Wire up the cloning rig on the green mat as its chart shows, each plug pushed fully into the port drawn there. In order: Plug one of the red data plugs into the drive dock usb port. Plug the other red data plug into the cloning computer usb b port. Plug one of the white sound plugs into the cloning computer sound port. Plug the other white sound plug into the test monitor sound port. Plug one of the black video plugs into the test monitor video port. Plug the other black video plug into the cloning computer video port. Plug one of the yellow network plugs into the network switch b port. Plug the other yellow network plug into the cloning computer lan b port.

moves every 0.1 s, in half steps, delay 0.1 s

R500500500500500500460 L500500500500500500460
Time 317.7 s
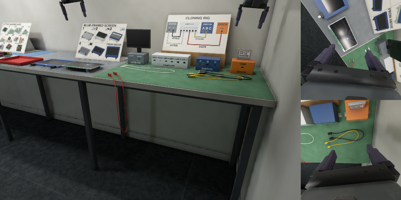C524 R615516496493599512596510473094e562462423 L389505549506597524585483549094e362424464

R498498496501490494460 L514502481498486496460
R495494487503476486460 L539504454497464488460
R493490475505460476500 L558510428496446481460
R489486471507446469460 L567512417494436479460
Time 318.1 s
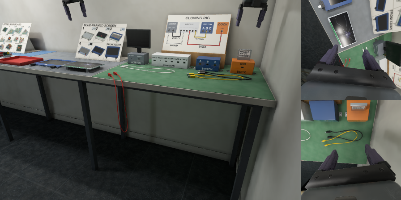C524 R614515494499599513599503486077e561464420 L395506542507597524574478564070e362426460

R486484466510436463460 L574510411495430475461e514552425
R482482464508430461469 L576508408495426475500e510540425
R478482457506426462500 L579512402493424475500e508528428
R475482453502426464500 L580510406493422473500e516532423
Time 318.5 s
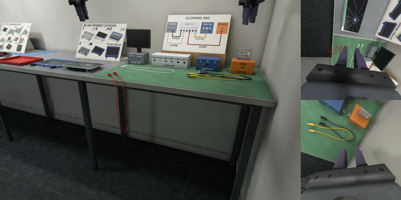C524 R611511487518596524591475534025e555470402 L411508522511596526526472593023e363435444

R468484442498424466500 L578510406493422473500e529542413
R463486432491424467500 L579512404495424473500
R458492427487424468500 L578512406495424475500
R456500423485424470500 L580510406493424475500
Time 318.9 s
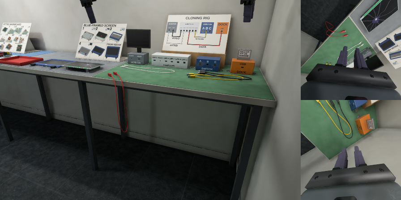C524 R603507473525591533548458577025e546471380 L428510501514595529464478591023e369443425

R459506429484432476500 L571508419494434477500
R466510442486446482500 L553506435498450482500
R471512453490454485500e471482449 L544504448498458486500
R469514452490454485500e480478446 L539504452498460486500
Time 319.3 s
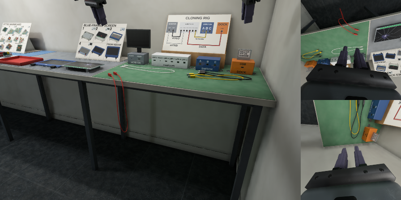C524 R595509459525590536499464593025e537467363 L442512485515594532425490565023e383447400

R470520446488450483500 L539504454500462486500
R464526442486446482500 L535504455499464488500
R461532435486440482500 L526504463499472492500
R456544425484432480500 L512502481500486496500
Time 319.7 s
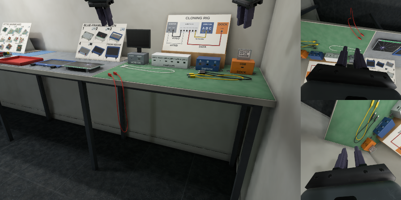C524 R587513447523590536458476587025e536461348 L451513474515593534409499541023e387442387

R450556420484426480500 L500502496500496500500
R450560420484428482500
R457556431486438484500
R467544448489452489500 L500500502
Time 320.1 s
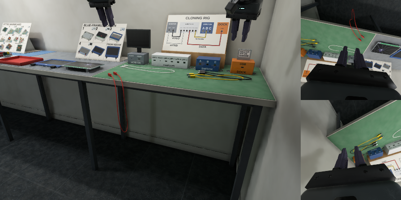C524 R577525429517592535416494554025e547448328 L452513473514593534407500538023e389442386

R480528466495470493500
R492512485498488498500
hold
R502500502500500500500
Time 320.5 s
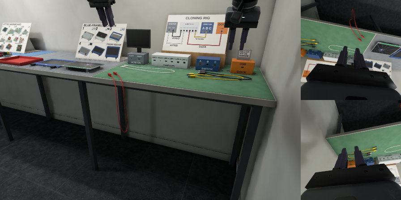C524 R573531423514593535407500538025e553442323 L452513473514593534407500538023e389442386

hold
B502501500
B510503500
B521506500
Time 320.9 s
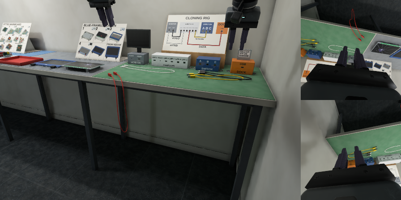C524 R573531424514593535407500538025e553442323 L452513473514593534407500538023e389442386

B533509500
B544512500
B552514500
B557516500
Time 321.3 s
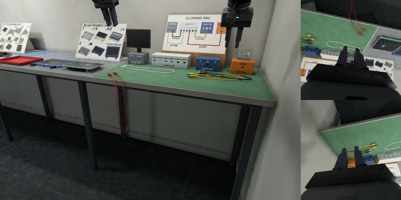C524 R575531440514593535407500538025e555442337 L454513490514593535407500538023e390442400

B560517500
B561518501
B559517501
B555515500
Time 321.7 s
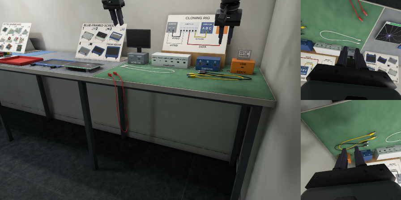C524 R578530468514593535407500537025e558442364 L457513518514593535407500538023e393442427

B549514500
L500500498 B542512500
B532509500
B520505500
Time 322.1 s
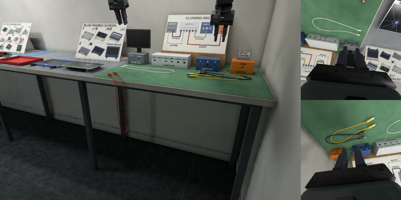C524 R580530490514593535407500537025e560442387 L459513539514593535407500538023e396442450

B508502500
hold
hold
hold
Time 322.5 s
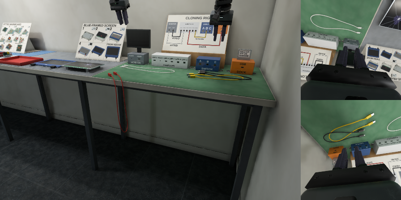C524 R581531493514593535407500538025e561442392 L459513542514593534407500538023e397442455

hold
hold
L491524487498484498500
L483548472496468496500
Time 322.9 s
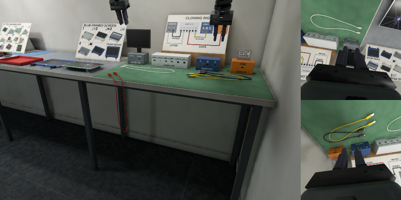C524 R581531493514593535407500537025e561442392 L459513542514593535407500536023e396442455

L478564459496456496500
L474572457497450494500
L475574455495448493500
L473574455495448493500
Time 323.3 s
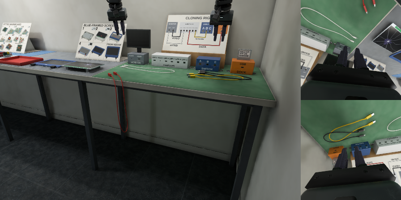C524 R581530493514593535407500537025e561442392 L454528534506594535400505503023e404440447

L475574455495448493500
L473576455495448493500
L475576455495448493500
L474578457494450495500
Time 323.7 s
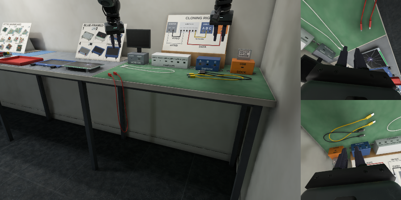C524 R581530493514593535407500538025e561442392 L448545524497595532408510463023e416441442

L476582463494456495500
L479582474496462496500
L485570490498476498500
L493554505
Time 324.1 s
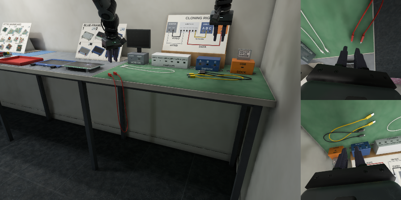C524 R581531493514593535407500537025e561442392 L443563517491596527424511436023e426445442

L497528508
L498508502
hold
L500500500
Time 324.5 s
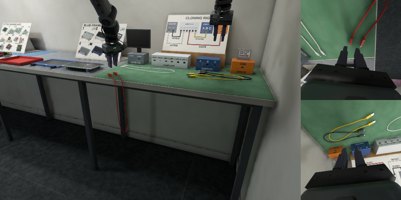C524 R581530493514593535407500537025e561442392 L443568518491596527425511435023e428449446

L500502502
L499518506
L499534510
L501536512
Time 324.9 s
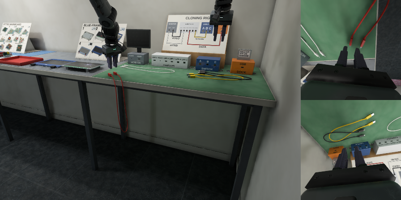C524 R581531493514593535407500538025e561442392 L443571518491596527425511435023e428450447

L499532510
L497528508
L497524506
hold
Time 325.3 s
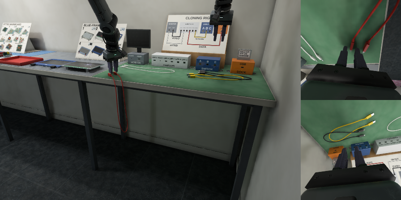C524 R581530493514593535407500537025e561442392 L442578520491596526425511435023e430454452

L500504502
hold
L500500500
hold
hold
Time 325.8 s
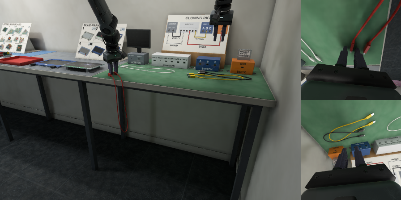C524 R581531493514593535407500537025e561442392 L442579521491596527425511435023e430455454

L500500498
hold
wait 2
L500500500500502500476
hold
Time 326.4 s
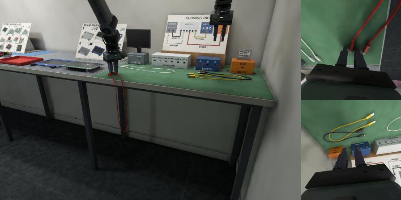C524 R581531493514593535407500537025e561442392 L442579521491596527425511435023e430455454

hold
hold
hold
hold
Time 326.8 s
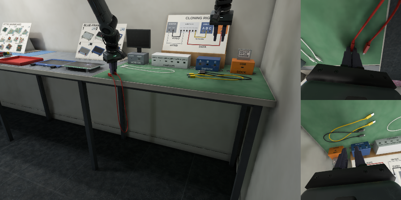C524 R581531493514593535407500537025e561442392 L442579521491596527424511435007e430455454

hold
hold
hold
R487504507501496506500 L500474500
R474510513503492512500 L504446500500500498500
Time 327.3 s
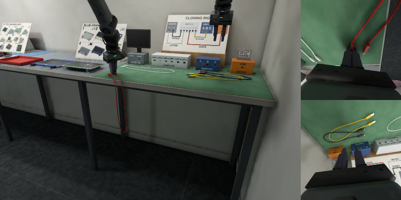C524 R581531493513593535407499537025e561442392 L442579521491596527424511435007e430455454

R464514518504488517500 L524432503503504492500e484468464
R455514523506486519500 L552432506505510487500e483470468
R451516527506486523500 L584448509508516481500
R447518526505484525500 L607466512511520473500
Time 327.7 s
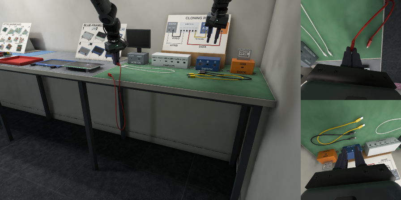C524 R572534498498592539405486528025e563445395 L450564521500596529422518440007e427449446

R449516527505484525500 L619474513513522469500
R445516524505484525500 L620476511513524469500
R447516526507482525500 L622480511511524469500
R447516526507482525500 L620484511511524469500
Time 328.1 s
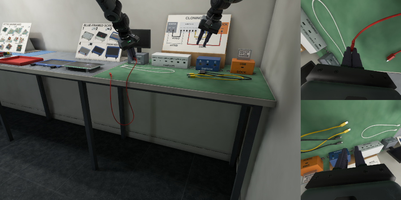C524 R560537503476588541407467516025e566451402 L476559524525590536420540456007e427448446

R447516526505484525500 L620486511511524469500
R445518526505484525500 L620490509511524469500
R447520526506484523500 L620494509511524469500
R449524527506486521500 L620494509511524469500
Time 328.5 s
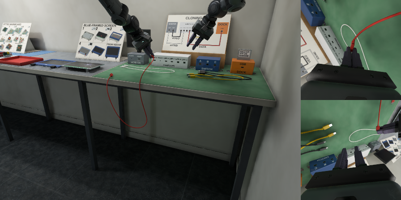C524 R548541509456580541413450502025e569457411 L502556526551578536425561475007e429454452

R457526524502490514500 L618496509511522469500
R468526521501494508500 L612496508511522471500
R478524516 L592496504511518475500
R485518510 L568498503508514483500
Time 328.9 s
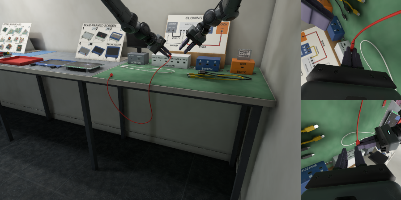C524 R540547514446574539418442496025e569462420 L527555527573561532438578492007e435462464

R492510503 L536500500503508490500
L512498501
hold
hold
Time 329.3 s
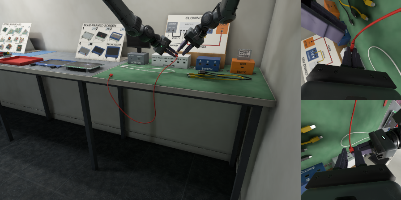C524 R538549515446574539418442496025e568463422 L534555528578555530443582497007e438465470

hold
hold
L500502502
R502500498
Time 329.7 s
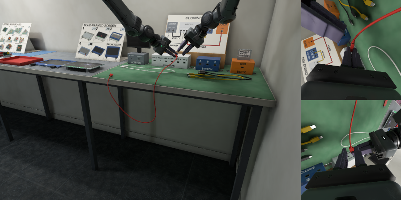C524 R538549515446574539418442496025e568463422 L534555528578555530443582497007e438465470

hold
hold
hold
hold
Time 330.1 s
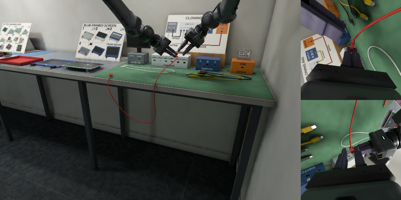C524 R539549515446574539418442496025e568463422 L534555528578555530443582497007e438465470

hold
hold
hold
hold
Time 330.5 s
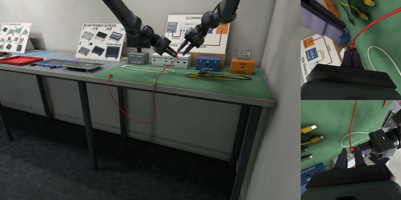C524 R539549515446574539418442496025e568463422 L534555528578555530443582497007e438465470

hold
hold
hold
hold
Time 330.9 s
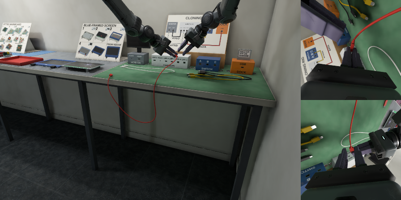C524 R539549515446574539418442496025e568463422 L534555528578555530443582497007e438465470

hold
hold
hold
hold
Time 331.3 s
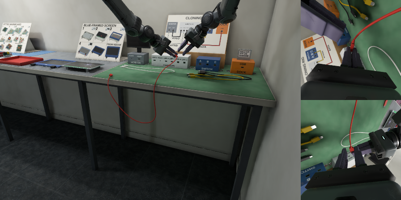C524 R539549515446574539418442496025e568463422 L534555528578555530443582497007e438465470

hold
hold
hold
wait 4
R491512509
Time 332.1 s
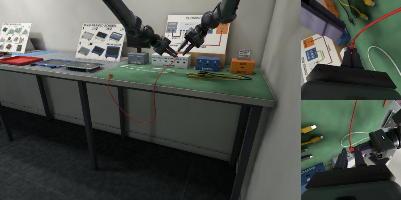C524 R539549515446574539418442496025e568463422 L534555528578555530443582497007e438465470

R482524514
R480526518
R482522514
R487518511
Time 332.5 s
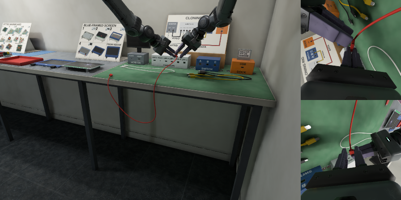C524 R535554518446574539418442496025e567465425 L534555528578555530443582497007e438465470

R487516509
R491510505
hold
hold
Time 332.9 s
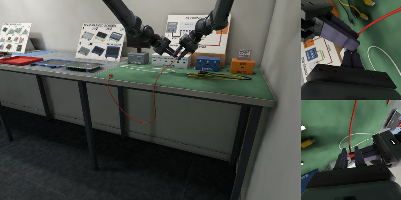C524 R533556519446574539418442496025e565466428 L534555528578555530443582497007e438465470

hold
hold
hold
R500500500500500500476
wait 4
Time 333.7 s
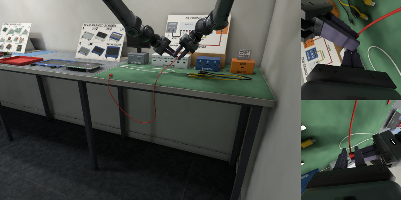C524 R533556519446574539418442496019e565466428 L534555528578555530443582497007e438465470

hold
hold
hold
L500500500500500500517
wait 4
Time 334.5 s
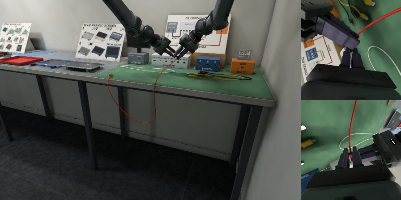C524 R533556519446574539418442496015e565466428 L534555528578555530443582497018e438465470

hold
hold
hold
L479484492
R506500499 L453470485500502502500
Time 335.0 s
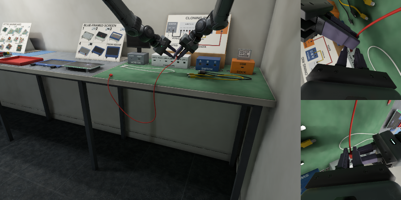C524 R533556519446574539418442496015e565466428 L533555528578555530443582497024e438465470

R531502493499506492500 L427468488503504512500
R565502491498512484500 L411470501506508521500
R596502484496516477500 L400478513509514533500
R615502482495520471500 L391488526511518543500
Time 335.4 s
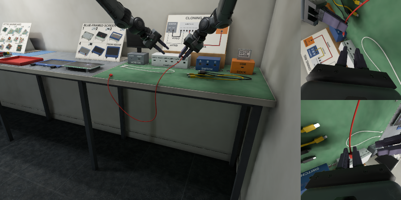C524 R543557518454579541414449501015e566465425 L516548526572564528433574502024e426460462

R625504479495522467500e508482463 L388490532513518546500
R627506477495522467500e505484468 L386492532513518548500
R625510479495522469500 L386490532513518548500
R627512479493522467500 L386490534513518548500
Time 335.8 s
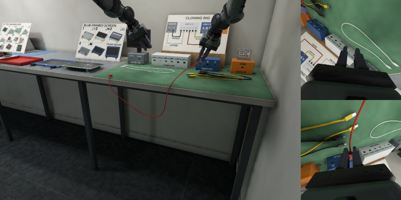C524 R570558513481588544406471518015e569461417 L491545533549583526413546519024e412455462

R625516477493522467500 L384490534511518549500
R617516476495522469500 L388488532511516547500
R596514482497518475500 L404490528510514539500
R572510486496512481500 L425494522509512531500
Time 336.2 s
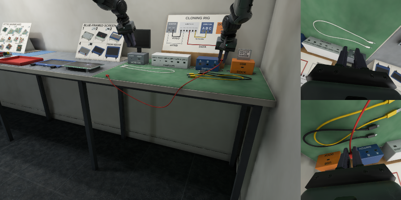C524 R597561508508591541406493534015e572459415 L467543540522593529407512534024e400451465

R539506494497506490500 L458496514506506519500
R512502497 L485498504
L498502500500500502500
hold
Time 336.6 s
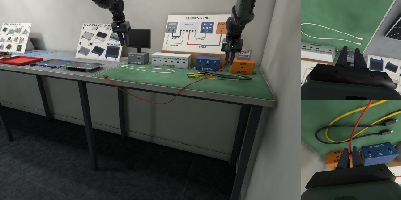C524 R604562507515591539407500537015e573459416 L459542542513594532407500538024e395449467

R500500502
hold
hold
R498500502
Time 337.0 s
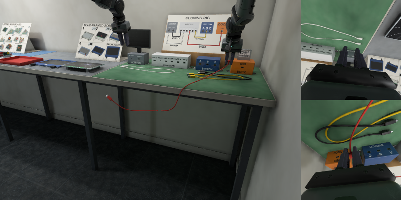C524 R604562507515591539407500537015e573459416 L459542542513594531407500538024e395450467

hold
hold
R502500500
hold
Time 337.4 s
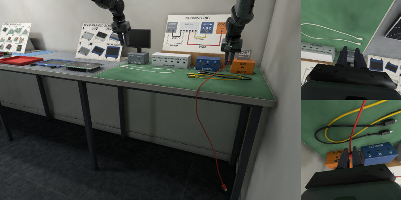C524 R603562507515591539407500537015e573459416 L459542542513594531407500538024e395450467

hold
hold
hold
hold
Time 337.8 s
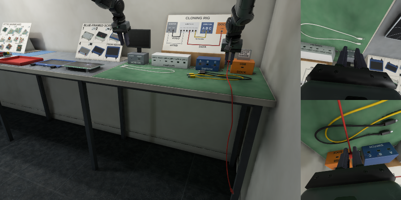C524 R604562507515591539407500537015e573459416 L459542542513594531407500538024e395450467

hold
hold
hold
hold
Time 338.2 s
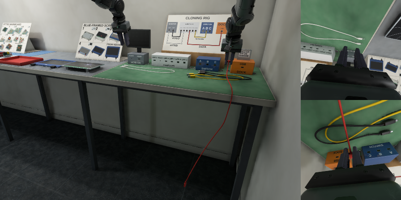C524 R604562507515591539407500537015e573459416 L459542542513594531407500538024e395450467

hold
hold
hold
hold
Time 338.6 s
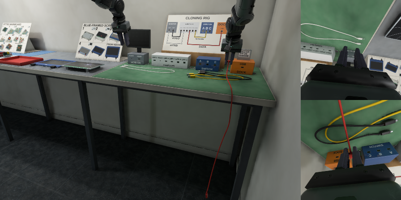C524 R604562507515591539407500537015e573459416 L459542542513594531407500538024e395450467

hold
hold
hold
hold
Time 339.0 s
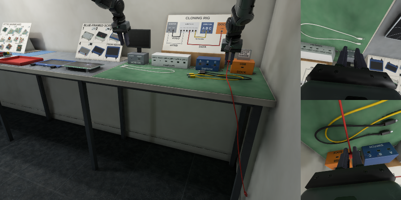C524 R604562507515591539407500537015e573459416 L459542542513594531407500538024e395450467

hold
hold
hold
hold
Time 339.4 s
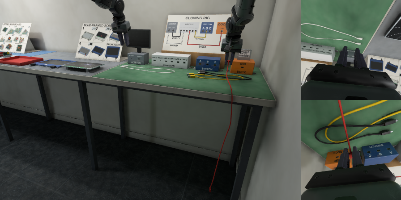C524 R604562507515591539407500537015e573459416 L459542542513594531407500538024e395450467

hold
hold
hold
hold
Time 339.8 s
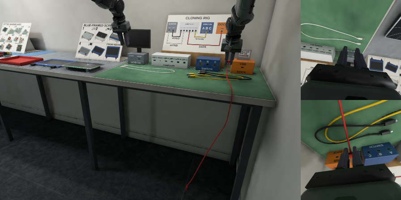C524 R604562507515591539407500537015e573459416 L459542542513594531407500538024e395450467

hold
hold
hold
hold
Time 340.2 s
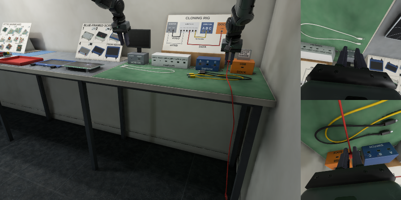C524 R604562507515591539407500537015e573459416 L459542542513594531407500538024e395450467

hold
hold
hold
hold
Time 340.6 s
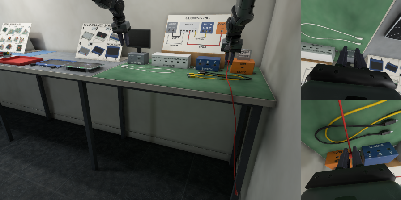C524 R604562507515591539407500537015e573459416 L459542542513594531407500538024e395450467

hold
hold
R521506494
R543512491
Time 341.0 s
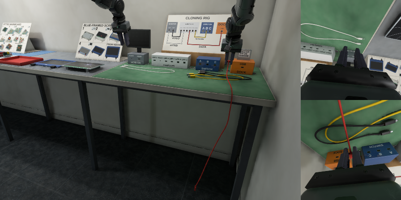C524 R604562507515591539407500537015e573459416 L459542542513594531407500538024e395450467

R558514488
R558516488
R558518488
R553520494
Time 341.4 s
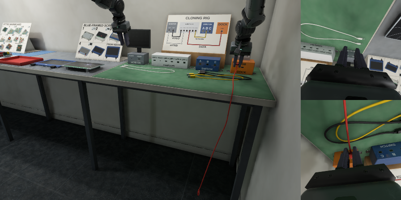C524 R616566504515591539407500537015e578459419 L459542542513594531407500538024e395450467

R538526504
R523530513
R514522522
R512510523
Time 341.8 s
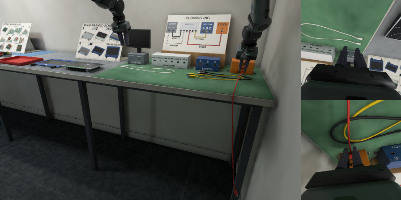C524 R624572506515591539407499537015e582461426 L459542542513594531407500538024e395450467

R508502515
hold
hold
hold
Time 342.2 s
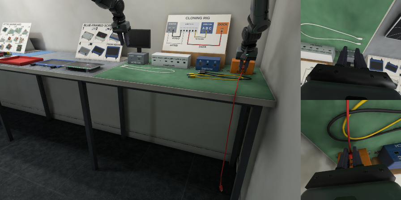C524 R625572508515591539407500537015e583462430 L459542542513594531407500538024e395450467

R500500502
hold
hold
hold
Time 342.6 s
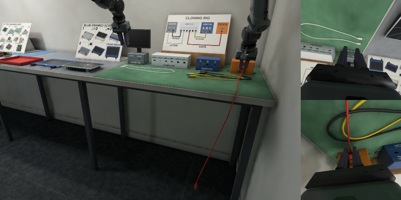C524 R625572508515591539407500537015e583462430 L459542542513594531407500538024e395450467

hold
hold
hold
hold
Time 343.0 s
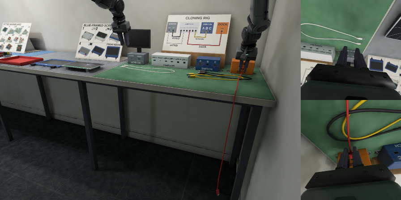C524 R625572508515591539407500537015e583462430 L459542542513594531407500538024e395450467

hold
hold
hold
hold
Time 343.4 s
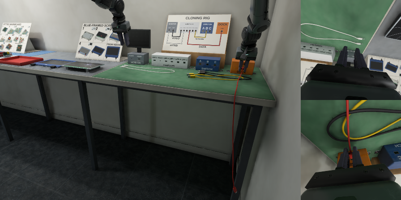C524 R625572508515591539407500537015e583462430 L459542542513594531407500538024e395450467

hold
hold
hold
hold
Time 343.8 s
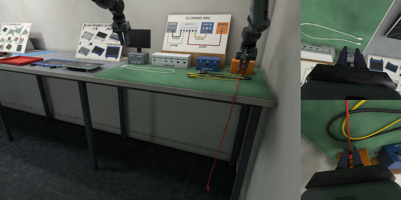C524 R625572508515591539407500537015e583462430 L459542542513594531407500538024e395450467

hold
R502500502
R504500504
R505500507
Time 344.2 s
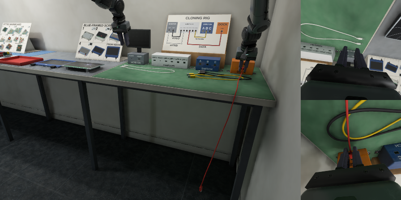C524 R625572509515591539407500537015e583462430 L459542542513594531407500538024e395450467

R505500509
R505500513
R506500517
R508498521
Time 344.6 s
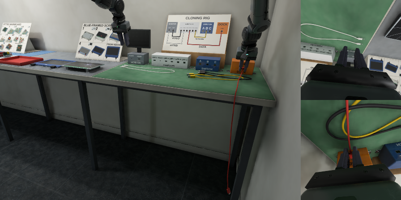C524 R626572510515591539407500537015e584462431 L459542542513594531407500538024e395450467

R509496525
R511496527502502498500 L502498504
R513494532
R511494527
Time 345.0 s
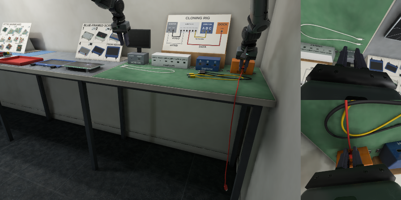C524 R626572511515591538407500538015e584463433 L459542542513594531407500538024e395450467

R510494523
R505496513
R500500502
R498500500
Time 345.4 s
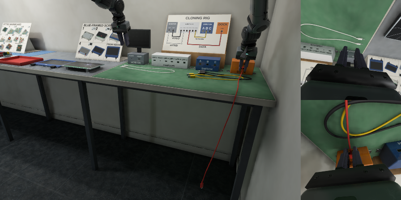C524 R626573511516591538408500538015e584463433 L459542542513594531407500538024e395450467

R498500500
hold
hold
hold
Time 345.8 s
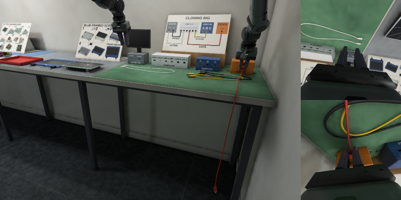C524 R626573511516591539408500538015e584463433 L459542542513594531407500538024e395450467

hold
hold
hold
hold
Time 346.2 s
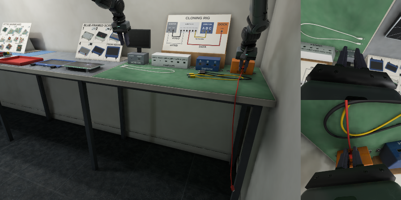C524 R626573511516591539408500538015e584463433 L459542542513594531407500538024e395450467

hold
hold
R498500498500498500510
hold
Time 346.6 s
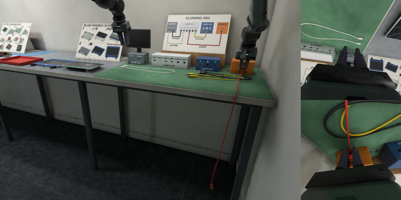C524 R626573511516591539408500538015e583463433 L459542542513594531407500538024e395450467

hold
hold
hold
hold
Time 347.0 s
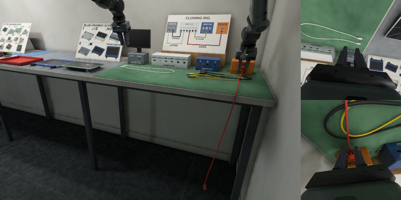C524 R626573511516591539407500537025e584463432 L459542542513594531407500538024e395450467

hold
hold
hold
hold
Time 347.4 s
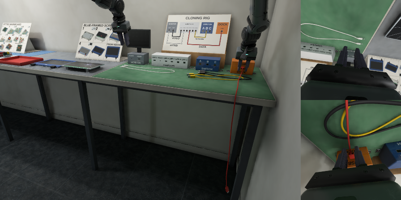C524 R626573511516591539407500537025e584463432 L459542542513594531407500538024e395450467

hold
hold
hold
hold
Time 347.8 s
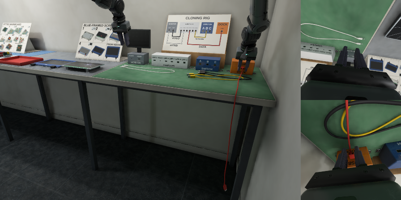C524 R626573511516591539407500537025e584463432 L459542542513594531407500538024e395450467

hold
hold
hold
hold
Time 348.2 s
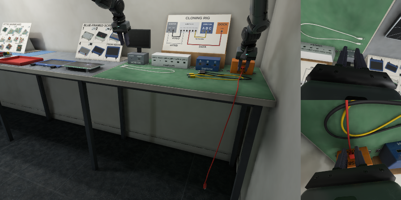C524 R626573511516591539407500537025e584463432 L459542542513594531407500538024e395450467

hold
hold
hold
hold
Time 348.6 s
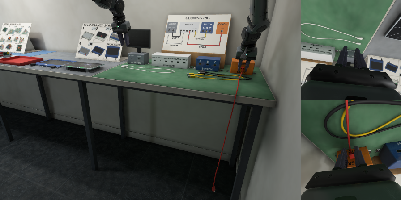C524 R626573511516591539407500537025e584463432 L459542542513594531407500538024e395450467

hold
hold
hold
hold
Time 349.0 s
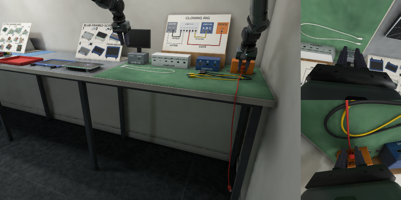C524 R626573511516591539407500537025e584463432 L459542542513594531407500538024e395450467

hold
hold
hold
hold
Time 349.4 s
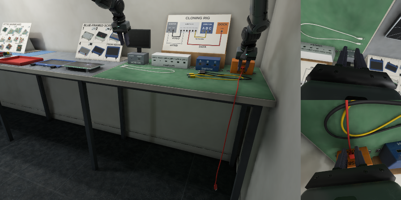C524 R626573511516591539407500537025e584463432 L459542542513594531407500538024e395450467

hold
hold
hold
hold
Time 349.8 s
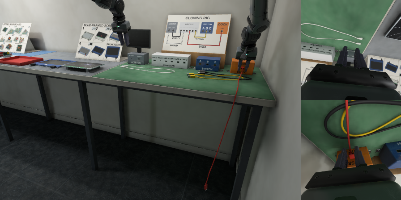C524 R626573511516591539407500537025e584463432 L459542542513594531407500538024e395450467

hold
hold
hold
hold
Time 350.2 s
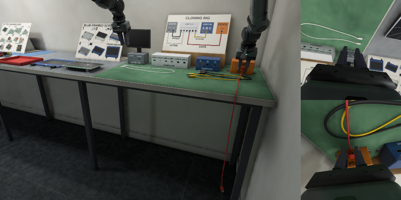C524 R626573511516591539407500537025e584463432 L459542542513594531407500538024e395450467

hold
hold
hold
hold
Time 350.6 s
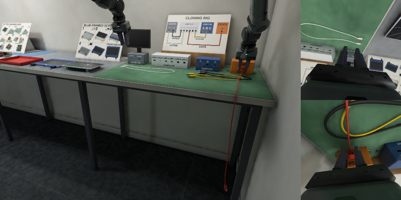C524 R626573511516591539407500537025e584463432 L459542542513594531407500538024e395450467

hold
hold
hold
hold
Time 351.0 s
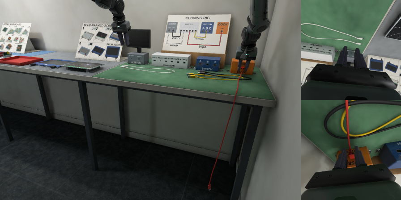C524 R626573511516591539407500537025e584463432 L459542542513594531407500538024e395450467

hold
hold
hold
hold
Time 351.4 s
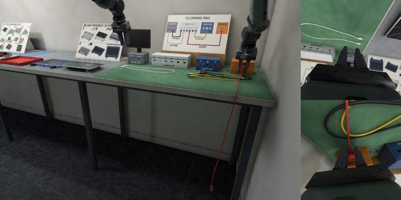C524 R626573511516591539407500537025e584463432 L459542542513594531407500538024e395450467

hold
hold
hold
hold
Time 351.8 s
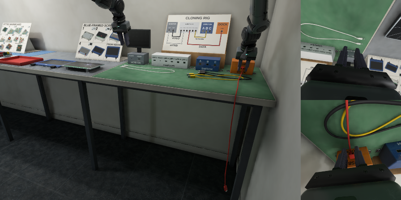C524 R626573511516591539407500537025e584463432 L459542542513594531407500538024e395450467

hold
hold
hold
hold
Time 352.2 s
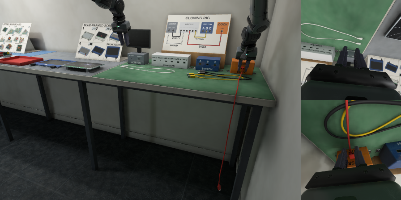C524 R626573511516591539407500537025e584463432 L459542542513594531407500538024e395450467

hold
hold
hold
hold
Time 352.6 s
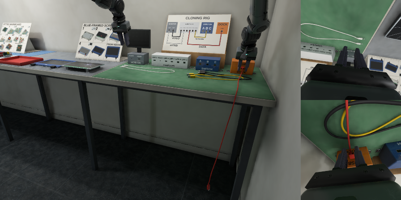C524 R626573511516591539407500537025e584463432 L459542542513594531407500538024e395450467

hold
hold
hold
hold
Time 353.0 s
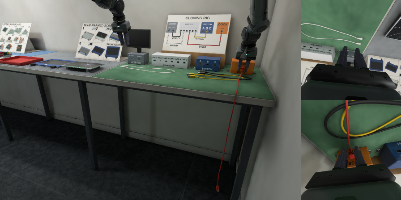C524 R626573511516591539407500537025e584463432 L459542542513594531407500538024e395450467

hold
hold
hold
hold
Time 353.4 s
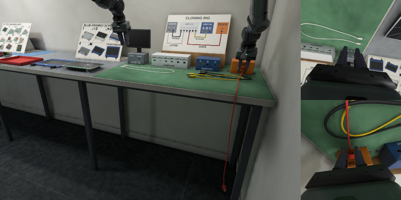C524 R626573511516591539407500537025e584463432 L459542542513594531407500538024e395450467

hold
hold
hold
hold
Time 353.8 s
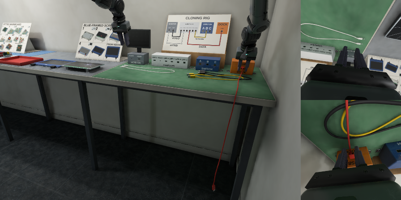C524 R626573511516591539407500537025e584463432 L459542542513594531407500538024e395450467

hold
hold
hold
hold
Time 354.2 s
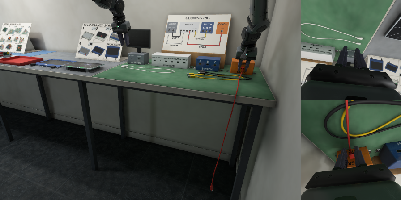C524 R626573511516591539407500537025e584463432 L459542542513594531407500538024e395450467

hold
hold
hold
hold
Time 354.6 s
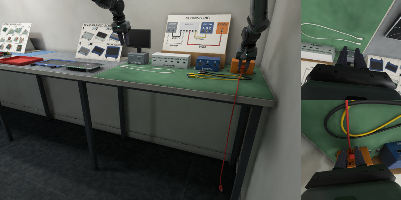C524 R626573511516591539407500537025e584463432 L459542542513594531407500538024e395450467

hold
hold
hold
hold
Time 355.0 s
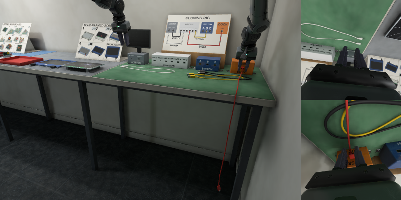C524 R626573511516591539407500537025e584463432 L459542542513594531407500538024e395450467

hold
hold
hold
hold
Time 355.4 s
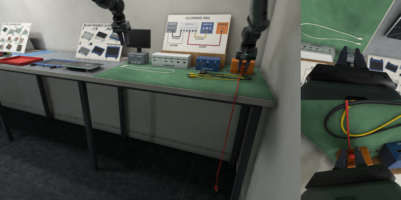C524 R626573511516591539407500537025e584463432 L459542542513594531407500538024e395450467

hold
hold
hold
hold
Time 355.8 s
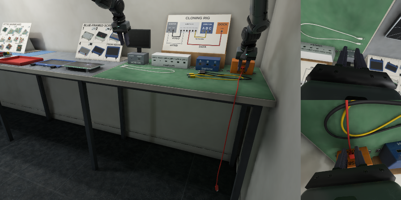C524 R626573511516591539407500537025e584463432 L459542542513594531407500538024e395450467

hold
hold
hold
R495476489
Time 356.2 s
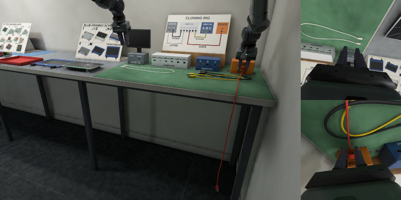C524 R626573511516591539407500537025e584463432 L459542542513594531407500538024e395450467

R486450476
R468440460496500504500
R446438458492500503500
R437432467492494495500
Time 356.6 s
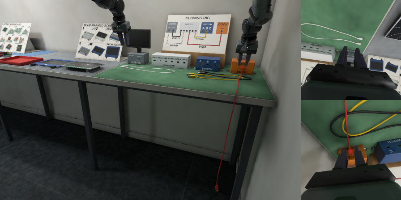C524 R621562505515592537407500538025e582459422 L459542542513594531407500538024e395450467

R444430482497486488500
R475440507508480479500
R505454531517476470500
R520458542518470462500
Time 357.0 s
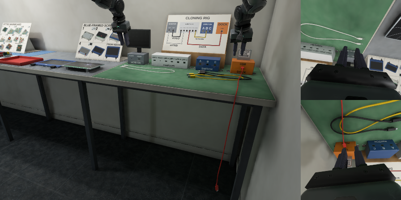C524 R613548504522589541404511527025e579452408 L459542542513594531407500538024e395450467

R524458541517464454500
R523458533510458445500
R516460522501456438500
R509464511493458433500
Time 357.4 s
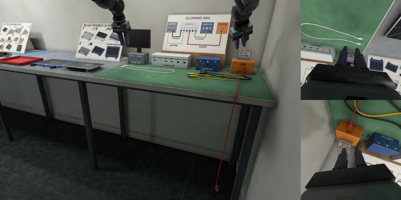C524 R617539512538573557411545502025e583449406 L459542542513594531407500538024e395450467

R506470503485462432500
R502476496479466433500
R501480492475468433500
R495484489469470432500
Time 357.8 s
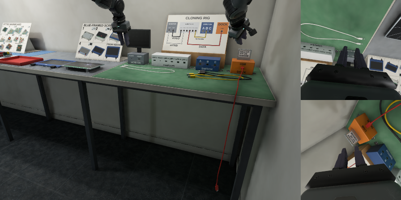C524 R618533512553557562447580472025e584449407 L459542542513594531407500538024e395450467

R493486487465472434500
R490490485461476435500
R488494483459478435500
R484498482454480437500
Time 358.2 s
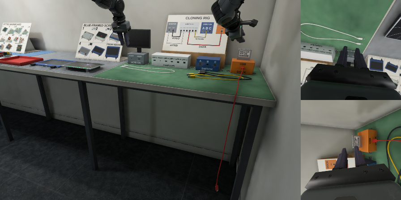C524 R617530509566544560497582443025e581452409 L459542542513594531407500538024e395450467

R484500480452482439500
R482502480450484442500
R478504480448486444500
R478504484449488446500e457522522
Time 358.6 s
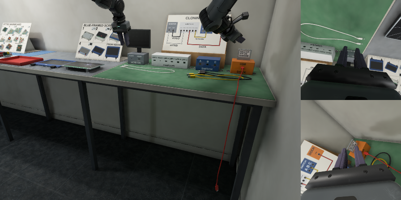C524 R613530504576533556537548420025e576457413 L459542542513594531407500538024e395450467

R480506484455490453500e450520517
R485506486464494464500e455514509
R489504491473496475500e463510506
R494502495485498486500e478504502
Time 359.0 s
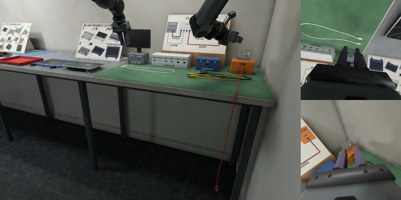C524 R609531501582525552552506415025e567461417 L459542542513594531407500538024e395450467

hold
hold
R500500500
B499500500
B494501500
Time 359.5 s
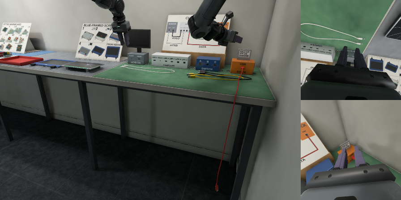C524 R608531501582524551553501415025e564461417 L459542542513594531407500538024e395450467

B486502500
B475504500
B465505500
B457506500
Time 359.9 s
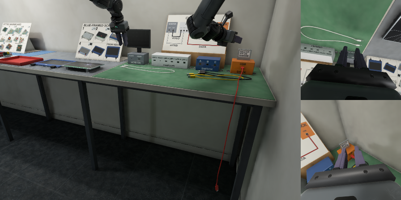C524 R606531496583524551552501415025e561461412 L456542537513594532407500538024e392450462

B450508500
B443509500
B438510500
B436510500
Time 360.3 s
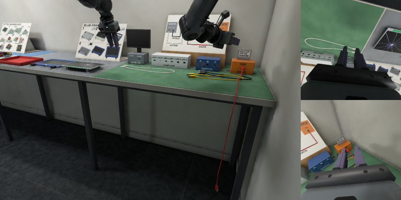C524 R594531477583524551552501415025e550461393 L445542519513594531407500538024e381450444

B435510500
B435510499
B436510499
B440509500
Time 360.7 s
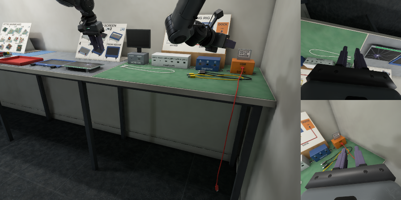C524 R579531452583524551552501415025e535461368 L430542493513594531407500538024e366450419

B445508500
B452507500
B459506500
B468505500
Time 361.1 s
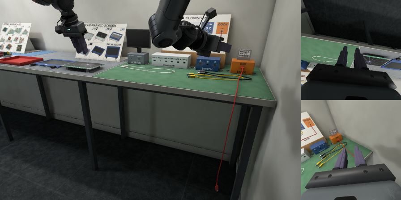C524 R566532430583524551552501415025e522461347 L417542472513594531407500538024e353450397

B478504500
B488502500
hold
hold
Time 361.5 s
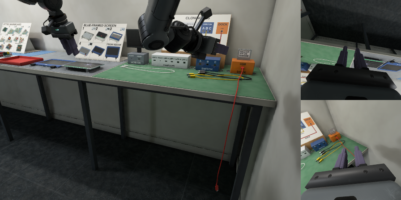C524 R561532421583524551552501415025e516461338 L412542462513594531407500538024e348450388

hold
hold
hold
hold
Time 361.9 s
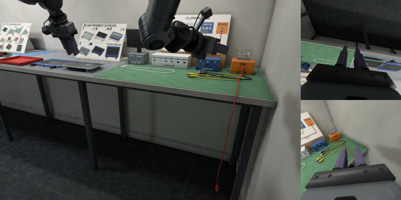C524 R561531421583524551552501415025e516461338 L412542463513594531407500538024e348450388

R500506500 L500506500
R500512500e500512500 L500512500e500512500
R500518500e502522498 L500518500e498522500
R500524500e502528498 L500524500e498526500
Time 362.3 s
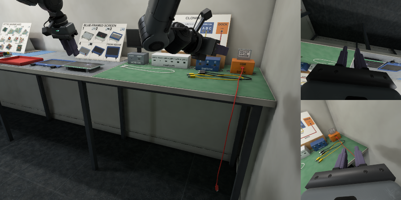C524 R561533421583524551552501415025e516463338 L412543463513594532407500538024e348451388

R500530500e500530500 L500530500e500530500
R500536500e500536500 L500536500e500536500
R500542500e498542502 L500542500e500540500
R500548500e498544504 L500548500e502544500
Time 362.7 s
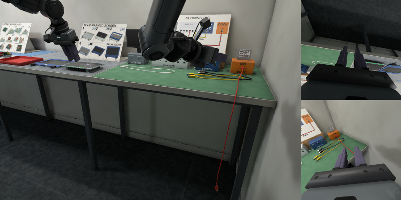C524 R561540421583524551552501415025e516469338 L412550463513594531407500538024e348458388

R500550500e497544506 L500550500e504544500
R500546500e498542504 L500546500e502542500
R500540500e500540500 L500540500e500540500
R500538500e500540498 L500538500e498540500
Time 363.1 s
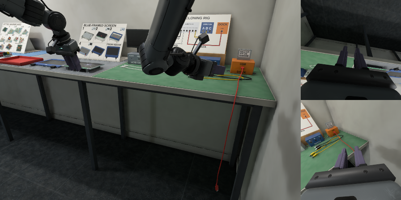C524 R561550421583524551552501415025e516479339 L412561463513594531407500538024e349467388

R500542500e500542500 L500542500e500542500
R500544500e500542500 L500544500e500542500
R500542500e500542500 L500542500e500542500
R500540500e500540498 L500538500e498540500
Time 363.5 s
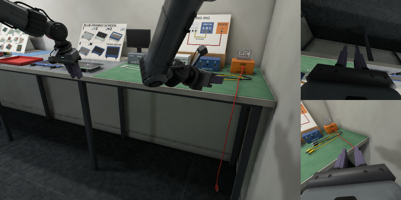C524 R561559421583524551552501415025e516488339 L412570463513594531407500538024e349476389

R500540500e500540500 L500540500e500540500
R500540500e500540500 L500540500e500540500
R500538500e502540498 L500538500e500540500
R500540500e500542500 L500542500e500540500
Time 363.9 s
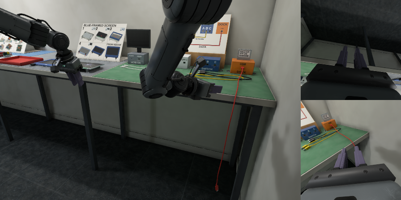C524 R561568421583524551552501415025e516497339 L412579463513594531407500538024e348485389

R500542498e500540500 L500542500e500540500
R500540500e500540500 L500540500e500540500
R500538500e500540498 L500538500e498540498
R500542500e500542500 L500542500e500540500
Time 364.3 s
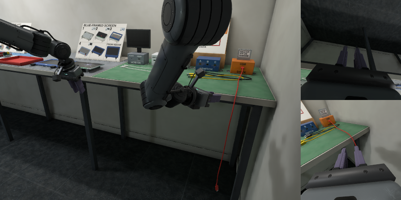C524 R561577421583524551552501415025e516506339 L412588463513594531407500538024e348494389

R500542500e500542502 L500542500e500540500
R500540500e500540500 L500540500e500540500
R500538500e500540498 L500538500e498540500
R500538500e500540498 L500538500e498540500
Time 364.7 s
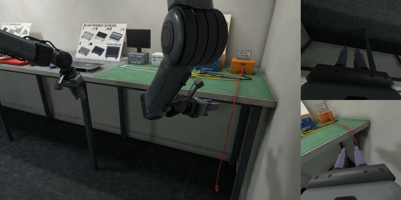C524 R561586421583524551552501415025e516515339 L412597463513594531407500538024e348503389

R500542500e500542500 L500542500e500540500
R500542500e500542500 L500540500e500540498
R500542500e500542500 L500542500e500542498
R500542500e500542500 L500544500e500542500
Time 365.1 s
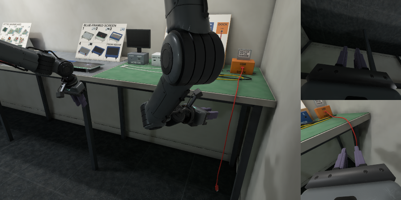C524 R561595421583524551552501415025e516524339 L412606463513594531407500538024e348512388

R500540500e502540500 L500540500e500540500
R500540500e500540500 L500538500e500538500
R500540500e500540500 L500540500e500540500
R500540500e500540500 L500540500e500540500
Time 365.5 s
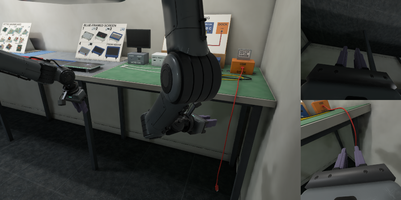C524 R561604421583524551552501415025e516533339 L412615463513594531407500538024e348521388

R500540500e500540500 L500540500e500540500
R500540500e500540500 L500540500e500540500
R500538500e500540498 L500538500e498540500
R500540500e500540500 L500540500e500540500
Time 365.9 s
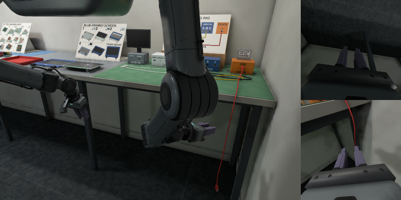C524 R561613421583524551552501415025e516542339 L412624463513594531407500538024e348530388

R500540500e500540500 L500540500e500540500
R500540500e500540500 L500540500e500540500
R500540500e500540500 L500540500e500540500
R500538500e500540500 L500540500e500540500
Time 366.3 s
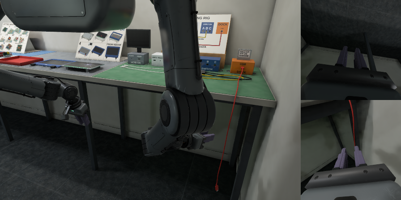C524 R561622421583524551552501415025e516551339 L412632463513594531407500538024e348539388

R500534500e502538496 L500534500e498538498
R500528500e505536492 L500526500e496536498
R500520500e505526494 L500520498e496526498
R500514500e502516498 L500516500e498516500
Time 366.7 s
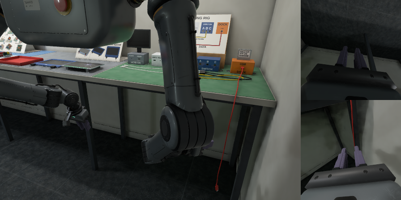C524 R561629421583524551552501415025e516559338 L412640463513594531407500538024e348547388

R500508500
hold
hold
hold
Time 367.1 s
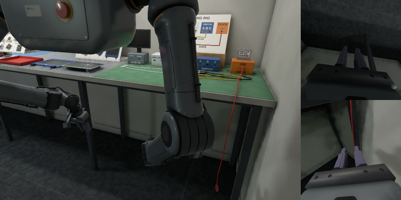C524 R561631421583524551552501415025e516561338 L412642463513594531407500538024e348550388

R500502500 L500502500
R500506500 L500506500
R500514500e500514500 L500514500e500514500
R500522500e500526498 L500524500e498524498
R500530500e502534498 L498530498e498532498
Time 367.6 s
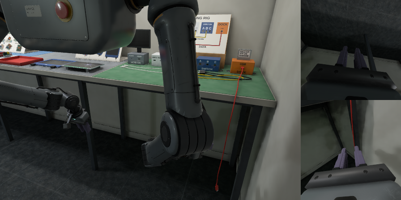C524 R561633421583524551552501415025e516563338 L412643463513594532407500538024e348551388

R500538500e500538500 L500538498e500536500
R500546500e498542504 L500546500e502542502
R500550500e495544506 L500550502e504544502
R500548500e498544504 L500548500e502542500
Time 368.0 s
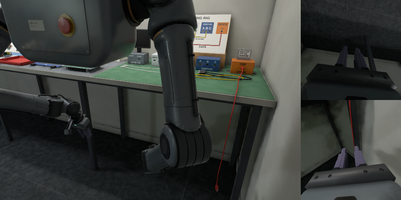C524 R561641421583524551552501415025e516571338 L412652463513594531407500538024e348559388

R500542500e500542502 L500542500e500542500
R500540500e500540500 L500540500e500540500
R500542500e500540500 L500540500e500540500
R500542500e500540500 L500542500e500540500
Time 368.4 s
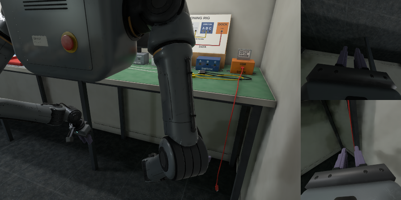C524 R561651421583524551552501415025e516580339 L412662463513594531407500538024e348568388

R500540500e500540500 L500540500e500540500
R500540500e500540500 L500540500e500540500
R500540500e500540500 L500540500e500540500
R500538500e500540498 L500538500e500540500
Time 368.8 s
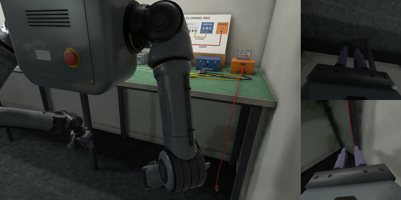C524 R561660421583524551552501415025e516589339 L412671463513594531407500538024e348577389

R500540500e500540498 L500540500e500540500
R500540498e500540498 L500540500e500540500
R500540500e500540500 L500540500e500540500
R500540500e502540500 L500538500e500540500
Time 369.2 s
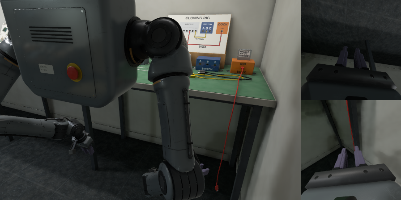C524 R561669421583524551552501415025e516598339 L412679463513594531407500538024e348586389

R500540500e500540500 L500540500e500540500
R500540500e500540500 L500542500e500540500
R500540500e500540500 L500540500e500540500
R500538500e500540500 L500538500e498538500
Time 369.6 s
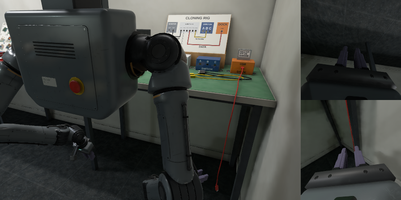C524 R561678421583524551552501415025e516607339 L412688463513594531407500538024e348595389

R500540500e500540500 L500540500e500538500
R500540500e500540500 L500540500e500540498
R500540500e500540500 L500540500e500540500
R500538500e500540498 L500538498e498538500
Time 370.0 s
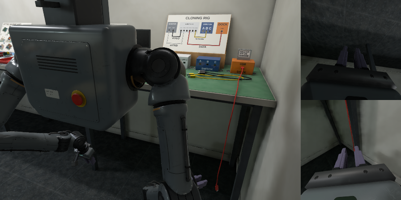C524 R561687421583524551552501415025e516616339 L412697463513594531407500538024e348604388

R500536500e502538498 L500536500e498538500
R500532500e505536494 L500532500e498536498
R500524500e505530494 L500524500e496532498
R500514500e502518496 L500514500e498518498
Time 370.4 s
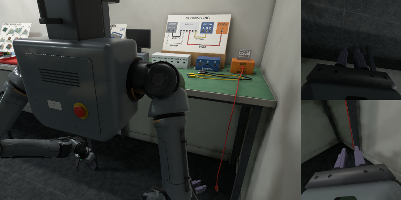C524 R561695421583524551552501415025e516624338 L412705463513594531407500538024e348612388

hold
L500502500
hold
hold
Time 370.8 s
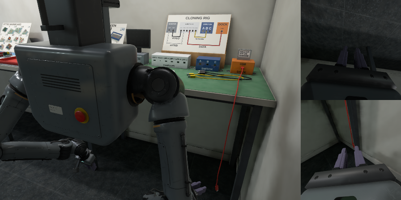C524 R561696421583524551552501415025e516626338 L412707463513594531407500538024e348614388

R504506502
R521526508497500494500e482514520
R540546516491500487500e475526548
R550562523490500485500
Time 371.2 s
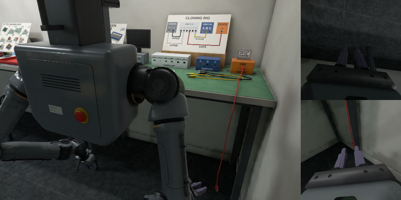C524 R563699422583523551552499415025e515628340 L412707462513594531407500538024e348615388

R554566526490500485500
R552562524489500487500
R544552519491500489500
R523534509
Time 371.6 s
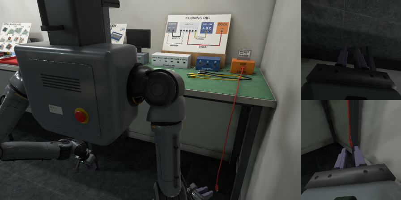C524 R574712427585516550552487416025e512635360 L412707463513594532407500538024e348615388

R504514500496502500500
R499504494
R499502494498500500500
hold
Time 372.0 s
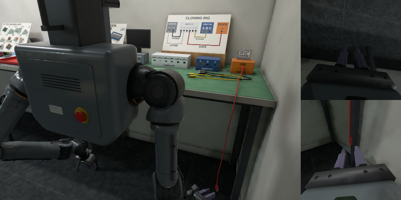C524 R577716428586515549551483416025e511636369 L412707463513594531407500538024e348615388

hold
hold
R500500500
R508500503
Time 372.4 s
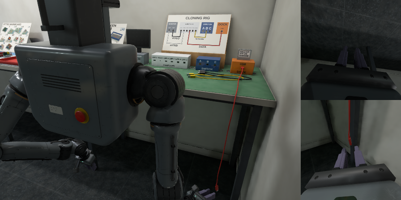C524 R577716428586515549551483416025e511636369 L412707463513594531407500538024e348615388

R523502511
R532502518502500500500
R532502522
R526504517
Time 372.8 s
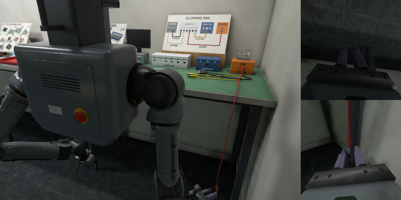C524 R581716430586515549551483416025e513636372 L412707462513594531407500538024e348615388

R521504512
R513504507
hold
R502500500
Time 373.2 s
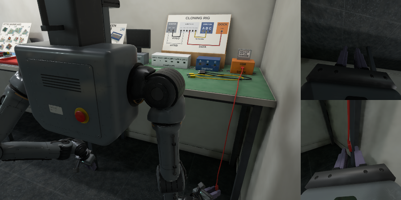C524 R586717433586515549551484416025e515636378 L412707463513594531407500538024e348615388

hold
hold
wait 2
R502500502
hold
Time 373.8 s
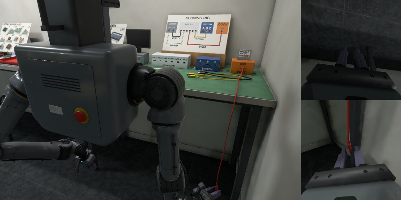C524 R586717433586515549551483416025e515636378 L412707463513594531407500538024e348615388

hold
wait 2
R498500500500500500475
hold
hold
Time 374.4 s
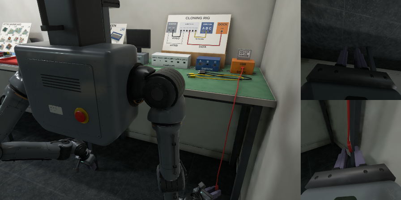C524 R586717434586515549551483416025e515636378 L412707463513594531407500538024e348615388

hold
hold
hold
hold
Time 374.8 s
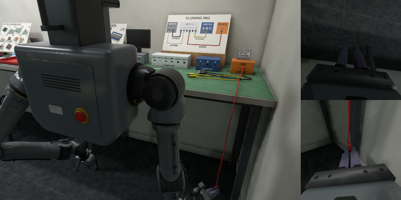C524 R586717434586515549551483416007e515636378 L412707463513594531407500538024e348615388

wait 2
R479496488
R460492476
R451484469497500508500
R449478468494502515500e520482386
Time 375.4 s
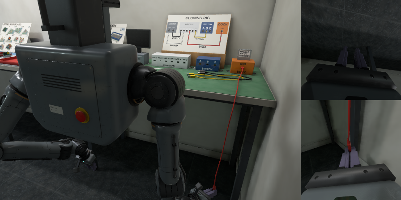C524 R581716431586516549551484416007e513636372 L412707463513594531407500538024e348615388

R449474470493504523500e531474395
R454466477491506529500e546466406
R454460481488508535500e555460415
R448456480488508541500e549458423
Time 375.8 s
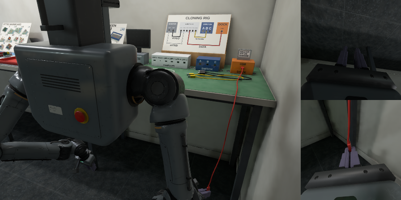C524 R570709424582536544550488415007e520631349 L412707462513594531407500538024e348615388

R442452478487510545500
R440450474487510547500
R440448475487510547500
R446452480487508543500
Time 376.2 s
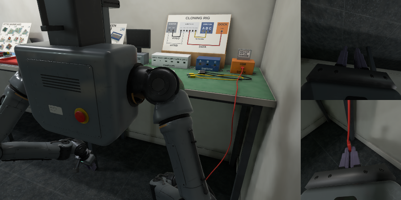C524 R557699418567567533547496412007e529621333 L412707463513594531407500538024e348615388

R456460483488508535500
R475474491494506521500
R490490499
R500498500500500502500
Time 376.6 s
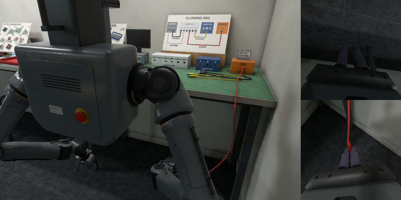C524 R548692415552582525543500410007e531616326 L412707463513594531407500538024e348615388

hold
R502500500
hold
R500498502 L500498500
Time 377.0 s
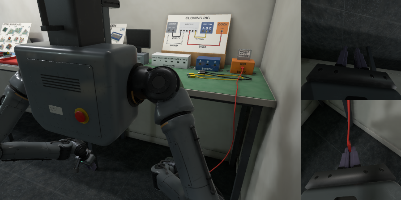C524 R549692415552582525544500410007e532615326 L412707463513594531407500538024e348615388

R500494502e498494502 L500492500e500492500
R500486500e498486502 L500486500e500484502
R500480500e500480502 L500480502e500478502
R500474500e500474502 L500474502e500474500
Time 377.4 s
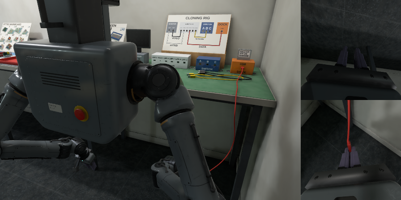C524 R549689415552582525544500410007e531614326 L412705463513594531407500538024e348613388

R500468500e500468502 L500468500e500466500
R500462500e500462500 L500462498e500462500
R500456500e500460500 L500456500e500458498
R500450500e500458500 L500450500e498456498
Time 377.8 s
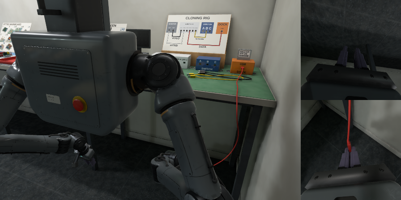C524 R548682415552582525544500410007e531607326 L412697463513594531407500538024e348606388

R500452500e500460500 L500452500e498456500
R500456500e500460500 L500456500e498458500
R500460498e500460502 L500460500e500460500
R500462498e500460502 L500462500e500460500
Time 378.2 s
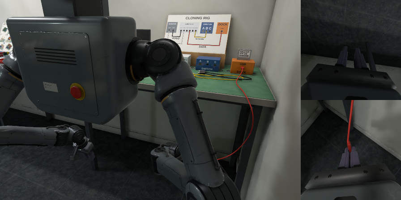C524 R548671415552582525544500410007e532598326 L412686463513594531407500538024e347596388

R500460500e498460502 L500462500e500460500
R500458500e498460502 L500460500e500460500
R500462500e500462502 L500462500e500460500
R500462500e500462502 L500460500e500460500
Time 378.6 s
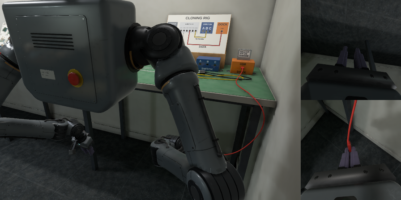C524 R548662415552582525544500410007e531589326 L412678463513594531407500538024e347588388

R500460500e500462502 L500460500e500460500
R500460500e500462500 L500462500e500460500
R500462500e500462500 L500464500e502462500
R500462500e500462502 L500462500e502462500
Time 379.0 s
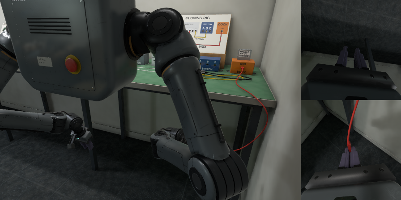C524 R548654415552582525544500410007e532580326 L412669463513594531407500538024e347579388

R500462500e500462502 L500462500e500460500
R502458500e500460500 L500458500e500458500
R500458500e500460500 L500458500e500458500
R500460500e500460502 L500460500e500460500
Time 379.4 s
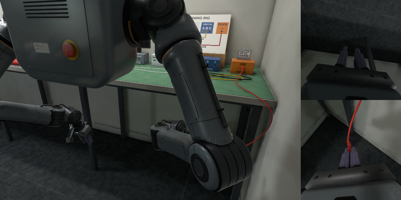C524 R549645415552582525544500410007e532571326 L412660463513594531407500538024e347570388

R500462500e500462502 L500462500e500460500
R500462500e498462500 L500460500e500460500
R500462500e498462500 L500460500e500460500
R500462500e500462500 L500462500e500460500
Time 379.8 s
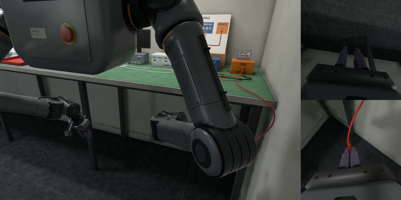C524 R548636415552582525544500410007e531563326 L412651463513594531407500538024e347561388

R500462500e500462502 L500462500e500462500
R500462500e500462502 L500462500e500462500
R500462500e500462500 L500462500e500462500
R500462500e500462500 L500464500e500462500
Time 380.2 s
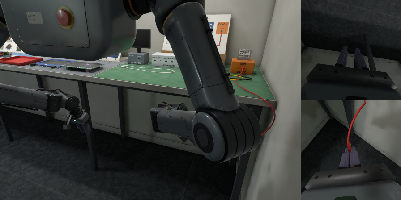C524 R548628415552582525544500410007e531554326 L412643463513594531407500538024e347553388

R500460500e500462500 L500462500e500462500
R500460500e500462500 L500460500e500460500
R500460498e500460500 L500460500e500460500
R500460498e500460500 L500460500e500460500
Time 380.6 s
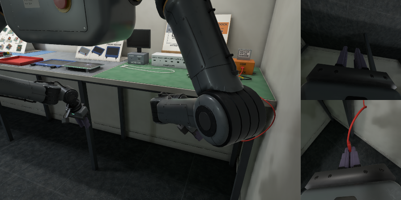C524 R548619415552582525544500410007e531546326 L412634463513594531407500538024e347544388

R500460500e500462502 L500460500e500460500
R500462500e500462502 L500462500e500460500
R500464500e500462502 L500464500e502462500
R500462500e500462502 L500462500e500462500
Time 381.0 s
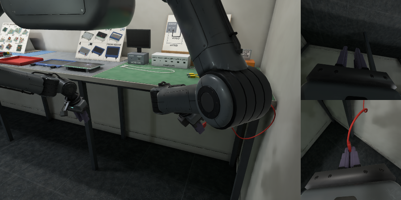C524 R548610415552582525544500410007e532537326 L412626463513594531407500538024e347536388

R502462500e500462502 L500462500e500462500
R502462500e500462502 L500462500e500462500
R500462500e498462502 L500462500e500462500
R500462500e498462502 L502462500e500462500
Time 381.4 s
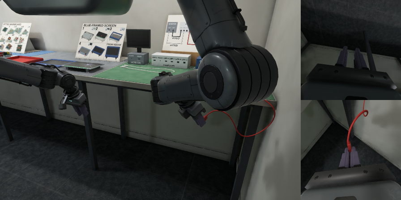C524 R549602415552582525544500410007e532528326 L412617463513594531407500538024e347527388

R500462500e500462502 L500462500e500462500
R500466500e500462502 L500466500e502462500
R500472500e498462502 L500472500e504464502
R500480500e498472502 L500480500e504472502
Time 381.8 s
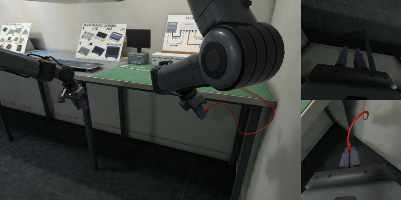C524 R548594415552582525544500410007e532520326 L412609463513594531407500538024e348519388

R500486500e500484502 L500486500e500484500
R500492500e500494500 L500492500e500492500
Re500498500
hold
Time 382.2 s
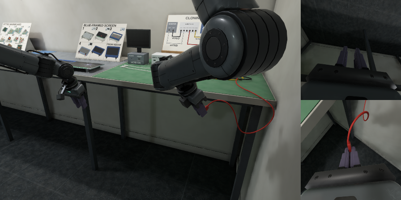C524 R549592415552582525544500410007e531516326 L412607463513594531407500538024e348515388

R500498500
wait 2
R500496500 L500496500
R500490500e500492502 L500490500e500490500
R500482500e500482502 L500482500e500480502
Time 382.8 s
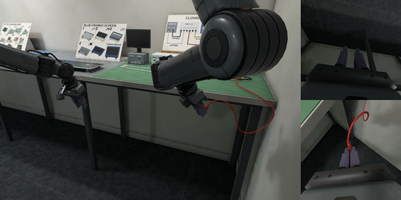C524 R549591415552582525544500410007e531515326 L412607463513594531407500538024e348515388

R500474500e500472502 L500474500e500472502
R500466500e500466502 L500466500e502466500
R500458500e500462500 L500458500e500460498
R500450500e500460500 L500450500e498458498
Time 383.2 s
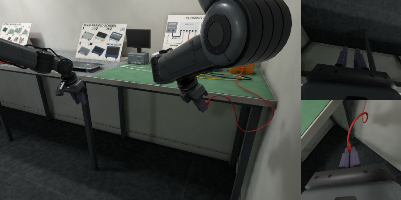C524 R548586415552582525544500410007e531510326 L412601463513594531407500538024e348509388

R500452500e500460500 L500452500e498458500
R500458500e500460502 L500458500e500460500
R500462500e500462502 L500462500e500460500
R500460500e500462502 L500460500e500460500
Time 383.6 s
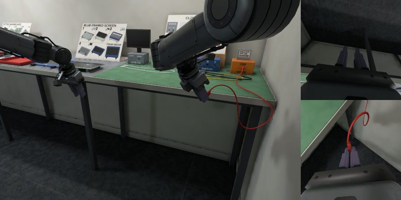C524 R548576415552582525544500410007e532501326 L412591463513594531407500538024e347500388

R500458500e500460500 L500458500e500460500
R500460500e498460500 L500462500e500460500
R502460498e498460500 L500460500e500460500
R500462500e500462502 L500460500e500460500
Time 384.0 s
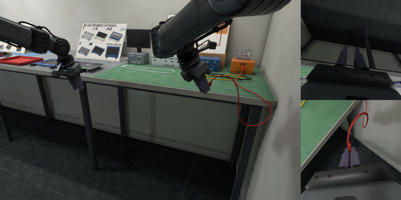C524 R548567415552582525544500410007e531492326 L412582463513594531407500538024e347491388

R500462500e500462502 L500462500e500460500
R500460500e500462502 L500460500e500460500
R500460500e500460500 L502460500e500460500
R500462500e500460502 L500462500e500460502
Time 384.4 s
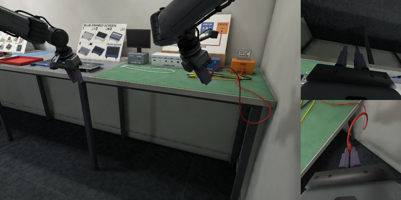C524 R548558415552582525544500410007e531483326 L412573463513594531407500538024e347482388

R500460500e500460502 L500460500e500460500
R500460500e500460500 L500462500e500460500
R500460500e500460500 L500462500e500460500
R500460500e500460500 L500460500e500460500
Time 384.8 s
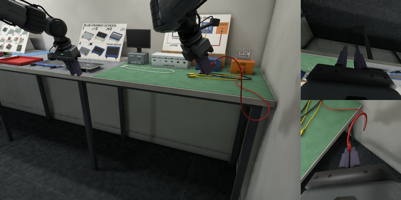C524 R548549415552582525544500410007e532474326 L412564463513594531407500538024e347473388

R500460500e500460502 L500458500e500460500
R500460500e500460500 L500458500e500460500
R500458500e500460500 L500460500e500460500
R500460500e500460500 L500462500e500460500
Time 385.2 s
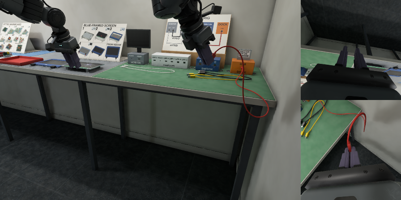C524 R548540415552582525544500410007e532466326 L412555463513594531407500538024e347464388

R500462498e500460502 L500462500e502460500
R500462500e498460502 L500460500e500460500
R500464500e498462502 L500462500e502460500
R500470500e500462502 L500470500e504464502
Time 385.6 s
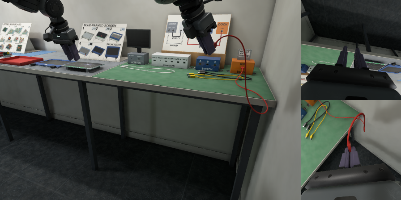C524 R548532415552582525544500410007e531457326 L412547463513594531407500538024e347456388

R500478500e500470502 L500480500e504472502
R500488500e500484502 L500488500e502486502
hold
L500498500
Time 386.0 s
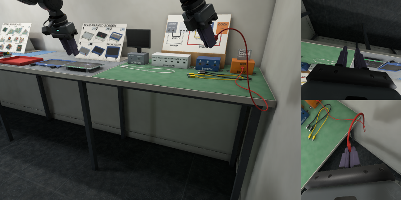C524 R548527415552582525544500410007e531450326 L412542463513594531407500538024e348450388

hold
hold
hold
R483506528509498507500 L514500498498500496500
R461514560522494516500 L529500495499500494500
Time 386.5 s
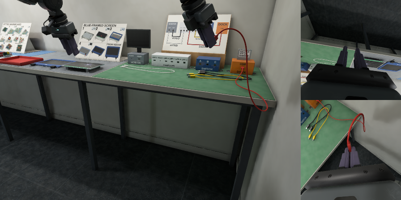C524 R548527416551582526544501410007e532450326 L412542463513594531407500538024e348450388

R445520585534490524500 L535498496499500492500
R431524599539488528500 L535498492497500492500
R422528604542494537500 L539498492497500490500
R421532598541500547500 L547500493497500488500
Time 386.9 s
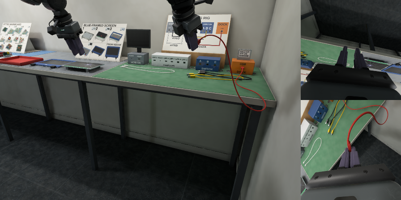C524 R535532435534580549546531417007e532452329 L420542461519594530408507538024e351451387

R429532579534510554500e479522524 L551500489498498486500
R437530560526518559500e471522523 L555498490496498485500
R445530544518524560500 L551498489495500487500
R454528535512528562500 L553498490497500488500
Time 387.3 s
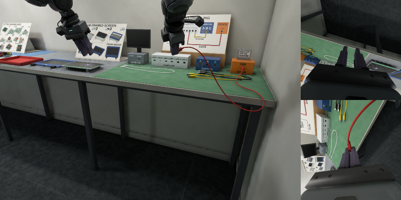C524 R520539451509575565518563425007e527457334 L431542459528592528408517536024e356454387

R459526528505528563500 L553498490498500486500
R463526522502530561500 L553498490496500485500
R468522519498530560500 L551498489496500485500
R468520515494530560500 L551498489498500486500
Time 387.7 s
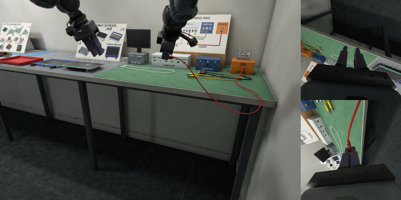C524 R512545457490572568471564428007e521461339 L443541457538589525411527536024e361456386

R472518513490532559500 L553498490497500488500
R473518511486532559500 L553498492495498487500
R477516510484530557500 L551498489496498485500
R479514508482530556500 L551498489498500486500
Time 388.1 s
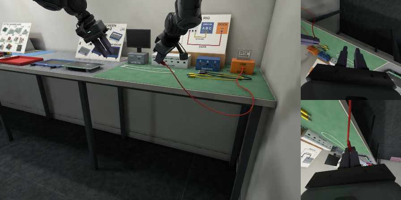C524 R506549460474570567432535436007e516465346 L455541455546586523414537534024e367458386

R479512506480532556500e474514533 L551498489497500488500
R479510506478532554500 L553498490497500488500
R481510506476532554500 L553498490496500485500
R483508504474530554500 L553498492496500485500
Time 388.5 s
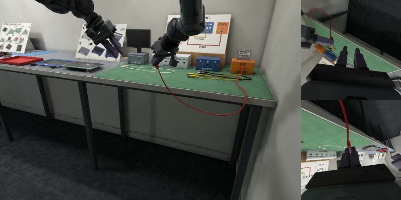C524 R501552461461566564412493454007e511468353 L466541452555581521418547533024e373460386

R483504504472530551500 L551502493497500488500
R483504504468530551500 L551504493497500488500
R485502504468530551500 L547508495497500490500
R487500505468530551500 L540512498499500494500
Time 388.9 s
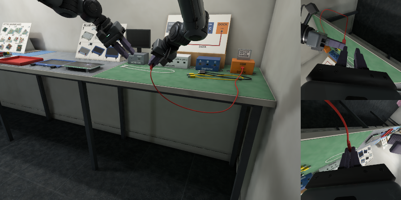C524 R497553462450562561415450481007e509470360 L478542451562576519423555532024e379462388

R488500503467528549500 L532518501498500496500
R488498503469526547500 L524520503
R490498503474522539500 L515518506
R494500501479516528500 L512514503
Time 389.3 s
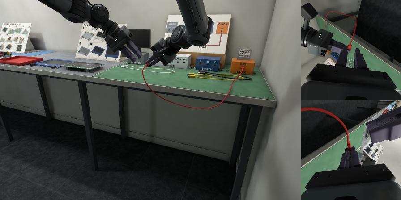C524 R495553463441556558438422512007e508471368 L484545451564574519424557531024e385465391

R496500502488508515500
hold
hold
hold
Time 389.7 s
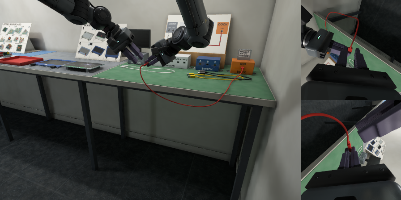C524 R494553463439554557447418521007e508471371 L485547452564574519424557531024e386465392

L512512503
L521524506500498500500
L523526509
L519522506
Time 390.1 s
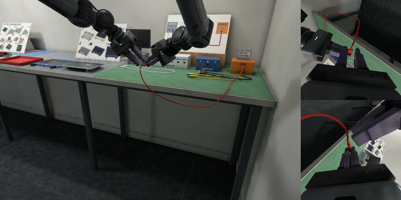C524 R494553463439555557447418521007e508471371 L488550453564574519424558530024e389466394

L515520506
L513516505
L508510503
hold
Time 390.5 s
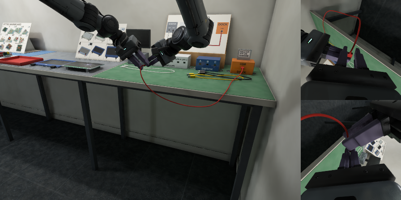C524 R494553463439555557447418521007e508471371 L492554454564574519424557530024e393467397

hold
hold
L500500500500500500476
hold
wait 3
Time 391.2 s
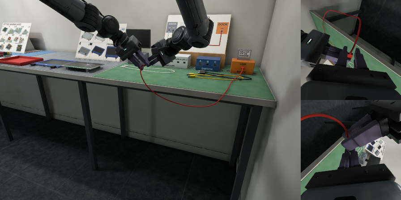C524 R494553463439554557447418521007e508471371 L492554454564574519424557530020e394467397

hold
hold
hold
R500500500500500500517
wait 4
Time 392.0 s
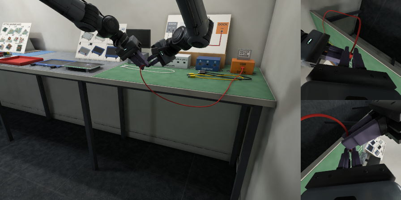C524 R494553463439555557447418521018e508471371 L492554454564574519424557530015e394467397

hold
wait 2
R518484482
R538468462498500496500 L498500500502500502500
R551468439494502481500e481492430 L486504500506500515500
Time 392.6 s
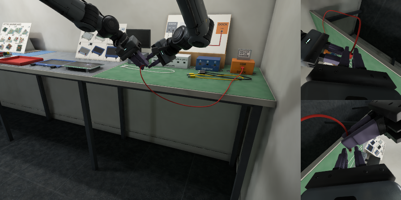C524 R495551462439554557447418521024e508471369 L492554454564574520424557530015e394467397

R550474425488502466500e465484412 L470508503511500527500
R545484420483500456500 L455510503514500536500
R542490424483500450500 L449512505516500542500
R540494426481502448500 L447510506517500544500
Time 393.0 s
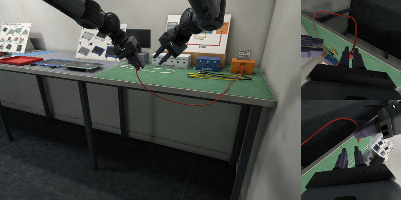C524 R506546446454572552430434528024e503468351 L486556454550583525415541534015e392467396

R538494426482502446500 L447508506517500544500
R538492426482502446500 L453506505516500540500
R538490428481502448500e460446427 L465504504513500532500
R533490435485502454500e476454443 L480504502508500519500
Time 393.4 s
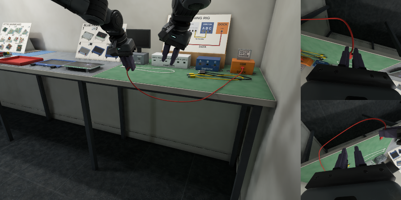C524 R515544430487590541411471535024e493458333 L475558455523591536408509538015e394468398

R526492446486502462500e497466457
R518496468490500477500
hold
hold
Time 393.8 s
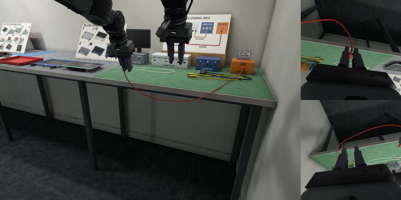C524 R521542419512594532407499537024e491450323 L472558455516591539407500538015e396468399

R500502500
hold
hold
L500498502
hold
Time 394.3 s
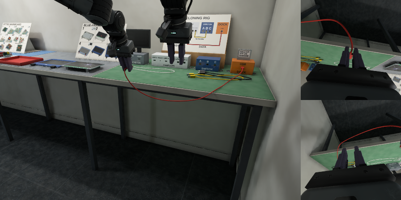C524 R521542419513594532407500537024e491451323 L472558456516591539407500538015e396468399

hold
hold
B503499500
B509496500
B517493500
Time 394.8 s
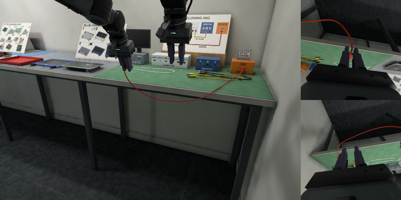C524 R521542419513594532407500537024e491451323 L472558456516591539407500538015e396468399

B526489500
B535486500
B543483500
B550480500
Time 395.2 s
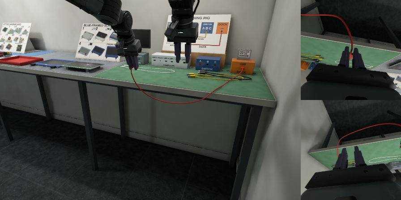C524 R529542427513594532407500537024e500450332 L480558464516591539407500538015e404468408

B555477499
B558476499
B560475500
B562475500
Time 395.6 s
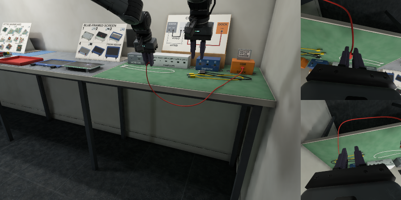C524 R547542445513594532407500538024e517451350 L499558482516591539408500538015e422468426

B562475500
B560475500
B557476500
B553478499
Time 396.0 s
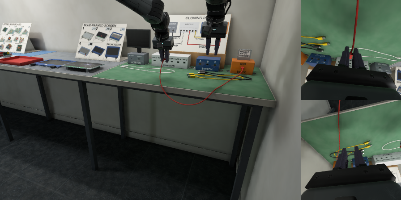C524 R568542467513594532407500537024e538451371 L519558504516591539408500538015e442468447

B548481499
B542483500
B534486500
B525490500
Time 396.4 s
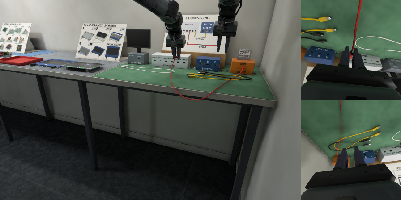C524 R584542483513594532407500538024e554451387 L536558520516591539408500538015e459468464

B516494500
B507497500
hold
hold
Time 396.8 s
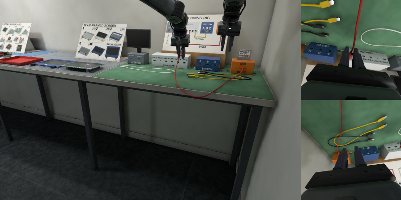C524 R590542489513594532407500538024e560451393 L542558527516591539408500538015e465468470

hold
hold
hold
L482510516
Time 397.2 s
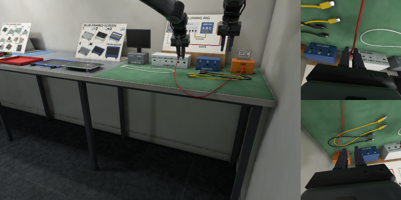C524 R590542489513594532407500538024e560451393 L542558526516591539408500538015e465468469

L464522534
L453526545
L453526545
L455528545
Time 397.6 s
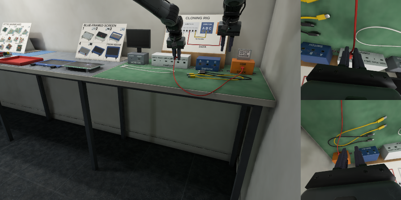C524 R590542489513594532407500538024e560451393 L535562532516591539408500538015e461469472

L457530544
L472534539
L488536533
L503526530
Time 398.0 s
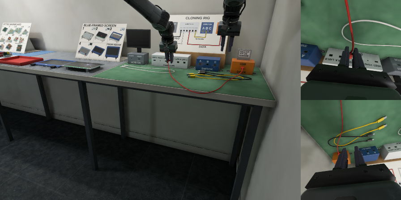C524 R590542489513594532407500538024e560451393 L526569542516591539408500538015e458470476

L509514527
L508506517
hold
hold
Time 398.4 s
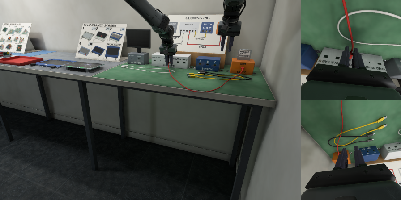C524 R590542489513594532407500538024e560451393 L528573547516591539408500538015e462471481

hold
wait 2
L498500500
L498500498
hold
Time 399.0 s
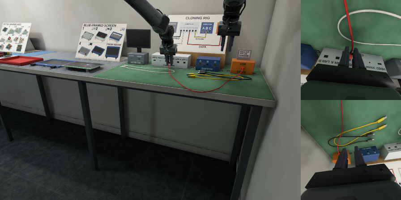C524 R590542489513594532407500538024e560451393 L528573547516591539408500538015e462471481

hold
hold
L502498504
L501498508
L503498510
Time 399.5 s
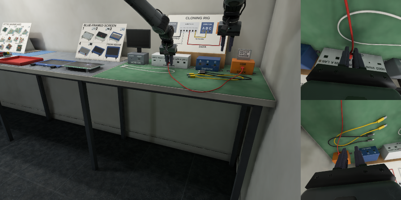C524 R590542489513594532407500538024e560451393 L528573547516591539408500538015e462471481

L505500511
L507500511
L507500513
L508498519
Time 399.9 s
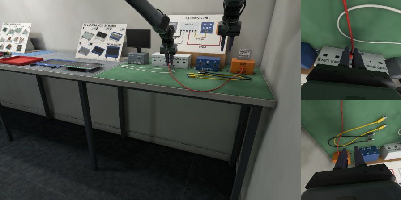C524 R590542489513594532407500538024e560451393 L528572549516591539408500538015e463471482

L510496523
L511496527
L513494532
hold
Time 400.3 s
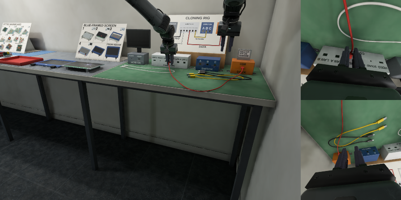C524 R590542488513594532407500538024e560451393 L529572550515591538408500538015e464471484

hold
L505496511
L500500500
L498500498
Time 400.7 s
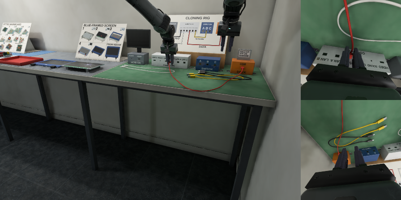C524 R590542488513594532407500538024e560451393 L529572551515592537408500538015e464471484

hold
hold
L498498498500500500510
hold
hold
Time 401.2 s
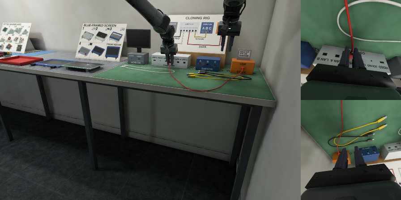C524 R590542489513594532407500538024e560451393 L529572551516591538408500538015e463471483

hold
hold
hold
L495476489500498500500
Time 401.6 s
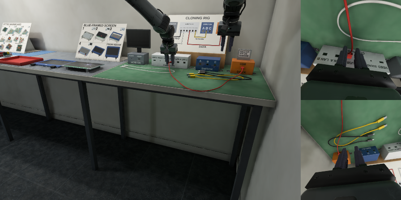C524 R590542489513594532407500538024e560451393 L529572550516591539408500538025e463471483

L486452482500494500500
L461446490498478500500
L439448508498460500500
L427458520498450500500
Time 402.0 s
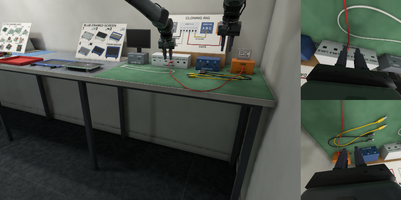C524 R590542489513594532407500538024e560451393 L523563548511591539404500527025e458470477

L423470524498446500500e496496483
L423482526498446500500
L423490526498444500500
L425496522496444498500
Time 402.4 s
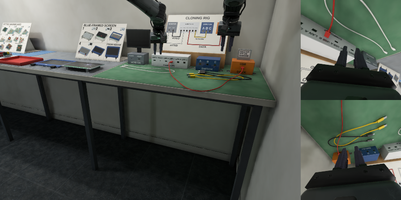C524 R590542489513594532407500538024e560451393 L506557554496592539401501487025e457469473

L425500522498446500500
L423502522498446500500
L425504524498446500500
L425508522496446500500
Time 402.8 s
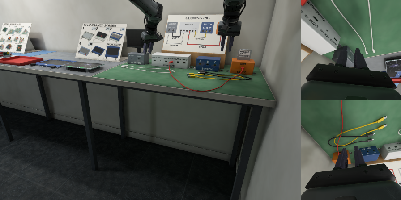C524 R590542489513594532407500538024e560451393 L489557559482593533415502448025e461469472

L425508522496446500500
L425510520498444500500
L425514522498446500500
L425522522496448500500e511506547
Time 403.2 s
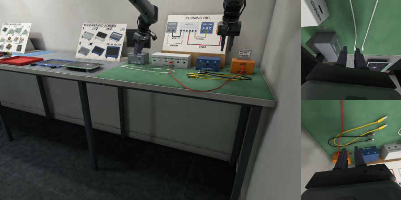C524 R590542489513594532407500538024e560451393 L473559563471594521444501417025e467470478

L427532520498452500500
L448542515498470500500
L471546507
L488530503500498500500
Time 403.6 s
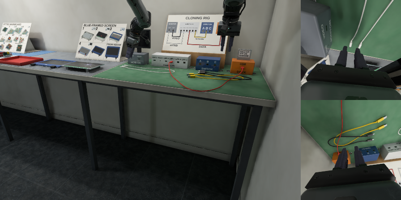C524 R590542489513594532407500538024e560451393 L460567567467594510469499405025e470471488

hold
hold
hold
L494518503500502500500
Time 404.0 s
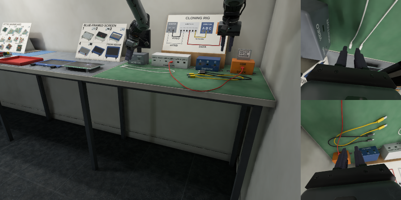C524 R590542489513594532407500538024e560451393 L459569567467594510470499405025e470471490

L487534505
L487534505500502500500
L490530503
L489528505
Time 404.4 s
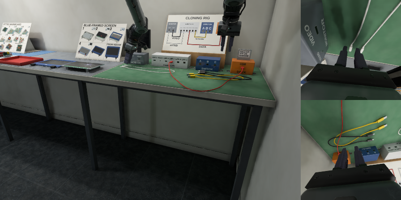C524 R590542489513594532407500538024e560451393 L456576568467594510468499405025e470471493

L490524503
hold
L500504500
hold
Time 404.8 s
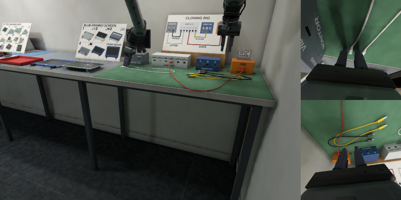C524 R590542489513594532407500538024e560451393 L455580569467594510468499405025e470471497

hold
L500500500500500500475
hold
hold
hold
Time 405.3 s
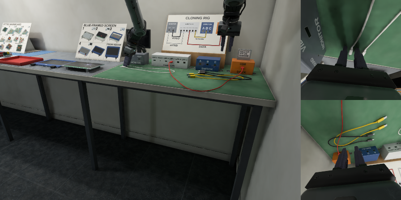C524 R590542489513594532407500538024e560451393 L455580569467594510468499405016e470471497

hold
hold
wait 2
L500470500
L502440498500504500500
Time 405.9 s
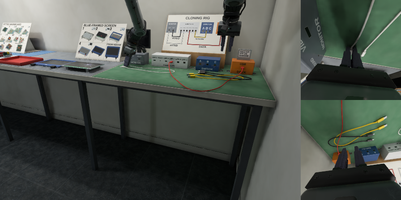C524 R590542489513594532407500538024e560451393 L455579569467594510468499405009e470471497

L515434494500520500500
L529442489500538500500
L540464486500550500500e464496442
L544482485500554500500e463494452
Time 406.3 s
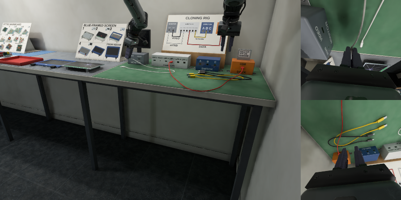C524 R590542489513594532407500538024e560451393 L459566567470594517450500413009e467471485

L548492485500556500500e466492458
L550494485500558500500
L548494483500558500500
L546492483500556498500
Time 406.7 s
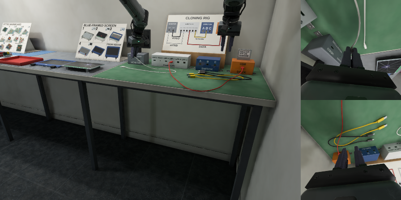C524 R590542489513594532407500538024e560450393 L470564564479594527418499442009e459469476

L548494483500556498500
L548494483500556500500
L548494481500556500500
L548492481500556498500
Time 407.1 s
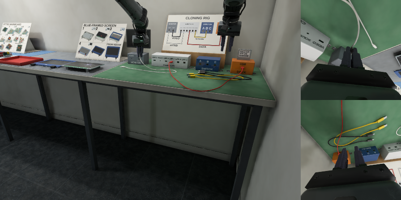C524 R590542489513594532407500538024e560451393 L480562560493594533402499482009e451468471

L548492481500556498500
L548494481500554498500
L542494480500550500500
L536494484500542500500
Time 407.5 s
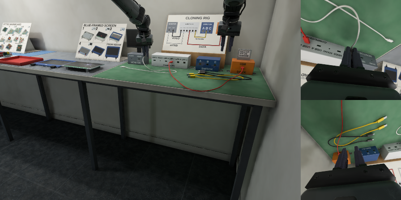C524 R590542489513594532407500538024e560450393 L491561555508594534403500523009e444466470

L521498490500524500500
L506500499
L500500500
hold
L504502500
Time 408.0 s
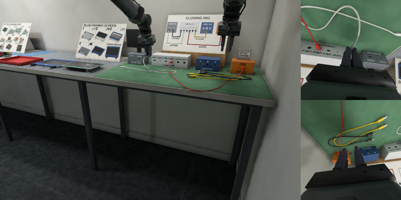C524 R590542489513594532407500538024e560450393 L495560554512594532407499538009e441466472

L523508496
L541516494
L553524494
L553528496
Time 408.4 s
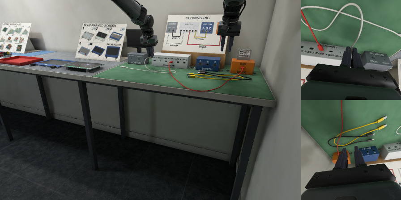C524 R590542489513594532407500538024e560450393 L499562553512594532407499538009e444467473

L540530504
L525532513
L516524522
L513512526
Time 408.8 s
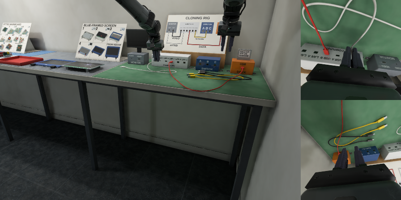C524 R590542489513594532407500538024e560450393 L508569554512594532407499537009e452469478

hold
L502500504
hold
hold
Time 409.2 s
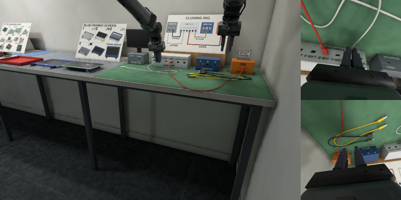C524 R590542489513594532407500538024e560450393 L510571557512594532407499538009e454470481

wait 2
L502500502
L503500506
L505500509
L503500508
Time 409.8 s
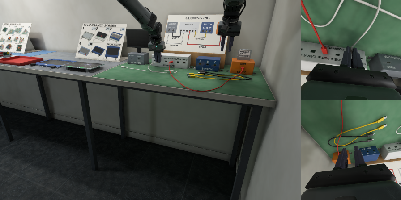C524 R590542489513594532407500538024e560450393 L510570558512594532407499538009e454470482

L503500508
L503500510
L503498510
hold
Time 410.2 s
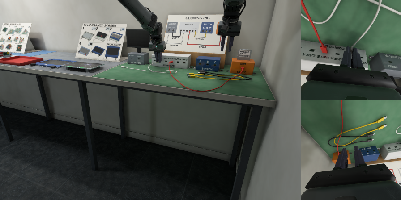C524 R590542489513594532407500538024e560450393 L511571559512594532407499538009e455471483

hold
L506498515
L509496525
L513494530
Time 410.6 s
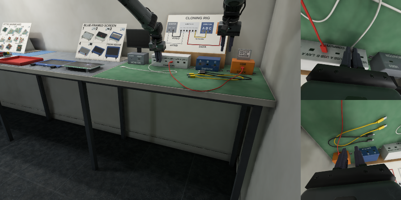C524 R590542488513594532407500538024e560450393 L511571560512594531407499538009e456471484

L512492534502500498500
L513492532
L510492523
L505496511
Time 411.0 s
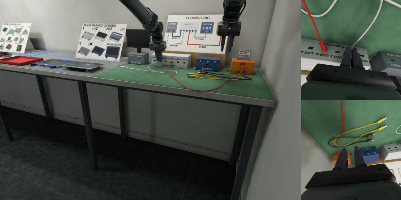C524 R590542488513594532407500538024e560451393 L512571562511595529407499538009e457471486

L500498500
L498498498
hold
hold
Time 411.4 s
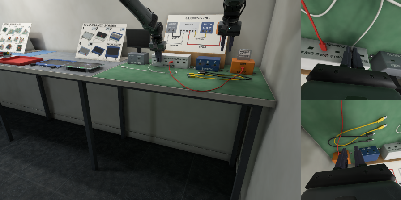C524 R590542489513594532407500538024e560451393 L512571562512594531407500538009e457471485

L500498498500500500514
hold
hold
hold
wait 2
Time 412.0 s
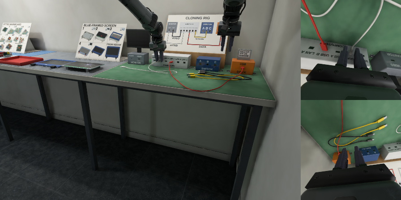C524 R590542489513594532407500538024e560450393 L512570562512594531407500538023e457471485

hold
hold
L495476491
L488452485500496500500
L467446484500478500500
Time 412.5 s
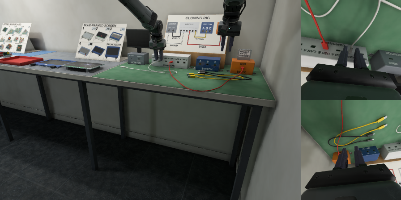C524 R590542489513594532407500538024e560451393 L511567560512594531407500537023e455471483

L451452491500460500500
L444464496500450500500
L442478500500446500500e498496478
L439488502502444500500e506498485
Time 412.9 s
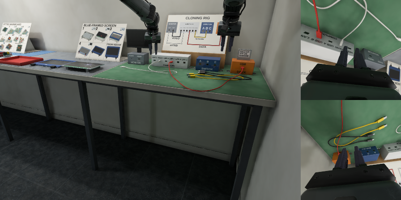C524 R590542489513594532407500538024e560451393 L500557558503594534400500508023e452469475

L438492501502446502500
L442498498500446500500
L442502498500446500500
L440504498500446502500
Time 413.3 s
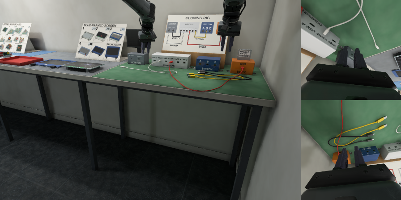C524 R590542489513594532407500538024e560451393 L487556558489594532406500466023e454468471

L442506498500446502500
L442508498500446500500
L442508498500446500500
L440510498500446500500
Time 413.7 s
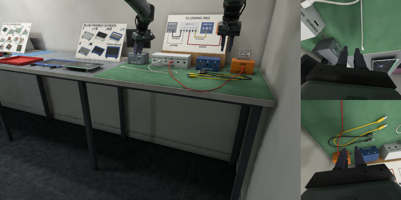C524 R590542489513594532407500538024e560451393 L474558558477594525427500431023e460468471

L440512498500446502500
L438522497500448502500
L442532500500452500500
L456542501500470500500
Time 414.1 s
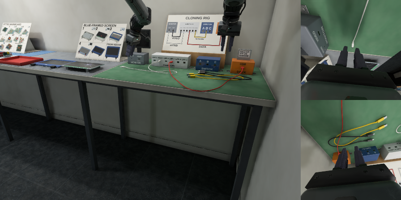C524 R590542489513594532407500538024e560451393 L460562557469594514460500408023e466469475

L473546505
L488530503500498500500
hold
hold
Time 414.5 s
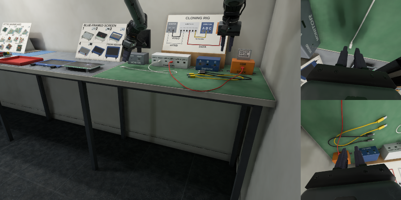C524 R590542489513594532407500538024e560451393 L455569558468594510469500405023e468470480

L500500498
L500504500
L496518502500502500500
L489532505
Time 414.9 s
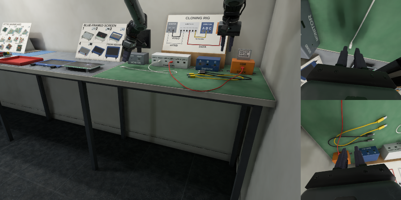C524 R590542489513594532407500538024e560451393 L455570558468594511469500405023e468470480

L487534505
L489530505500502500500
L492526503
L492522503
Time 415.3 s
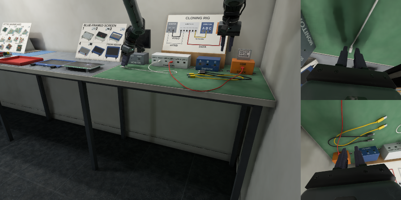C524 R590542489513594532407500538024e560451393 L453577559468594511468500405023e468471484

L496514502
hold
hold
hold
L500500500500500500477
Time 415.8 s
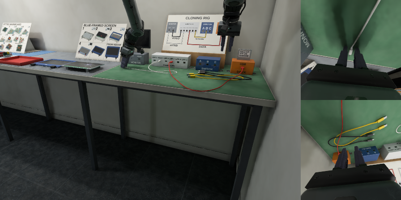C524 R590542489513594532407500538024e560451393 L452580559468594511468500405023e468471486

hold
hold
hold
hold
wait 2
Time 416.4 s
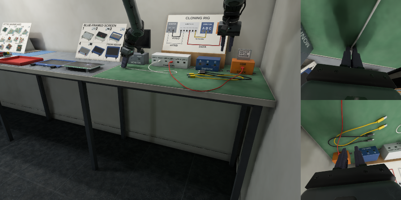C524 R590542489513594532407500538024e560451393 L452580559468594511468500405009e468471486

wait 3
L500470500e488498481
L500442502500504500500
L493434505500520500500
L491442513500536500500
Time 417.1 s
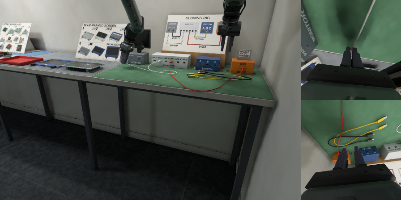C524 R590542489513594532407500538024e560450393 L452572560468594512464500407009e466471482

L488462519500548500500
L490482521500556500500
L490492521500558500500
L490492519500556500500
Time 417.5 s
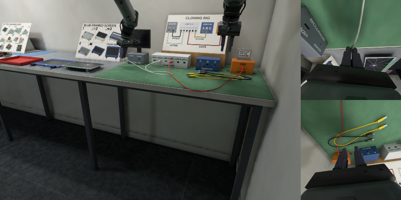C524 R590542489513594532407500538024e560451393 L450565563475594523433499426009e457469475

L490492519500556500500
L492492519500556498500
L492494517500556498500
L492492517500556500500e449490505
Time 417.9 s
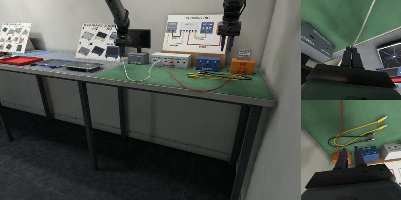C524 R590542489513594532407500538024e560451393 L448563568486594531408500461009e448467472

L492494517500556500500
L490494517500556498500
L492494517500556498500
L492492515500554498500
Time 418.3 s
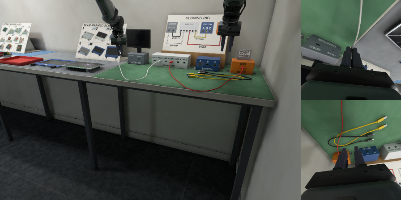C524 R590542489513594532407500538024e560450393 L446562571500594534400499503009e437465474

L493492513500550500500
L493494511500542500500
L497498508500524498500
hold
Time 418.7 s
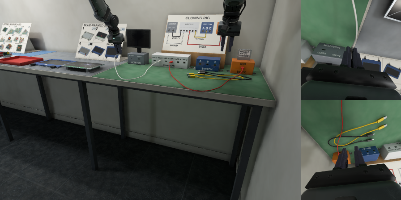C524 R590542489513594532407500538024e560450393 L444560574512594532407499537009e428463480

hold
hold
L521508496
L543518493
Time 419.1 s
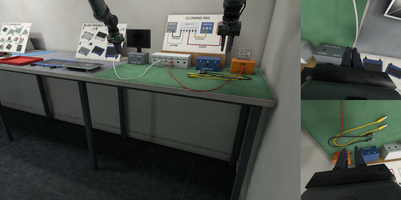C524 R590542489513594532407500538024e560450393 L445560574513594532407500538009e427463481

L557524492
L553526496
L540532504
L525534513
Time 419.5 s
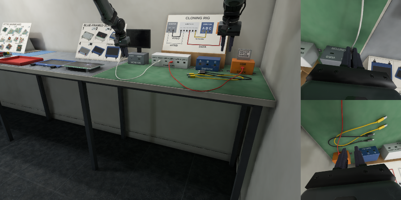C524 R590542489513594532407500538024e560450393 L456566573513594532407500538009e432465482

L516524522
L511510525
L506502517
hold
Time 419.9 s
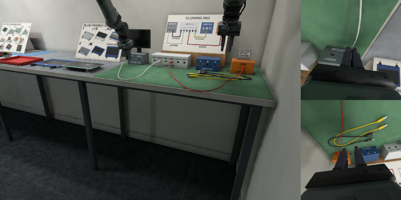C524 R590542489513594532407500538024e560450393 L460570577513594532407500537009e436467488

hold
L500500500
hold
hold
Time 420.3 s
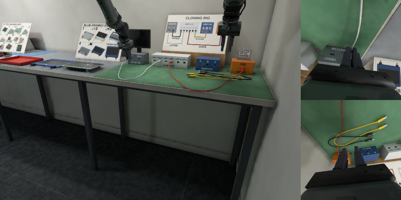C524 R590542489513594532407500538024e560450393 L460570578513594532407500537009e436467488

L502500502
L502500504
L503500508
L503500508
L505500511
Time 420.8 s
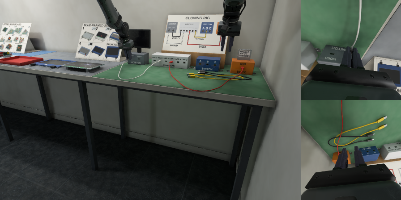C524 R590542489513594532407500538024e560450393 L460570579513594532407500537009e437467489

L505500511
hold
hold
hold
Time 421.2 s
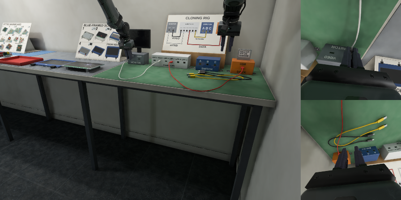C524 R590542489513594532407500538024e560450393 L461570580513594532407500537009e437468491

L506498515
L510498523
L511496529
L513492532502502500500
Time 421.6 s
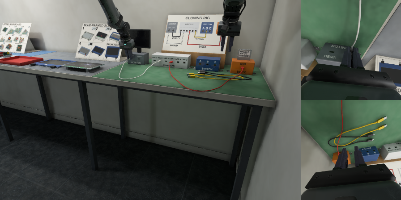C524 R590542488513594532407500538024e560450393 L461570581513594531407500538009e438468492

L513492532
L510494523
L505496511
L500500498
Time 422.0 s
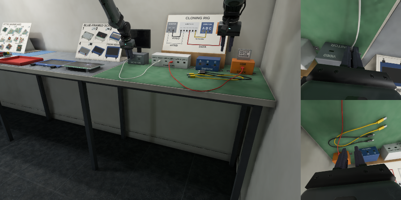C524 R590542488513594532407500538024e560450393 L462570582512595530408500538009e438468494

L498500496
hold
hold
L500500496500500500514
hold
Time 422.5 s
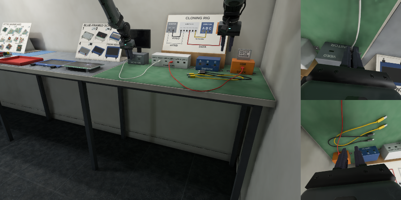C524 R590542489513594532407500538024e560450393 L462571582513594532408500538009e438468493

hold
hold
hold
hold
hold
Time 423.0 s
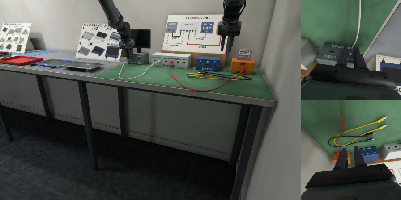C524 R590542489513594532407500538024e560450393 L462571582513594532408500538023e438468492

hold
L497474492
L494448477
L498440447
L506440422
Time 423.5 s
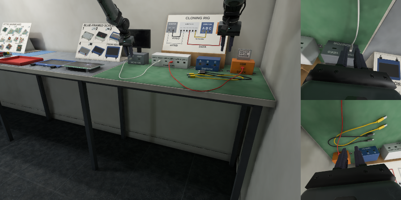C524 R590542489513594532407500538024e560450393 L461563578513594532408499538023e436467487

L512444403
L513446395
L515448393
L517450397
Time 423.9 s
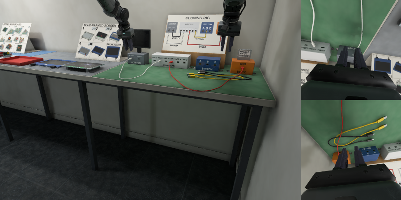C524 R590542489513594532407500538024e560450393 L463551557513594532408499538023e431460466

L515458413
L511468431
L506482462
L501494488
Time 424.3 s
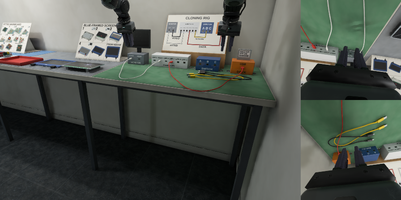C524 R590542489513594532407500538024e560450393 L466542540513594532408500538023e427450449

hold
hold
B500501500
B500509500
B500524500
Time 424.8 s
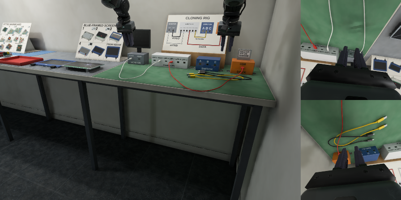C524 R590542489513594532407500538024e560450393 L466542539513594532408500538023e427449448

B500540500
B500549500
B500551500
B500547500
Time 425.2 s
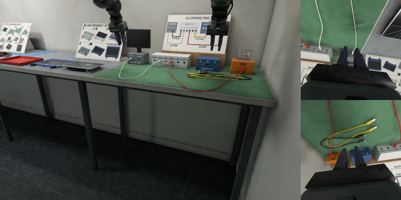C524 R576542495513594532407500538024e546450399 L452542545513594532408499538023e413449454

B500536500
B500519500
hold
hold
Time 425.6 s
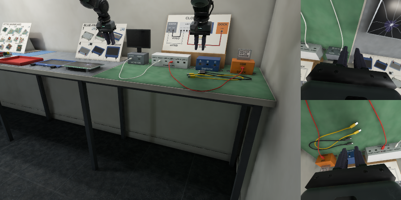C524 R560542501513594532407500538024e531450405 L436542552513594532408499538023e398449460

hold
hold
hold
hold
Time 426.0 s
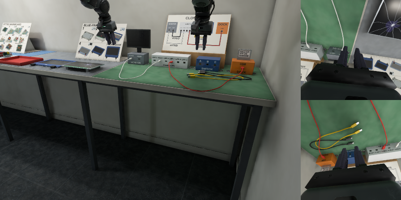C524 R562542500513594532407500538024e532450405 L438542551513594532408500538023e399449460

R500500502500498500500
R495504513502488498500
R486512533505472494500
R478520552509454491500
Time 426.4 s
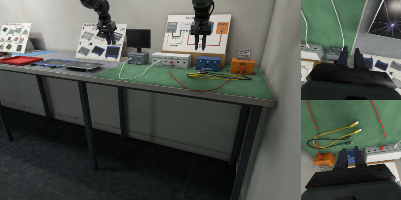C524 R561543503512593534405501531024e533451405 L438542551513594532408500538023e399449460

R471526563512436485500e576526522
R467532563512422481500e598526529
R470540551512412479500e607522536
R482546534511406475500e612514542
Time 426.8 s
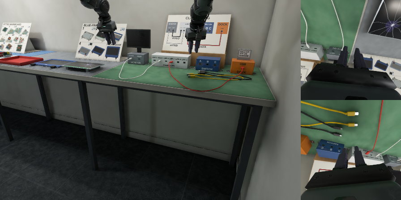C524 R554549516502589545403512481024e548456410 L438542551513594532408500538023e399449460

R499552512509406473500e614506544
R521554492505412474500e612496546
R541552476501420476500e604486543
R554544468498432478500e588480538
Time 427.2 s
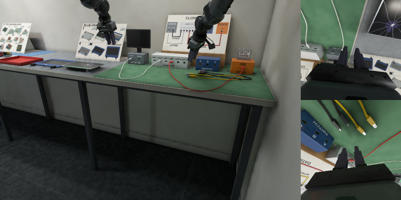C524 R556561517488588546440531426024e572458420 L438542551513594532408500538023e399449460

R556536466498448482500e571480530
R549524471497462488500
R532512481497478494500
R513504491498492498500
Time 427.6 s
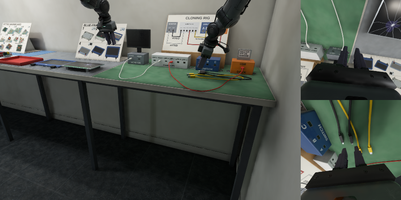C524 R567568511484590540475535410024e588454427 L438542551513594532408500538023e399449460

R500502498
hold
R500500500500500500500
R500502502
R495514506
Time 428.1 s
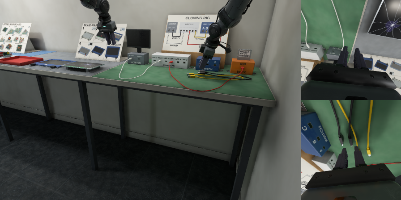C524 R568568510483591539476535409024e589454427 L438542551513594532408500538023e399449460

R491526509
R489530513
R493526511
R497524510
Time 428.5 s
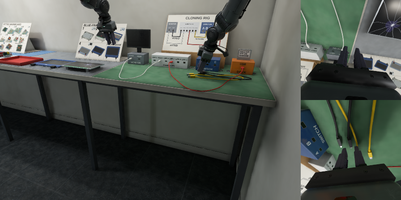C524 R566573513483590539476535409024e586457431 L438542551513594532408499538023e399449460

R497522510
hold
R498504502
hold
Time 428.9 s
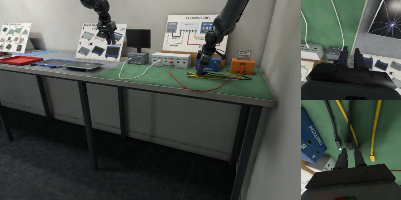C524 R566577514483591539476535409024e584459434 L438542551513594532408499538023e399449460

hold
hold
hold
hold
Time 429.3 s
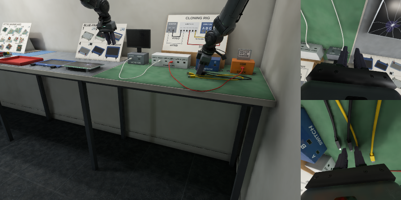C524 R566577514484591539476535409024e584459434 L438542551513594532408500538023e399449460

R500500500500500500476
hold
hold
hold
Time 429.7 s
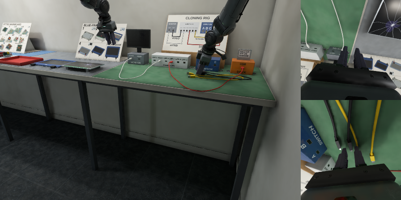C524 R566577514484591539476535409021e584459434 L438542551513594532408500538023e399449460

hold
hold
hold
hold
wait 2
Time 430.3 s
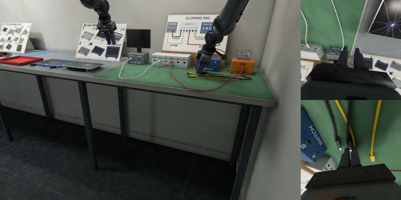C524 R566577514483590539476535409009e584459434 L438542551513594532408500538023e399449460

R500502498
hold
hold
R500474498 L513502495499500494506
R498446498498504502500 L525504491495500487500
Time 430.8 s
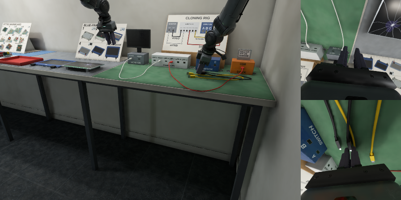C524 R566577514483590539476535409009e584459434 L438542551513594532408500538023e399449460

R481434506495514510500 L534504486494500483500
R460436518492526519500 L536502486494498479500
R441454524489534525500 L540504484494498477500
R435474527487540529500 L546504481493500475500
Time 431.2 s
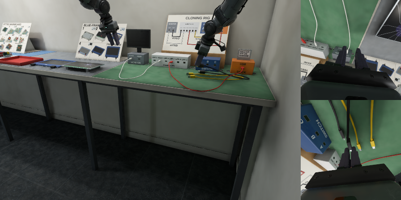C524 R561564515481591538464530411009e586456428 L444543549524593529408512537029e401450460

R433484529485542531500 L546504481493500475500
R433486529484542533500 L546504483493498475500
R435486529484542533500 L548504481491498475500
R435488527485542531500 L548504481491500473500
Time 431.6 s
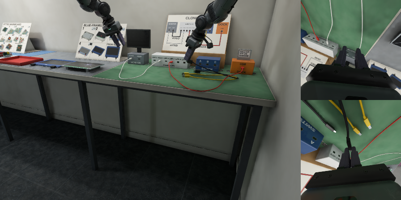C524 R547559521472589535434509425009e577461430 L455544545541588524412531535029e403452461

R433490529487542531500 L546504481493500473500
R433492529487542531500 L544502481493498475500
R433492529485540531500 L546502481493498475500
R435492529485542531500 L548502483493500475500
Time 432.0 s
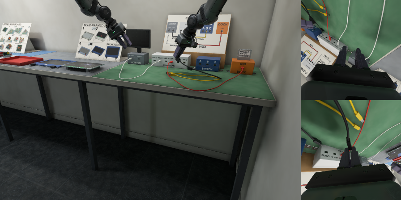C524 R532557528462585536415483451009e565466433 L465544540557580519419550532029e405454462

R435492529485542531500 L550504483493500475500
R435494529485542531500 L550506481493500475500
R437496529487542529500 L550508485493500475500
R434494531487542529500 L549512489494498479500
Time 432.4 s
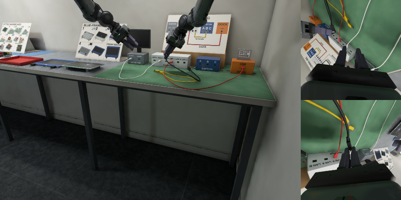C524 R518555534455580540411458483009e551468436 L476545536571569516430566528029e408457465

R437496529485542531500 L543516495495498487500
R438496530485540529500 L534518498499500494500
R447496526489536525500 L524516503
R458496520492528519500 L516512504
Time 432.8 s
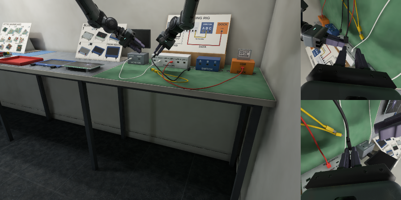C524 R504555541451574546422439515009e537469440 L485549535578561514438574526029e413461469

R479498510495516512500 L508508501
R494498503
hold
hold
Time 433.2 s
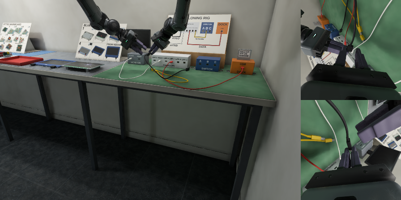C524 R498554544451571550431433528009e530468441 L488550535578561514438574526029e414462471

hold
hold
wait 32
L504502500
L514510501498498500500
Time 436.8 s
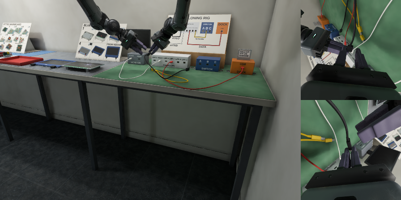C524 R498554544451571550431433528009e530468441 L488550535578561514438574526029e414461470

L526518501496496502500
L530518503496496502500
L524518503
L520516504
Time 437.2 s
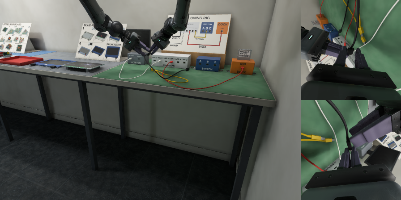C524 R498554544451571550431433528009e530468441 L492554536578561514437574523029e418463472

L518514502
L512508501
hold
R498500500
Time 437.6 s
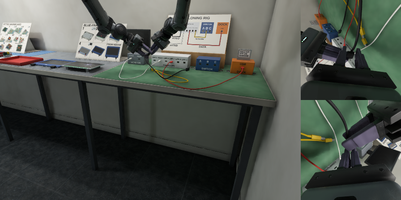C524 R498554544451571550431433528009e530468441 L496556536577562514437574523029e420464474

hold
hold
hold
hold
L502502500
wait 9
L500500500498500500471
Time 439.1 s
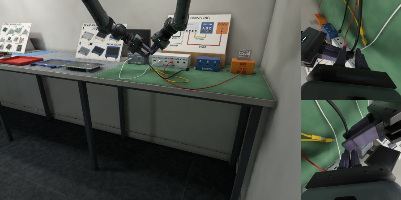C524 R498554544451571550431433528009e530468441 L496557536577562515437574523029e420464474

hold
L502500500500500502500
hold
hold
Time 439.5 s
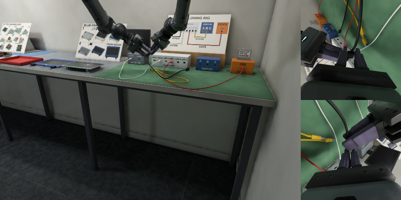C524 R498554544451571550431433528009e530468441 L496557536577562514436574522020e420464474

L502500500
hold
hold
R498500500500500500515
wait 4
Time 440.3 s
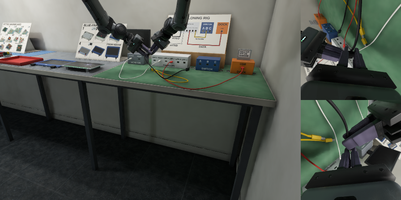C524 R498554544451571550431433528016e530468441 L496556536577562514436574522019e420464474

hold
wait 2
R515482488
R531462471 L498502502502500502500
R553458453497500492500e504484442 L497506510507500513500
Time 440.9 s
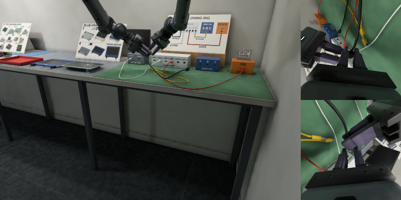C524 R499552543451571550431433528024e530468440 L496557536577562514436574522019e421464474

R570464445494500483500 L494510521511502527500
R587478439493500475500 L490512533516502538500e518494480
R597492436491502467500 L488512539519502544500
R602496434490502465500 L486512539519502546500
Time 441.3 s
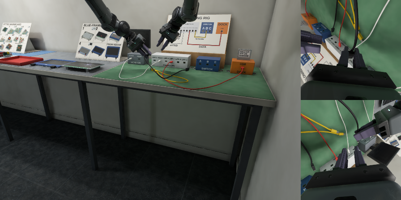C524 R514545531460579547424443531024e533464426 L495559541565573519425559529019e423464472

R600496434488502464500 L482512538519500546500
R601496436488502464500 L484510540521500547500
R602496434490502465500 L486508539521502547500
R602494434490502463500 L486506535518502542500
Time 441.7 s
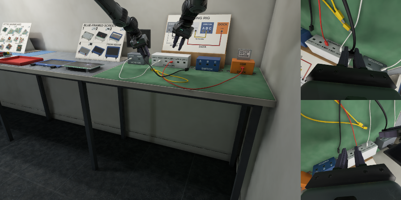C524 R536544517483590540412468535024e541458413 L491561550537588530410526536019e426464471

R599494436490500463500 L487506525512500534500
R584496445491500469500 L492504515508500519500
R565496457492502477500
R535498476496502485500
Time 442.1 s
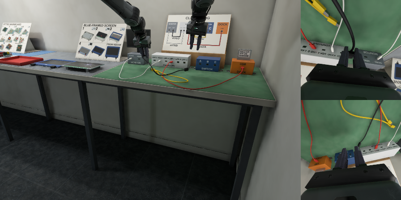C524 R557542503507594534407494537024e550451403 L489562555517591539408501538019e430466476

R513500493
hold
hold
L481506510500500502500
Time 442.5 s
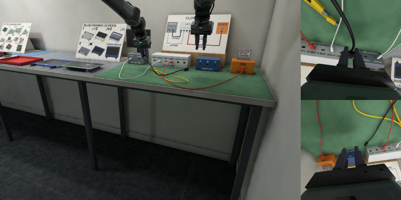C524 R562542500513594532407500538024e552450402 L489562555516590539408500538019e430466476

L459512524
L446514530
L446516532
L448518531
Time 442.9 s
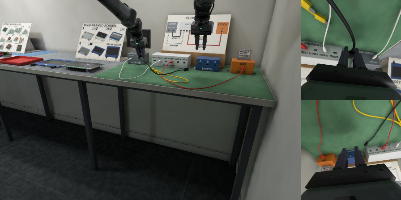C524 R562542500513594532407500538024e552450402 L482564560515591539408499538019e427467478

L454520531
L473526529
L491532527
L503524526
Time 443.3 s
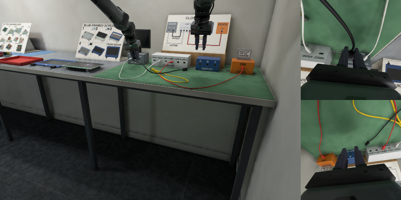C524 R561542500513594532407500538024e552450402 L472569566515591539408499538019e424468482

L509510525
L506502517
hold
hold
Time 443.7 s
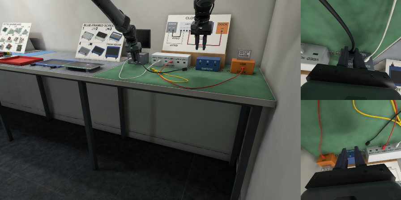C524 R562542500513594532407500538024e552450402 L474573571515591539408499538019e426469488

hold
hold
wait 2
L502500502
L502500504
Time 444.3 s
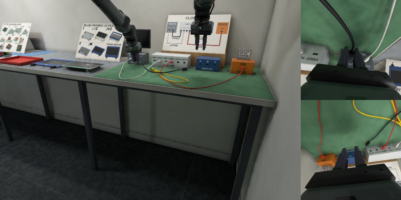C524 R562542500513594532407500538024e552450402 L473573571515591539408499538019e426469488

L503500506
L503500508
L505500513
L504500515
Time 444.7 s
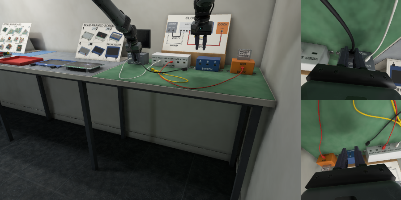C524 R562542500513594532407500538024e552450402 L474573573515591539408499538019e427470489

L506496517
L510496523
L511494527
L511492529
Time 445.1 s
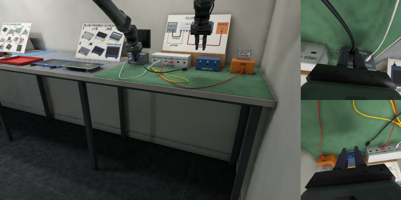C524 R561542499513594532407500538024e552450402 L474573574515591538408499538019e428470491

L511492529
L508492521
L505496509
L500498498
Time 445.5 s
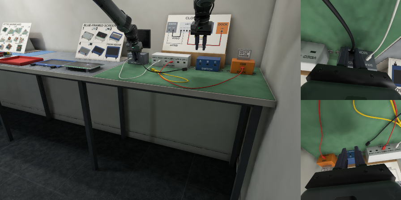C524 R561542499513594532407500538024e552450402 L475573575515592538408499538019e428470492

L498498496
L498498496
hold
hold
L498498496500500498510
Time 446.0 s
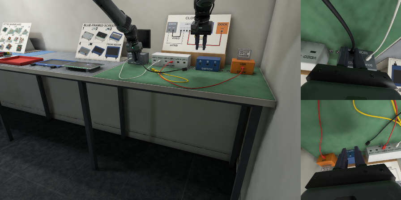C524 R562542500513594532407500538024e552450402 L475573575515591539408499538019e428470491

hold
hold
hold
hold
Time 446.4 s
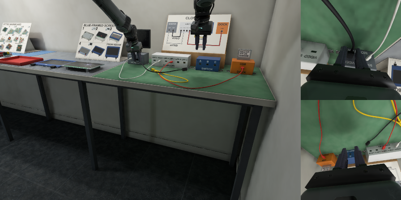C524 R562542500513594532407500538024e552450402 L475573574516591539408500538029e427470490

hold
hold
hold
R491512527500514502503 L495478489
R482526556499528506500 L488454477
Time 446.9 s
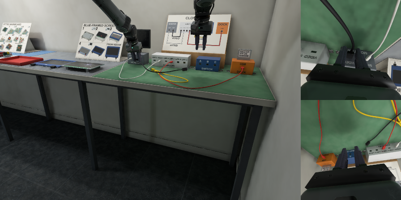C524 R562542500514594531408500539024e552450402 L475572574516591539407500538029e427470490

R471538581497540508500 L472442463498500502500
R472544594497548508500 L463438450496500502500
R469546599497550508500 L454436439496500504500
R470546595497550508500 L445436430494500503500
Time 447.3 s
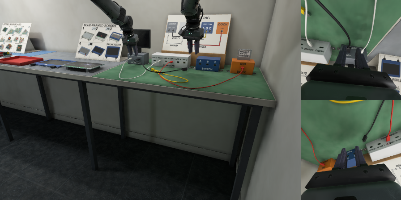C524 R556551519517595525425496566027e541462420 L468559565515592537408500538029e420466479

R474550588497544506500 L443438428494500501500
R482556575498536504500 L445442432494500501500
R495558548500522502500 L454452443494500503500
R506552523 L466464456
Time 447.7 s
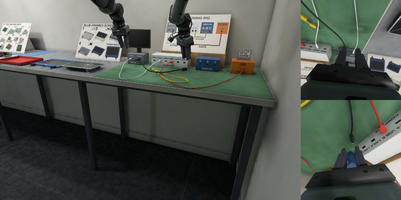C524 R551563537520596518449494586027e533469447 L456546550513593533408500538029e408456463

R508532505 L483480474
L495494491
R500500500
hold
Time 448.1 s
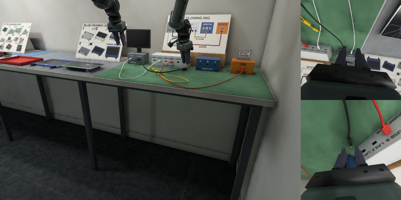C524 R552569539520596518450494586027e532470454 L453542545513594532408499538029e404450458

R500504498
R504518504500502500500
R505532509500504500500
R507534511500504500500
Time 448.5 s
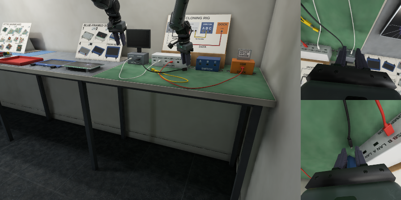C524 R553572539520596518451494587027e532470455 L453542545513594532408499538029e404450458

R505532507
R506528505500502500500
R506524503
R504514502
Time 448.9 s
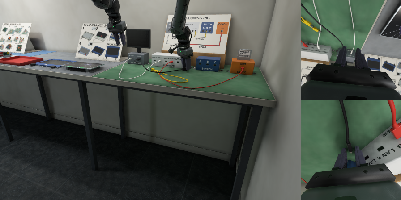C524 R554578541520596517452494588027e533470461 L453542545513594532408499538029e404450458

hold
hold
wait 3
R500498502
hold
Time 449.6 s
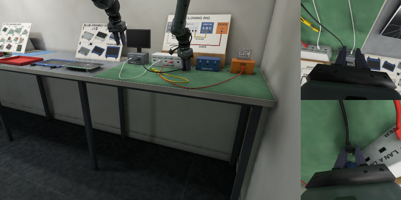C524 R554580541520596517452494588027e533470463 L453542545513594532408499538029e404450458

hold
hold
R500500500500500500473
hold
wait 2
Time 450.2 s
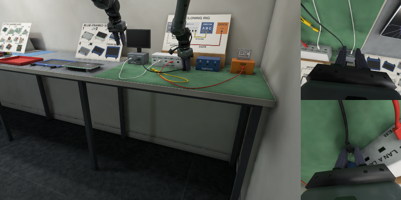C524 R554579541520596517452494588017e533470463 L453542545513594532408499538029e404450458

hold
hold
hold
hold
R500478500 L533504489493506487500
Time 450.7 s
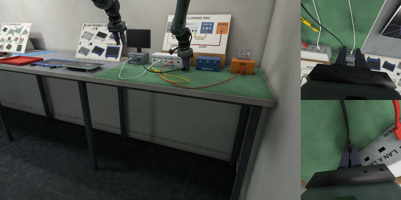C524 R554579541520596517452494588009e533470463 L453542545513594532408499538029e404450458

R498454498502500502500 L571506477485514474500
R491440493507496507500 L596508470480518466500
R477436489515492512500 L611508464478520459500
R464448482524490517500 L619508460476520457500
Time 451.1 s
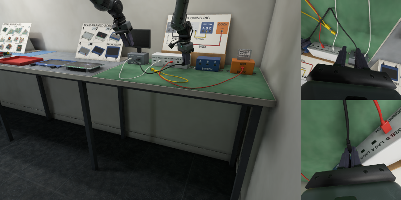C524 R552569540516596522451489586009e532470455 L469544540534592519414522546029e409453459

R454462477532486522500 L621506459474522457500
R450472475536484524500e473474419 L621504459475524455500
R448476474537484526500e483476432 L619504460475522455500
R446478474537486526500e492480443 L615508462476520459500
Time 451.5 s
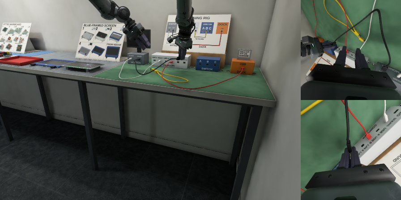C524 R542561535498590544446462575009e525466438 L495545531563577496435556552029e418462469

R449478472535486526500 L609514463480518466500
R456480475530486523500 L585522473486512478500
R466482482524490519500 L558526484
R479490490513494511500 L527518491498502498500
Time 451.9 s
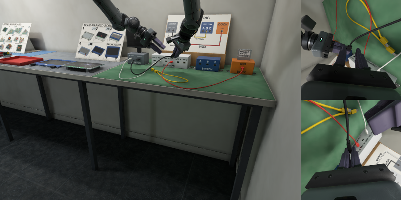C524 R533556530479575563448437558009e525462427 L516549525576561480454574550029e429468483

hold
hold
hold
hold
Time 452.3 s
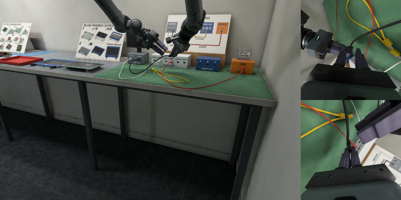C524 R531555529475572565450433555009e526462426 L518550524577561479455574550029e431469485

hold
hold
hold
L515510496
L527518493
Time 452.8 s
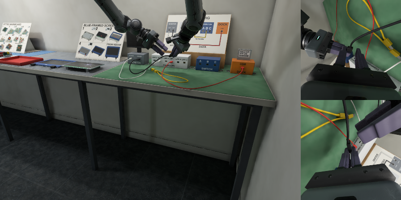C524 R531555529475572565450433555009e526462426 L518550524576561479455574550029e431469485

L529520493
L523518494
L519516494
L519512494
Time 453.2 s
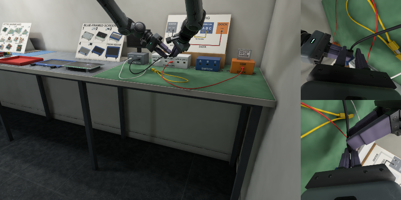C524 R531555529476572565450433555009e526462426 L523555522577561479455574550029e434469487

L510508497
hold
hold
L500500500
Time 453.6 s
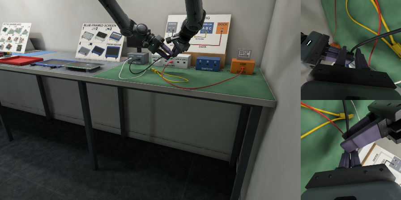C524 R531555529475572565450433555009e526462426 L526556522577561479455574550029e436470488

L500500500500500500471
hold
L500500500
hold
hold
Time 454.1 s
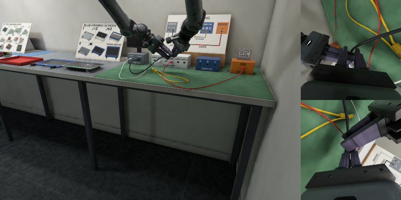C524 R531555529475572565450433555009e526462426 L526556522577561479455574550020e436470488

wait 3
R500500500502500500515
hold
R500500500500500500500
hold
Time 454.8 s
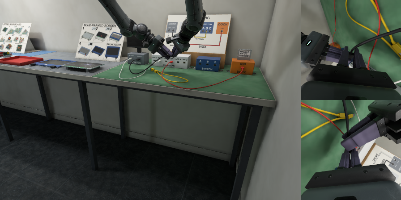C524 R531555529475572565450433555009e526462426 L526556522577561479455574550019e436470488

hold
hold
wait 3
R506482483
R516464465498498498500 L498500502500498502500
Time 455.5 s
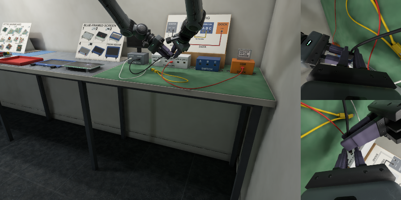C524 R531555529475572565450433555024e526462426 L526556522577561479455574550019e436470488

R532458447493492487500 L485504512509492513500
R546460443488486477500 L471506529517484526500e488484442
R552472443483482468500 L458506538524480535500e485480432
R558484450480478464500 L451506543528476539500
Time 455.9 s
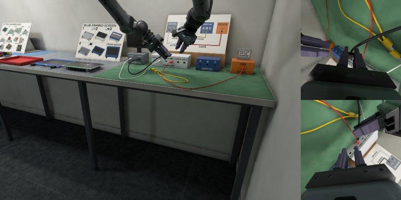C524 R539546517480579559438444555024e527456415 L521557526569572490442563551019e435468482

R557490456478476461500 L447506547530476541500
R559490458478476459500 L447504549530476541500
R559490458478478461500 L445502546530474541500
R557490458480478462500 L445502544530474541500
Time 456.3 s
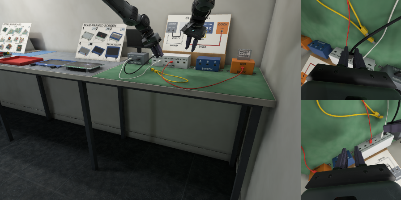C524 R551544508496590542416474548024e532453408 L510558536544588518419531549019e431464472

R550492463484482466500 L450500539528478537500
R539494472487486474500 L458500532523482533500
R522496486492492485500 L474500519514490520500
hold
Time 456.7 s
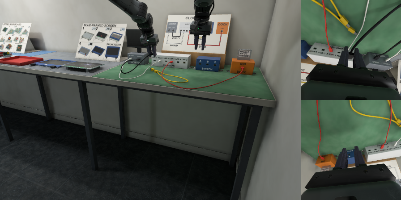C524 R561542500512594532408499538024e540450403 L500558544518591539408501539019e432465472

hold
hold
B500498500
R500500500 B500490500
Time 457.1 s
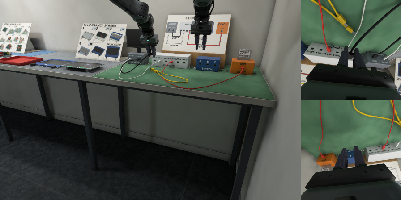C524 R562542500513594532408500538024e540450403 L500559544516590540408500538019e432465473

B500476500
B501464500
B501461500
B501470500
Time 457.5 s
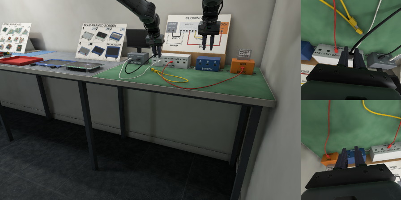C524 R572542496513594532408500538024e549450399 L511559540516590540408500539019e441465469

B500487500
hold
hold
hold
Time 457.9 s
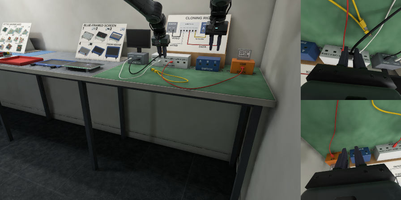C524 R577542494513594532408500538024e556450396 L515559538516590540408499539019e449465466

hold
hold
hold
hold
L480510516
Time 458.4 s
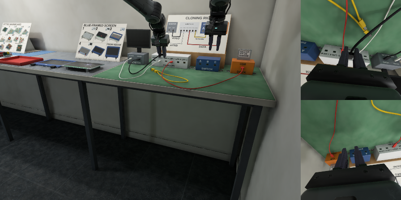C524 R577542494513594532408500538024e556450397 L515559538516590540408500539019e448465467

L460520534
L449524545
L449526547
L449528545
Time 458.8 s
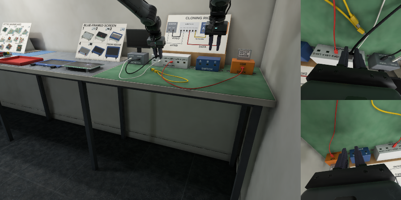C524 R577542494513594532408500538024e556450397 L508562544516590540408499539019e445466469

L453528543
L468532539
L484536535
L501528532
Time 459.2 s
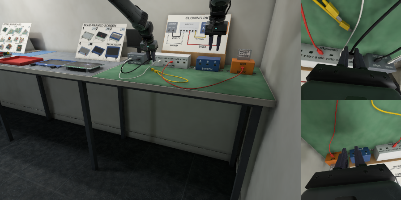C524 R577542494513594532408500538024e556450397 L499569553516590540408499539019e442468475

L509514529
L508504517
hold
hold
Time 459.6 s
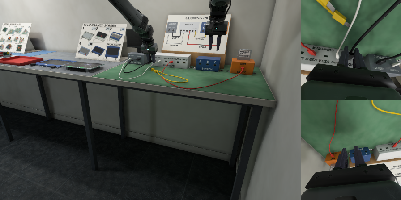C524 R577542494513594532408500538024e556450397 L500573559516590540408500539019e445469481

hold
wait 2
L498500500
hold
hold
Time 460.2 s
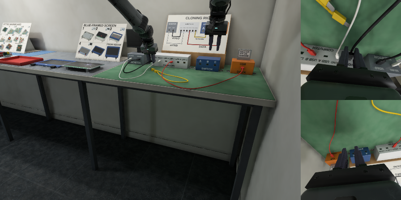C524 R577542494513594532408500538024e556450397 L499573559516590540408500539019e445469481

hold
L502500502
L502502504
L503502508
L505500511
L507498513
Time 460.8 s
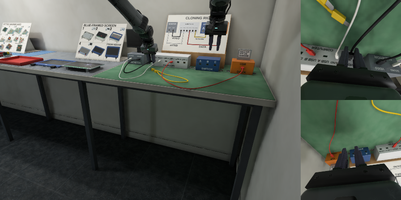C524 R577542494513594532408500538024e556450397 L500573560516590540408500539019e445470482

L506498515
L506496517
L510496521
L511494527
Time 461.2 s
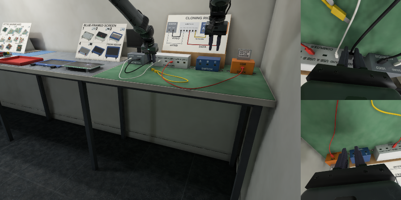C524 R577542494513594532408500538024e556450397 L500573561516591539408499539019e446470483

L513492530
L513492530
L508492521
L503496510
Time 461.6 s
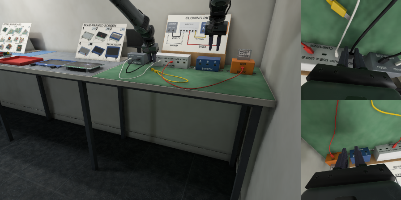C524 R577542493513594532408500538024e556450397 L501573563515591538408499538019e447470485

L498498498
L498500496
hold
L498498496
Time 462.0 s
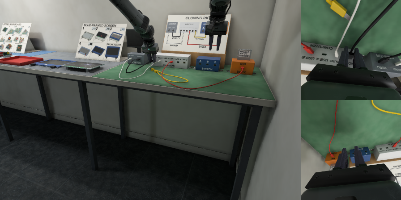C524 R577542494513594532408500538024e556450397 L501573563516590539408500538019e447470484

hold
L498498496500500500510
hold
hold
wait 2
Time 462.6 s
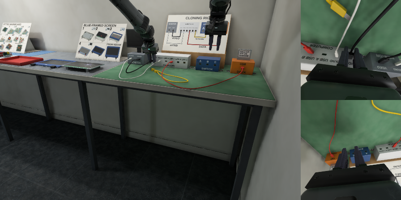C524 R577542494513594532408500538024e556450397 L501573563516591539408500538020e447470484

hold
hold
hold
R473512487498508502504 L493476489
R443526472498516502500 L484452476
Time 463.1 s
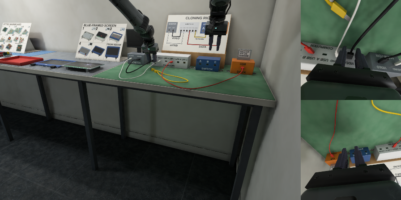C524 R577542494513594532408500538024e556450397 L501573562516590540408500538029e446470484

R414538459496522504500 L462440462498500502500
R405544452494528503500 L444436456496500502500
R401546451494530503500 L429438452496500502500
R400546453494528503500 L417440447494500501500
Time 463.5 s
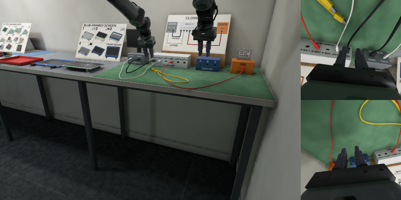C524 R561549486515595527415499553028e545448397 L493560555515591538408500538029e436466472

R410552458494526501500 L415440445494500503500
R425560468496522502500 L419442451494500503500
R461562486498514502500 L432450459
R492556499 L449462468496500502500
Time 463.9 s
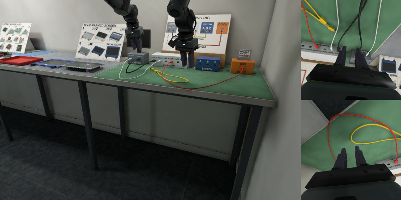C524 R541561477518596519427500568028e531448403 L475547543514593534408500538029e422456459

R506534505 L472480481
hold
hold
hold
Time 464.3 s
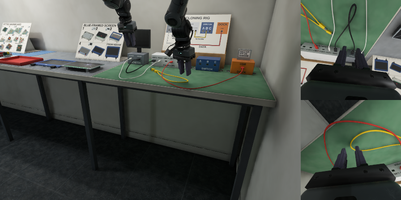C524 R540569477518597519429500570028e531451407 L468542539513594532408500538029e416450454

hold
hold
R498500500
hold
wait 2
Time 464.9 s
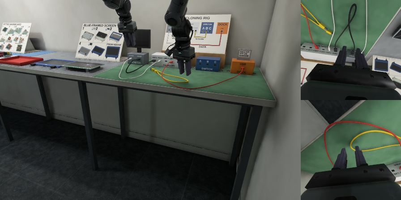C524 R540569477518597519428500570028e531451407 L468542539513594532408500538029e416450454

R501516506
R503532510
R505536513
R505534509
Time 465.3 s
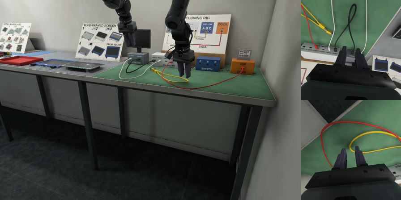C524 R541573479518597519428500570028e532453410 L468542539513594532408500538029e416450454

R505530507
R504524504
R502514502
hold
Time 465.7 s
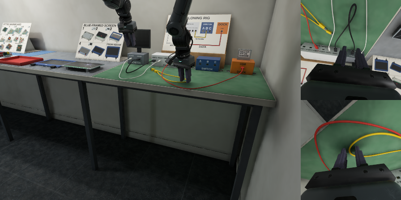C524 R542580480518597519428500570028e533456415 L468542539513594532408500538029e416450454

hold
hold
R500500500500500500472
hold
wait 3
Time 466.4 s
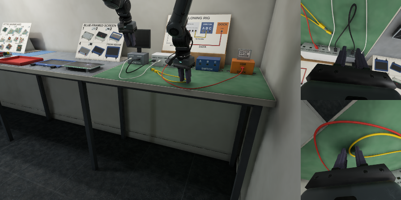C524 R542580480518597519428500570024e533457415 L468542539513594532408500538029e416450454

hold
hold
hold
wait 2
R515482510500498500500
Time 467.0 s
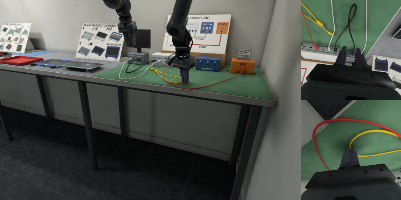C524 R542580480518597519428500570004e533457415 L468542539513594532408500538029e416450454

R534468520500496500500
R556474526502492498500
R571488530502486498500
R581494533502484498500
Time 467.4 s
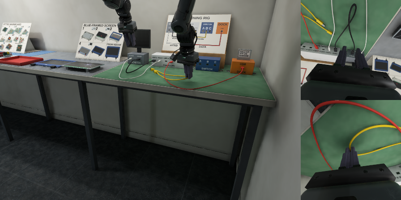C524 R548575484518596520426500568004e536457413 L468542539513594532408500538029e416450454

R583494533504484498500
R584494525504484498500
R585496515502482496500
R586496503502482498500
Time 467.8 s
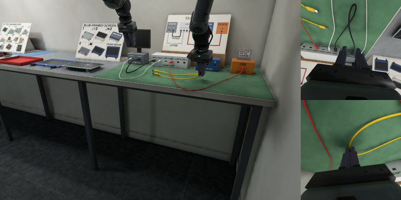C524 R566574490517596524418500558004e547460412 L468542539513594532408500538029e416450454

R583498491504482498500
R581498475504484498500
R578500464502484498500
R575500456502484500500
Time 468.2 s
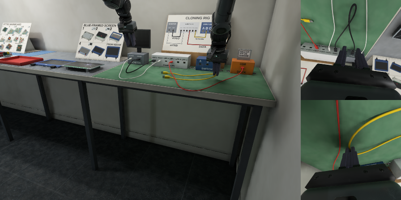C524 R585573489515595528411500547004e559459409 L468542539513594532408500538029e416450454

R569502453502486500500
R563506452502486500500
R557512460502488498500
R537524474
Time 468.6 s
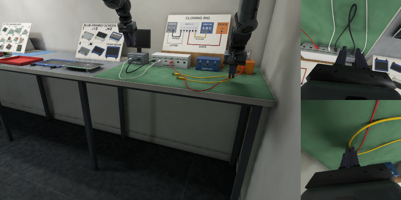C524 R600574479512594531407500536004e570456404 L468542539513594532408500538029e416450454

R513532491500498500500
R500522500
R500508500
hold
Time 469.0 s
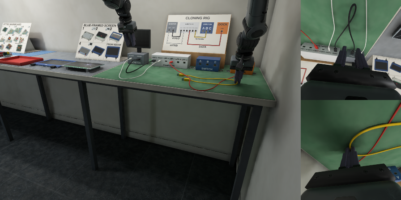C524 R605579476511594532406500533004e573457407 L468542539513594532408500538029e416450454

hold
R500498502500500500520
R500500500
hold
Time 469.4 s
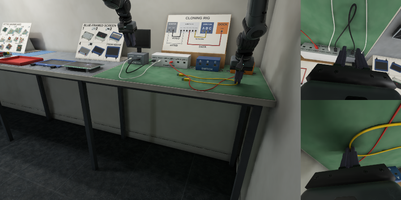C524 R605579476511594532406500533004e573457407 L468542539513594532408500538029e416450454

hold
hold
hold
hold
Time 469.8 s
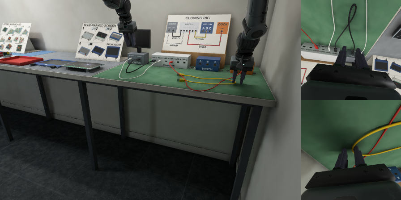C524 R605579475511594532406500533024e573457407 L468542539513594532408500538029e416450454

hold
R497476492
R489452487500498500500
R473436491498492500500
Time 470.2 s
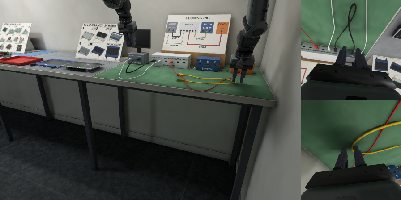C524 R604576474511594532406500533024e573456405 L468542539513594532408500538029e416450454

R451430507498486500500
R429432521496480500500
R416442529496474502500
R406458536496470502500
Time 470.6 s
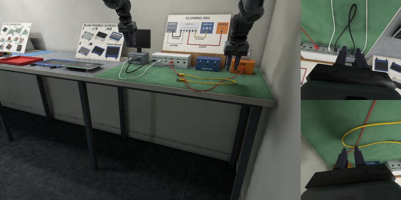C524 R592561476508595531402501521024e571449395 L468542539513594532408500538029e416450454

R399476537494470499500
R393492539494470499500
R393500539494468501500
R397506537494468501500
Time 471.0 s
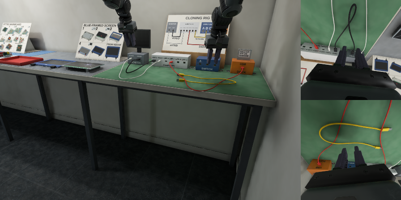C524 R570556485501596528400501498024e568449396 L468542539513594532408500538029e416450454

R401512538494470499500
R412524537494474499500
R426536532494478501500
R455544523498486502500
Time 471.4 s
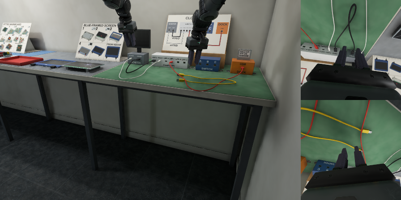C524 R550561493495597523403501477024e566456404 L468542539513594532408500538029e416450454

R482546514
R495530506
hold
hold
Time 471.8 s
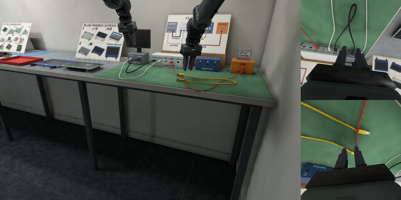C524 R545568496494597522404500473024e564461412 L468542539513594532408500538029e416450454

hold
R484514500500502500500
R468528499500506500500
R468534503
R479536504500502500500
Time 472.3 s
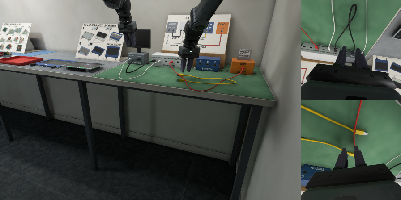C524 R542571495494597522403500475024e562462414 L468542539513594532408500538029e416450454

R493534505
R495530506
R500518504
hold
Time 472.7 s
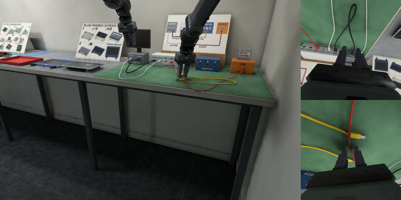C524 R539579496494597522403500476024e559465419 L468542539513594532408500538029e416450454

hold
hold
R500500500500502500476
hold
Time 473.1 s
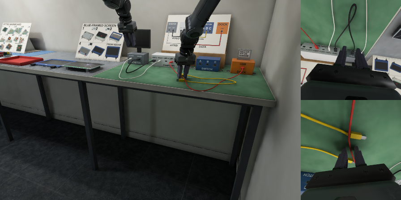C524 R539579497494597522403500476024e559465420 L468542539513594532408500538029e416450454

hold
hold
hold
hold
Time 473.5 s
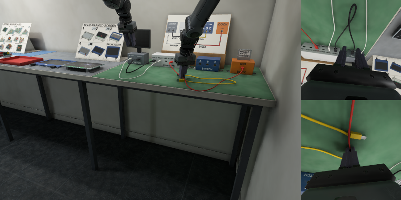C524 R539579497494597522403500477004e559465420 L468542539513594532408500538029e416450454

hold
hold
R494478499498502500500
R486458502498506500500
R459468506498520500500
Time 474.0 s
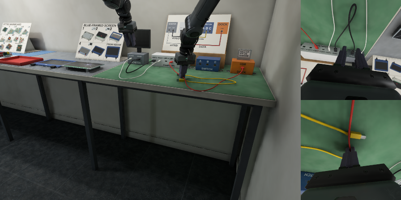C524 R539577497495597522403500477004e559464419 L468542539513594532408500538029e416450454

R434488513498534500500
R420500516498540498500
R422504514496540498500
R430510511496536500500
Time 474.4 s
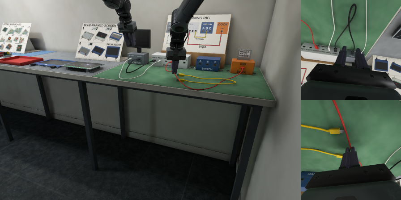C524 R527573499499598521400500499004e548464421 L468542539513594532408500538029e416450454

R441516510498530500500
R461526506500518500500
R482532502e495508532
R496522500e508508519
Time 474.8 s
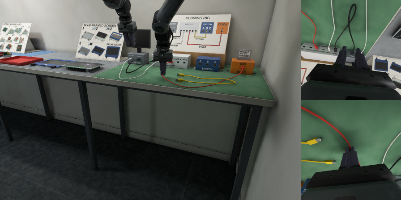C524 R514577501504598519402500521004e536464430 L468542539513594532408499538029e416450454

hold
hold
hold
R502500500500502500520
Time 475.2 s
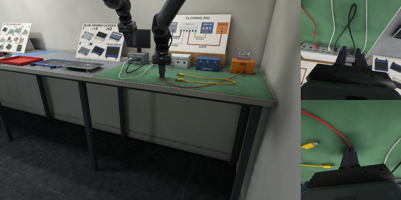C524 R513580501504598519402500521004e537465432 L468542539513594532408500538029e416450454

hold
R498500500500500500500
hold
R500500500
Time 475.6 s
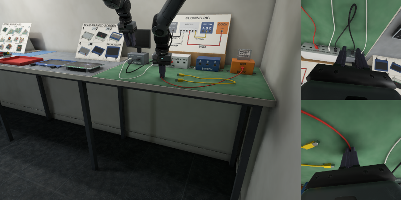C524 R513580501504598519402500521008e537465432 L468542539513594532408500538029e416450454

hold
hold
hold
R500474496
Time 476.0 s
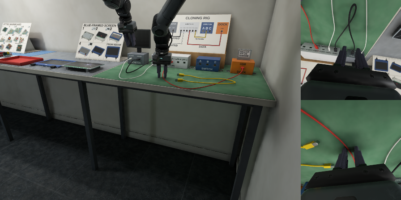C524 R513580501504598519402500521024e537465432 L468542539513594532408500538029e416450454

R507446491
R531436489502504498500
R563434495506506499500
R587436499508508497500
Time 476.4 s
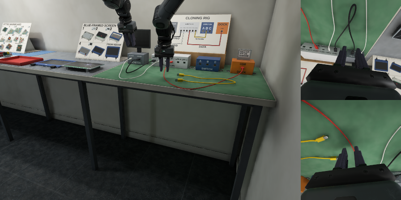C524 R518569499505598520403500523024e539463424 L468542539513594532408500538029e416450454

R600438501508510497500
R602440503508512497500
R604440503508512497500
R602442503508510497500
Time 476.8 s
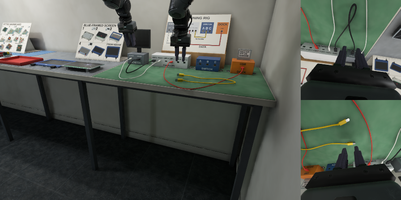C524 R539555500508596526405500531024e548459411 L468542539513594532408500538029e416450454

R598444502508510497500
R586452503508510497500
R566462501506506497500
R536478500
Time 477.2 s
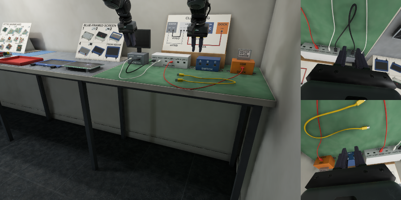C524 R559544500512594531407500537024e555455403 L468542539513594532408500538029e416450454

R512494501
hold
hold
hold
R491502505502494498500
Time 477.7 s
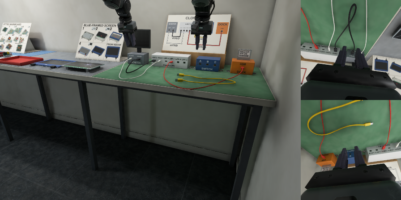C524 R562542500513594531407500538024e557454402 L468542539513594532408500538029e416450454

R474506515502476496500e523508507
R451514527505452494500e542514517
R430522533507428491500e554516524
R411530523508408485500e565518531
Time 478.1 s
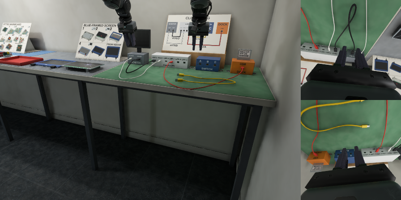C524 R556543504509593536402502519024e562456403 L468542539513594532408500538029e416450454

R405540502508394481500e577516536
R414550475508386479500e584512539
R433558447506386479500e586504539
R458562425502392480500e582498539
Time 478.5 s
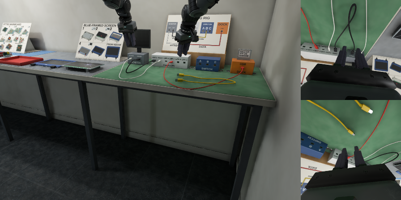C524 R537552504492591541417517446024e578459411 L468542539513594532408500538029e416450454

R483560414500404482500e575494536
R503554416500422486500e563490529
R511540431499442490500e546490521
R511524457499464494500
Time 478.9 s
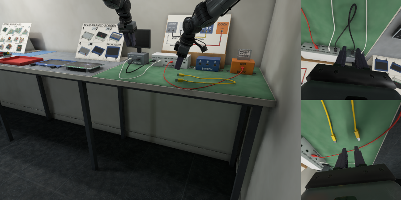C524 R532565487478593531476526406024e593458419 L468542539513594532408500538029e416450454

R504510482
hold
hold
hold
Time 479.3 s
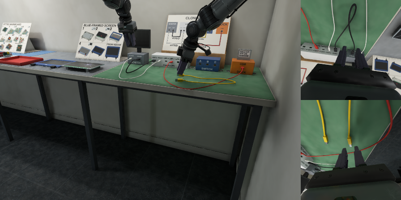C524 R533568482476593527492526404024e597458420 L468542539513594532408500538029e416450454

R495516506500500500503
R491532509
R489536513
R493532509500502500500
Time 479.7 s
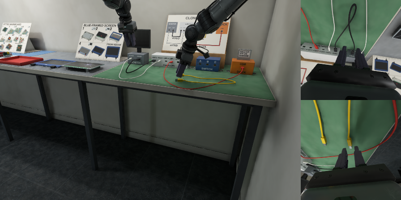C524 R532573483476593527492526404024e594459422 L468542539513594532408500538029e416450454

R495526508
R495522506
R495512506
R498504502
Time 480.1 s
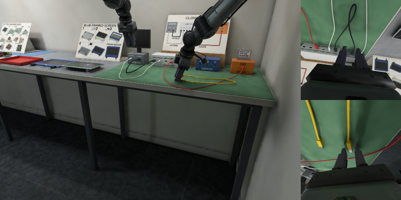C524 R531578485476593527491526404027e590462425 L468542539513594532408500538029e416450454

hold
hold
R500500500500500500474
hold
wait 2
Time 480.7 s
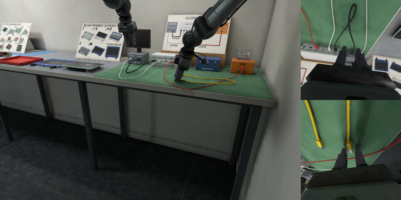C524 R531578485476593527491526404027e589463426 L468542539513594532408500538029e416450454

hold
hold
hold
hold
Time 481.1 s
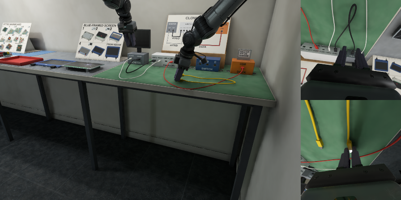C524 R531578484476593527491526404011e590462425 L468542539513594532408500538029e416450454

R500474502 L508500497498502498494
R500446504500502500500 L519500494497504494500
R503434510496518502500 L525500495497506492500
R502438518492534503500 L527502493495506489500
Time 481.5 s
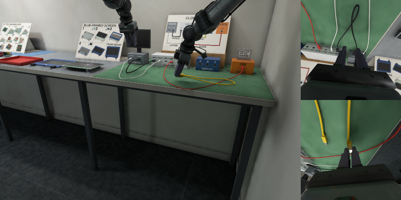C524 R531570485477593527489525404011e592461423 L471542538516594530409503540028e417450454

R501456528489546505500 L529502491493508489500
R503478532489552505500 L533502489493510487500
R503486532489552505500 L537502490494510485500
R503488532489552507500 L539500488494510485500
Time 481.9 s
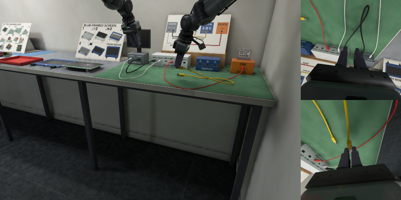C524 R531562491483595527455517412011e590460419 L478543536527593525412513546023e418452455

R503488530489554507500 L541500488494510485500
R501490532489552509500 L541502488492510485500
R499490532491552513500 L540502486492510485500
R501490532492552515500 L542500486492512485500
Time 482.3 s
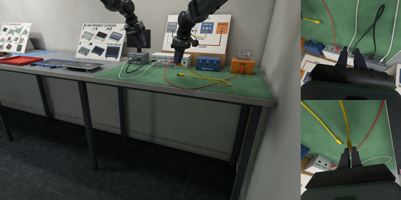C524 R532560498487596525423506436011e580462417 L487543533538591517418525551023e421454457

R499492530494550519500 L542502486492512485500
R499492532498548522500 L539500490494510485500
R499492532499548526500 L540500486494510485500
R497494532501546528500 L542500486492510485500
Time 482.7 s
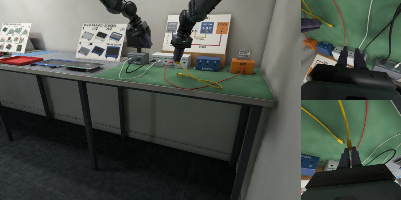C524 R532558505482595527405490470011e569463415 L496543531549587509426537556023e423457461

R496494534503544530500 L542502486491510487500
R497494532505544533500 L541500490494510485500
R497496530507542533500 L540502486494510485500
R497496532509542533500 L540504486491510487500
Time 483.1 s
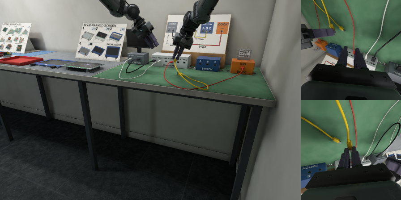C524 R531557512471588537405468503011e558462415 L505543528559581500435547559023e426461466

R499496532510540535500 L541508488493510487500
R499494532512540536500 L539510490495508489500
R499494530512540536500 L533512491495506491500
R499496530510540535500 L527514495
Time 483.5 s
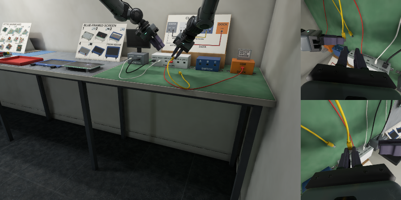C524 R530556519463575554422443526011e551462417 L514545525565575492443556561023e429464471

R501496532510540535500 L519516496500502498500
R503494530511538533500 L515516496
R501494526511534529500 L510514497
R502496522509528525500 L510510501
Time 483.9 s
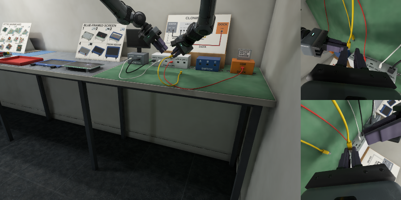C524 R530554526464561571450423540011e545463420 L518549524567574491445557561023e432466473

R501498512504516515500
L502502500
hold
hold
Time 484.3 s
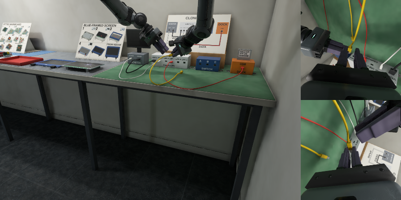C524 R531554528466555576461418542011e542463423 L519550524566574491445557561023e433466474

hold
hold
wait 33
Le485502512
Le458500532
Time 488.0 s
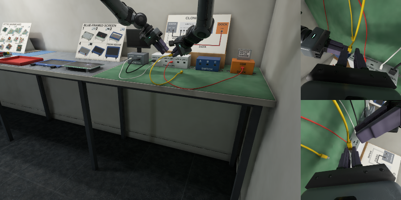C524 R531554528466555576461418542011e542463423 L519550524566574491445557561023e433466474

Le445498548
Le444496556
Le447494559
Le453492561
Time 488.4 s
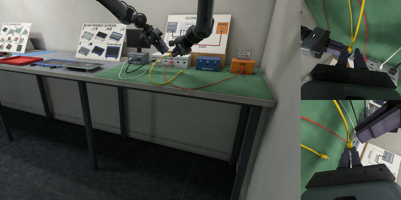C524 R531554528466555576461418542011e542463423 L519550524566574491445557561023e423466483

Le459490564
Le465490565
Le469488565
L500498500e475486566
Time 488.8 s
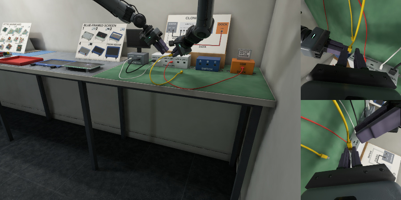C524 R531554528466555576461418542011e542463423 L519550524566574491445557561023e414464497

Le481484566
Le485484565
Le491490545
hold
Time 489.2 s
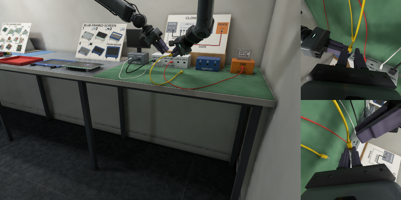C524 R531554528466555576461418542011e542463423 L519550524566574491445557561023e409460512

hold
L500500498
hold
hold
hold
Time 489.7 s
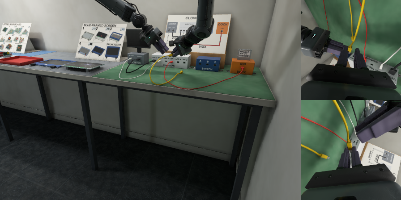C524 R531554528466555576461418542011e542463422 L519550524566574491445557561023e409460514

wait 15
L502502500
L510512497
L521522496
L525524497
L520522498
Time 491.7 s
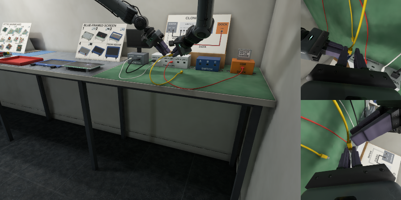C524 R531554528466555576461418542011e542463422 L522553524566574491445557561023e412462513

L516520498
L516516498
L510510499
hold
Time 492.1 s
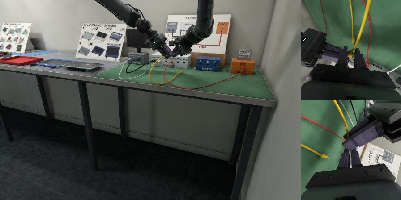C524 R531554528466555576461418542011e542463422 L526557523567574491445557561023e417464513

hold
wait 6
L500502500500500500477
hold
hold
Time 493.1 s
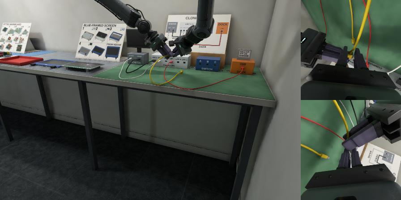C524 R531554528466555576461418542011e542463422 L526557523567574491445557561023e418464513

hold
L500500500
R500500500 L500500500
hold
hold
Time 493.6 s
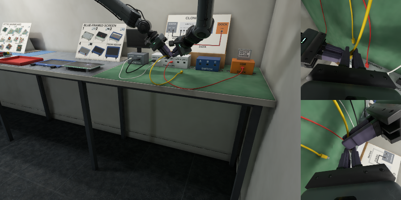C524 R530554528466555576461418542011e542463423 L526557523567574491445557561013e418464513

R500500500500500500513
hold
hold
hold
hold
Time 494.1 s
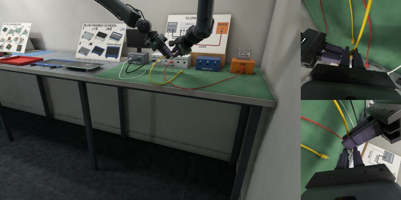C524 R531554528466555576461418542024e542463423 L526557523567574491445557561013e418464513

hold
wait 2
R510486481
R520472460498498498500 L500500502500498502500
R540468442493494489500 L497502508505488511500
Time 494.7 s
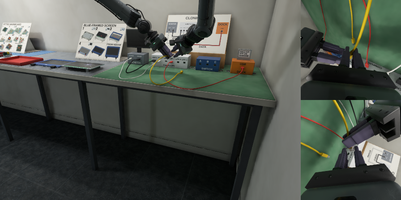C524 R532552526466556576461418542024e542463421 L526557523566574491445557561013e418464513

R557470440488490477500 L494504519510476519500
R566478445481486468500 L491506527515468526500
R569486453478484461500 L488506533519462532500
R571492457476484459500 L486504535518460534500
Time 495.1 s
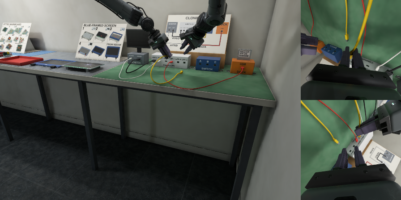C524 R545546513472570566443433547024e544457408 L524558528554584509426542553013e418465508

R571494457476482459500 L485502531519460532500
R571492459476482459500 L485502531519460532500e555516492
R573490460476482459500 L485502529518460534500e570518505
R575490460476482459500 L485500527517464530500
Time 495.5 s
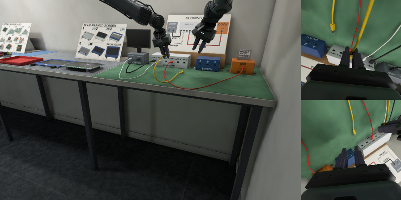C524 R560545503489586549420463547024e549453401 L521559535526591533406516531013e426468502

R573490460476484459500 L488498521514472524500
R562490464478486463500 L493498513508484515500
R549492471483488472500
R528496485492494483500
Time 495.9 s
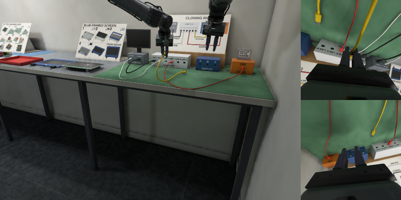C524 R575542495509594534408495539024e556450397 L519559538506590543401500515013e438471504

R509500495497498494500
hold
hold
B500499499
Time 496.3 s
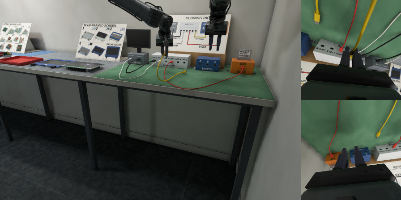C524 R577542494513594531407500538024e558450396 L519559538506590543401500515013e439471504

B500492490
B501479473
B501466456
B501457445
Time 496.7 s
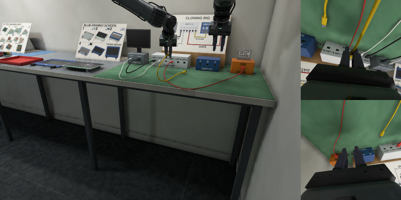C524 R584542488515594531410500543024e559450393 L527559535509590543402500520013e444471505

B501454441
B501457446
B501467458
B500481476
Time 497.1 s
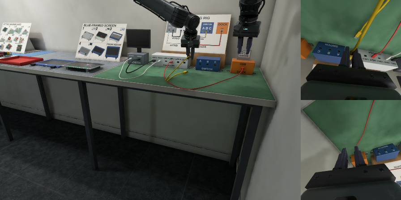C524 R605542466520594528418500557024e564450377 L557559522516590541407500536013e469471507

hold
hold
hold
hold
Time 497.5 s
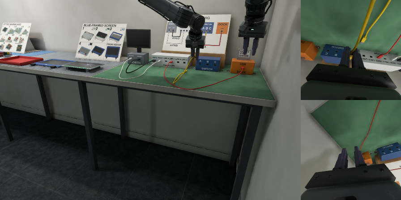C524 R606542463520594527420500559024e564450372 L560559520516590540408499539013e475471507

hold
hold
hold
hold
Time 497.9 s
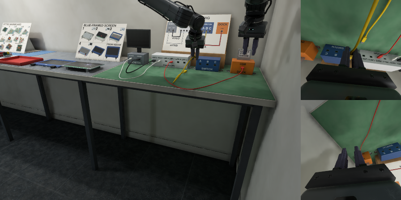C524 R606542463520594527420500559024e564450373 L560559520517590540408500539013e475471507

hold
L520512502
L540522504
L554526506
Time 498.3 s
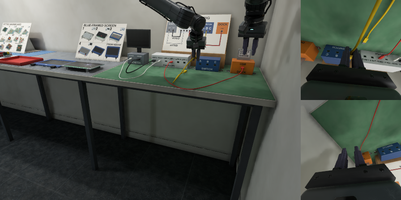C524 R606542463520594527420500559024e564450373 L563561520517590540408500539013e477471506

L554530506
L552532506
L548532507
L535534514
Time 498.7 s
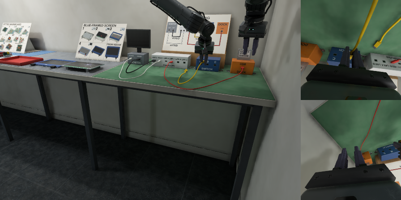C524 R607542463520594527420500559024e564450373 L575567522516590540408499539013e490471503

L520532518
L512522521
L512510523
L506502517
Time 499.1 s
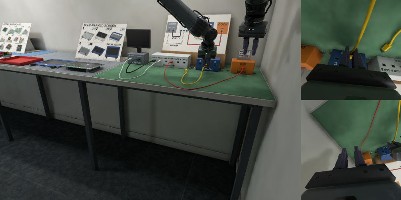C524 R607542463520594527420500559024e564450373 L580573526516590540408500539013e500470502

hold
hold
L500500500
hold
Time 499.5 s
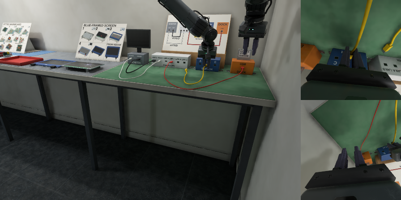C524 R607542463520594527420500559024e564450373 L580573527517590540408500539013e501470503

hold
hold
hold
L500500502
L502500504
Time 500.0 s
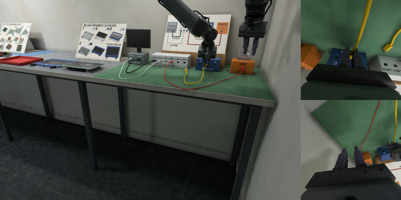C524 R607542463520594527420500559024e564450373 L580573527517590540408500539013e501470503

L503500508
L505500511
L505500513
L506500515
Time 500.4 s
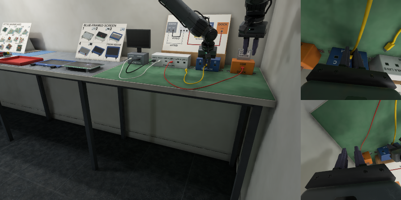C524 R607542463520594527420500559024e564450373 L581573529516590540408500539013e502470503

L510498521
L511496529
L514494536
L518492542
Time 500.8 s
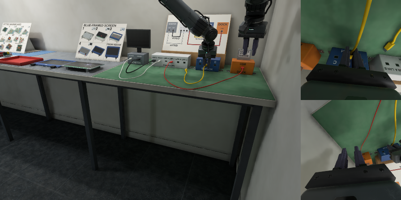C524 R606542462520594527420500559024e564450373 L581573530516591539408499539013e502469504

L513492530
L510494523
L505498513
L500500500
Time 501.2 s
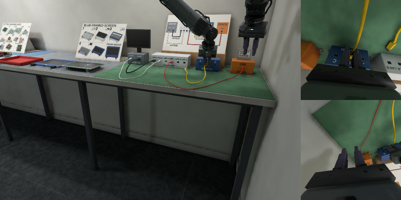C524 R606542462520594527420500559024e564450373 L582573531516591539408499539013e503469505

L500500498
hold
hold
L498500498
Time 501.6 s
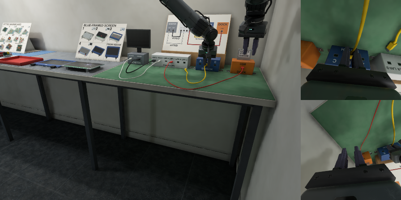C524 R607542463520594527420500559024e564450373 L582573531516590540408500539013e503469504

hold
L496500496
hold
hold
L496500496500500500510
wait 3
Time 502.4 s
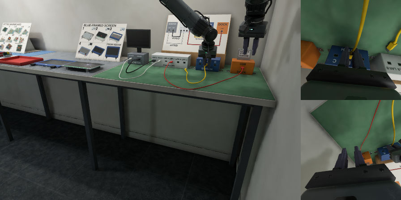C524 R607542463520594527420500559024e564450373 L582573531517590540408500539022e503469504

hold
hold
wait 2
L502500502
hold
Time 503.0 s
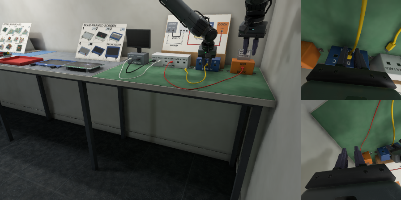C524 R607542463520594527420500559024e564450373 L581573531517590540408500539023e502469504

hold
hold
L497476490e477504508
L488452483
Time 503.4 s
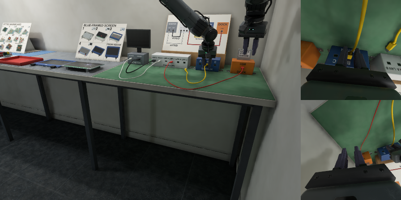C524 R607542463520594527420500559024e564450373 L582573531517590540408500539023e503469504

L465438488494496497500
L446434500489490493500
L422448514485486488500
L409468522484484484500
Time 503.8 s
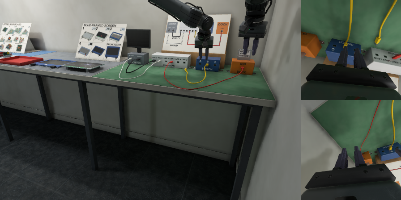C524 R607542463520594527420500559024e564450373 L573559529519592536406506534023e486471506

L409490524484484484500e389486480
L419506525483484486500e412484476
L427526526483486486500
L435540525485488486500
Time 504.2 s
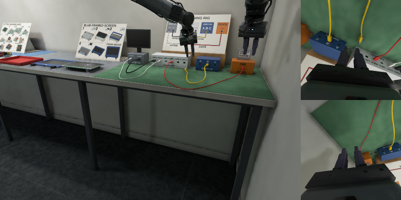C524 R607542463520594527420500559024e564450373 L554558534525593526404520521023e463469502

L464548520491492493500
L496548516496496498500
L511528509
L504508502
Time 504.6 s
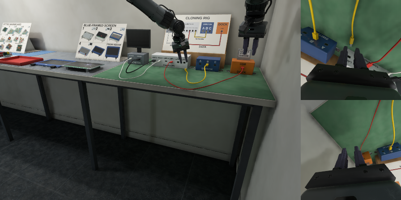C524 R607542463520594527420500559024e564450373 L549568538529593522405526515023e460468499

hold
hold
L506518503500502500504
L509534507
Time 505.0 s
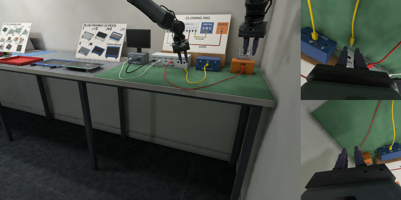C524 R607542463520594527420500559024e564450373 L549568538529593522405526515023e461468499

L513536509
L511530507
L507526507
L506522505
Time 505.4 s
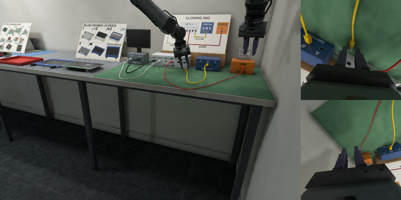C524 R607542463520594527420500559024e564450373 L551576540529593522405526516027e468470501

L504512504
L502504502
hold
hold
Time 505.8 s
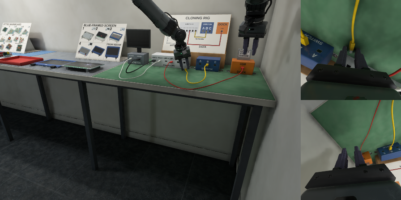C524 R607542463520594527420500559024e564450373 L552579541529593522405526516027e471470502

L500500498500502500473
hold
L500500500500500500500
hold
hold
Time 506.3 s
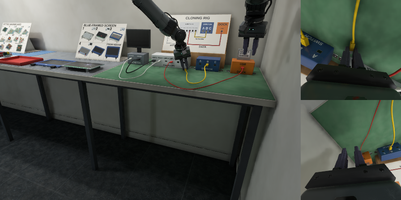C524 R607542463520594527420500559024e564450373 L552579541529593522405526516011e471470502

hold
hold
hold
R487502511507500507500 L500472500
R471502523514498516500 L502444498500500498500
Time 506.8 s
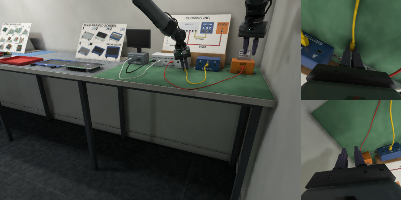C524 R607542463520594527420500559024e564450373 L552579541529593522405526516011e471470502

R456504532518498522500 L512430481497504492500e455490491
R450504537522498524500 L528428461494510483500
R445504540525496527500 L547438437489518471500
R443502540527496529500 L563454416486524460500
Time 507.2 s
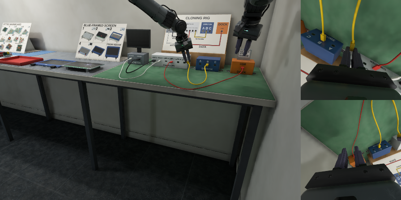C524 R598543469506592540420481557024e561451374 L555564537536592519407532519011e462469499

R443502540527498531500 L570468407485526456500
R443506544525498529500 L569476405483526456500
R449516547524496525500 L567484405483524456500e518506504
R457524548518496520500 L564490408484524458500
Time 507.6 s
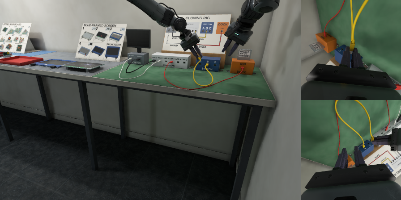C524 R586544478487581557427453549024e562454378 L569556517564577500426561529011e460468495

R474526537509498511500 L554494423486522464500
R487524527504500502500 L538496444489516473500
R495514513 L519498470494508485500
L505500488
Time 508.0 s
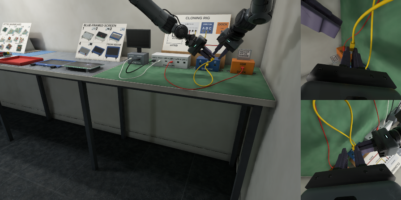C524 R579549487479574563431443544024e564459385 L581555501580557482450580531011e466470497

hold
hold
R497512510
R494524519502498500500
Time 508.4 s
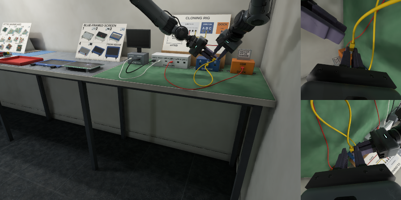C524 R579549487479574564430443544024e564459385 L582555499581555481452582531011e467470497

R491524523
R494522519
R492520515
R494516515
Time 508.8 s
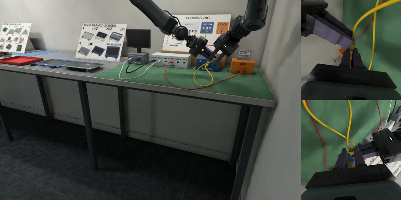C524 R577555492478574564430442543024e565462390 L582555499581555481452582531011e467470497

hold
R500502502
hold
hold
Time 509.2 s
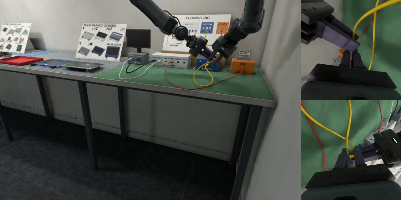C524 R577557494478574564430442542024e565463392 L581555499581555481452582531011e467470497

R500500500500500500476
hold
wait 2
R500500500
hold
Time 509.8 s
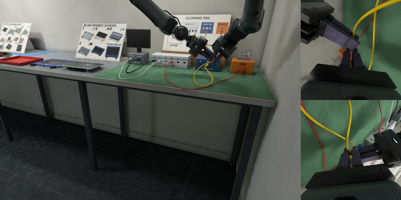C524 R577557494478574564430442542013e565463393 L581555499581555481452582531011e467470497

hold
hold
L500500500500500500513
hold
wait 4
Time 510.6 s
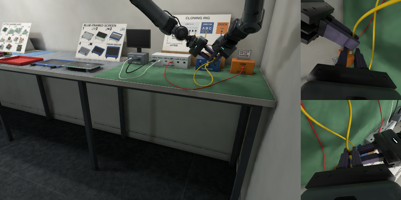C524 R577557494478574564430442542013e565463393 L581555499581555481452582531024e467470497

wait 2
L479486506
R504500500500500498500 L455472511502500500500
R517504508493496487500 L427468520507500509500
R537506516487492474500 L413472527512498517500
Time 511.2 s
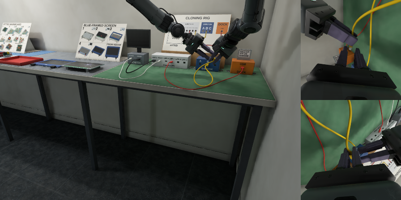C524 R577557494479574563429444543013e565463392 L575551501580557482451581532024e461468497

R552504524482490466500 L402480536519498526500
R558504524478488459500 L393488539524498535500
R562504525476488457500 L391490543528498539500
R562504525476490457500 L391492543530496539500
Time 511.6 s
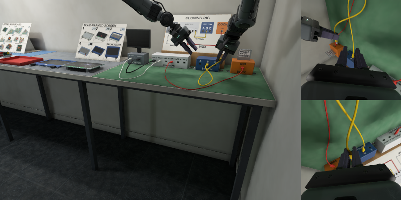C524 R589558499496586551414471542013e568465396 L552546509566575493434562543024e443461496

R554502522480490464500 L389492542530496539500
R543500515483492472500 L387492542530496541500e447460504
R523500509490496483500 L389490544530496541500
L393488543528496539500
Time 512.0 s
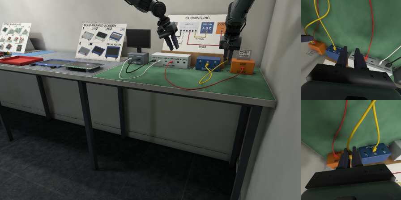C524 R600558503515591539407499538013e575468402 L528544518540590513419529551024e429451496

L406490534524498535500
R502500500 L427494526519498528500
R502500500 L458498516512498515500
hold
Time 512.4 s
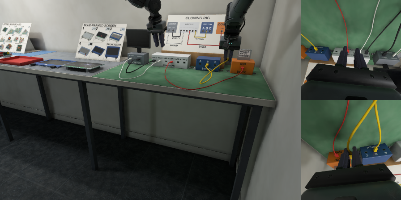C524 R600559503516591538407500538013e575468403 L510542525519594528415501552024e423446497

L498502502502500502500
hold
hold
B500501500
B498508500
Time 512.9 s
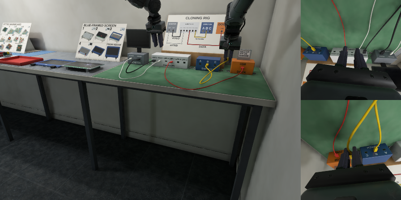C524 R600559503516591538407500538013e575468403 L509542526518594530415500552024e423446497

B495520500
B491534500
B488546500
B486553500
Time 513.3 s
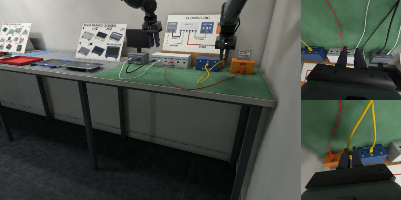C524 R593558506516591538407500538013e568468406 L502542529518594530415500552024e415446500

B486557500
B486556500
B487551500
B489542500
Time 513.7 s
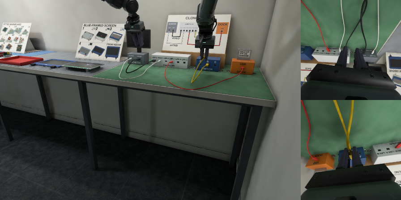C524 R569559516516591538407500538013e545468415 L478542538518594530415499552024e392446510

B492531500
B496517500
hold
hold
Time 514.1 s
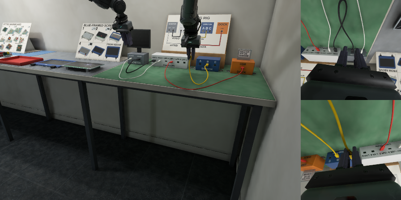C524 R554559522516591538407500538013e531468421 L463542544518594530415499552024e378446515

hold
hold
hold
hold
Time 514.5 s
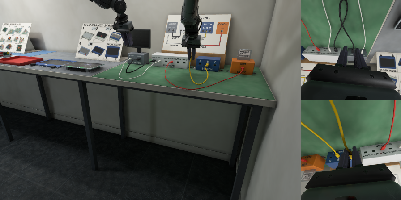C524 R556559521516591538407500538013e531468421 L465542544518594530415500552024e379446515

R488510515
R475522531
R465528543
R465528543
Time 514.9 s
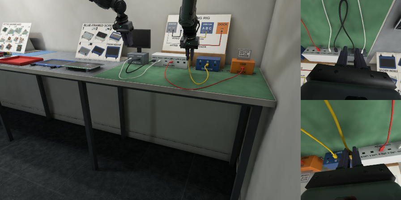C524 R553561525516591538407500538013e530469425 L465542544518594530415500552024e379446515

R467530541
R472532537
R484532533
R497532528
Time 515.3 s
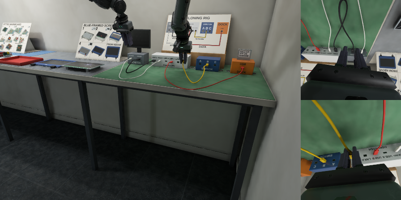C524 R546568534516591538407500538013e529471436 L464542544518594530415500552024e379446515

R507522525
R510510523
R506502515
hold
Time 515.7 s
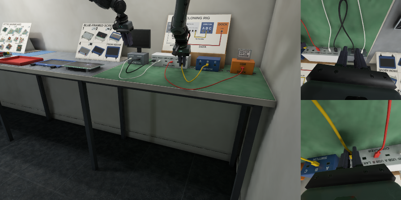C524 R547573540516591538407500538013e530471445 L465542544518594530415500552024e379446515

hold
hold
R500500500
hold
R502500500
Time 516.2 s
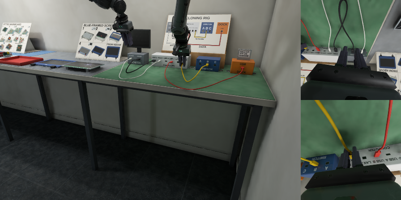C524 R547573540516591538407500538013e530471446 L464542544518594530415500552024e379446515

hold
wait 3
R500502504
R501502508
R505500511
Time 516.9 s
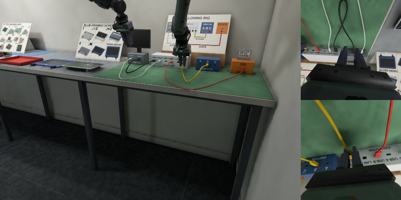C524 R547573540516591538407500538013e530471446 L464542544518594530415500552024e379446515

R507498513
R506498515
R508498521
R509498525
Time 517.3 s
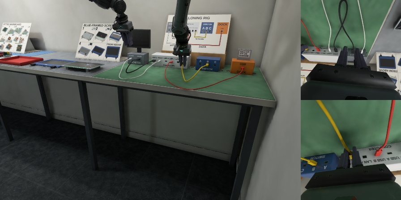C524 R548573542516591538407500538013e531471448 L464542543518594530415500552024e379446515

R511496527
R513492532
R511492529
R510494523
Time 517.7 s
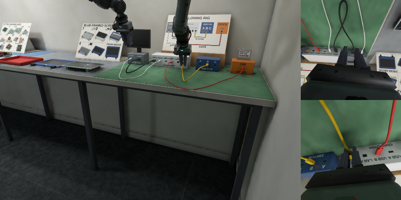C524 R549573544515592537407500538013e531471451 L464542543518594530415500552024e379446515

R505496513
R500500500
R498500498
hold
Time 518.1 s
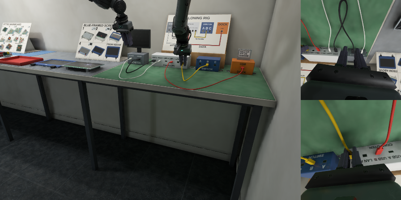C524 R549573544516591538407500538013e531471450 L464542544518594530415500552024e379446515

hold
R498500498500500500510
hold
hold
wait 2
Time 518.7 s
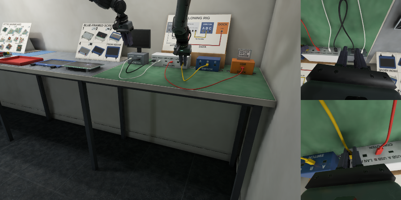C524 R549573544516591538407500538020e531471450 L464542544518594530415500552024e379446515

hold
hold
hold
R497476490
R492452477
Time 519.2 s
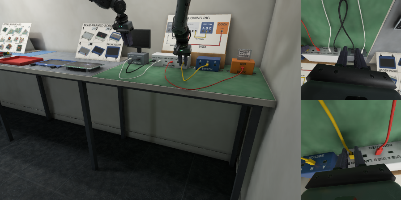C524 R548572544516591538407500538023e531471450 L464542544518594530415500552024e379446515

R484438458
R477430447498500500500
R473426437496500502500
R473428433496500502500
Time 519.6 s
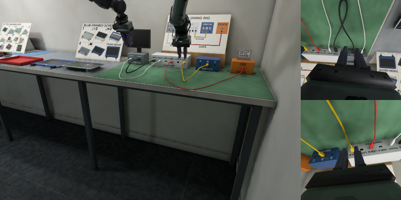C524 R544558534516591537407500538023e528470435 L464542544518594530415500552024e379446515

R476438441496500502500
R481454456496500502500
R490476479
R497494494
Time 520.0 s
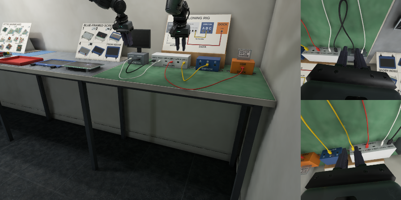C524 R540546523514593535407500538023e527467420 L464542544518594530415500552024e379446515

hold
hold
hold
hold
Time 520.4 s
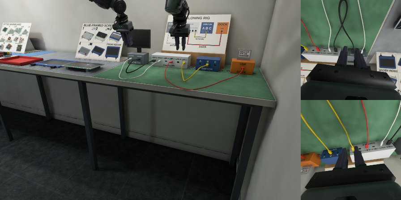C524 R540546522514593534407500538023e527467419 L464542544518594530415500552024e379446515

hold
hold
hold
hold
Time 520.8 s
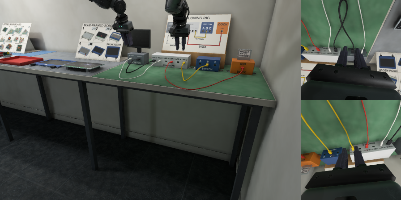C524 R540546523514593534407500538023e527467419 L464542544518594530415500552024e379446515

done
